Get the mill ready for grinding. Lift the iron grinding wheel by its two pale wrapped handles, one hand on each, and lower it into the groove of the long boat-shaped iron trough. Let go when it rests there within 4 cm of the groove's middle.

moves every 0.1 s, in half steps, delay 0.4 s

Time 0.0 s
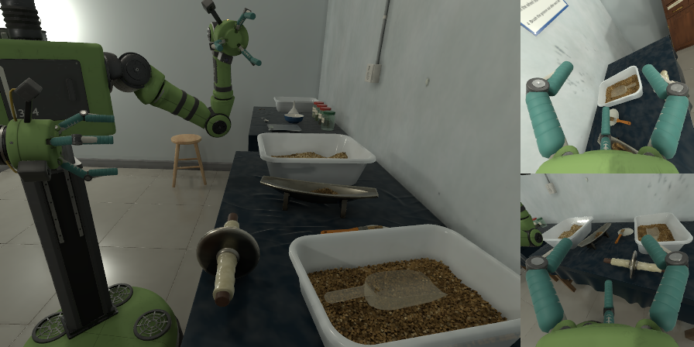C522 R436538377591507540540463416102e329577348 L492493431536513407408522468102e464554498

hold
Le494496515
Le483490534
Le474482555
Le469476564
Le467472564
Le468470562
Le468468558
Le467468554
Le469466550
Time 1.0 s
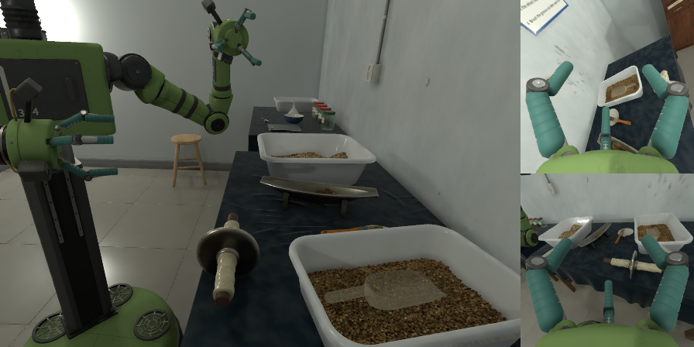C522 R436538377591507540540463416102e329577348 L492493431536513407408522468102e461552505

Le469466548
Le470464543
Le470464541
Le470462539
Le470462537
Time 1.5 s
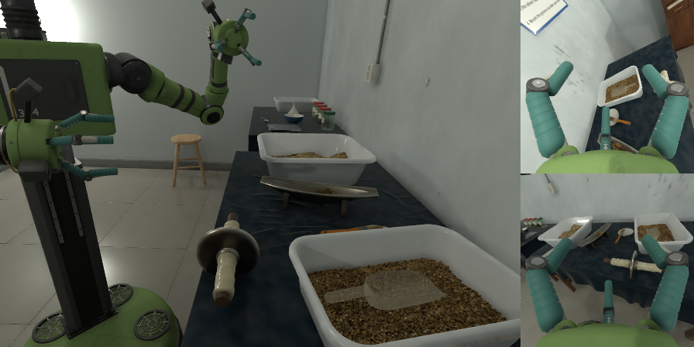C522 R436538377591507540540463416102e329577348 L492493431536513407408522468102e453544517

Le471462533
Le473462531
L502504500498502500460e473468527
L506520499490504503460e468492519
L514540501481506508460e461522512
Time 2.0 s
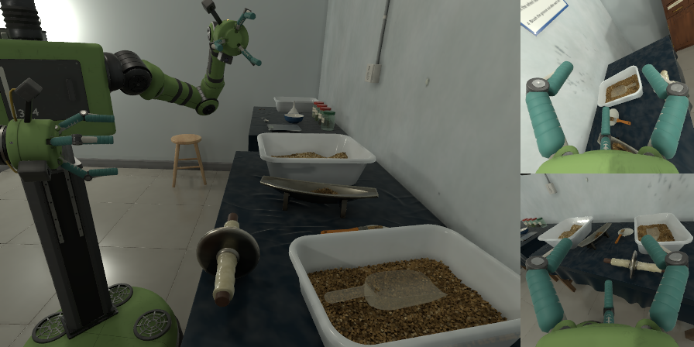C522 R436538377591507540540463416102e329577348 L492493431536513407408522468102e449539524

L527566507465506516465e446560504
L542588516454500521500
L557602524444488526500
L566610531441474528500
L568614533443464532500
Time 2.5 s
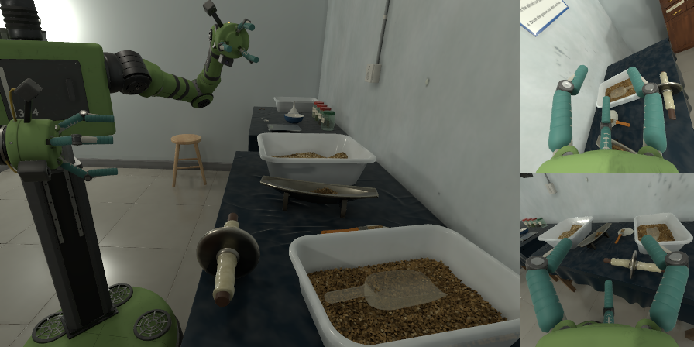C522 R436538377591507540540463416102e329577348 L492495431534510406407520469059e443535529

L566614531443458534500
L559612528445456536500
L551612525447454536500
L543610522448454538500
L532606519448454538500
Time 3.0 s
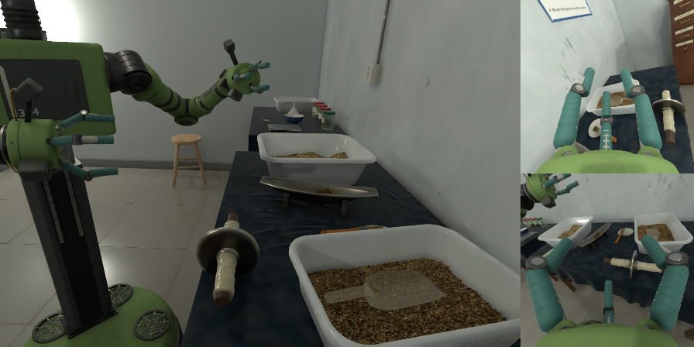C522 R436538377591507540540463416102e329577348 L502513435542484410409493459046e429554525

L524604518448454538500
L518602516450454539500
L516602516450454539500
L514600517452454541500
L512600519454452543500
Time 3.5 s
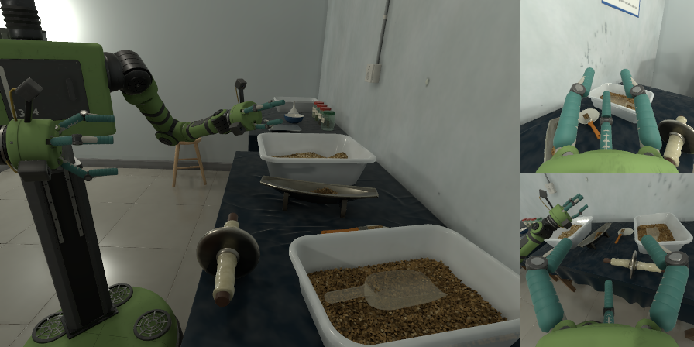C522 R436538377591507540540463416102e329577348 L513536440573469439433452444046e414571513

L512600519456452545500
L512600519461452546500
L516600520463450550500
L518596522467450552500
L520594522470452556500
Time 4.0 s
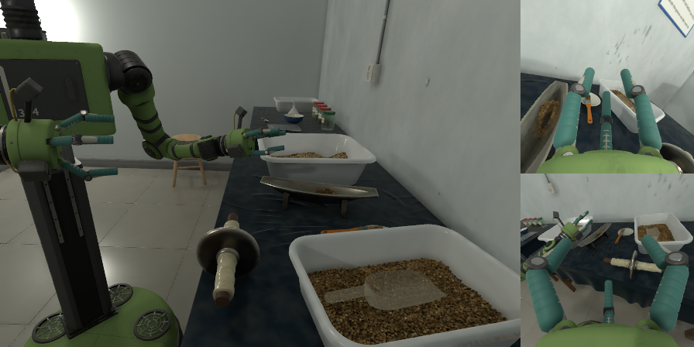C522 R436538377591507540540463416102e329577348 L516555444594477474467421449046e407580500

L520590522474454559500
L520582520476458561500
L520572516478464561500
L517560512480470558500
L513546509481478550500
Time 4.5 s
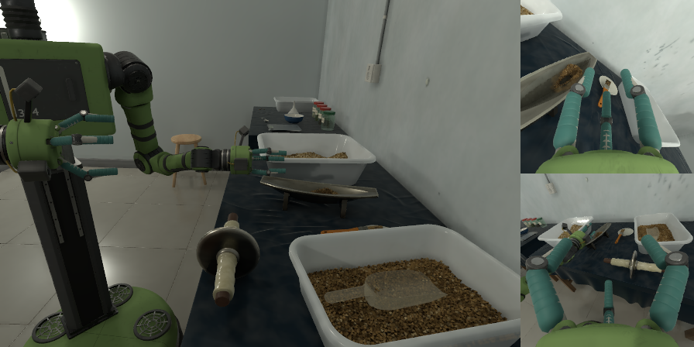C522 R436538377591507540540463416102e329577348 L519573448599507509510406466046e409587482

L508532503484484542500
L504522502487488532500
L504514500490492523500
L502508500494496515500
hold
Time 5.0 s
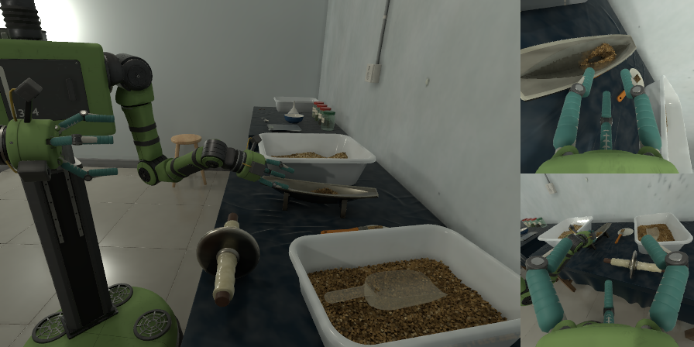C522 R436538377591507540540463416102e329577348 L522585451587542525547413483046e417588470

hold
hold
hold
L513512505502500500500
L525524509506500499500
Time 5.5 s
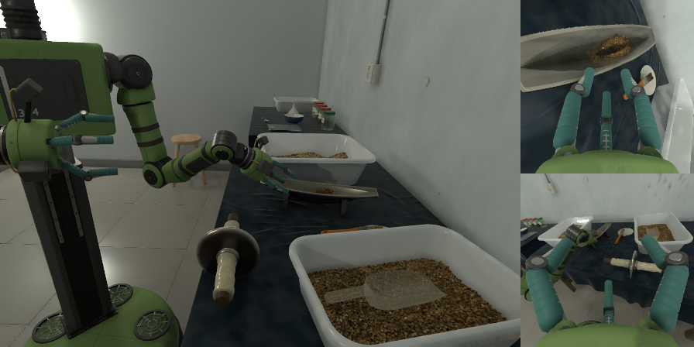C522 R436538377591507540540463416102e329577348 L523588451578557526560421492046e423588464

L540538514510502499500
L546546517512502497500
L550546519510502497500
L550544519
L546540515
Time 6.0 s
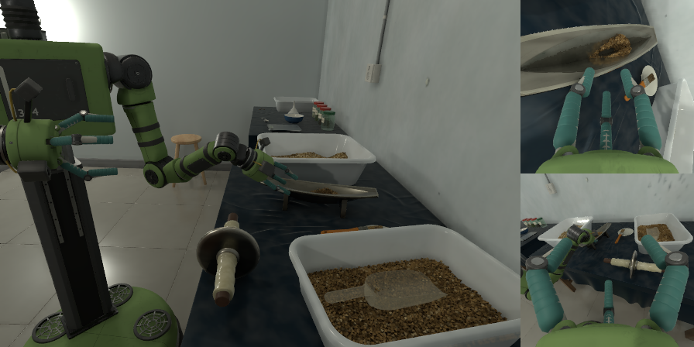C522 R436538377591507540540463416102e329577348 L526591452578556527561421490046e425588465

L542536514
L533530509
L525526507
hold
L508512501500500500500
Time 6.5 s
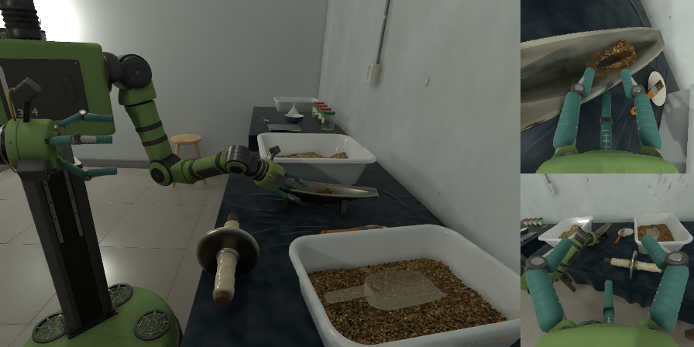C522 R436538377591507540540463416102e329577348 L534597455579553530559421486046e428587467

hold
hold
hold
L500504498500500500460
L500504498500500500460
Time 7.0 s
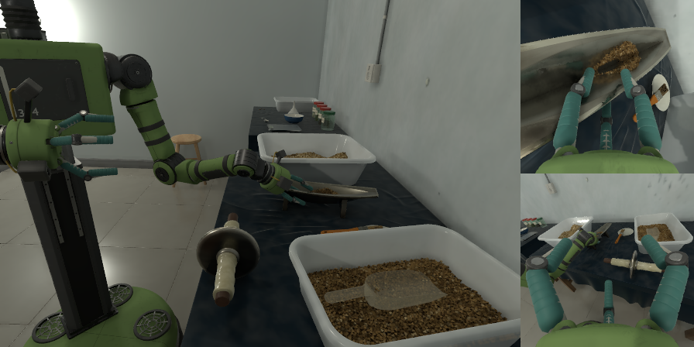C522 R436538377591507540540463416102e329577348 L538600456579554529560421486046e431586467

L500504498500500498460
L501502494498500498465
hold
hold
hold
hold
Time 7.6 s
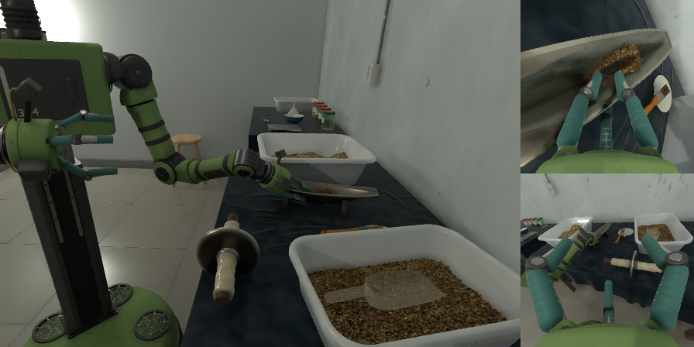C522 R436538377591507540540463416102e329577348 L537600457579555529560422485023e431586468

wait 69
L497500492
L493500491
L489500487
L480500486
L470500481498496498500
L459500476
L447500473496496498500
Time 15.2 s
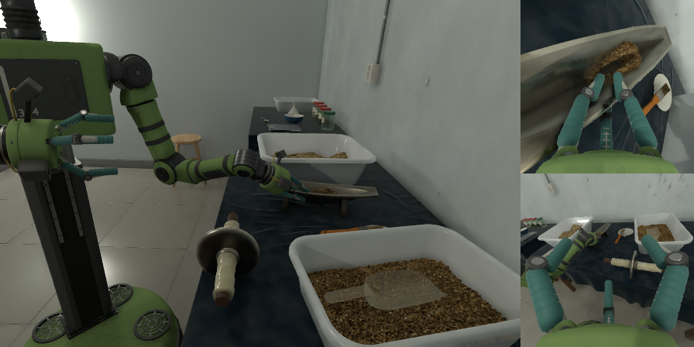C522 R436538377591507540540463416102e329577348 L537600457579554529560422484022e431586468

L437500471
L426500466494496499500
L415500461494494499500
L409500457
L407500456496494498500
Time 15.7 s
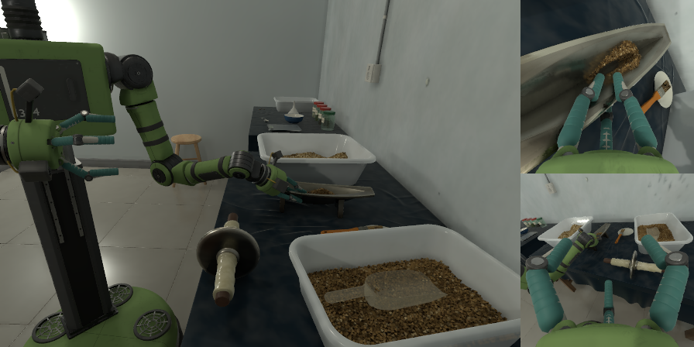C522 R436538377591507540540463416102e329577348 L534600454578554531560422484021e428587467

L407500456
L407502456496494498500
L407502458494494499500
L407502458494494499500
L411500459
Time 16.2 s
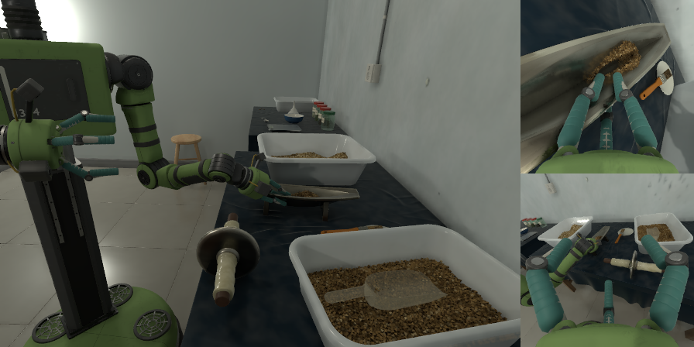C522 R436538377591507540540463416102e329577348 L520600448578554533560422486021e417589464

L420500462494496499500
L430500469494496499500
L443500474e461496496
L455500479494496499500e479498506
L466500483e491500511
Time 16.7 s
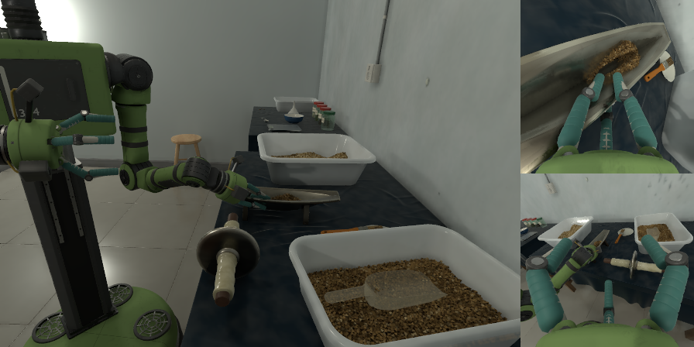C522 R436538377591507540540463416102e329577348 L503600441577554535561422487021e403589459

L475502489e495500511
Le495500507
hold
hold
hold
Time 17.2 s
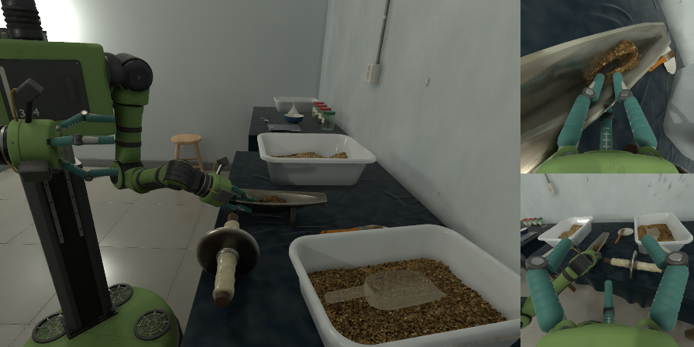C522 R436538377591507540540463416102e329577348 L495600437576554536561422488021e399588459

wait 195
R498500498
R502504498
R512510499502498504500
R524520499503494508500
R540530498503492512500e535488484
R552542499504490516500e544484477
R564554497504488518500e553478472
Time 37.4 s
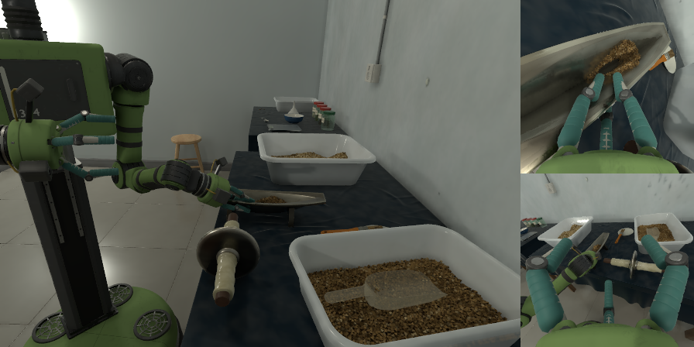C522 R437539377591508540540463416102e329577348 L494600437576554536561421488021e399589460

R572564498504486522500e563474471
R580572496503486526500e571468468
R584578495501486528500e577460468
R586584491499486532500e583454465
R585588483497488532500e583446465
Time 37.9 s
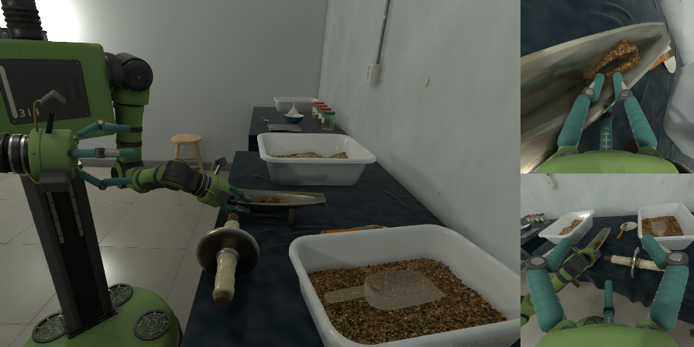C522 R444544377588513545547468418102e335575345 L494600437576554536561422488021e399588460

R582590473494490535500e585440467
R576588462491494533500e581434469
R569582450487498534500e577430472
R562576437485502532500e572428474
R555564428485506528500e566426477
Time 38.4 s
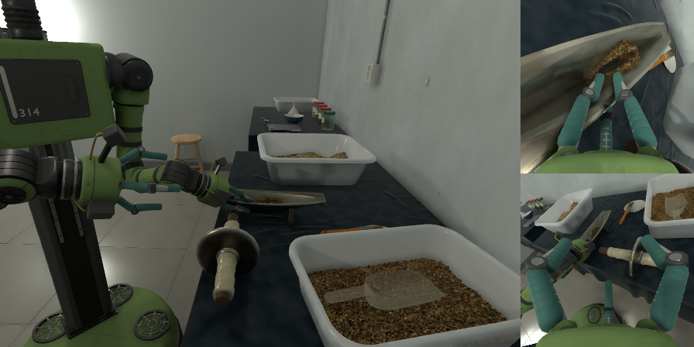C522 R460559376580528554560479422102e350568339 L494600437576554536561422488021e399588460

R548552419482508524500e558428482
R539540415484510522500e551432487
R531528416484510518500e543440489
R524518425485510514500e535448492
R517510436487510509500e525458493
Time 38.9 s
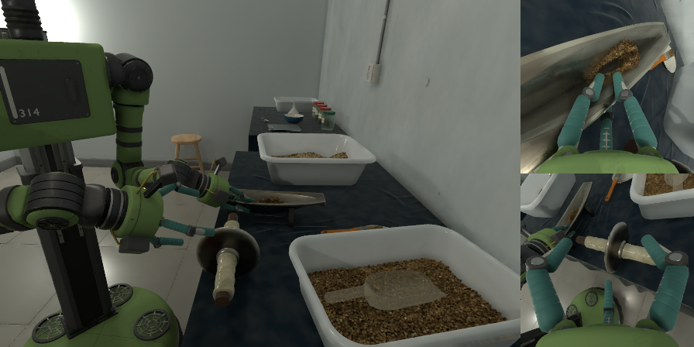C522 R474575367570548553565487425102e364555334 L494600437576554536561422488021e399588460

R511504453491508507500e518470496
R505502469e512484499
Re506492499
hold
hold
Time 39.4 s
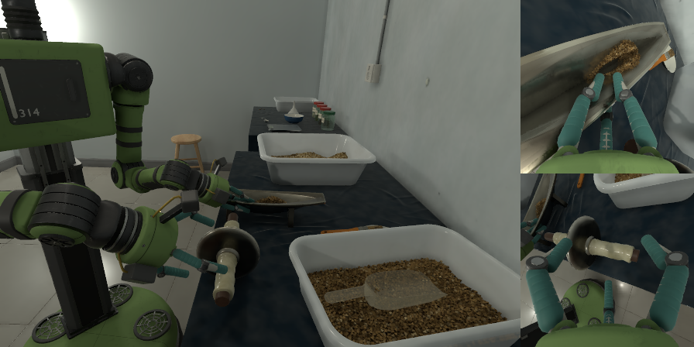C522 R481581352567561543562487422102e373544332 L494600437576554536561422488021e399588460

hold
hold
hold
hold
R496498498
hold
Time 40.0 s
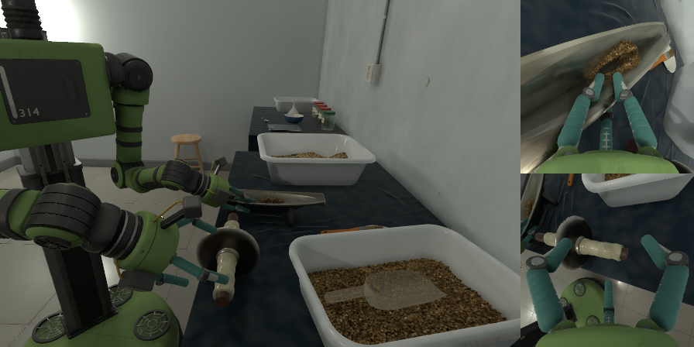C522 R482582349566563540560487421102e374542332 L494600437576554536561422488021e399588460

hold
R498498500
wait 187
L491500495
L491500487496502498500
L490502477498506498500
L489500469498510500500
L490502461500514500500
hold
hold
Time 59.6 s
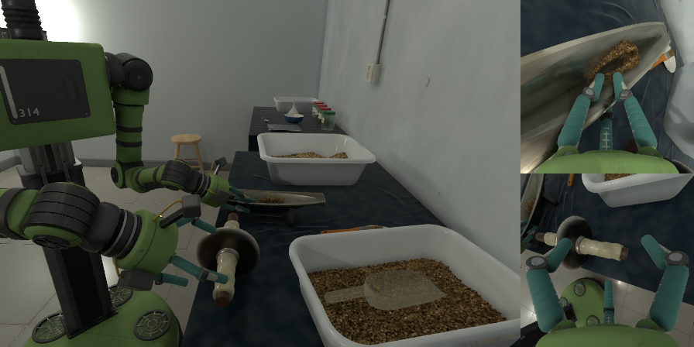C522 R481581349566563540560487421102e374542332 L494600437576554536561422488021e399588461

L496502482
hold
hold
hold
L500500498500500500500
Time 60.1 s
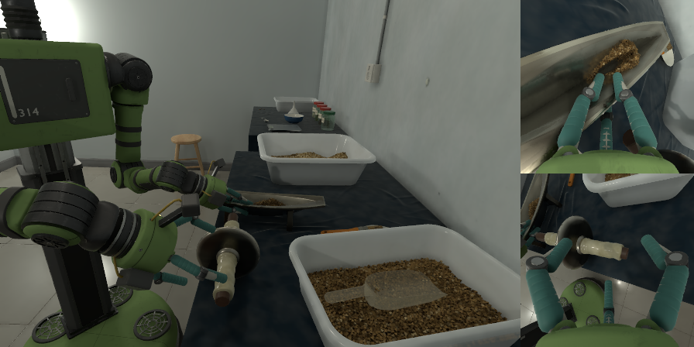C522 R481581349567563540560486421102e374542332 L493600433578553533560421485021e399588460

hold
hold
hold
L500500500
hold
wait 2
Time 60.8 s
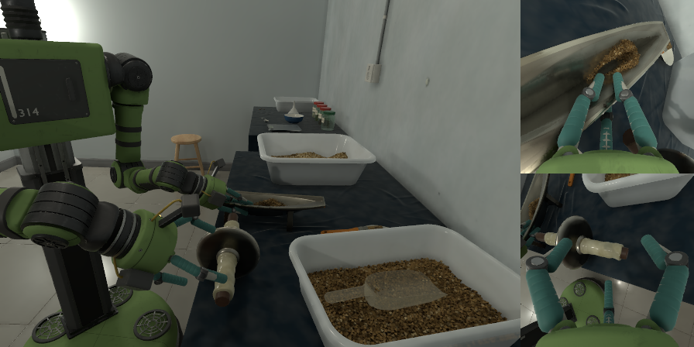C522 R481581349567563540560486421102e374542332 L493600433578553533560421485021e399588460

L500500500500500500526
hold
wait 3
L489492495500502500500
L474476485498504500500
L459460472502514502500
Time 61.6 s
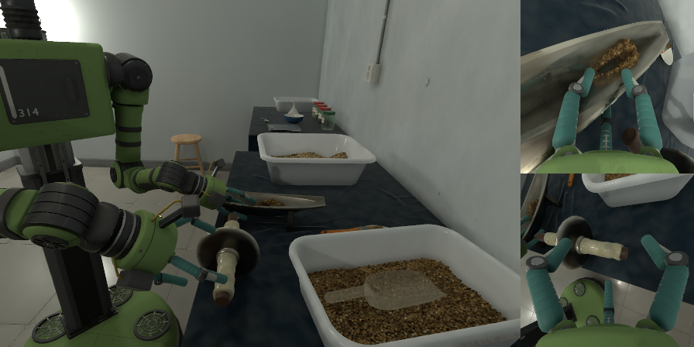C522 R481581348567563540560487421102e374542332 L493600433578553533560421485048e399588460

L454448465506524501500
L458446460512536501500
L465448457516542500500
L471450453518546500500
L474452448518546500500
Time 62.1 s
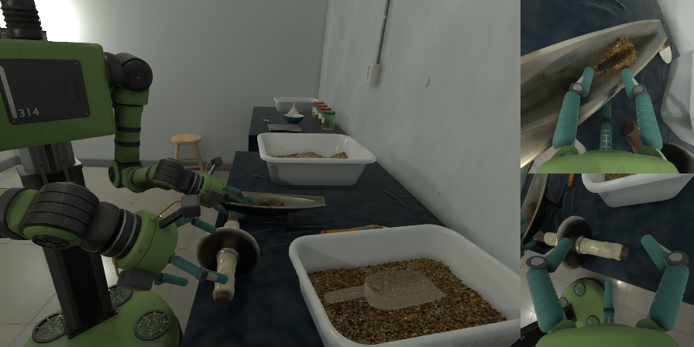C522 R481581349566563540560487421102e374542332 L490598431579553531560421484048e397588460

L478456444518546500500
L482460440516546502500
L485464437516546502500
L487470435516546502500
L489476435516546500500
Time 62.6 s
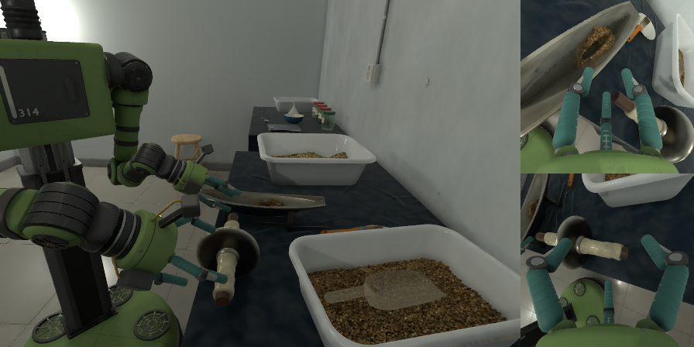C522 R481581349567563540560487421102e374542332 L483588423584552515553424461048e395588464

L491482435516546500500
L491488439516546500500
L494496442516546500500
L495502452516544500500
L496510462516542500500
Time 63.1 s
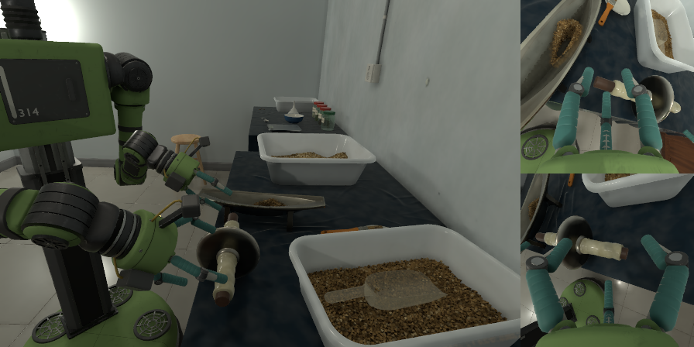C522 R481581349567563540560487421102e374542332 L480581411585552495539431439048e399588464

L497512472512536501500
L500512480510528501500
L499510488506520501500
hold
L500504498
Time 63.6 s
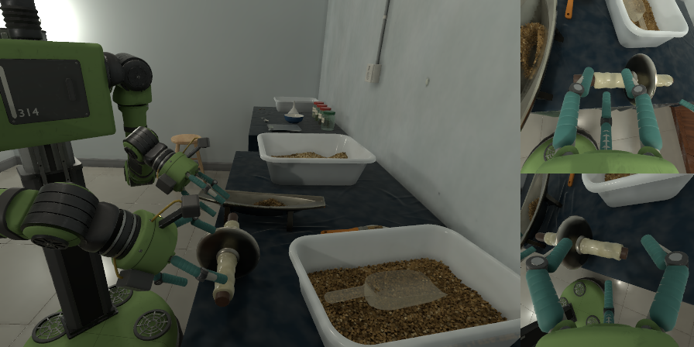C522 R481581348567563540560487421102e374542332 L478581400580554474516439422048e408589467

hold
hold
R500502502500500500478 L502502500500500500532
R505510506 L506510497
R509520509 L511520493
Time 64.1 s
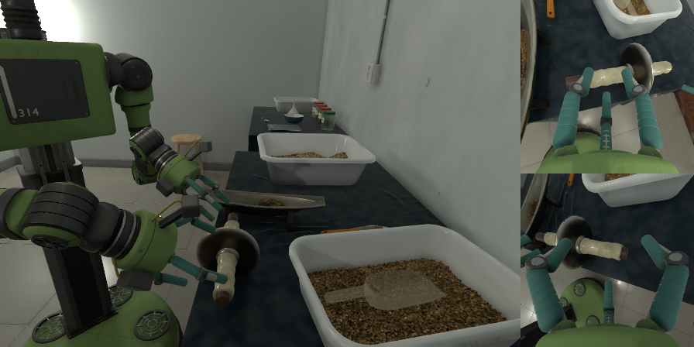C522 R481581348567563540560487421102e374542332 L478582398577556468508442419048e411589470

R516536516498500498500 L519534488
R520550522498502496500 L528546483
R529562527 L538556478
R534566533498502496500 L544560475
R537560530500502496500 L546558477
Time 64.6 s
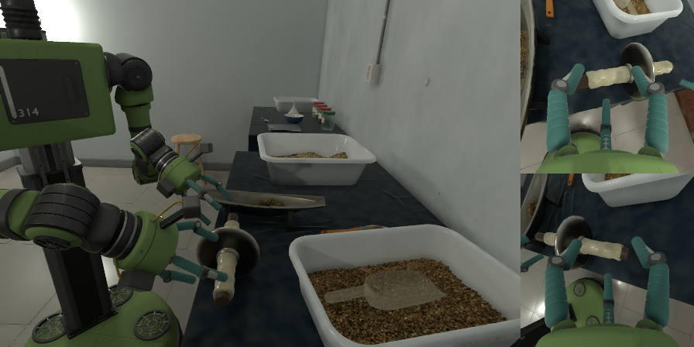C522 R482582349567563540560486421080e374542332 L479583398576556468508442419081e411589470

R535554528 L544550479
R530540521 L537536484
R524530516 L527526487
R517516510 L515514492
R509508505
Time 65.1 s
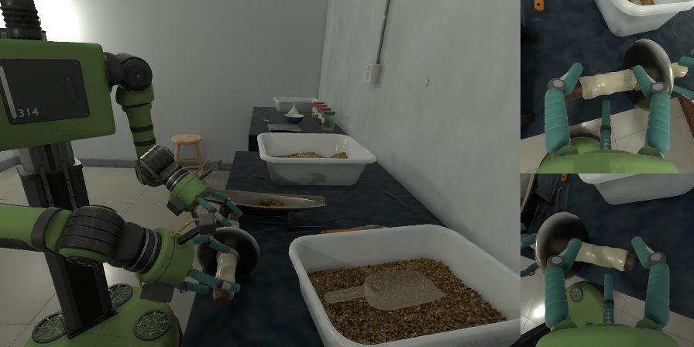C522 R487593354568562539559484421080e379547339 L486593394577556468508442419080e414589470

hold
hold
hold
hold
hold
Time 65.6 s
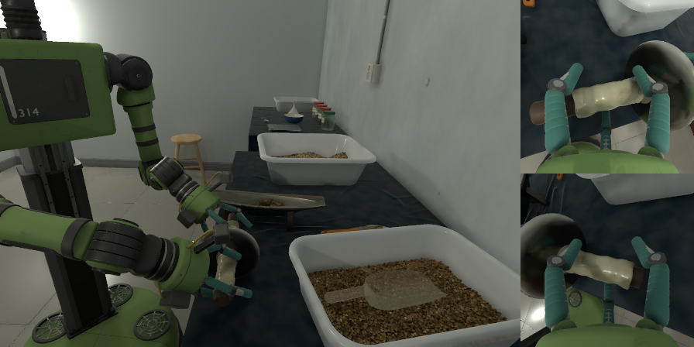C522 R491598357569561539559484421080e385549346 L491598391576556468508442419080e417589469

hold
R502500500
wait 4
R501500506
R499500508
R499500510
hold
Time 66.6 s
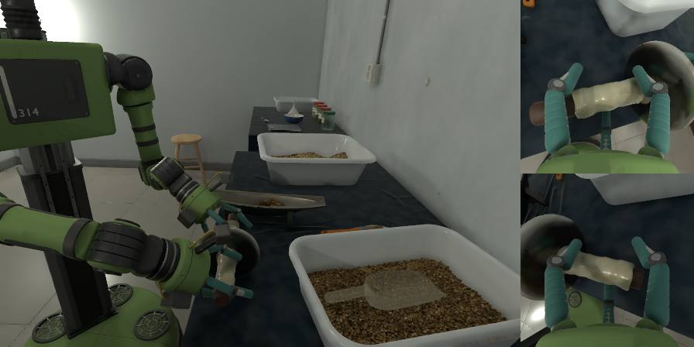C522 R492599357569561539559484421080e385548346 L491598391576556468508442419080e417589469

hold
hold
R500500500500500500460 L502502500500500500460
R500500500500500500460 L500502500500500500460
R500500500500500500460 L500500500500500500460
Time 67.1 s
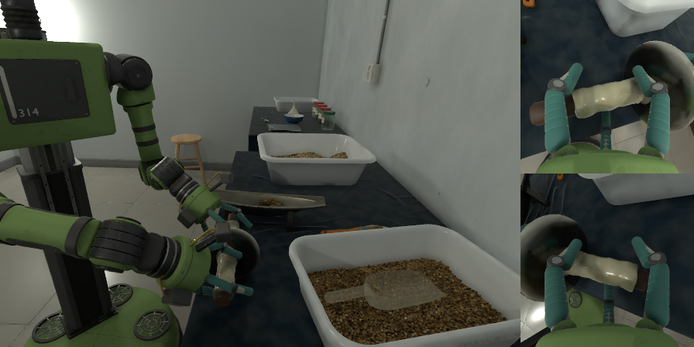C522 R492599358569561539559484421080e385549346 L491598391576556468508442419080e417589469

R500500500500500500460 L500500500500500500460
R500500500500500500490 L500500500500500500490
R500500500500500500490 L500500500500500500490
R500500500500500500490 L500500500500500500490
Re503488494
Re505476487
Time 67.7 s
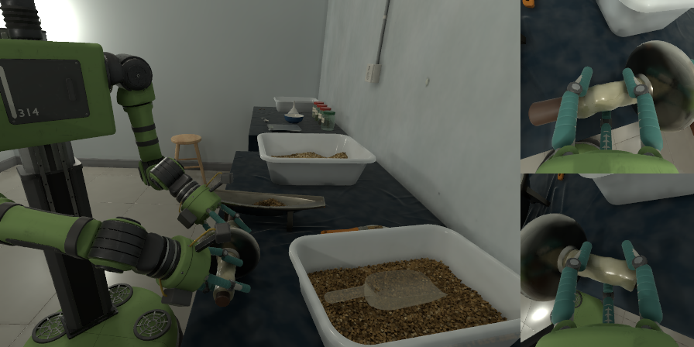C522 R492599358569561539559484421052e385549346 L491598391577556468508442419052e417589469

Re506466483
Re508462483
Re510460485
Re513460487
Re513462491
Re511462493
R502500500e516464498
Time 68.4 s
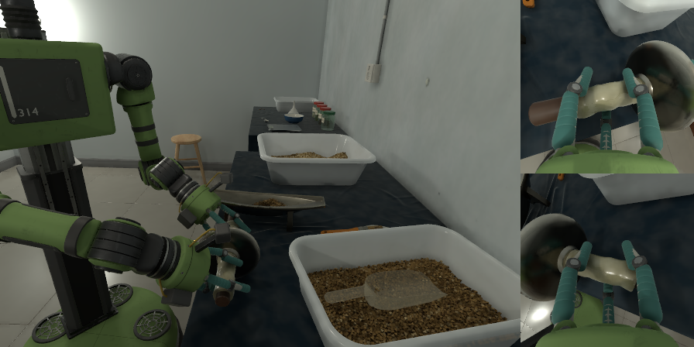C522 R492599358569561539559484421051e385545344 L491598391577556468508442419052e417588469

Re514466501
Re514466503
hold
Re513472505
Re513472507
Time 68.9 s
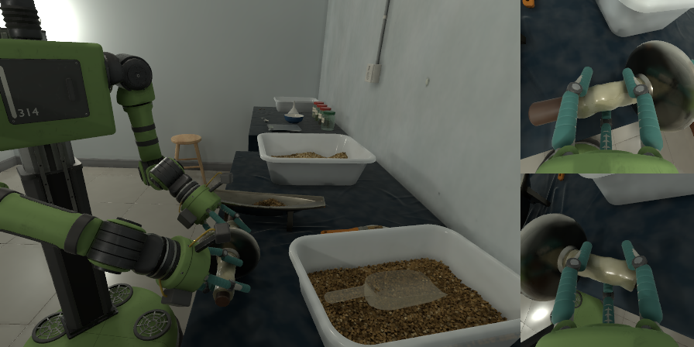C522 R492599358569561539559484421051e387538342 L491598391577555468508442419052e417589469

Re517466510
hold
Re517472512
R502494500 L500494500
R502478502 L500480502
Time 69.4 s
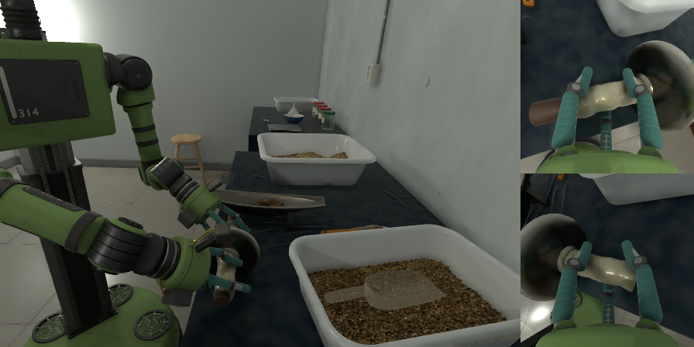C522 R492599358569561539559484421051e390533343 L491598391577556468508442419052e417589469

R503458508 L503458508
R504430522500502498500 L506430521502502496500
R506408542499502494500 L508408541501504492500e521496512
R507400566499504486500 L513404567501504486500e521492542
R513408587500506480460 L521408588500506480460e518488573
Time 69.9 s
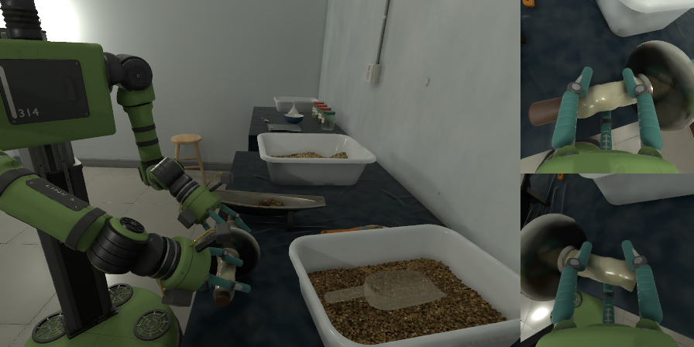C522 R492599358568562539559484421051e393527344 L491598391576556468508442419052e417589469

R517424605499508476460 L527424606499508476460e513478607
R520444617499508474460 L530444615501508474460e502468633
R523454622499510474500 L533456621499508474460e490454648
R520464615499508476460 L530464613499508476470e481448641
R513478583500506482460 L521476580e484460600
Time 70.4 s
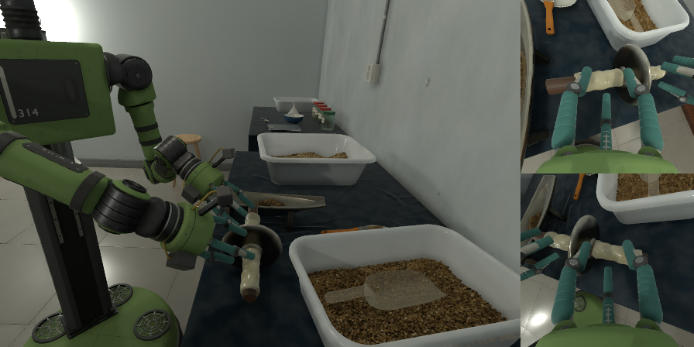C522 R493583366573558537556481420053e392515341 L493583399579551466503442419053e420588473

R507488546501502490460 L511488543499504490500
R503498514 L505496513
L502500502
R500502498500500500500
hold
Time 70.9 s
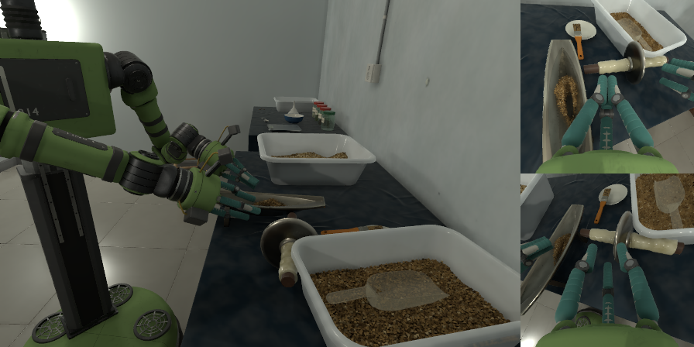C522 R497575388583546533548472417025e393517343 L499574421584539462490442419002e419580498

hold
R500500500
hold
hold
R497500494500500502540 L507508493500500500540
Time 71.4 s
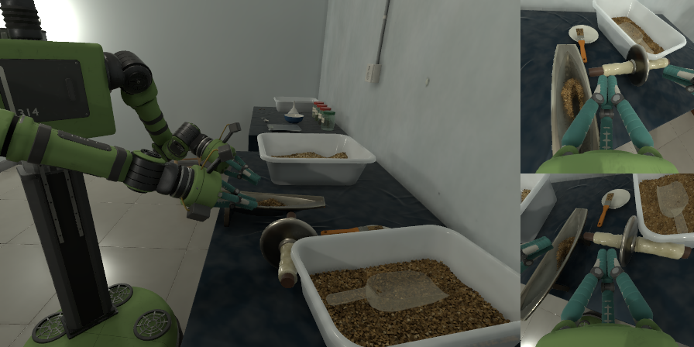C522 R498574390584544533548471417002e393518343 L500574423584537461488442419002e419579501

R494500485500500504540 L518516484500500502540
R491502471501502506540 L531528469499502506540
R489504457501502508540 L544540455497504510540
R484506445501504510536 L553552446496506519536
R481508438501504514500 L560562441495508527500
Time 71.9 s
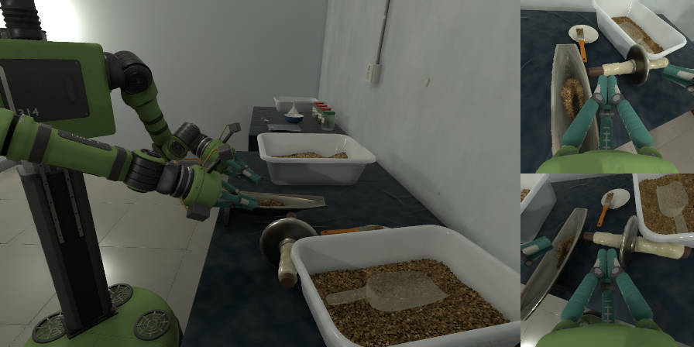C522 R497574390584544532547471417011e393518343 L500574422584537461488442419013e419579500

R478512430502504516500 L566564441493510531500e578496456
R476516424502504518500 L568568440493510531500e578492456
R475520418502504518500 L568568442495508525500e565494451
R475522416502504518500 L569564446498506516500e555496448
R476522422502504516500 L563558453
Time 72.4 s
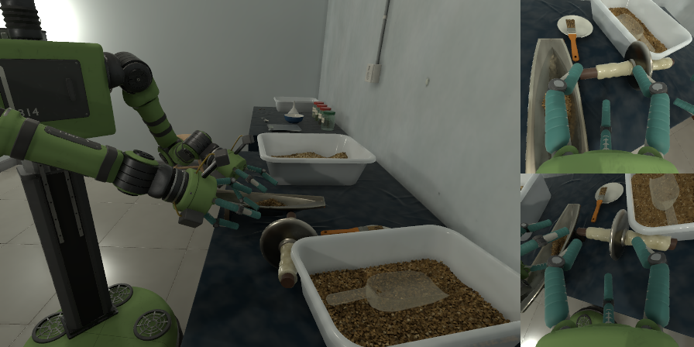C522 R495575381581549531548475416080e391513340 L509583413579544458492439421080e430580493

R478522430502502516500 L556548460
R482518446499502512500 L543538469
R488516459499502510500 L532528477
R492510477 L519518486
hold
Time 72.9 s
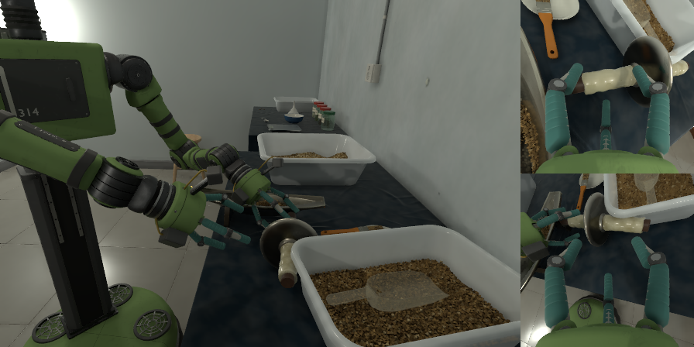C522 R491579367577557530548481414080e389509338 L521594404571553453496437423080e439580485

hold
R500500498
hold
hold
hold
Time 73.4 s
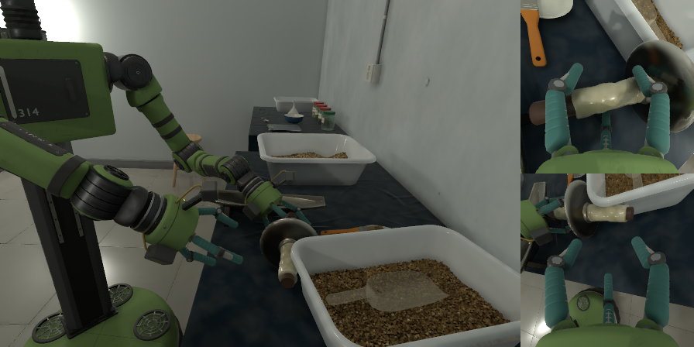C522 R488581359573562529548484414080e388507337 L527600399570553453496437423080e443580480

hold
hold
hold
L500500500500500500460
L500500500500500500460
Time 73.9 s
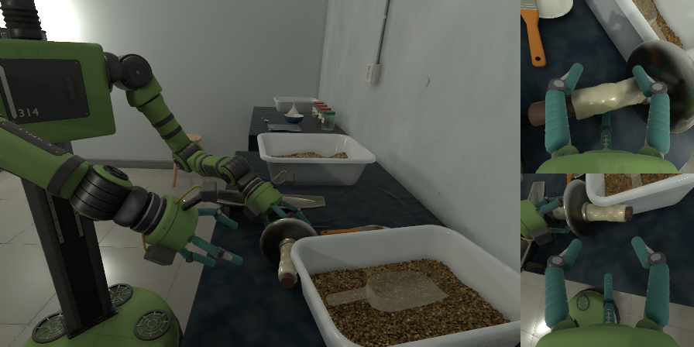C522 R488581359573562529548484414080e388507337 L527600399570553453496437423080e443580479

L500500500500500500460
L500500500500500500460
L500502502500500502490
L500502502500500500490
L498502500502500500490
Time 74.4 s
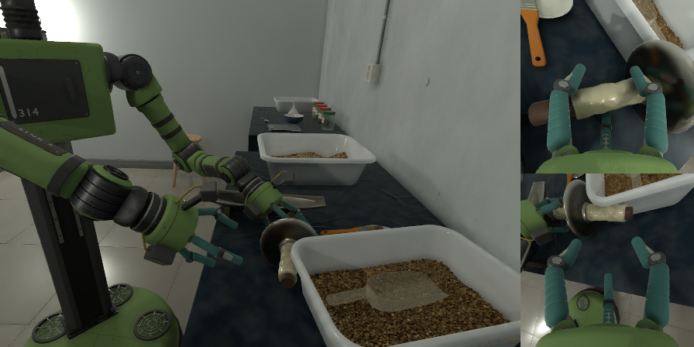C522 R488581359573562529548484414080e388507337 L527600399571553453496437423053e443580479

L488500499504500500500
L474498499506500499500
L454494499512500501500
L434492499516500500500
L417494497
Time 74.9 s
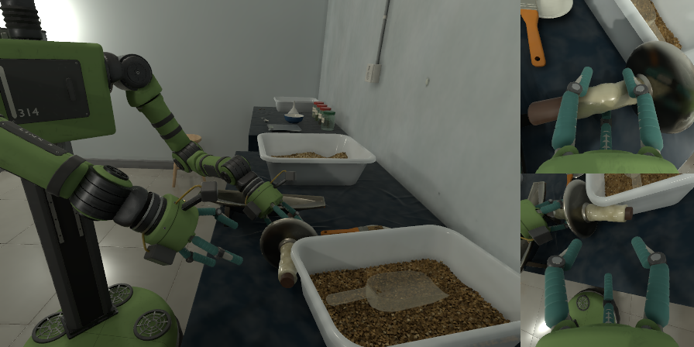C522 R488581359573562529548484414080e388507337 L527600399570553453496436423052e443580480

L411496495
L413498495e450518507
L421500496502502504500
L433500495
L445502496
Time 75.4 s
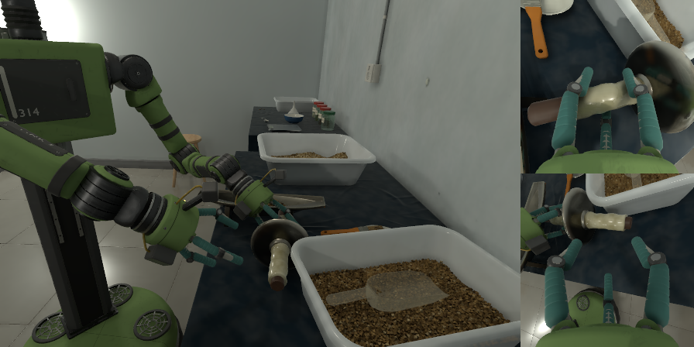C522 R488582359573562529548484414080e388507337 L520598399573554458497441419052e439581479

L463502496
hold
L488502497
L490502497500502504500
hold
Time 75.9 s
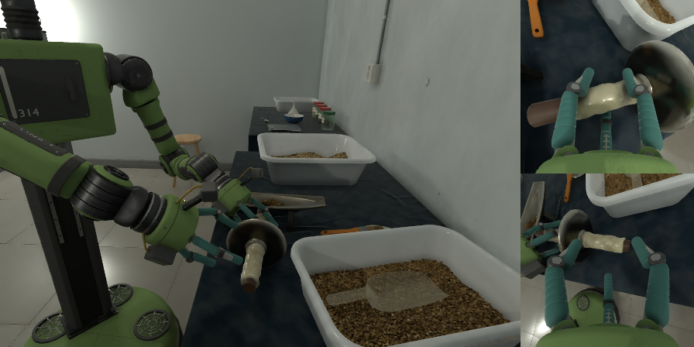C522 R488582359573562529548484414080e388507337 L506598399573555459497443418052e429585480

hold
hold
hold
hold
hold
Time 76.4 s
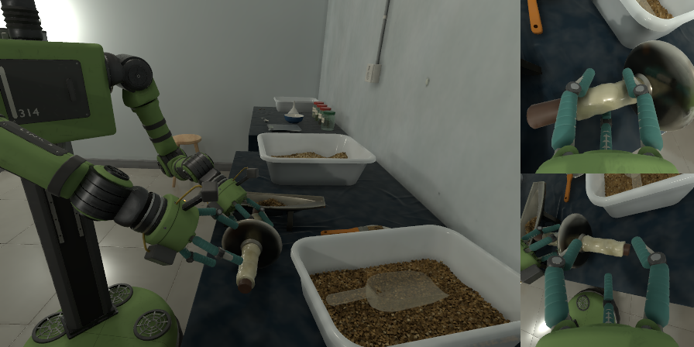C522 R488582359573562529548484414080e388507337 L505598399573555459497442418052e429585480

hold
hold
hold
R513520507502498500500 L496502498
R526542515
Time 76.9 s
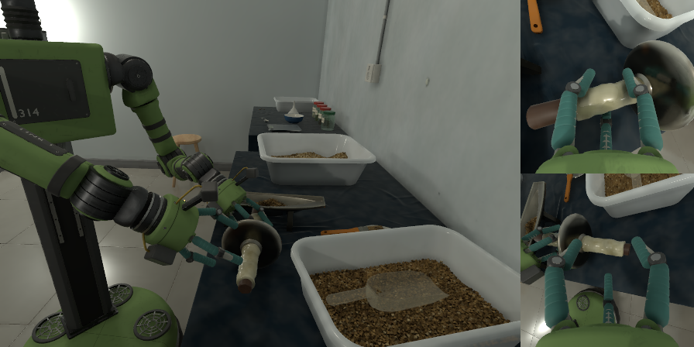C522 R488582359573562529548484414080e388507337 L505598399573555459497442418052e428585480

R545566525504494500500 L498502498500502502500
R555578530504494500500 L498502500
R557576530 L500502500500500500500
R553566529
R543550524 L500500500
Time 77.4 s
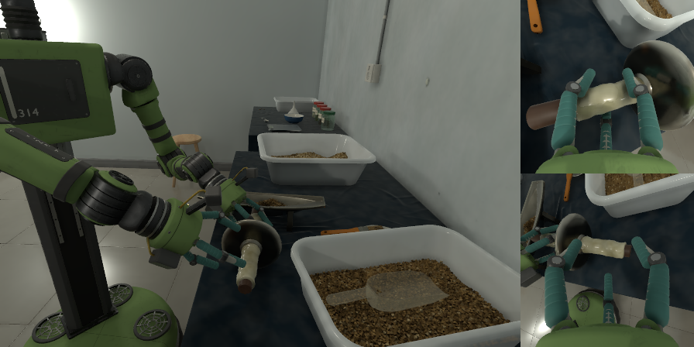C522 R490585360573562530549484414080e390510338 L504598399573555459497442418052e429585480

R534534519
L502500500
R511510505
hold
hold
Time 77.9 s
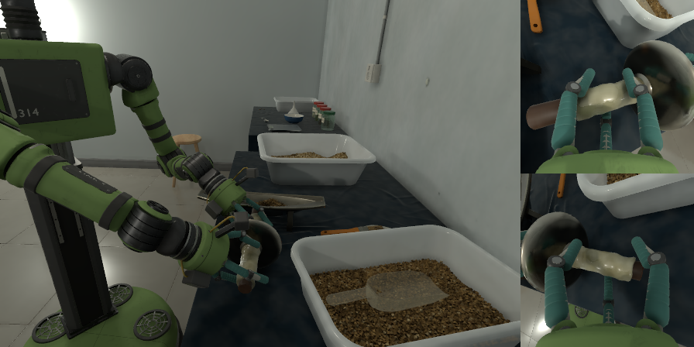C522 R501598366572561533551486415080e399530354 L505598399573555459497442419052e428585480

hold
hold
R500500500500500500460
R500500500500500500460
R500500500500500500460
R502498498500500500460
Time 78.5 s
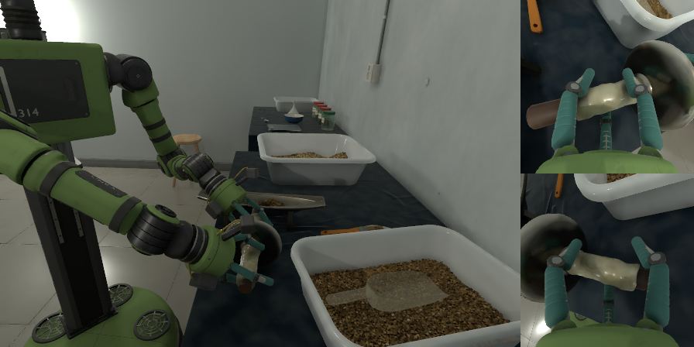C522 R502599366572561533551485415080e399532357 L505598399573555459498442418052e429585480

R500500498500500500490
R500500498500500500490
R500492498500500500490 L500492502
R500480500 L500480502
R501458506 L501458508500500498500
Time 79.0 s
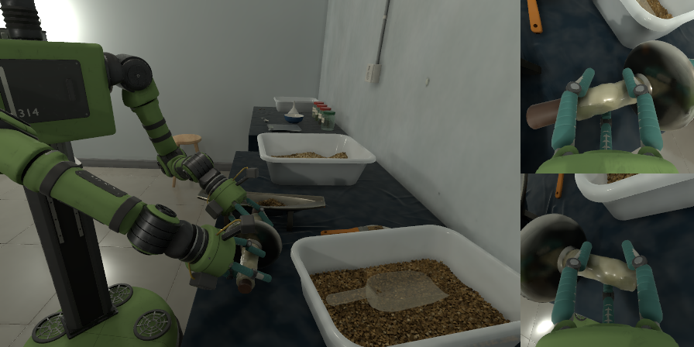C522 R502599367572561533551486415052e399532357 L505598399573555459497442418052e429585480

R502432516498500498500 L500434518
R499410532497500492500 L498412534497500492500
R495398551495500488500 L496404555497500488500e507484544
R497404571494500483500 L498408573496502482500e493480567
R499412587495500476500 L499416589495502476500e479474589
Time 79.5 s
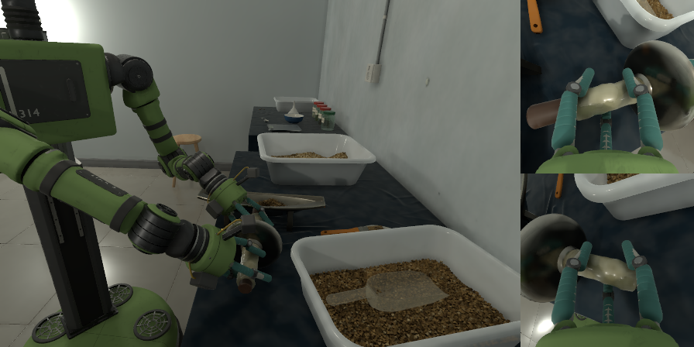C522 R502599367572561533551486415051e399530356 L505597399573555459498442418052e429585481

R498428599495500472500 L501430602495502472500
R499440607497500470500 L500442611497502470500
R500450611497500472500e503512506 L500452615497502470500
R500462613497500472500e508524517 L500462617497502472500
R500472615497500474500 L500472619497502474500
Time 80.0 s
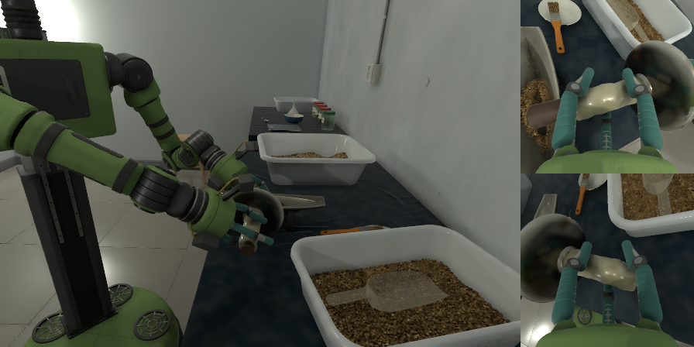C522 R503581378578555531548479415051e398515350 L506581411577547458492441420052e429580493

R498480617499500476500 L501482621499502476500
R498490615500500480500 L498488617500500480500
R499494605 L499496609501500486500
R499498589499500490500 L500500593
R499500570e515530543 L500502574
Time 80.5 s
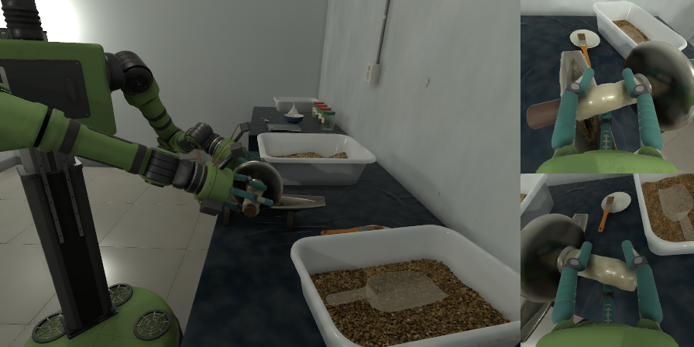C522 R503575397586543529543470415051e399518352 L506574430583533455481441421052e419573511

R499502550e507530529 L500502552502498498500
L497500530502498498500
hold
hold
hold
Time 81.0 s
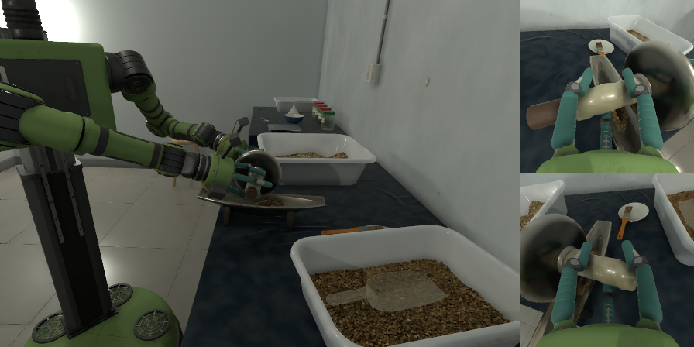C522 R504574417589535528540466415051e403523362 L507574449585525454475442422052e406561523

hold
R496512500 L496512502
R496530500500500500500 L496530502
R496550498 L496550502
R496560498 L496560502
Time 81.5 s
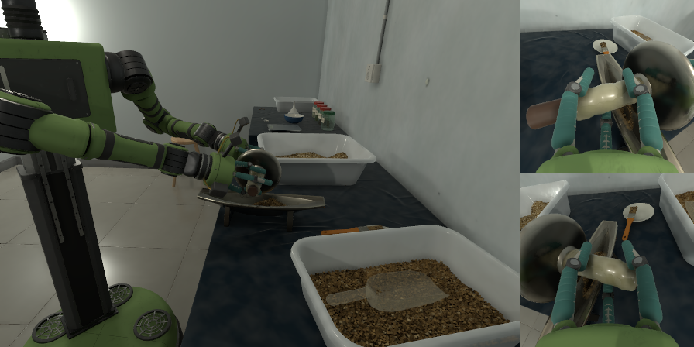C522 R504575421590534528540465415051e403527364 L507574453586524455475443422052e404559524

R496560498 L496560500
R496554498 L496556500
R496544498 L496546500
R496534498 L496534500
R496522498 L496522500
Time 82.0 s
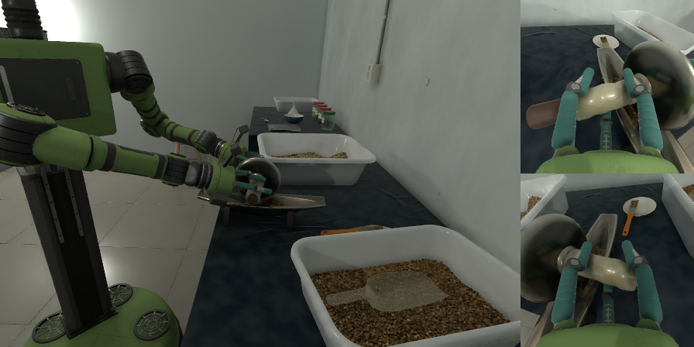C522 R504582421590534528540465415051e403532365 L507582453586524455475443422052e402562522

hold
hold
hold
hold
hold
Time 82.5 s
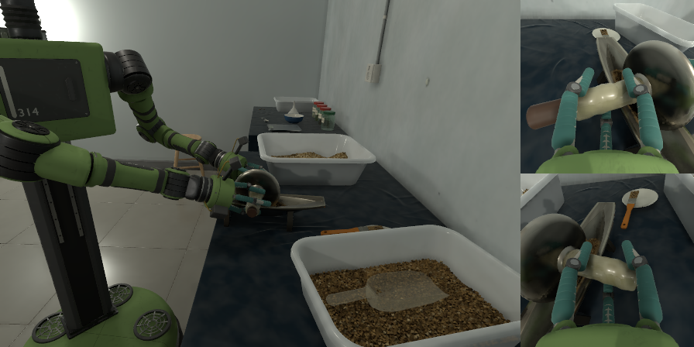C522 R504590420590534528540465415051e401540368 L507589452586524455475443422052e400566518

hold
hold
hold
hold
hold
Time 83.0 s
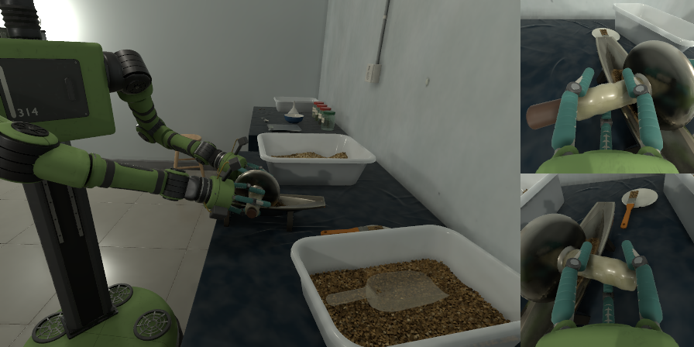C522 R504590420590534528540465415051e401541368 L507589452586524455475443422052e400566517

hold
hold
hold
hold
hold
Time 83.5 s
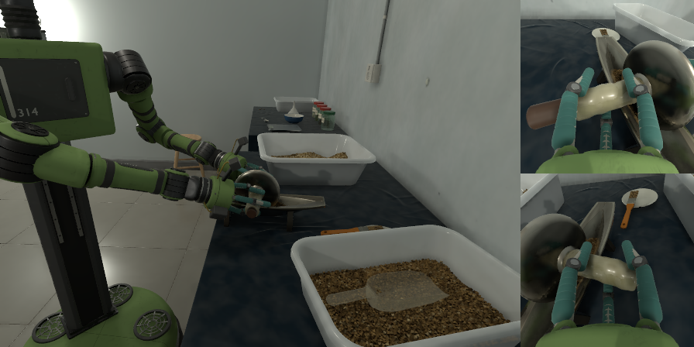C522 R504590420590534528540465415051e401541368 L507589452586524455475443422052e400566517

hold
hold
hold
hold
hold
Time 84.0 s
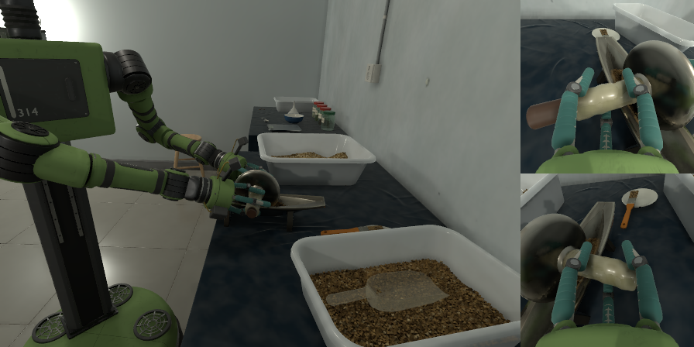C522 R504590420590534528540465415051e401541368 L507589452586524455475443422052e400566517

hold
hold
hold
hold
hold
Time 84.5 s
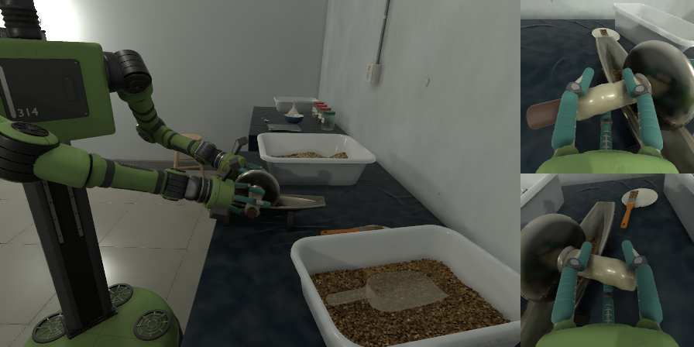C522 R504590420590534528540465415051e401541368 L507589452586524455475443422052e400566517

hold
hold
hold
hold
hold
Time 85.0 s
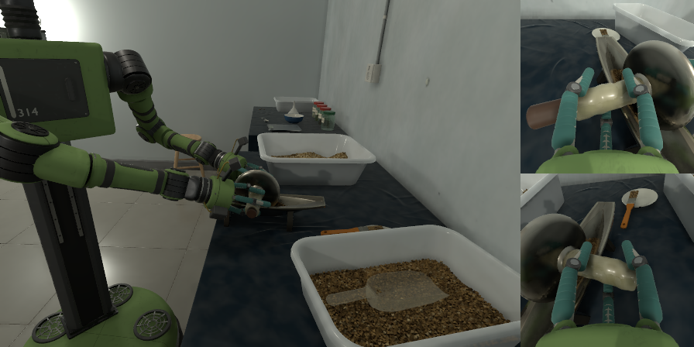C522 R504590420590534528540465415051e401541368 L507589452586524455475443422052e400566517

hold
hold
hold
hold
hold
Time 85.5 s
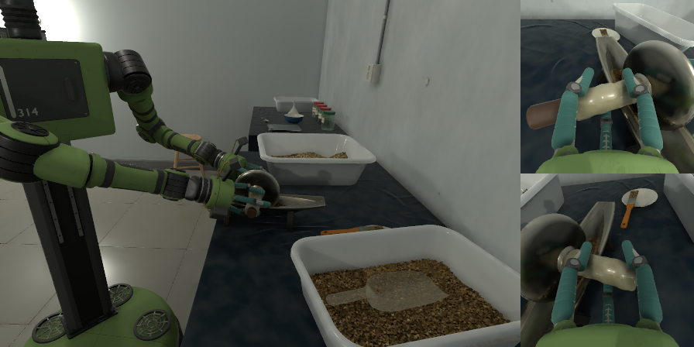C522 R504590420590534528540465415051e401541368 L507589452586524455475443422052e400566517

hold
hold
hold
hold
hold
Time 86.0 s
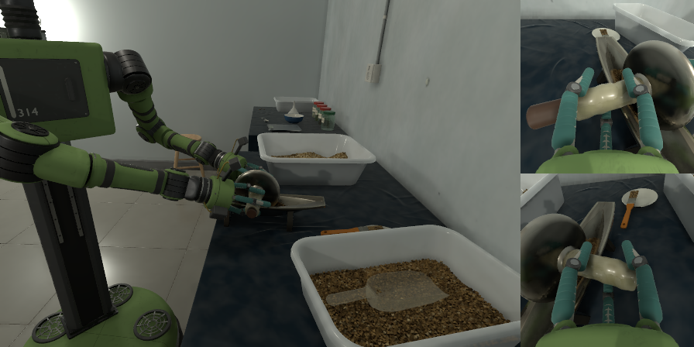C522 R504590420590534528540465415051e401541368 L507589452586524455475443422052e400566517

hold
hold
hold
hold
hold
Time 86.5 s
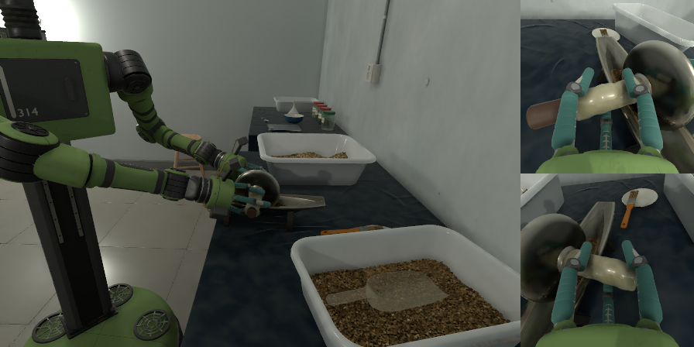C522 R504590420590534528540465415051e401541368 L507589452586524455475443422052e400566517

hold
hold
hold
hold
hold
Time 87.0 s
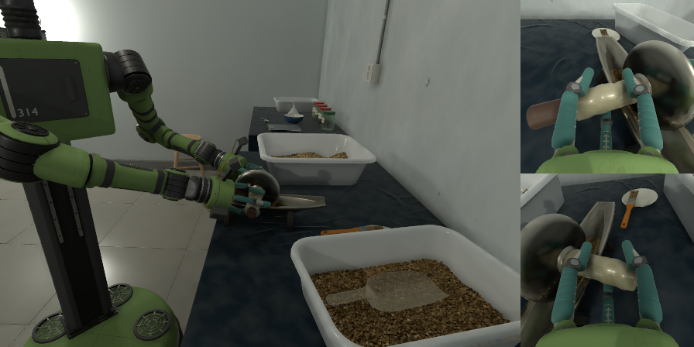C522 R504590420590534528540465415051e401541368 L507589452586524455475443422052e400566517

hold
hold
hold
hold
hold
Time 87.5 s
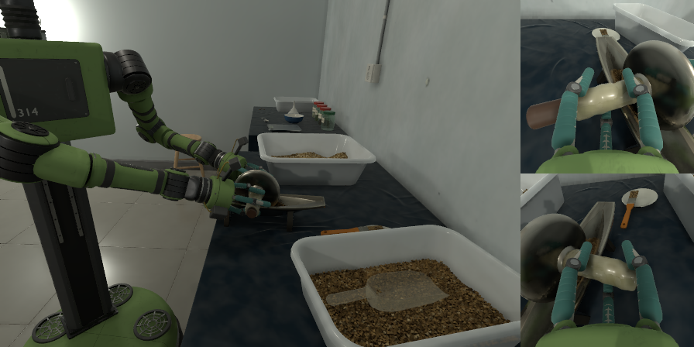C522 R504590420590534528540465415051e401541368 L507589452586524455475443422052e400566517

hold
hold
hold
R500498502500500500500 L500498502500500500500
hold
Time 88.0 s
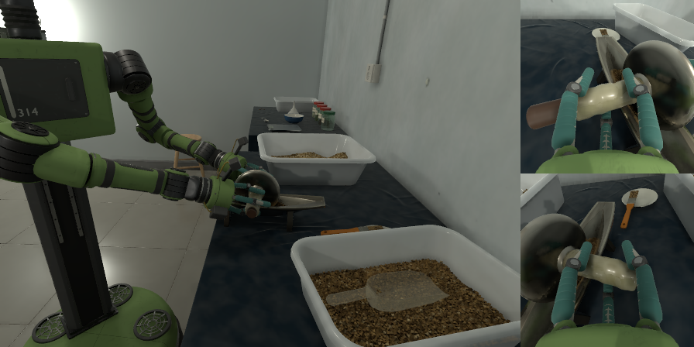C522 R504590420590534528540465415051e401541368 L507589452586524455475443422052e400566517

hold
hold
R498496500 L498496502
hold
hold
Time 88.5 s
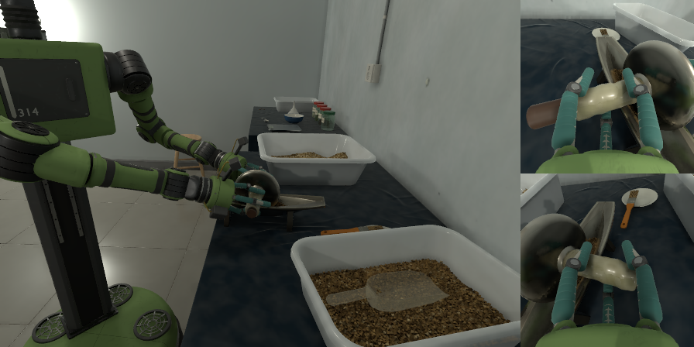C522 R504590420590534528540465415051e401540368 L507589452586524455475442422052e400566517

hold
hold
L498496500
hold
hold
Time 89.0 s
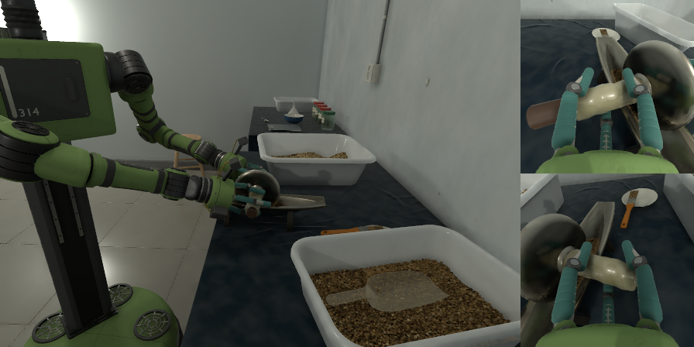C522 R504590420590534528540465415051e401540367 L507589452586524455475443422052e400566517

R498498500500500500516 L498498500500500500516
hold
hold
hold
R498504500 L498504500
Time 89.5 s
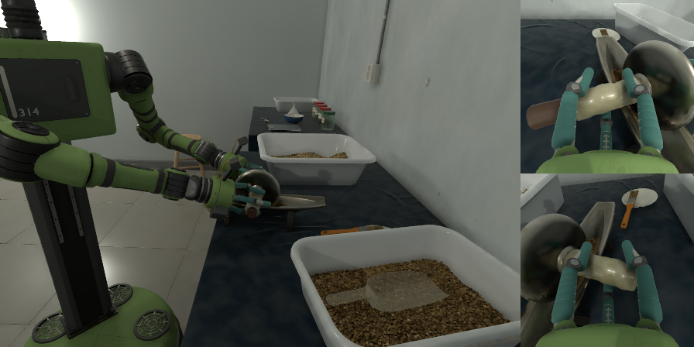C522 R504590420590534528540465415051e401540367 L507589452586524455475443422053e400566517

R485500496 L491504507
R465494492 L481502514502498502500
R437482478 L466494522
R414468465 L454488523
R400460448 L448482524
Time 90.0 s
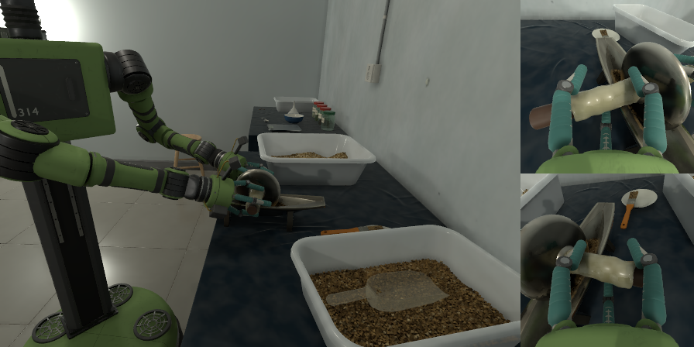C522 R504589420590534528540465415068e401540367 L506589452586524455475443422068e400566517

R393456439 L448482524
R396458427 L452482523
R401458422 L456484521
R415462420 L464486518
R428468427 L471488515
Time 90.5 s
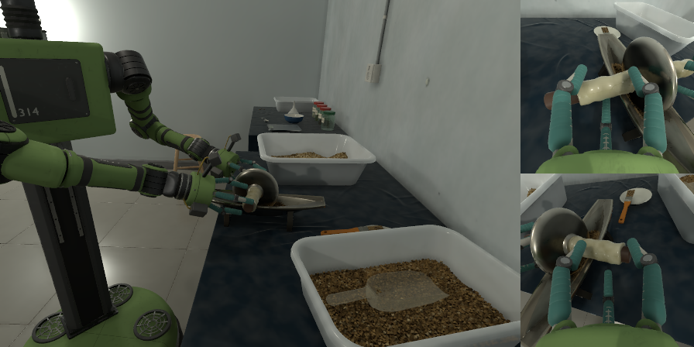C522 R491585415590534528540465415068e397536355 L499587456586525455476443421068e393563519

R450478447 L481492510
hold
hold
hold
hold
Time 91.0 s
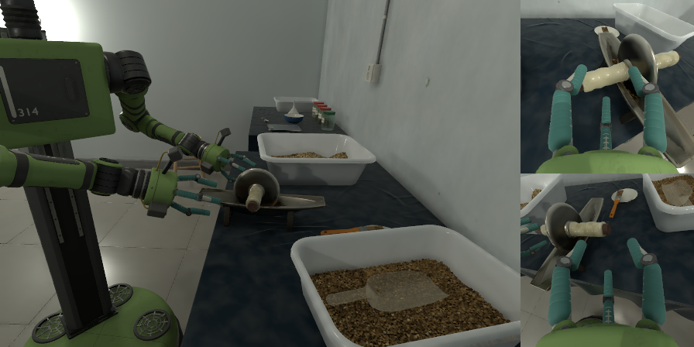C522 R472578399590534528540465415068e383528334 L491584460586525455476443421068e384556521

hold
hold
hold
hold
hold
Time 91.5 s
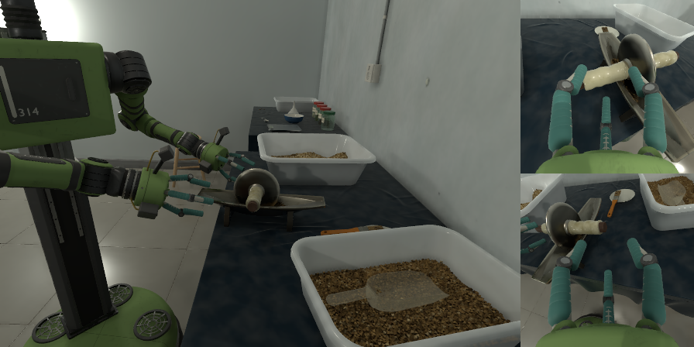C522 R471577398590534528540465415068e381527332 L491584460586525455476443421068e383556521

hold
hold
hold
hold
hold
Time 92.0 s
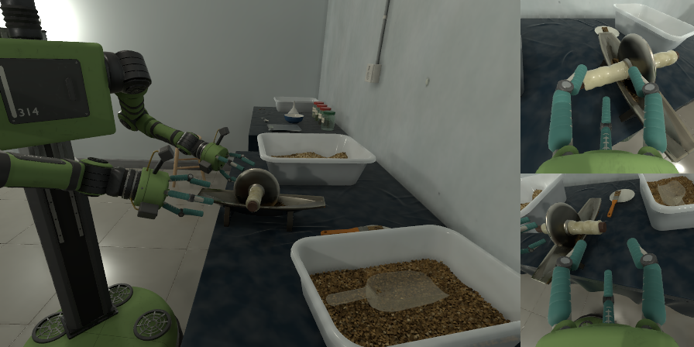C522 R471577398590534528540465415068e381527332 L491584460586525456476443421068e383556521

hold
hold
hold
hold
hold
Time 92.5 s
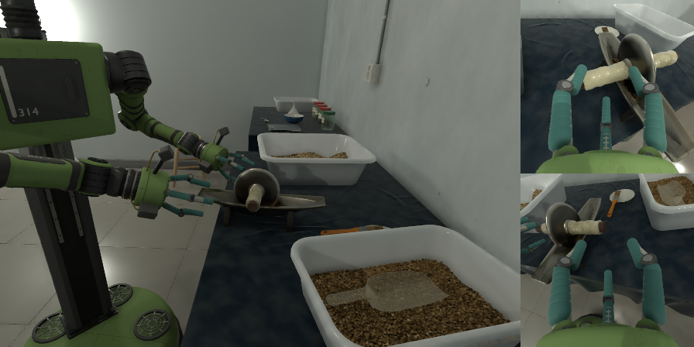C522 R471577398590534528540465415068e381527332 L491584460586525456476443421068e383556521

hold
hold
hold
hold
hold
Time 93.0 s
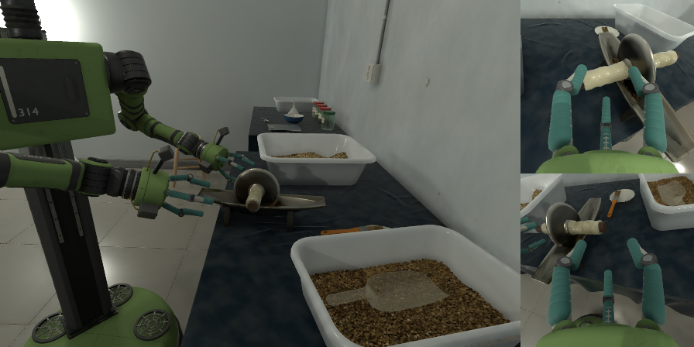C522 R471577398590534528540465415068e381527332 L491584460586525455476443421068e383556521

hold
hold
hold
hold
hold
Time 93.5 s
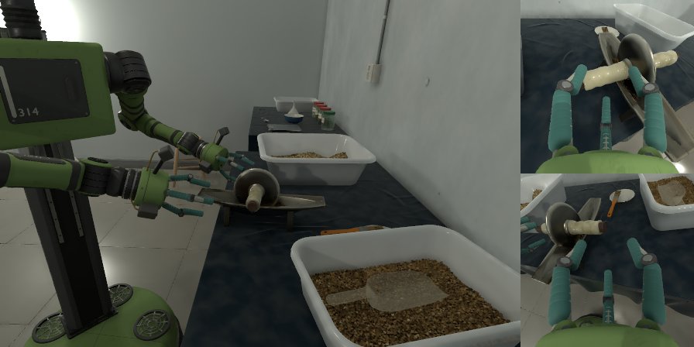C522 R471577398590534528540465415068e381527332 L491584460586525455476443421068e383556521

hold
hold
hold
hold
hold
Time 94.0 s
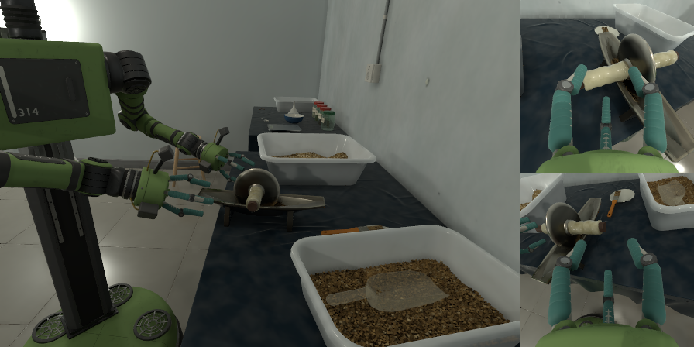C522 R471577398590534528540465415068e381527332 L491584460586525455476443421068e383556521

hold
hold
hold
hold
hold
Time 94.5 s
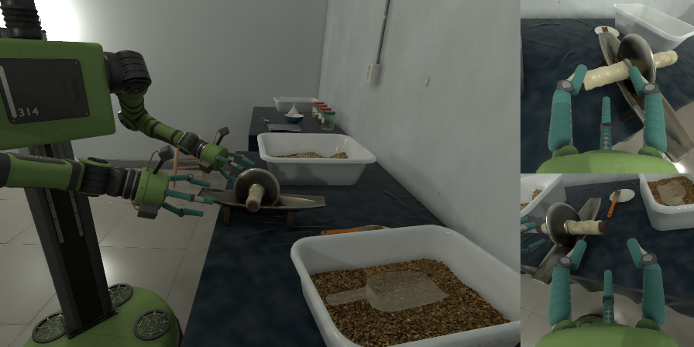C522 R471577398590534528540465415068e381527332 L491584460586525455476443421068e383556521

hold
hold
hold
hold
hold
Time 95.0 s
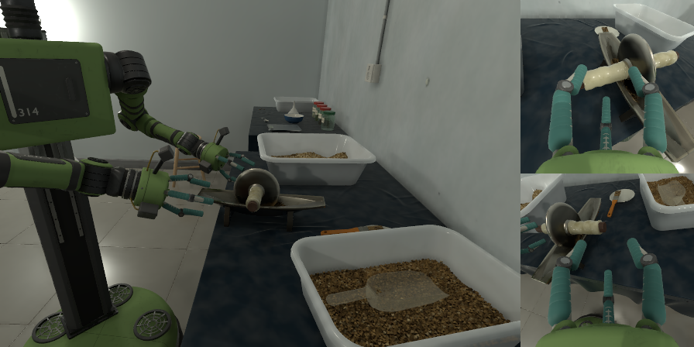C522 R471577398590534528540465415068e381527332 L491584460586525455476443421068e383556521

hold
hold
hold
hold
hold
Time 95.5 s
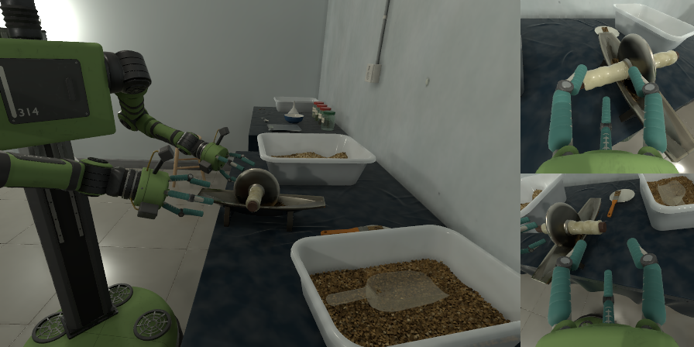C522 R471577398590534528540465415068e381527332 L491584460586525455476443421068e383556521

hold
hold
hold
hold
hold
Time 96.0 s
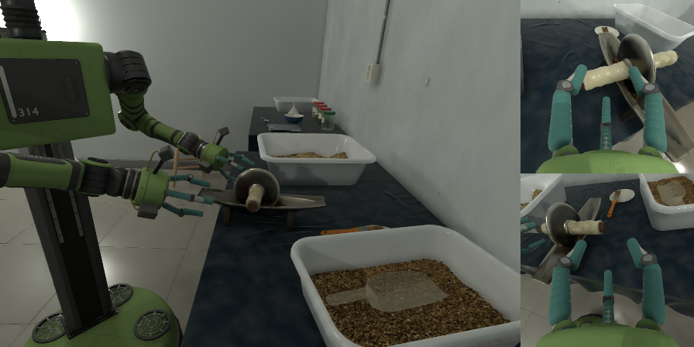C522 R471577398590534528540465415068e381527332 L491584460586525455476443421068e383556521

hold
hold
hold
hold
hold
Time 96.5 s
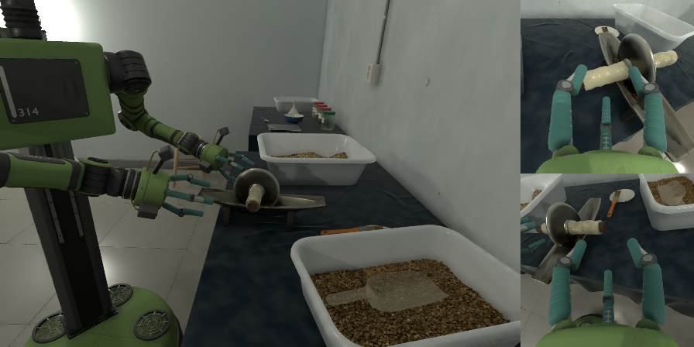C522 R471577398590534528540465415068e381527332 L491584460586525455476443421068e383556521

hold
hold
hold
hold
hold
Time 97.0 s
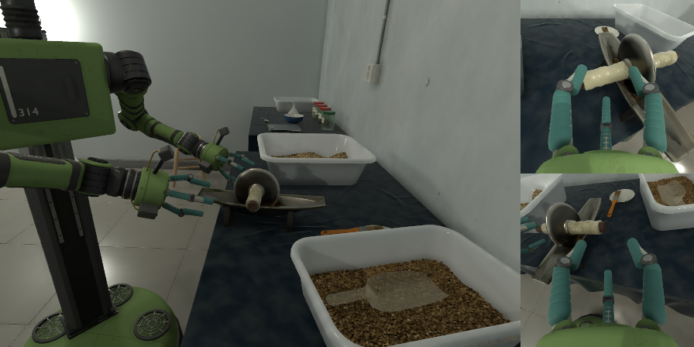C522 R471577398590534528540465415068e381527332 L491584460586525455476443421068e383556521

hold
hold
hold
hold
hold
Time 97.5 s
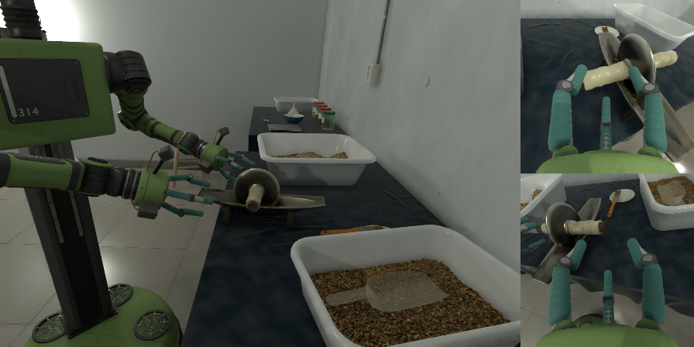C522 R471577398590534528540465415068e381527332 L491584460586525455476443421068e383556521

hold
hold
hold
hold
hold
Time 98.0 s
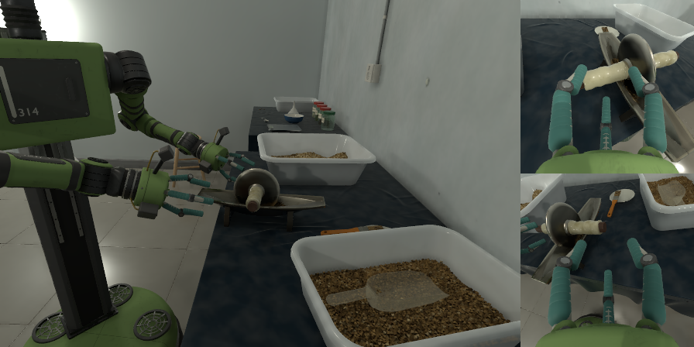C522 R471577398590534528540465415068e381527332 L491584460586525455476443421068e383556521

hold
hold
hold
hold
hold
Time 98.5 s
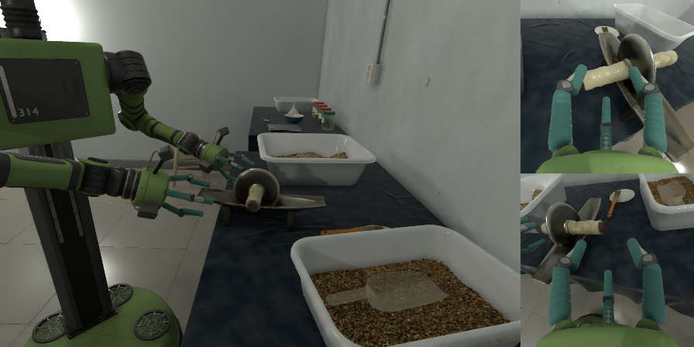C522 R471577398590534528540465415068e381527332 L491584460586525455476443421068e383556521

hold
hold
hold
hold
hold
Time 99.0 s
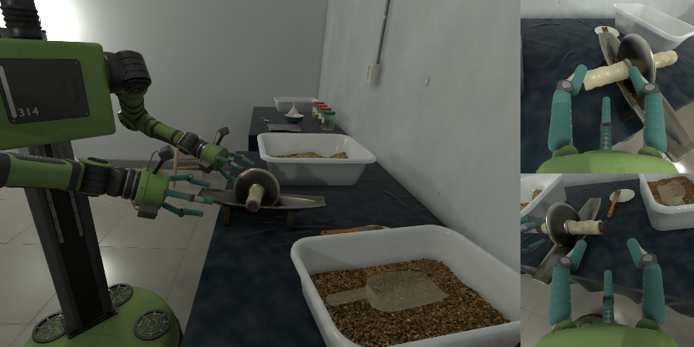C522 R471577398590534528540465415068e381527332 L491584460586525455476443421068e383556521

hold
hold
hold
hold
hold
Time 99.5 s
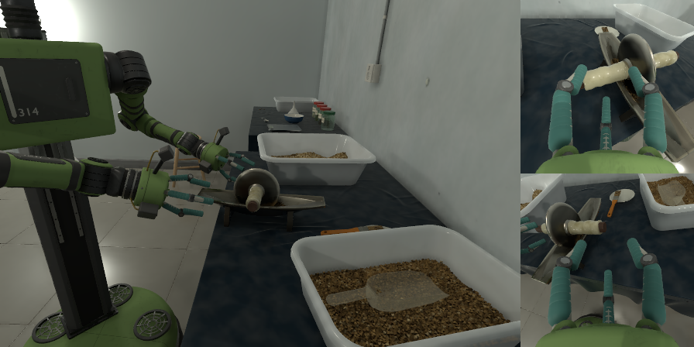C522 R471577398590534528540465415068e381527332 L491584460586525455476443421068e383556521

hold
hold
hold
hold
hold
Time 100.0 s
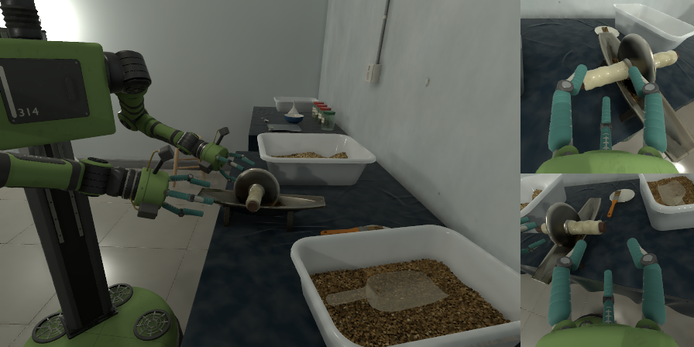C522 R471577398590534528540465415068e381527332 L491584460586525455476443421068e383556521

hold
hold
hold
hold
hold
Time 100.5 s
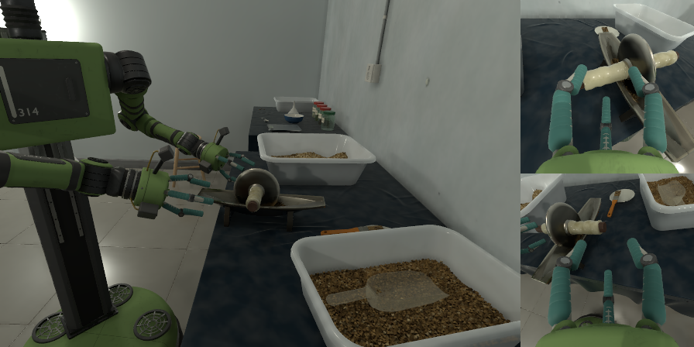C522 R471577398590534528540465415068e381527332 L491584460586525455476443421068e383556521

hold
hold
hold
hold
hold
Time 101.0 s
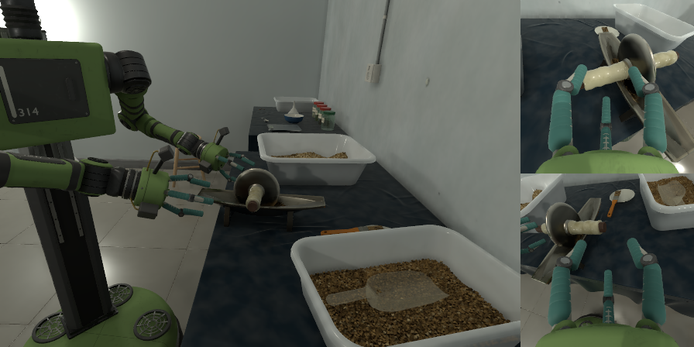C522 R471577398590534528540465415068e381527332 L491584460586525455476443421068e383556521

hold
hold
hold
hold
hold
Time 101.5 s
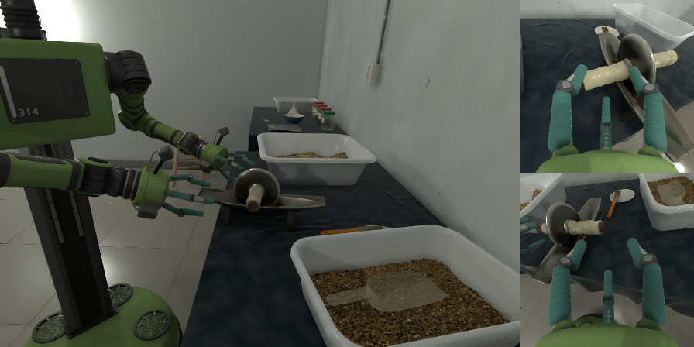C522 R471577398590534528540465415068e381527332 L491584460586525455476443421068e383556521

hold
hold
R500496500 L500496500
R500484500e500482498 L500484500e500484500
R500466500e498466498 L500468500e500466500
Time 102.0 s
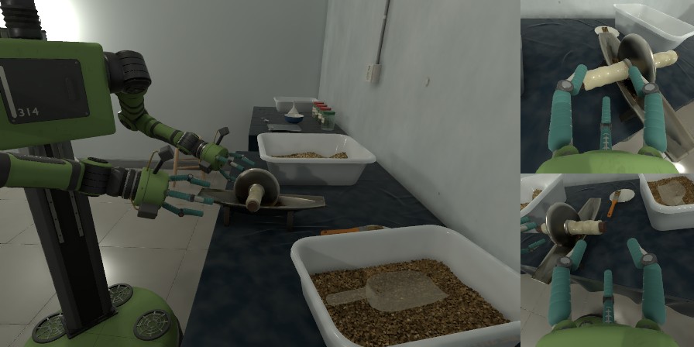C522 R471577398590534528540465415068e381527332 L491584460586525455476443421068e383556521

R500448500e500448498 L500448500e500448500
R500434500e500434498 L500434500e500436504
R500428500e500428498 L500426500e503432506
R500430500e500430498 L500430500e500434504
R500436500e500436498 L500436500e500438502
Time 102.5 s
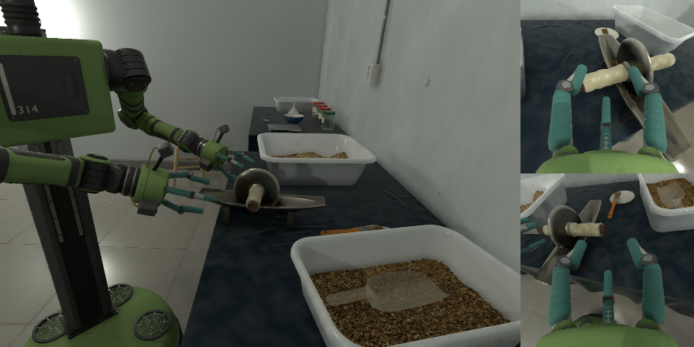C522 R471574398590534528540465415068e381525332 L491581460586525456476443421068e383554521

R500442500e500440498 L500442500e500442500
R500444500e498442498 L500444500e500444498
R500440500e500440498 L500440500e500442500
R500442500e500442498 L500442500e500442500
R500442500e500442498 L500442500e500442500
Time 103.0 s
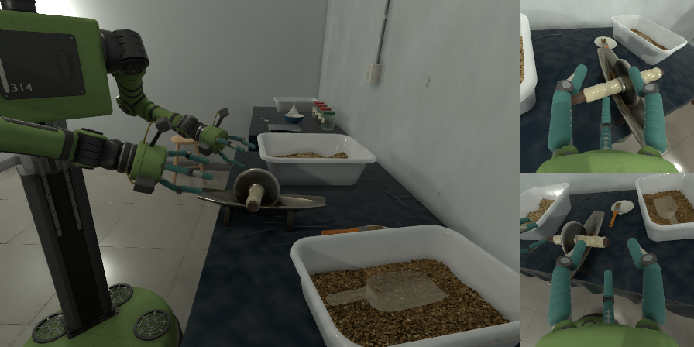C522 R471561398590534528540465415068e381513332 L491569461586525456476443421068e383542522

R500448500e498446500 L500448500e500444498
R500458500e498456500 L500458500e497450492
R500474500 L500472500e497466492
Le497482494
L500496500
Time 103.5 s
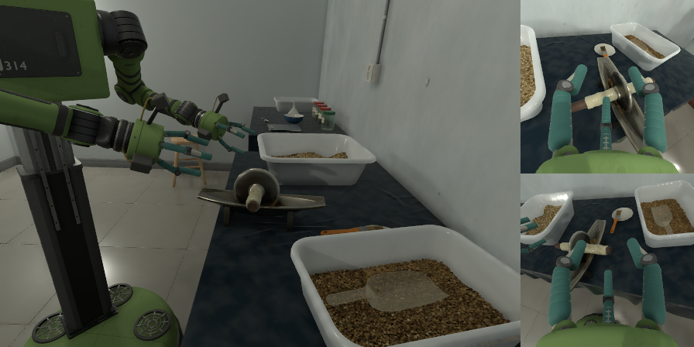C522 R471550398590534528540465415068e381502332 L491558461586525456476443421068e383531522

hold
hold
hold
hold
hold
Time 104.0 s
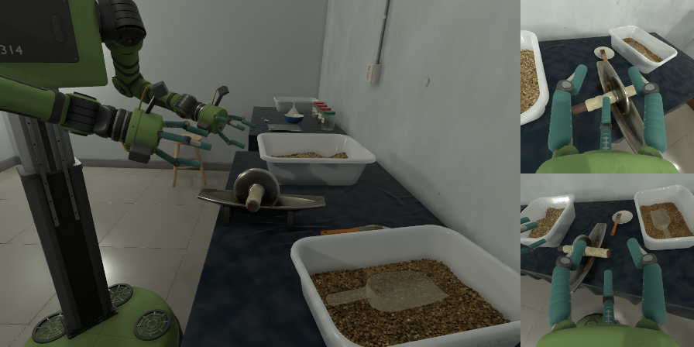C522 R471546398590534528540465415068e381496332 L491553461586525455476443421068e383525521

hold
hold
L496502498500500502534
L479512490503498506500
L457524478505494512500
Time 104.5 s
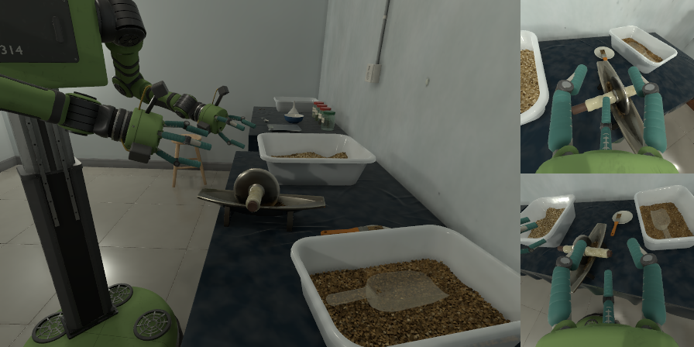C522 R471546398590534528540465415068e381496332 L491553461586525456476443421069e383525521

L428546463508490521500
L406564452511486527500
L394580447514484533500
L390592445516482535500e408520405
L392600447516480537500e410518395
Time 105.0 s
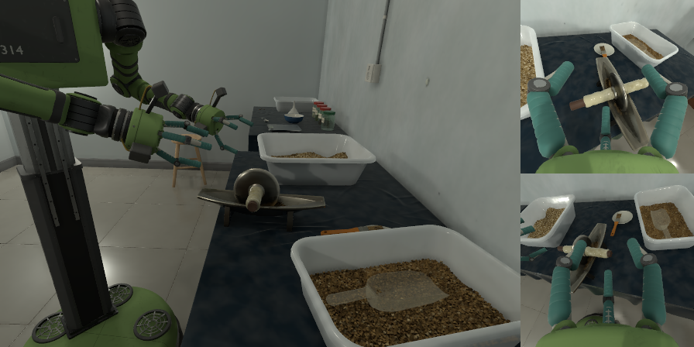C522 R471546398590534528540465415068e381496332 L488555459586528457479444420102e381525520

L396606449518480538500e420518390
L405610454519480542500e450520409
L417608458519480542500e483526435
L438598468517480542500e512536461
L457582478516482537500e532542479
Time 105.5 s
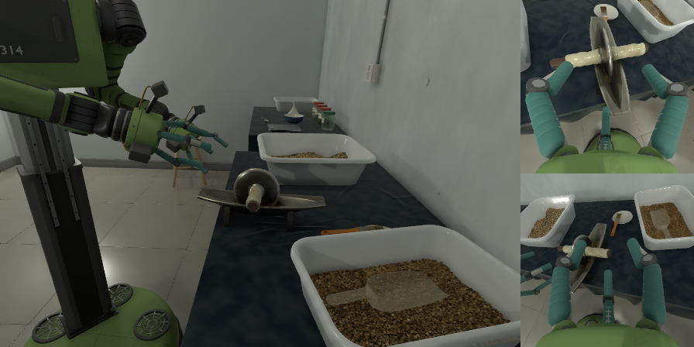C522 R471546398590534528540465415068e381496332 L466573449581551473502450413102e362528501

L479560488513484531500e541544488
L489542495511488525500e540538494
Le530526497
hold
L500504500
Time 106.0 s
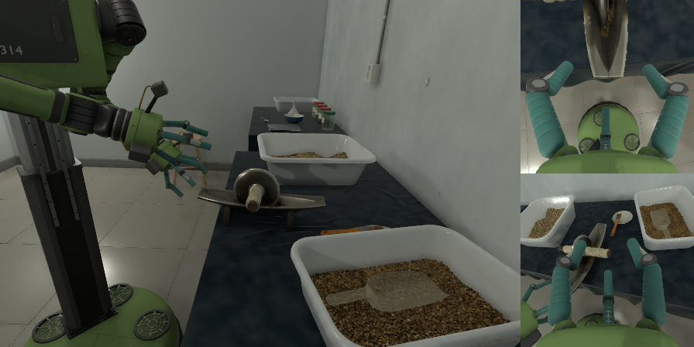C522 R471546398590534528540465415068e381496332 L454591443568573489525464410102e363535492

hold
hold
hold
L500500500
hold
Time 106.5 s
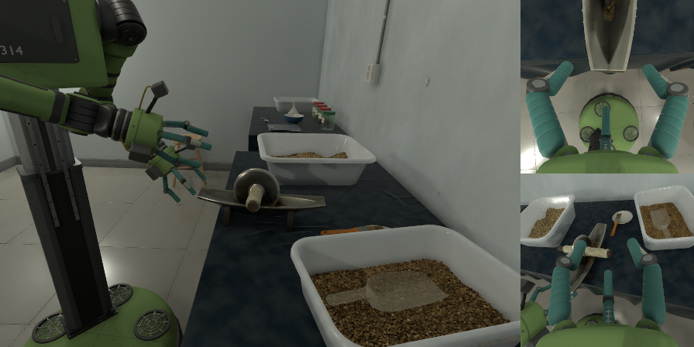C522 R471546398590534528540465415068e381496332 L454594442563578493530468410102e366538492

hold
hold
hold
hold
hold
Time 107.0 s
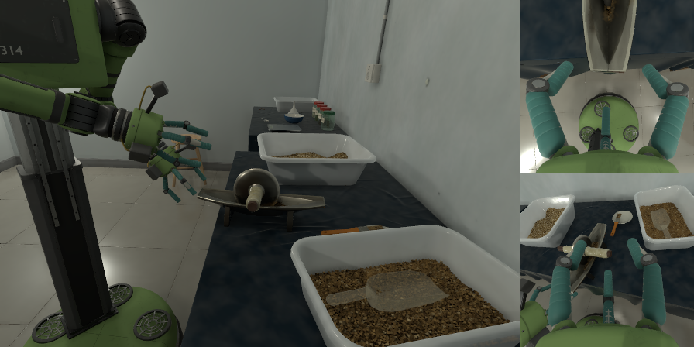C522 R471546398590534528540465415068e381496332 L454594442563578493530468410102e366538492

hold
hold
hold
hold
hold
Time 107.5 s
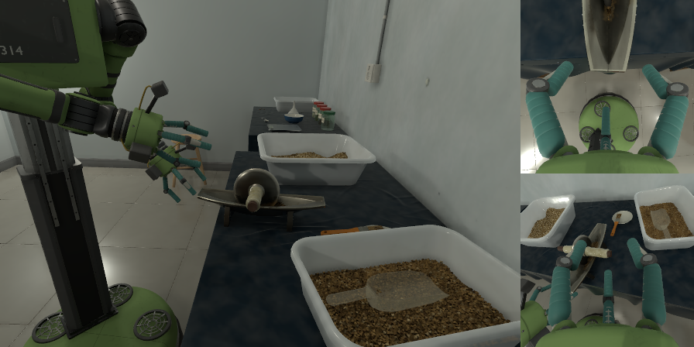C522 R471546398590534528540465415068e381496332 L454594442563578493530468410102e366538492

hold
hold
hold
hold
hold
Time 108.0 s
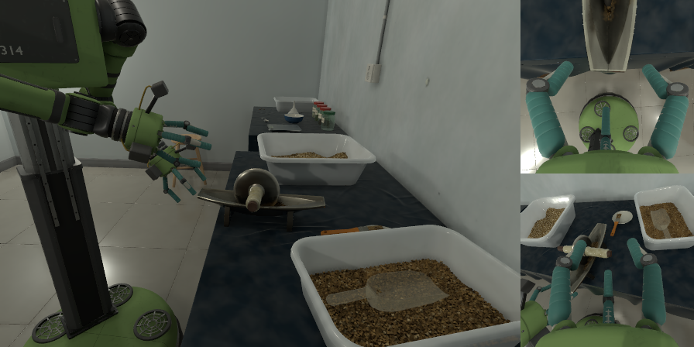C522 R471546398590534528540465415068e381496332 L454594442563578493530468410102e366538492

hold
hold
hold
hold
hold
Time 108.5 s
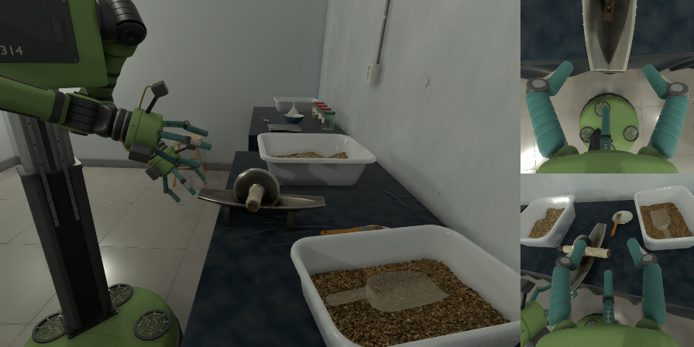C522 R471546398590534528540465415068e381496332 L454594442563578493530468410102e366538492

hold
hold
hold
hold
hold
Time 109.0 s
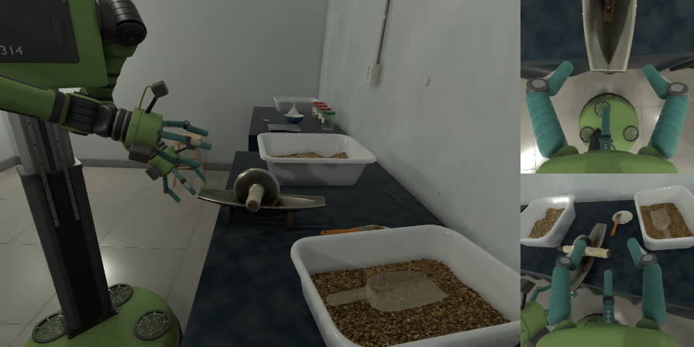C522 R471546398590534528540465415068e381496332 L454594442563578493530468410102e366538492

hold
hold
hold
hold
hold
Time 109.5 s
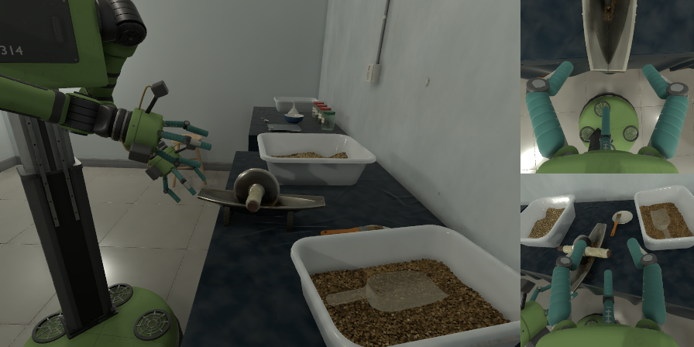C522 R471546398590534528540465415068e381496332 L454594442563578493530468410102e366538492

hold
hold
hold
hold
hold
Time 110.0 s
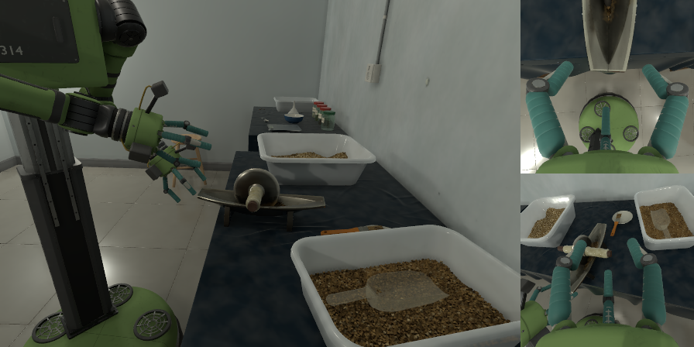C522 R471546398590534528540465415068e381496332 L454594442563578493530468410102e366538492

hold
hold
hold
hold
hold
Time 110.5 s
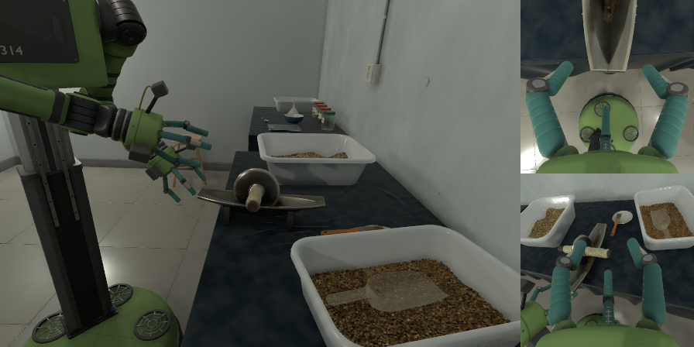C522 R471546398590534528540465415068e381496332 L454594442563578493530468410102e366538492

hold
hold
hold
hold
hold
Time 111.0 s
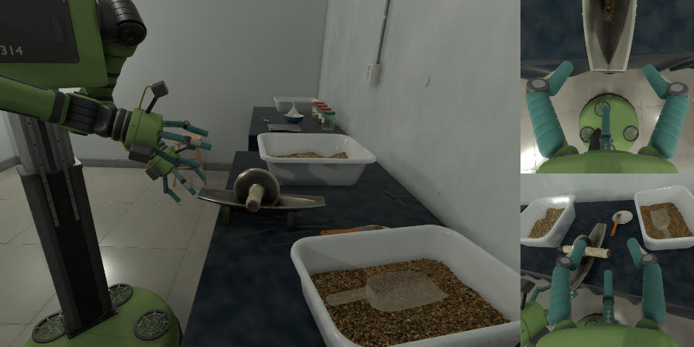C522 R471546398590534528540465415068e381496332 L454594442563578493530468410102e366538492

hold
hold
hold
hold
hold
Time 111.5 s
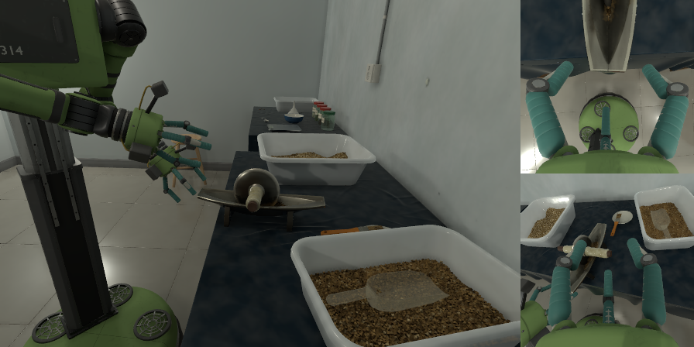C522 R471546398590534528540465415068e381496332 L454594442563578493530468410102e366538492

hold
hold
hold
hold
hold
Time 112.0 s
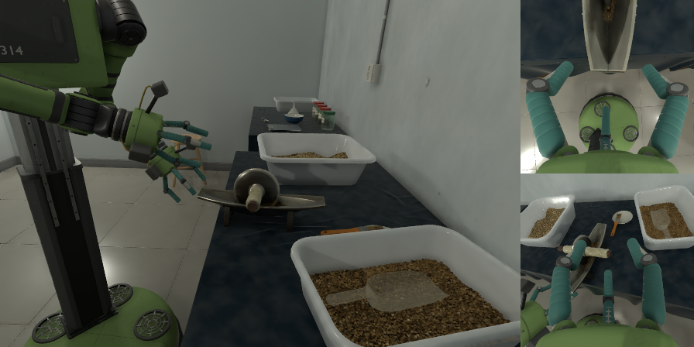C522 R471546398590534528540465415068e381496332 L454594442563578493530468410102e366538492

hold
hold
hold
hold
L510502499
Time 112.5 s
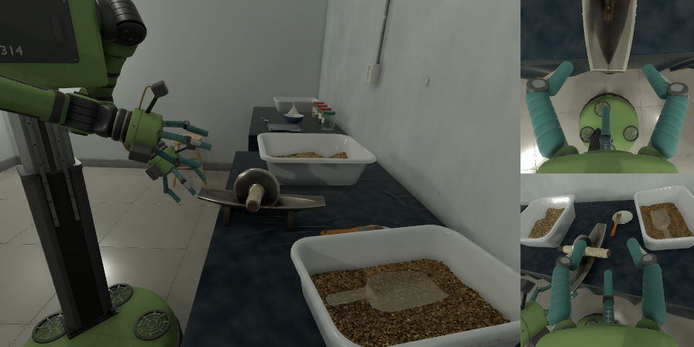C522 R471546398590534528540465415068e381496332 L454594442563578493530468410102e366538492

L524506497
L540516496
L548526497
L550532497
L544534495
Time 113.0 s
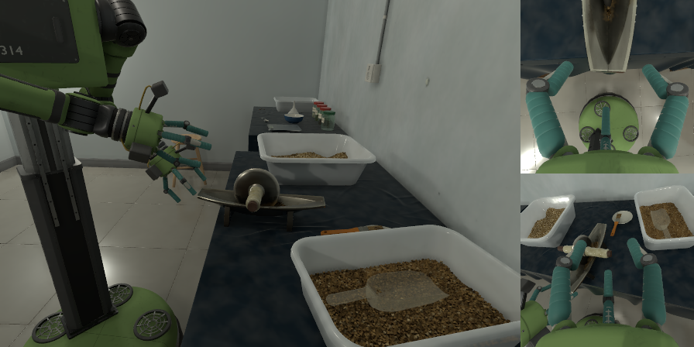C522 R471546398590534528540465415068e381496332 L454594442563578493530468410102e366538492

L536530496
L526524497
L516516498
hold
hold
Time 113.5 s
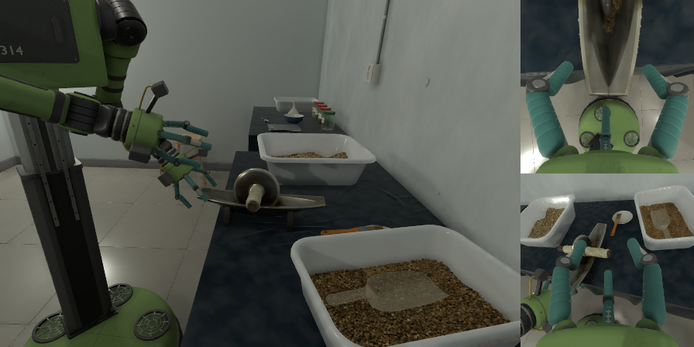C522 R471546398590534528540465415068e381496332 L463600441563578493530468410102e375544490

hold
L500500500
hold
hold
hold
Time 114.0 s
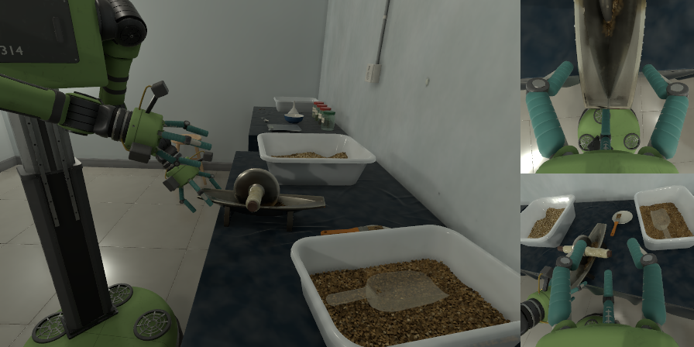C522 R471546398590534528540465415068e381496332 L465602441563578493530468410102e377546490

hold
hold
hold
hold
hold
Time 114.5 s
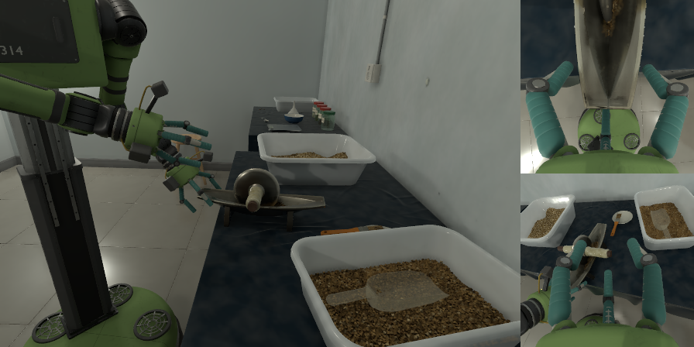C522 R471546398590534528540465415068e381496332 L465602441563578493530468410102e377546490

hold
hold
hold
hold
hold
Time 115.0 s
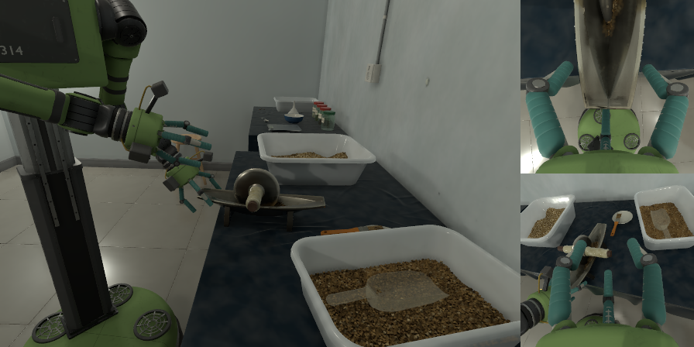C522 R471546398590534528540465415068e381496332 L465602441563578493530468410102e377546490

hold
hold
hold
hold
hold
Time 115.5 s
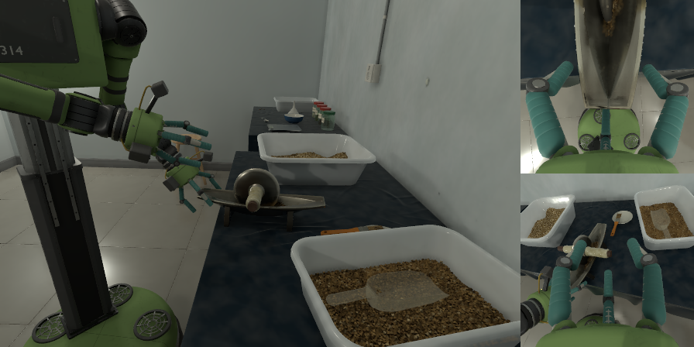C522 R471546398590534528540465415068e381496332 L465602441563578493530468410102e377546490

hold
hold
hold
hold
hold
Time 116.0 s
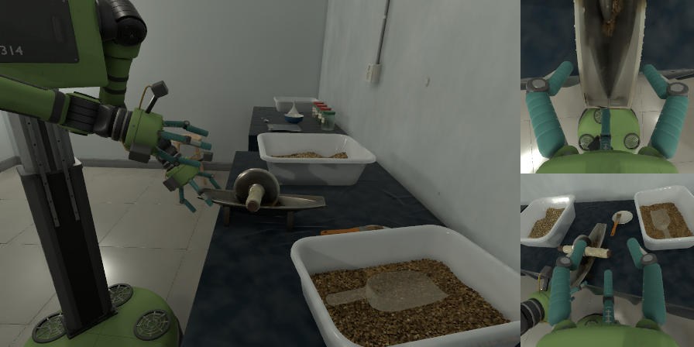C522 R471546398590534528540465415068e381496332 L465602441563578493530468410102e377546490

hold
hold
hold
hold
hold
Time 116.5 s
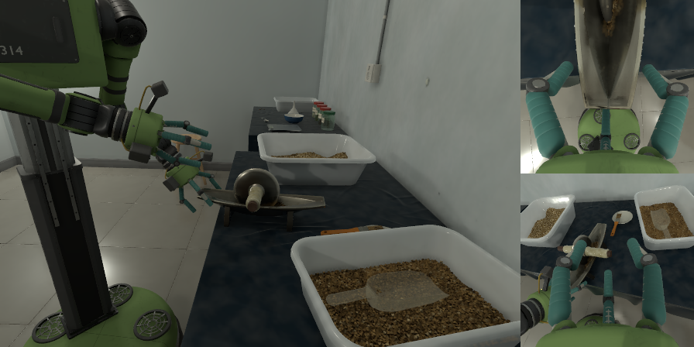C522 R471546398590534528540465415068e381496332 L465602441563578493530468410102e377546490

hold
hold
hold
hold
hold
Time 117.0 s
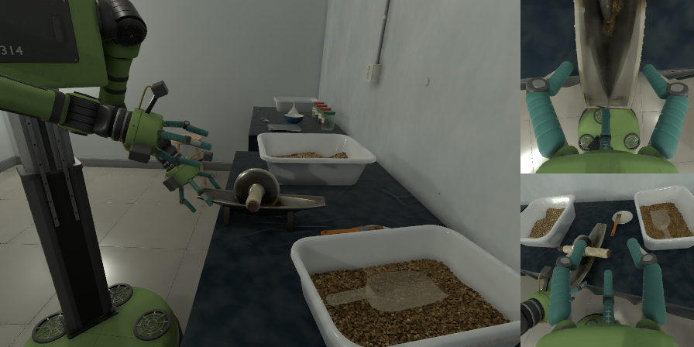C522 R471546398590534528540465415068e381496332 L465602441563578493530468410102e377546490

hold
hold
hold
hold
hold
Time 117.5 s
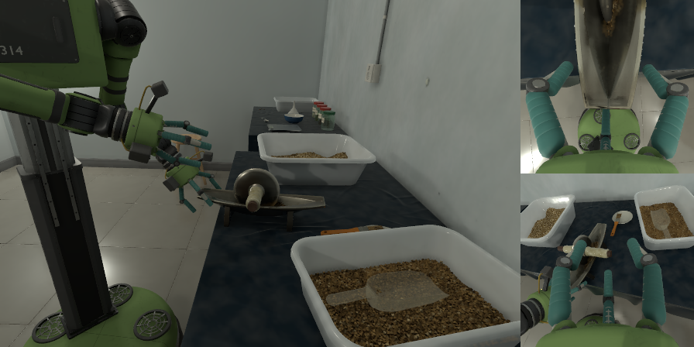C522 R471546398590534528540465415068e381496332 L465602441563578493530468410102e377546490

hold
hold
hold
hold
hold
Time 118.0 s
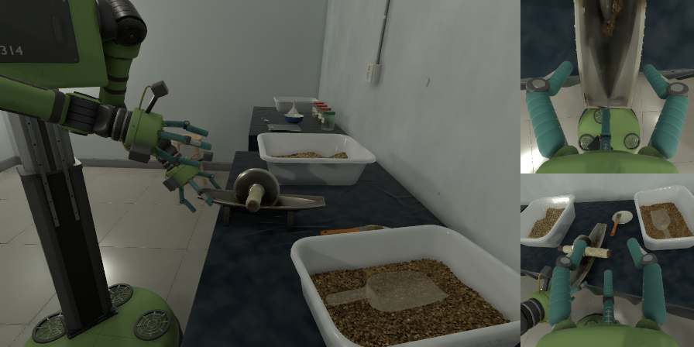C522 R471546398590534528540465415068e381496332 L465602441563578493530468410102e377546490

hold
hold
hold
hold
hold
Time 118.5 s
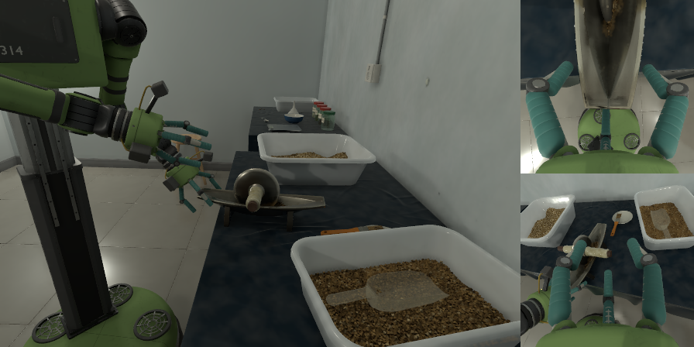C522 R471546398590534528540465415068e381496332 L465602441563578493530468410102e377546490

hold
hold
hold
hold
hold
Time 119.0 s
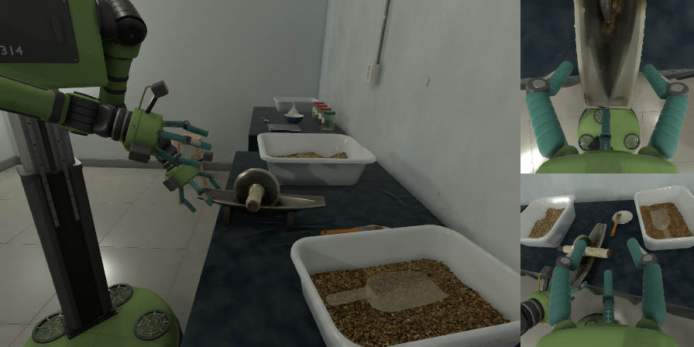C522 R471546398590534528540465415068e381496332 L465602441563578493530468410102e377546490

hold
hold
L500500500500500500460
L500500500500500500460
L500500500500500500460
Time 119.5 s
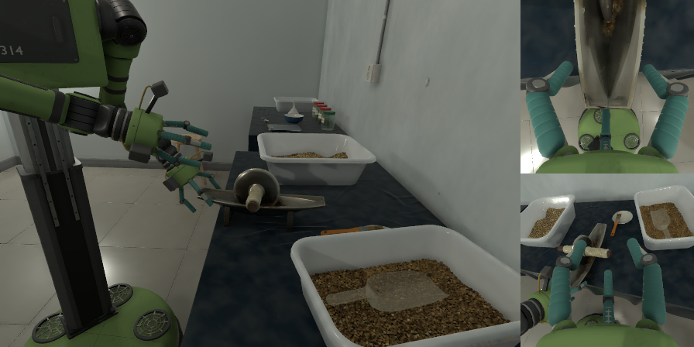C522 R471546398590534528540465415068e381496332 L465602441563578493530468410102e377546490

L500500500500500500460
L500500502500500500490
L500502502500500500490
L500502502502500500490
hold
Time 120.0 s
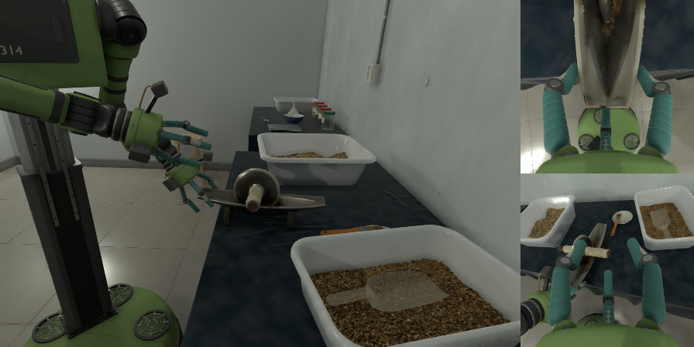C522 R471546398590534528540465415068e381496332 L465602441563578493530468410084e377546490

hold
hold
hold
hold
hold
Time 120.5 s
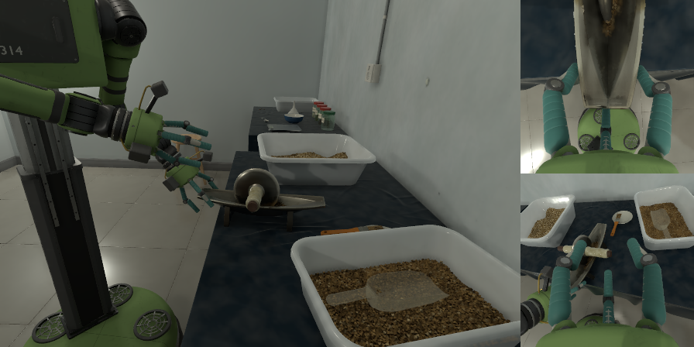C522 R471546398590534528540465415068e381496332 L465602441563577493530468410084e377546490

hold
hold
hold
L500500502500500502500
hold
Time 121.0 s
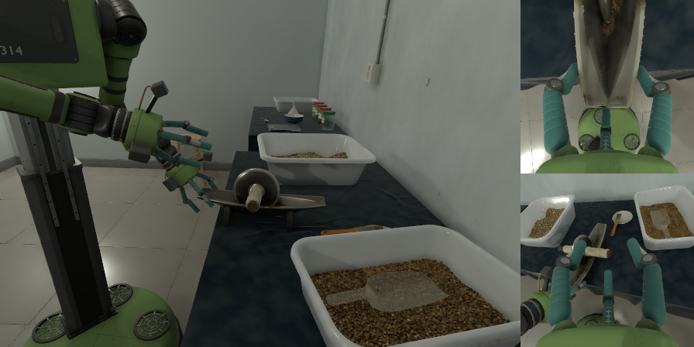C522 R471546398590534528540465415068e381496332 L465602441563577493530468410083e377546490

hold
hold
hold
hold
hold
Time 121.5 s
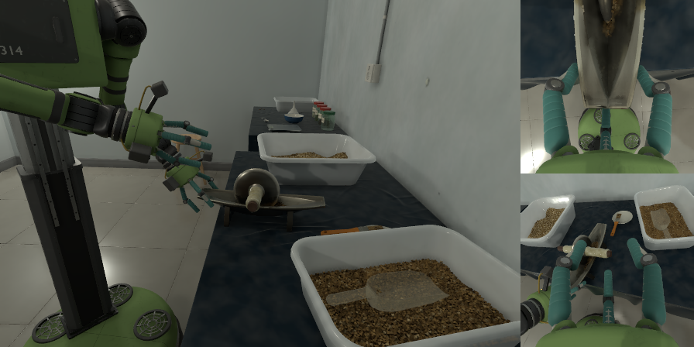C522 R471546398590534528540465415068e381496332 L465602441563578493530468410083e377546490

hold
hold
hold
hold
hold
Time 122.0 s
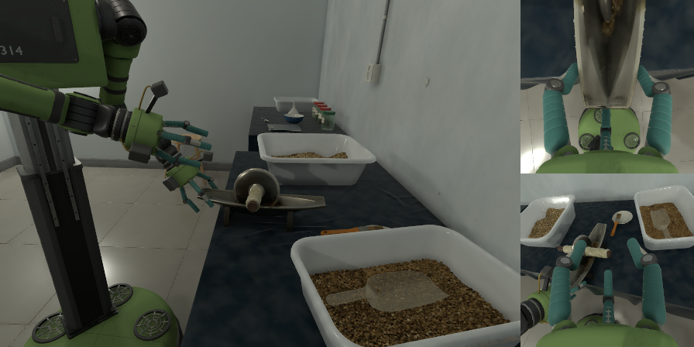C522 R471546398590534528540465415068e381496332 L465602441562578493530468410083e378546490

hold
hold
hold
hold
hold
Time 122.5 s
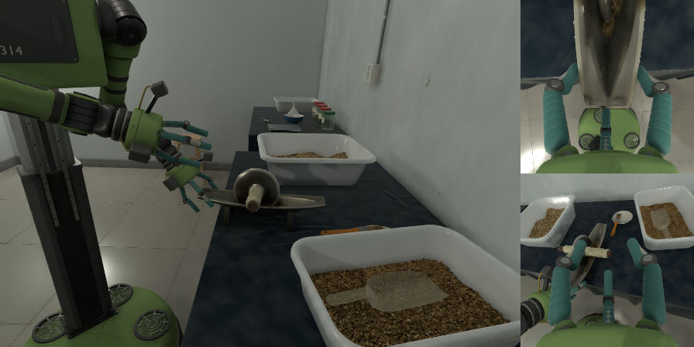C522 R471546398590534528540465415068e381496332 L465602441562578493530468410083e378546490

hold
hold
hold
hold
hold
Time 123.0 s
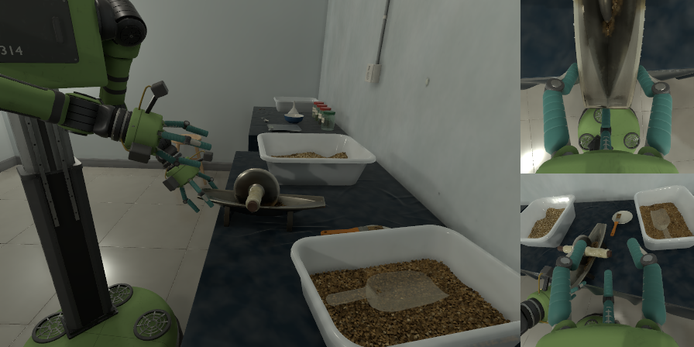C522 R471546398590534528540465415068e381496332 L465602441562578493530468410083e378546490

hold
hold
hold
hold
hold
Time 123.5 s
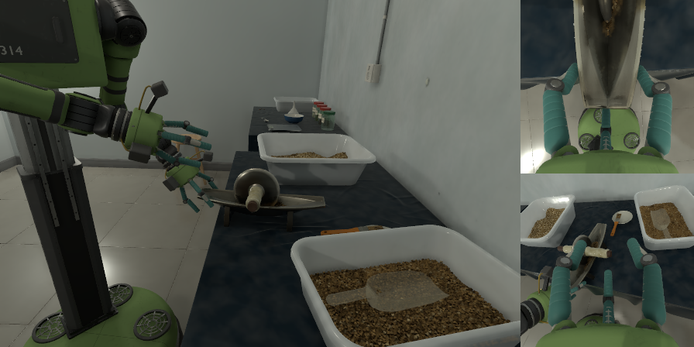C522 R471546398590534528540465415068e381496332 L465602441562578493530468410083e378546490

hold
hold
hold
hold
hold
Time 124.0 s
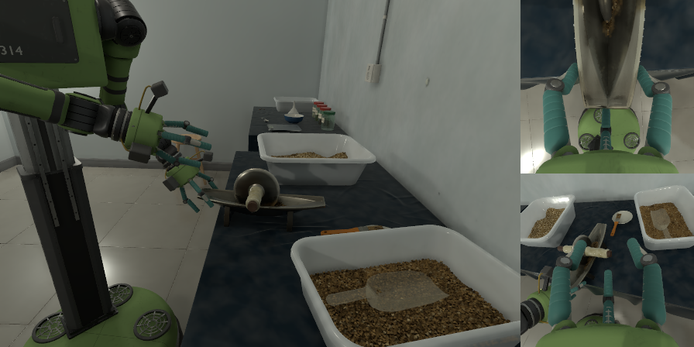C522 R471546398590534528540465415068e381496332 L465602441562578493530468410083e378546490

hold
hold
hold
hold
hold
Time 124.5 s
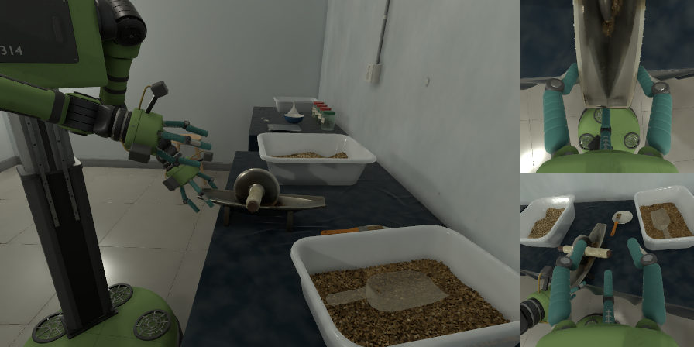C522 R471546398590534528540465415068e381496332 L465602441562578493530468410083e378546490

hold
hold
hold
hold
hold
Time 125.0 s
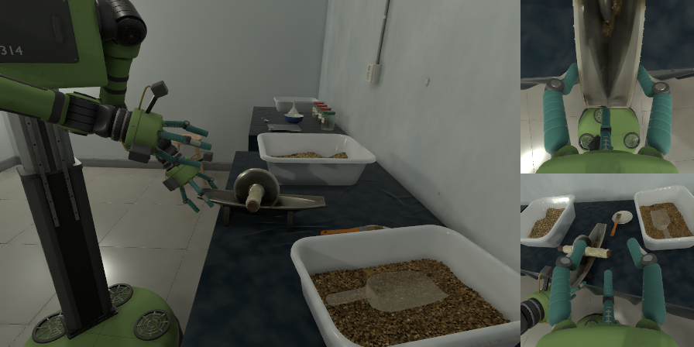C522 R471546398590534528540465415068e381496332 L465602441562578493530468410083e378546490

hold
hold
hold
hold
hold
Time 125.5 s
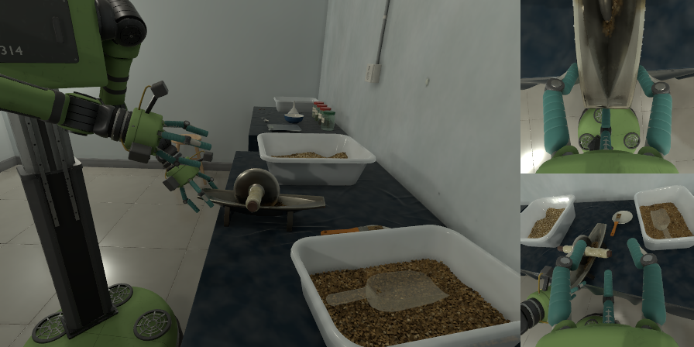C522 R471546398590534528540465415068e381496332 L465602441562578493530468410083e378546490

L506500497500496500500
L509500493502494500500
L517500488500490500500
L526500479502484500500
L539500472500480500500
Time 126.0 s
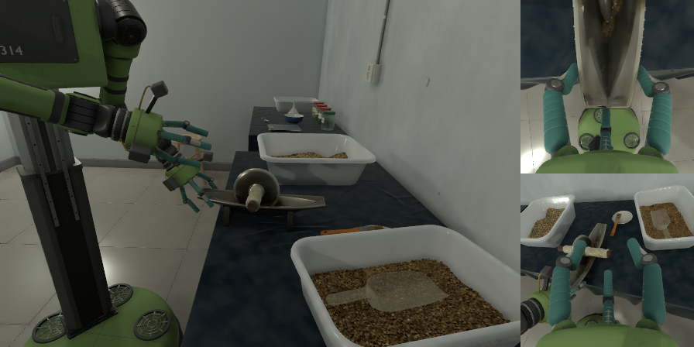C522 R471546398590534528540465415068e381496332 L465602441562578493530468410083e378546490

L551500464500476498500
L564496461498476498500
L578494460498474496500e545534413
L585490467498474496500e553532414
L590488472497474494500
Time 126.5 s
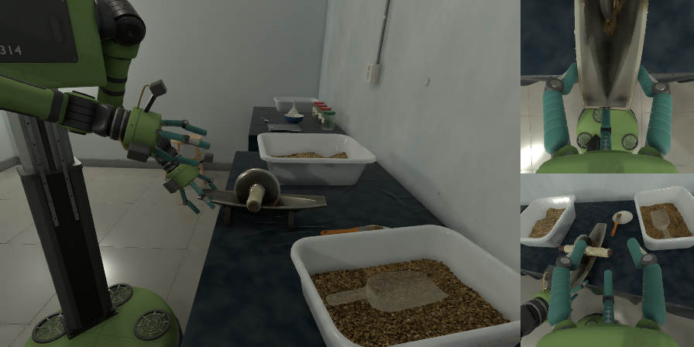C522 R470545398590534528540465415068e381496332 L466603439562579498536470412083e378548486

L591486482500476496500
L589484489499476494500
L590484496500478496500
L591486504500482496500
L592486516500484496490
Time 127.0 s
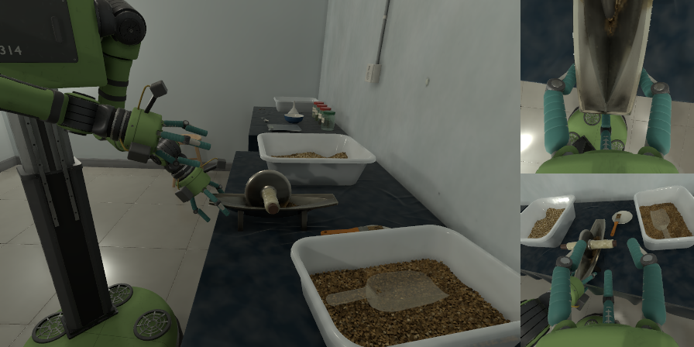C522 R471546398590534528540465415068e381496332 L476604432561579507549469418082e385553472

L591486525
L586486533500494496500
L581486542500498496500
L576486550500504498500
L570486557500508498500
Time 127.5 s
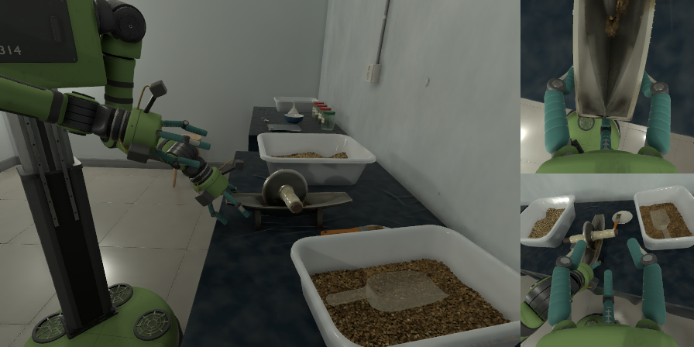C522 R470546398590534528540465415068e381496332 L489604431560579513556469423081e395556463

L567488563500512498500e543500546
L563490564500514498500
L557490564498516498500
L553488561500516498500
L544488554500514500500
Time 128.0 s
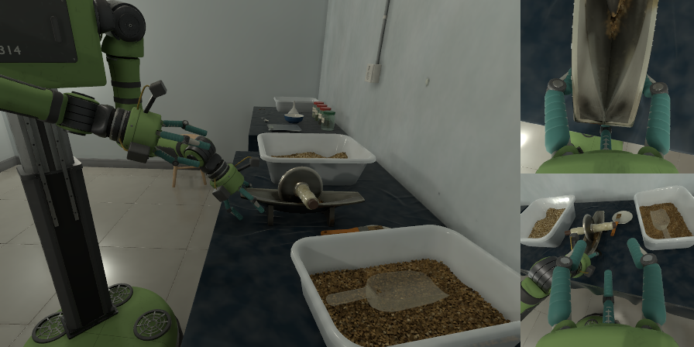C522 R470546398590534528540465415068e381496332 L499603438561578510553469421080e404557467

L539488546500512500500
L534488535498510500500
L531486529496506498500
L528486519494504497500
L524486514
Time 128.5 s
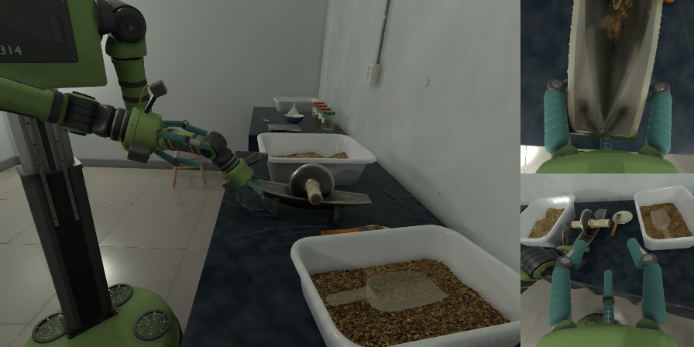C522 R471546398590534528540465415068e381496332 L505604449562578502541470414072e409556482

hold
hold
hold
hold
L510484501
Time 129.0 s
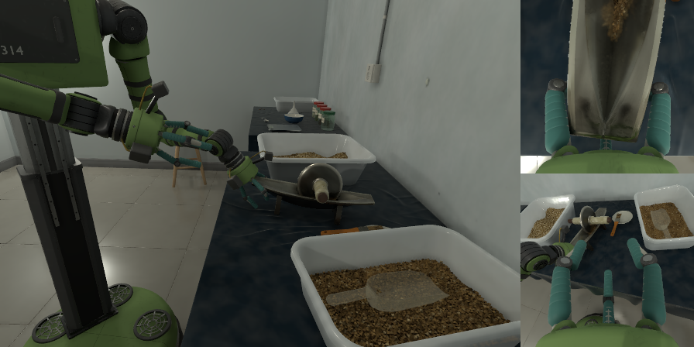C522 R471546398590534528540465415068e381496332 L508604453562579499536471411069e411554487

hold
hold
hold
hold
hold
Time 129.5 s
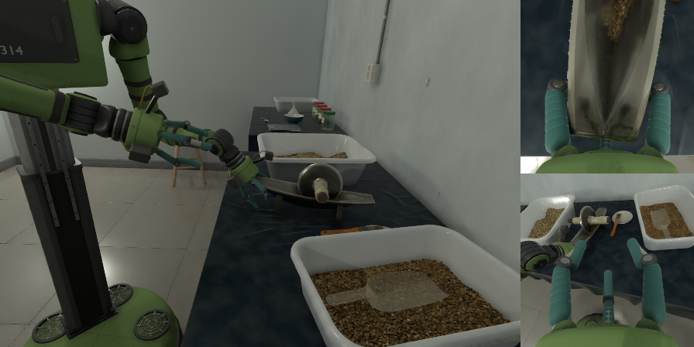C522 R471546398590534528540465415068e381496332 L508604454562579499536471411069e411554487

hold
hold
hold
hold
hold
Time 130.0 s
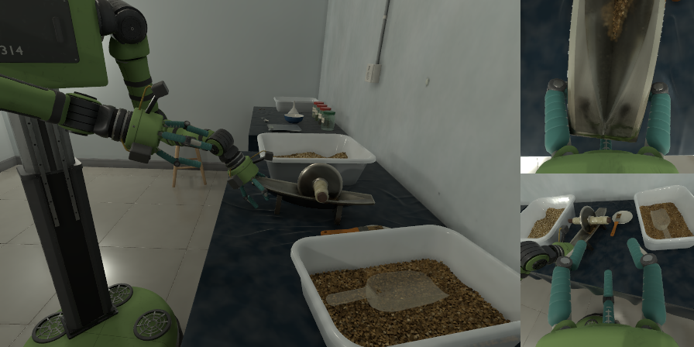C522 R471546398590534528540465415068e381496332 L508604454562579499536471411069e411554487

hold
hold
hold
hold
hold
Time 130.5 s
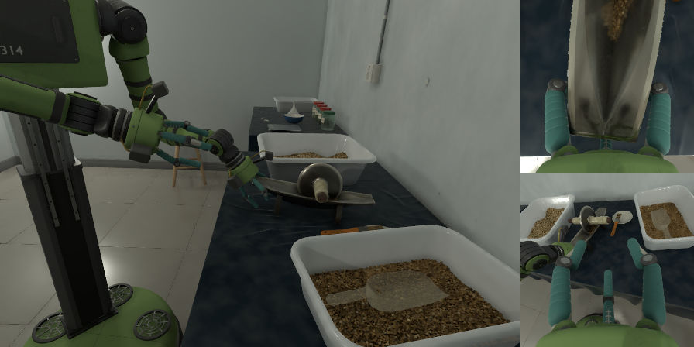C522 R471546398590534528540465415068e381496332 L508604454562579499536471411069e411554487

hold
hold
hold
hold
hold
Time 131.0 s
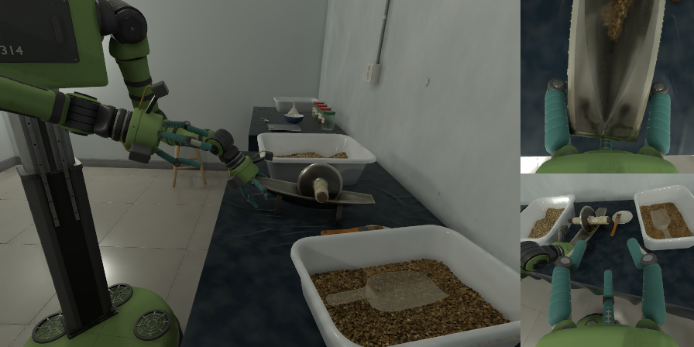C522 R471546398590534528540465415068e381496332 L508604454562579499535471411069e411554487

hold
hold
hold
hold
hold
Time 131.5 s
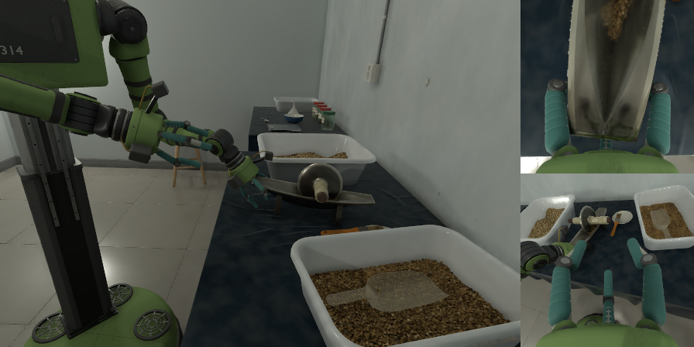C522 R471546398590534528540465415068e381496332 L508604454562579499535471411069e411554487

hold
hold
hold
hold
hold
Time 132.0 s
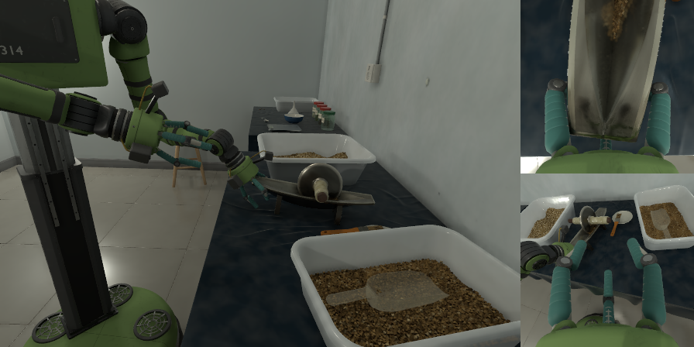C522 R471546398590534528540465415068e381496332 L508604454562579499535471411069e411554487

hold
hold
hold
hold
hold
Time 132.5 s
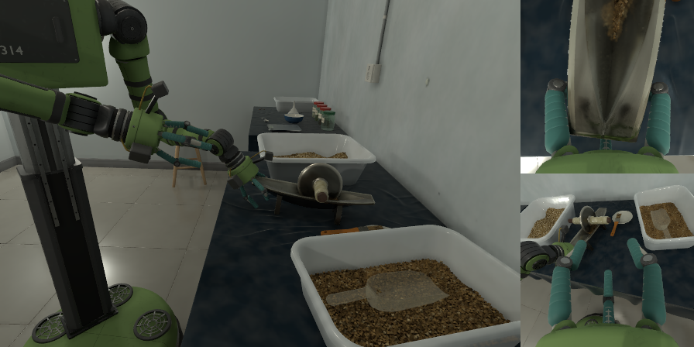C522 R471546398590534528540465415068e381496332 L508604454562579499535471411069e411554487

hold
hold
hold
hold
hold
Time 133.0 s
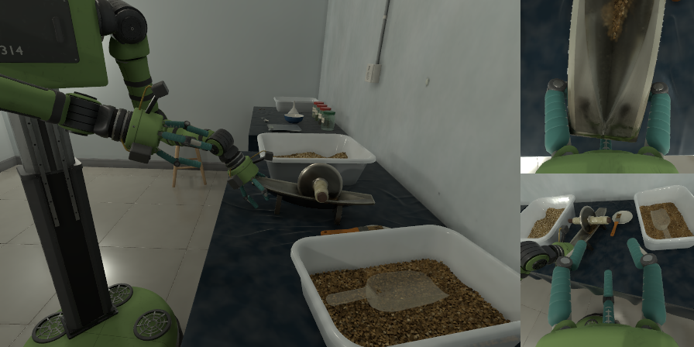C522 R471546398590534528540465415068e381496332 L508604454562579499535471411069e411554487

hold
hold
hold
hold
hold
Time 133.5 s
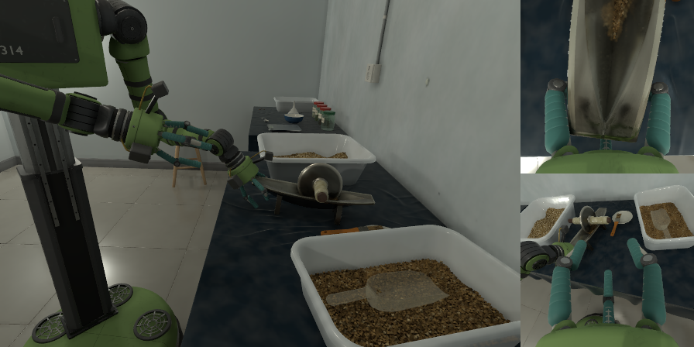C522 R471546398590534528540465415068e381496332 L508604454562579499535471411069e411554487

hold
hold
hold
hold
hold
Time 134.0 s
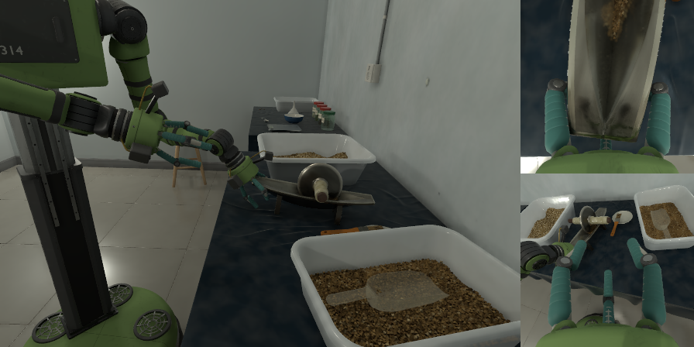C522 R471546398590534528540465415068e381496332 L508604454562579499535471411069e411554487

hold
hold
hold
hold
hold
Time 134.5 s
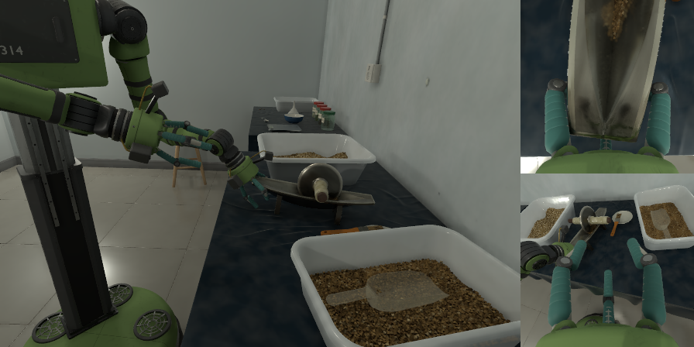C522 R471546398590534528540465415068e381496332 L508604454562579499535471411069e411554487

hold
hold
hold
hold
hold
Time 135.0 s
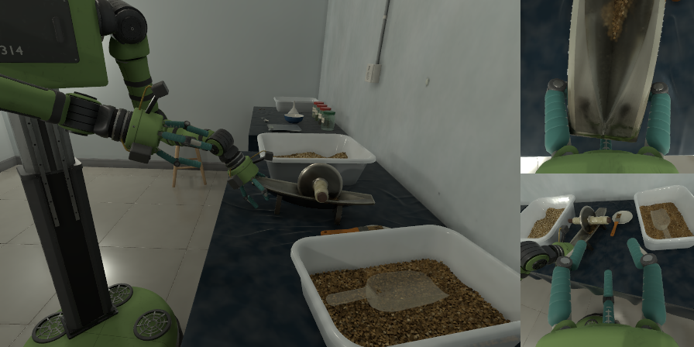C522 R471546398590534528540465415068e381496332 L508604454562579499535471411069e411554487

hold
hold
hold
hold
hold
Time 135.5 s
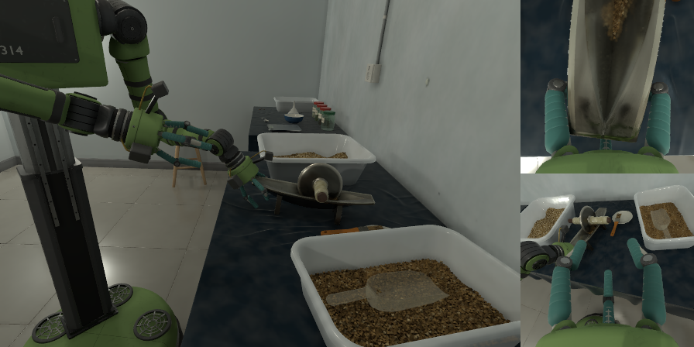C522 R471546398590534528540465415068e381496332 L508604454562579499535471411069e411554487

hold
hold
hold
hold
hold
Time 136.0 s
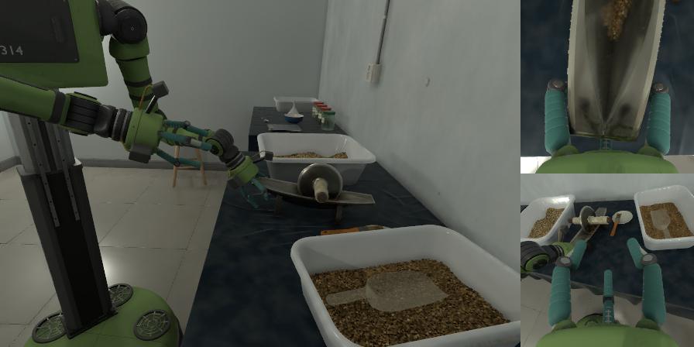C522 R471546398590534528540465415068e381496332 L508604454562579499535471411069e411554487

hold
hold
hold
hold
hold
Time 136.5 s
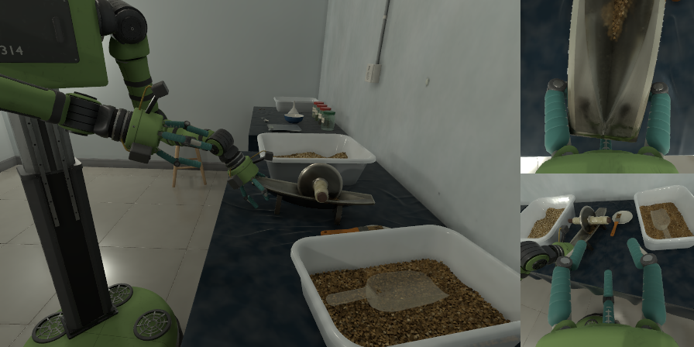C522 R471546398590534528540465415068e381496332 L508604454562579499535471411069e411554487

hold
hold
hold
hold
hold
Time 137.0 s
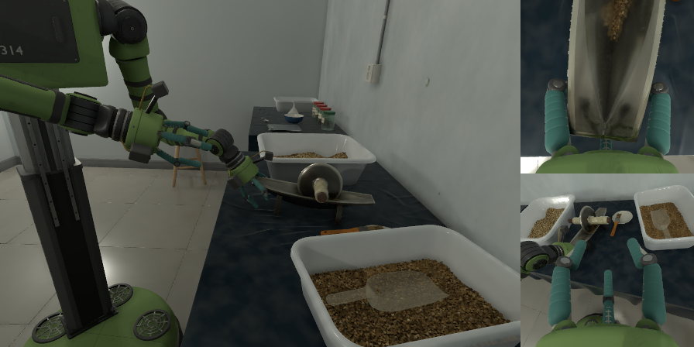C522 R471546398590534528540465415068e381496332 L508604454562579499535471411069e411554487

hold
hold
hold
hold
hold
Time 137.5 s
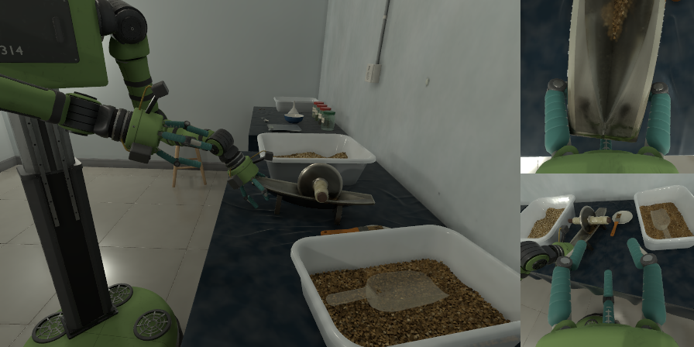C522 R471546398590534528540465415068e381496332 L508604454562579499535471411069e411554487

hold
hold
hold
hold
hold
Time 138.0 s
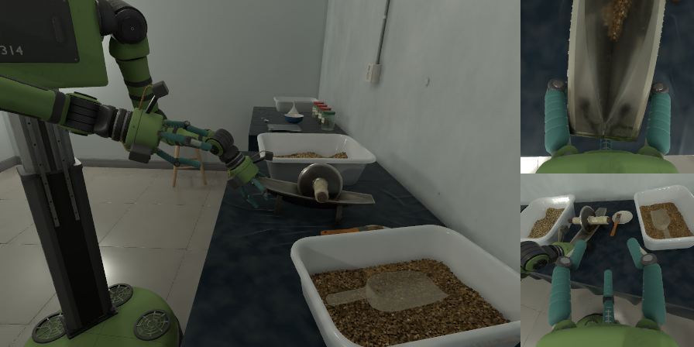C522 R471546398590534528540465415068e381496332 L508604454562579499535471411069e411554487

hold
hold
hold
hold
hold
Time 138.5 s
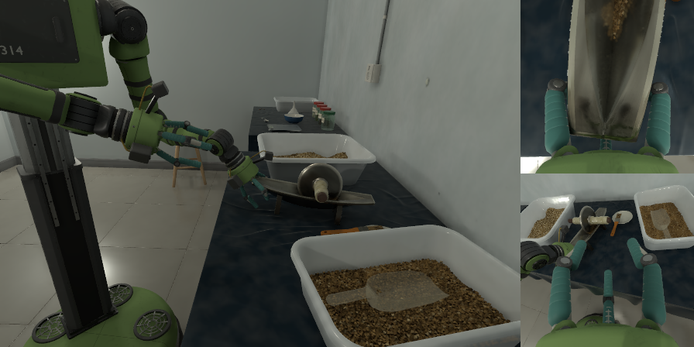C522 R471546398590534528540465415068e381496332 L508604454562579499535471411069e411554487

hold
hold
hold
hold
hold
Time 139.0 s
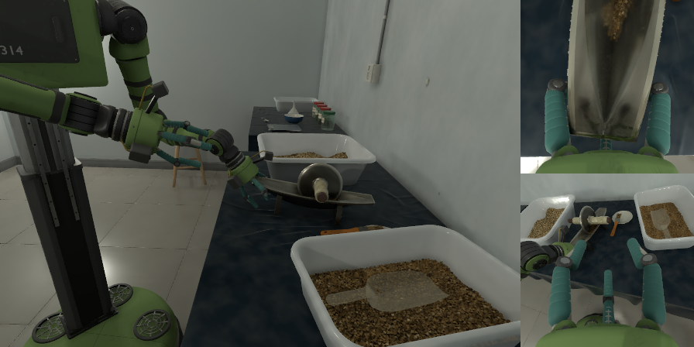C522 R471546398590534528540465415068e381496332 L508604454562579499535471411069e411554487

hold
hold
hold
hold
hold
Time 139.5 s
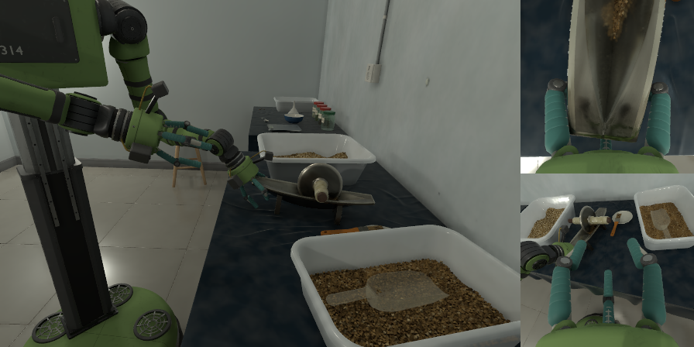C522 R471546398590534528540465415068e381496332 L508604454562579499535471411069e411554487

hold
hold
hold
hold
L514482499
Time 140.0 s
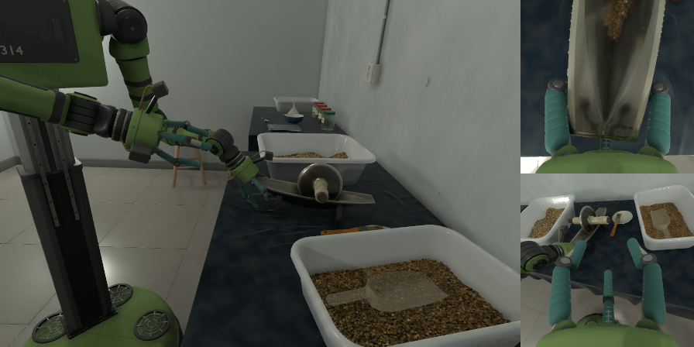C522 R471546398590534528540465415068e381496332 L508604454562579499535471411069e411554487

L520482498
L528482499494496497500
L536484500
L543484506494500497500
L543484509494504497500
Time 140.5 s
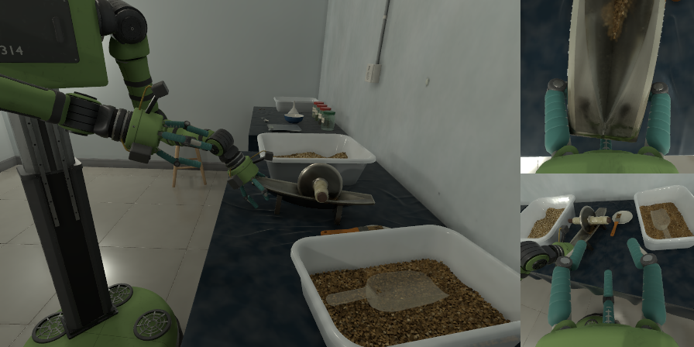C522 R471546398590534528540465415068e381496332 L508604454562579499535471411069e411554487

L542484516494508497500
L538484520494510497500e527488525
L537484522494512497500
L535484524496512496500
L533484527496514496500
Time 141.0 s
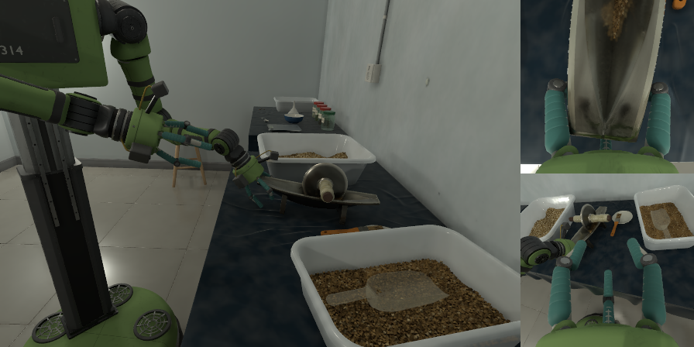C522 R471546398590534528540465415068e381496332 L513604455561579498534471411069e415554488

L531482527496514496500
L529482525496514496500
L524482522496510496500
L522482516494508497500
L519482512494506497500
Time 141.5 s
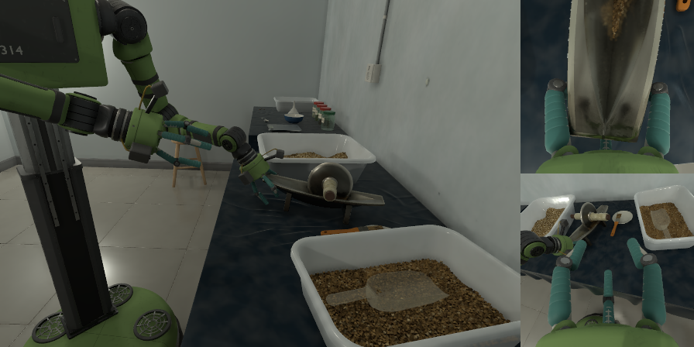C522 R471546398590534528540465415068e381496332 L517604460561579492526471408068e419551494

hold
hold
hold
hold
hold
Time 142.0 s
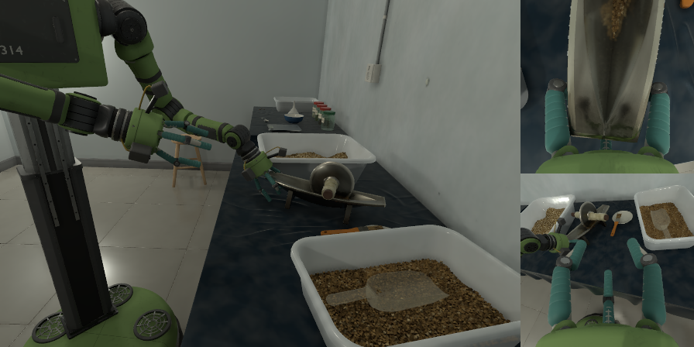C522 R471546398590534528540465415068e381496332 L519604464560579487518471406067e422547501

hold
hold
hold
hold
hold
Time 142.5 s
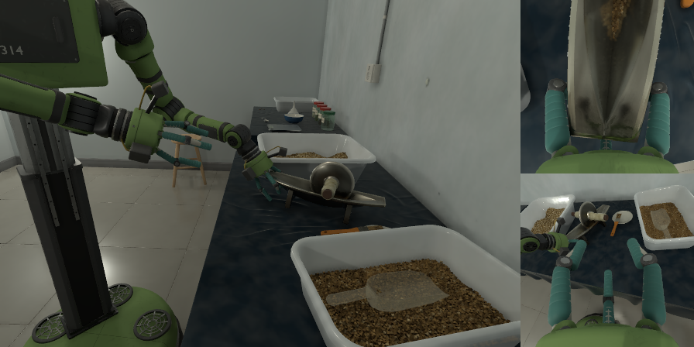C522 R471546398590534528540465415068e381496332 L519604465560579487517471406067e423546502

hold
hold
hold
hold
hold
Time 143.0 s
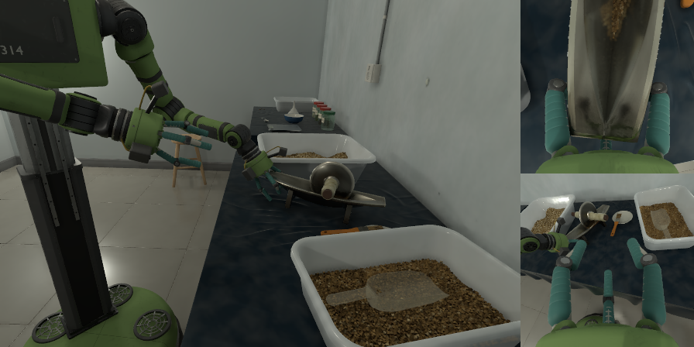C522 R471546398590534528540465415068e381496332 L519604465560579487517471406067e423546502

hold
hold
hold
L508484497494498497511
L502486498
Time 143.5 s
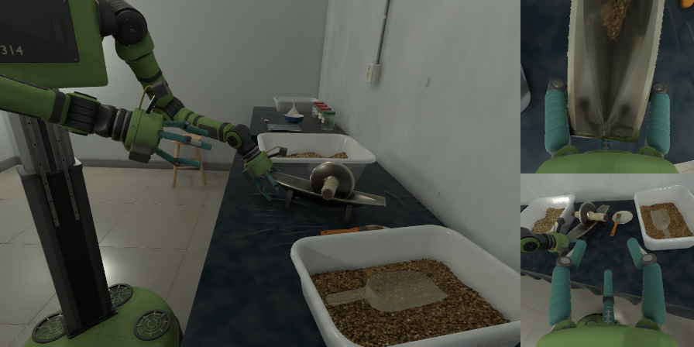C522 R471546398590534528540465415068e381496332 L519604465560579487517471406067e423546502

L494490501
L488492501
L492488501
hold
hold
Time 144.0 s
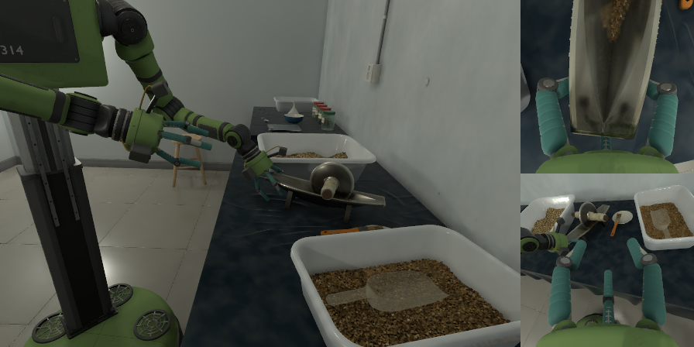C522 R471546398590534528540465415068e381496332 L519604465560579486517470406085e422546502

hold
hold
hold
hold
hold
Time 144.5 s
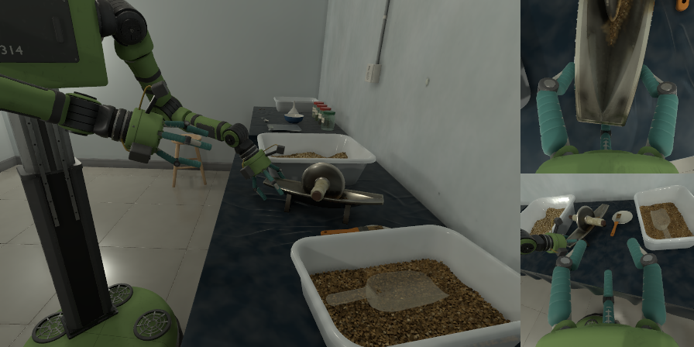C522 R471546398590534528540465415068e381496332 L518603465561578485518468407091e420546503

hold
hold
hold
hold
hold
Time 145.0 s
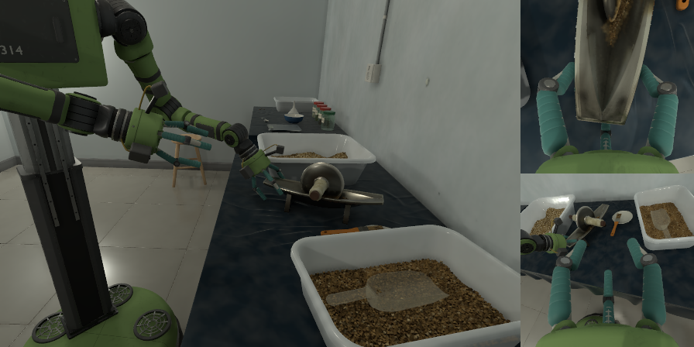C522 R471546398590534528540465415068e381496332 L518603465561578485518468407091e420546503

hold
hold
hold
hold
hold
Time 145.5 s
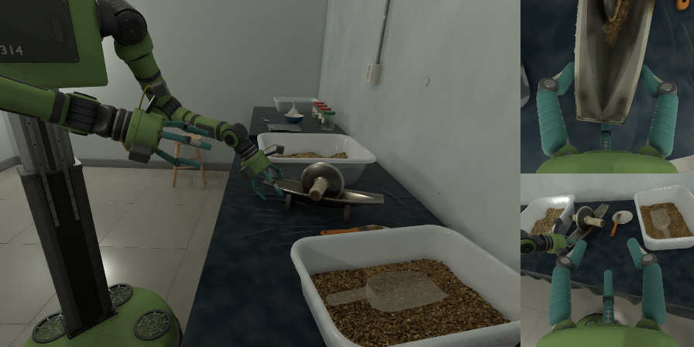C522 R471546398590534528540465415068e381496332 L518603465561578485518468407091e420546503

hold
hold
hold
L486498503500500500511
L471494507
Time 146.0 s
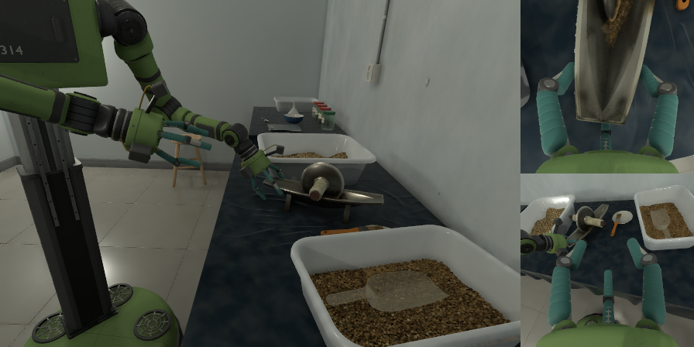C522 R471546398590534528540465415068e381496332 L518603465561578485518468407091e420546503

L443484514e446496518
L421474516
L407460518
L405450516
L413444511
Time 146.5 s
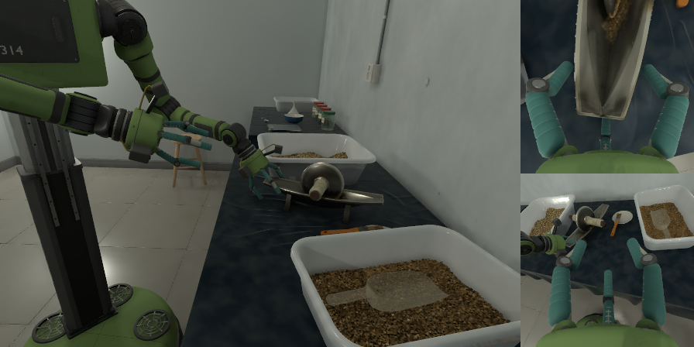C522 R471546398590534528540465415068e381496332 L515603466561578485518468407102e419546504

L424444508
L442450504e443480514
L456458503e459484508
L474474501
L486486499
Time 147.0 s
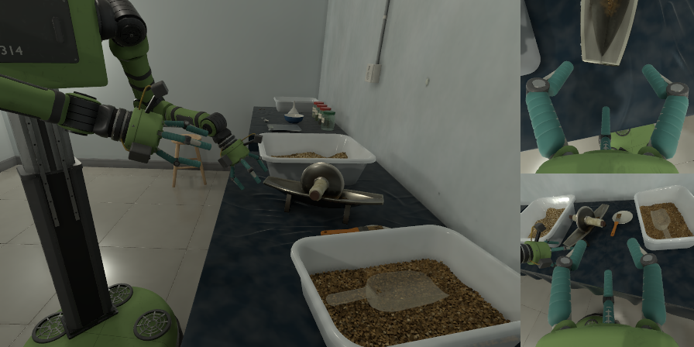C522 R471546398590534528540465415068e381496332 L497593469561578485518468407102e401541510

hold
hold
hold
hold
hold
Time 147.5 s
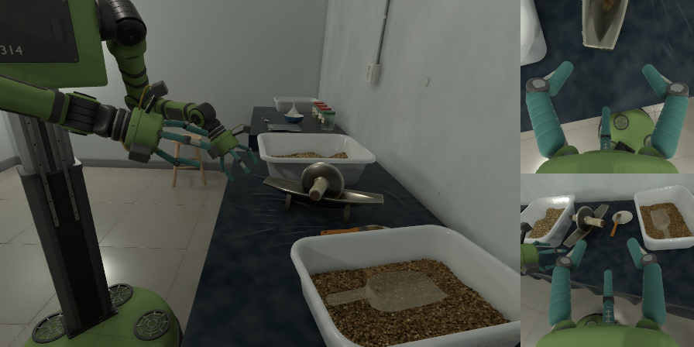C522 R471546398590534528540465415068e381496332 L492588469561578485518468407102e396539512

hold
hold
hold
hold
hold
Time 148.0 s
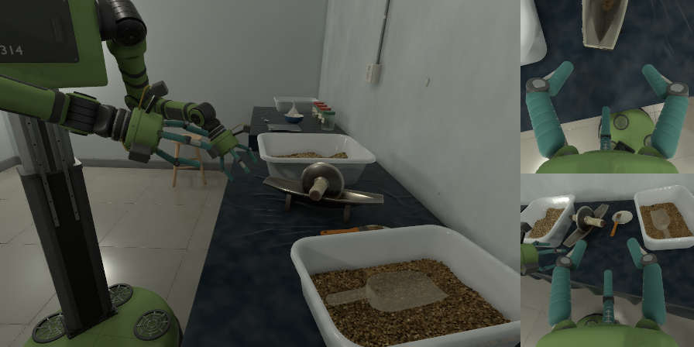C522 R471546398590534528540465415068e381496332 L492588469561578485518468407102e396539512

hold
hold
hold
hold
hold
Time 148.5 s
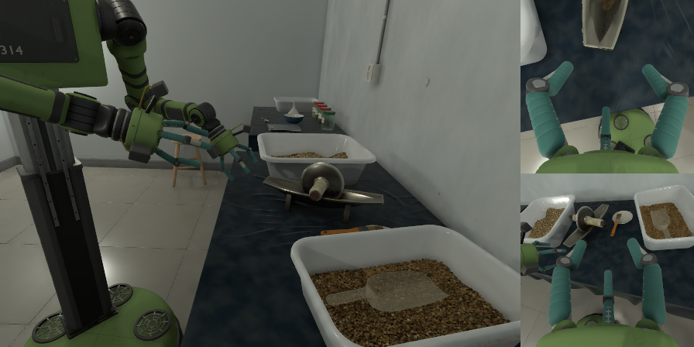C522 R471546398590534528540465415068e381496332 L492588469561578485518468407102e396539512

hold
hold
hold
hold
hold
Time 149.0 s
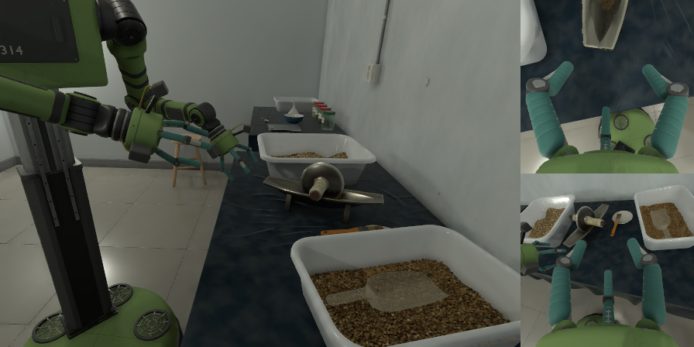C522 R471546398590534528540465415068e381496332 L492588469561578485518468407102e396539512

hold
hold
hold
hold
hold
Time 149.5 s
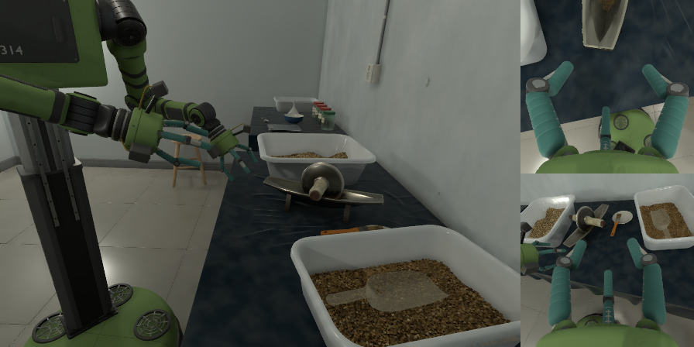C522 R471546398590534528540465415068e381496332 L492588469561578485518468407102e396539512

hold
hold
hold
hold
hold
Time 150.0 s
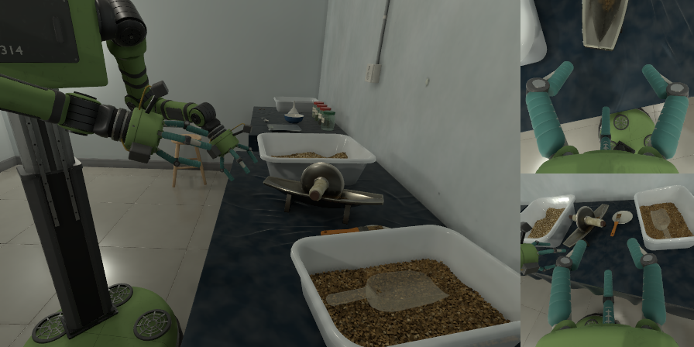C522 R471546398590534528540465415068e381496332 L492588469561578485518468407102e396539512

done
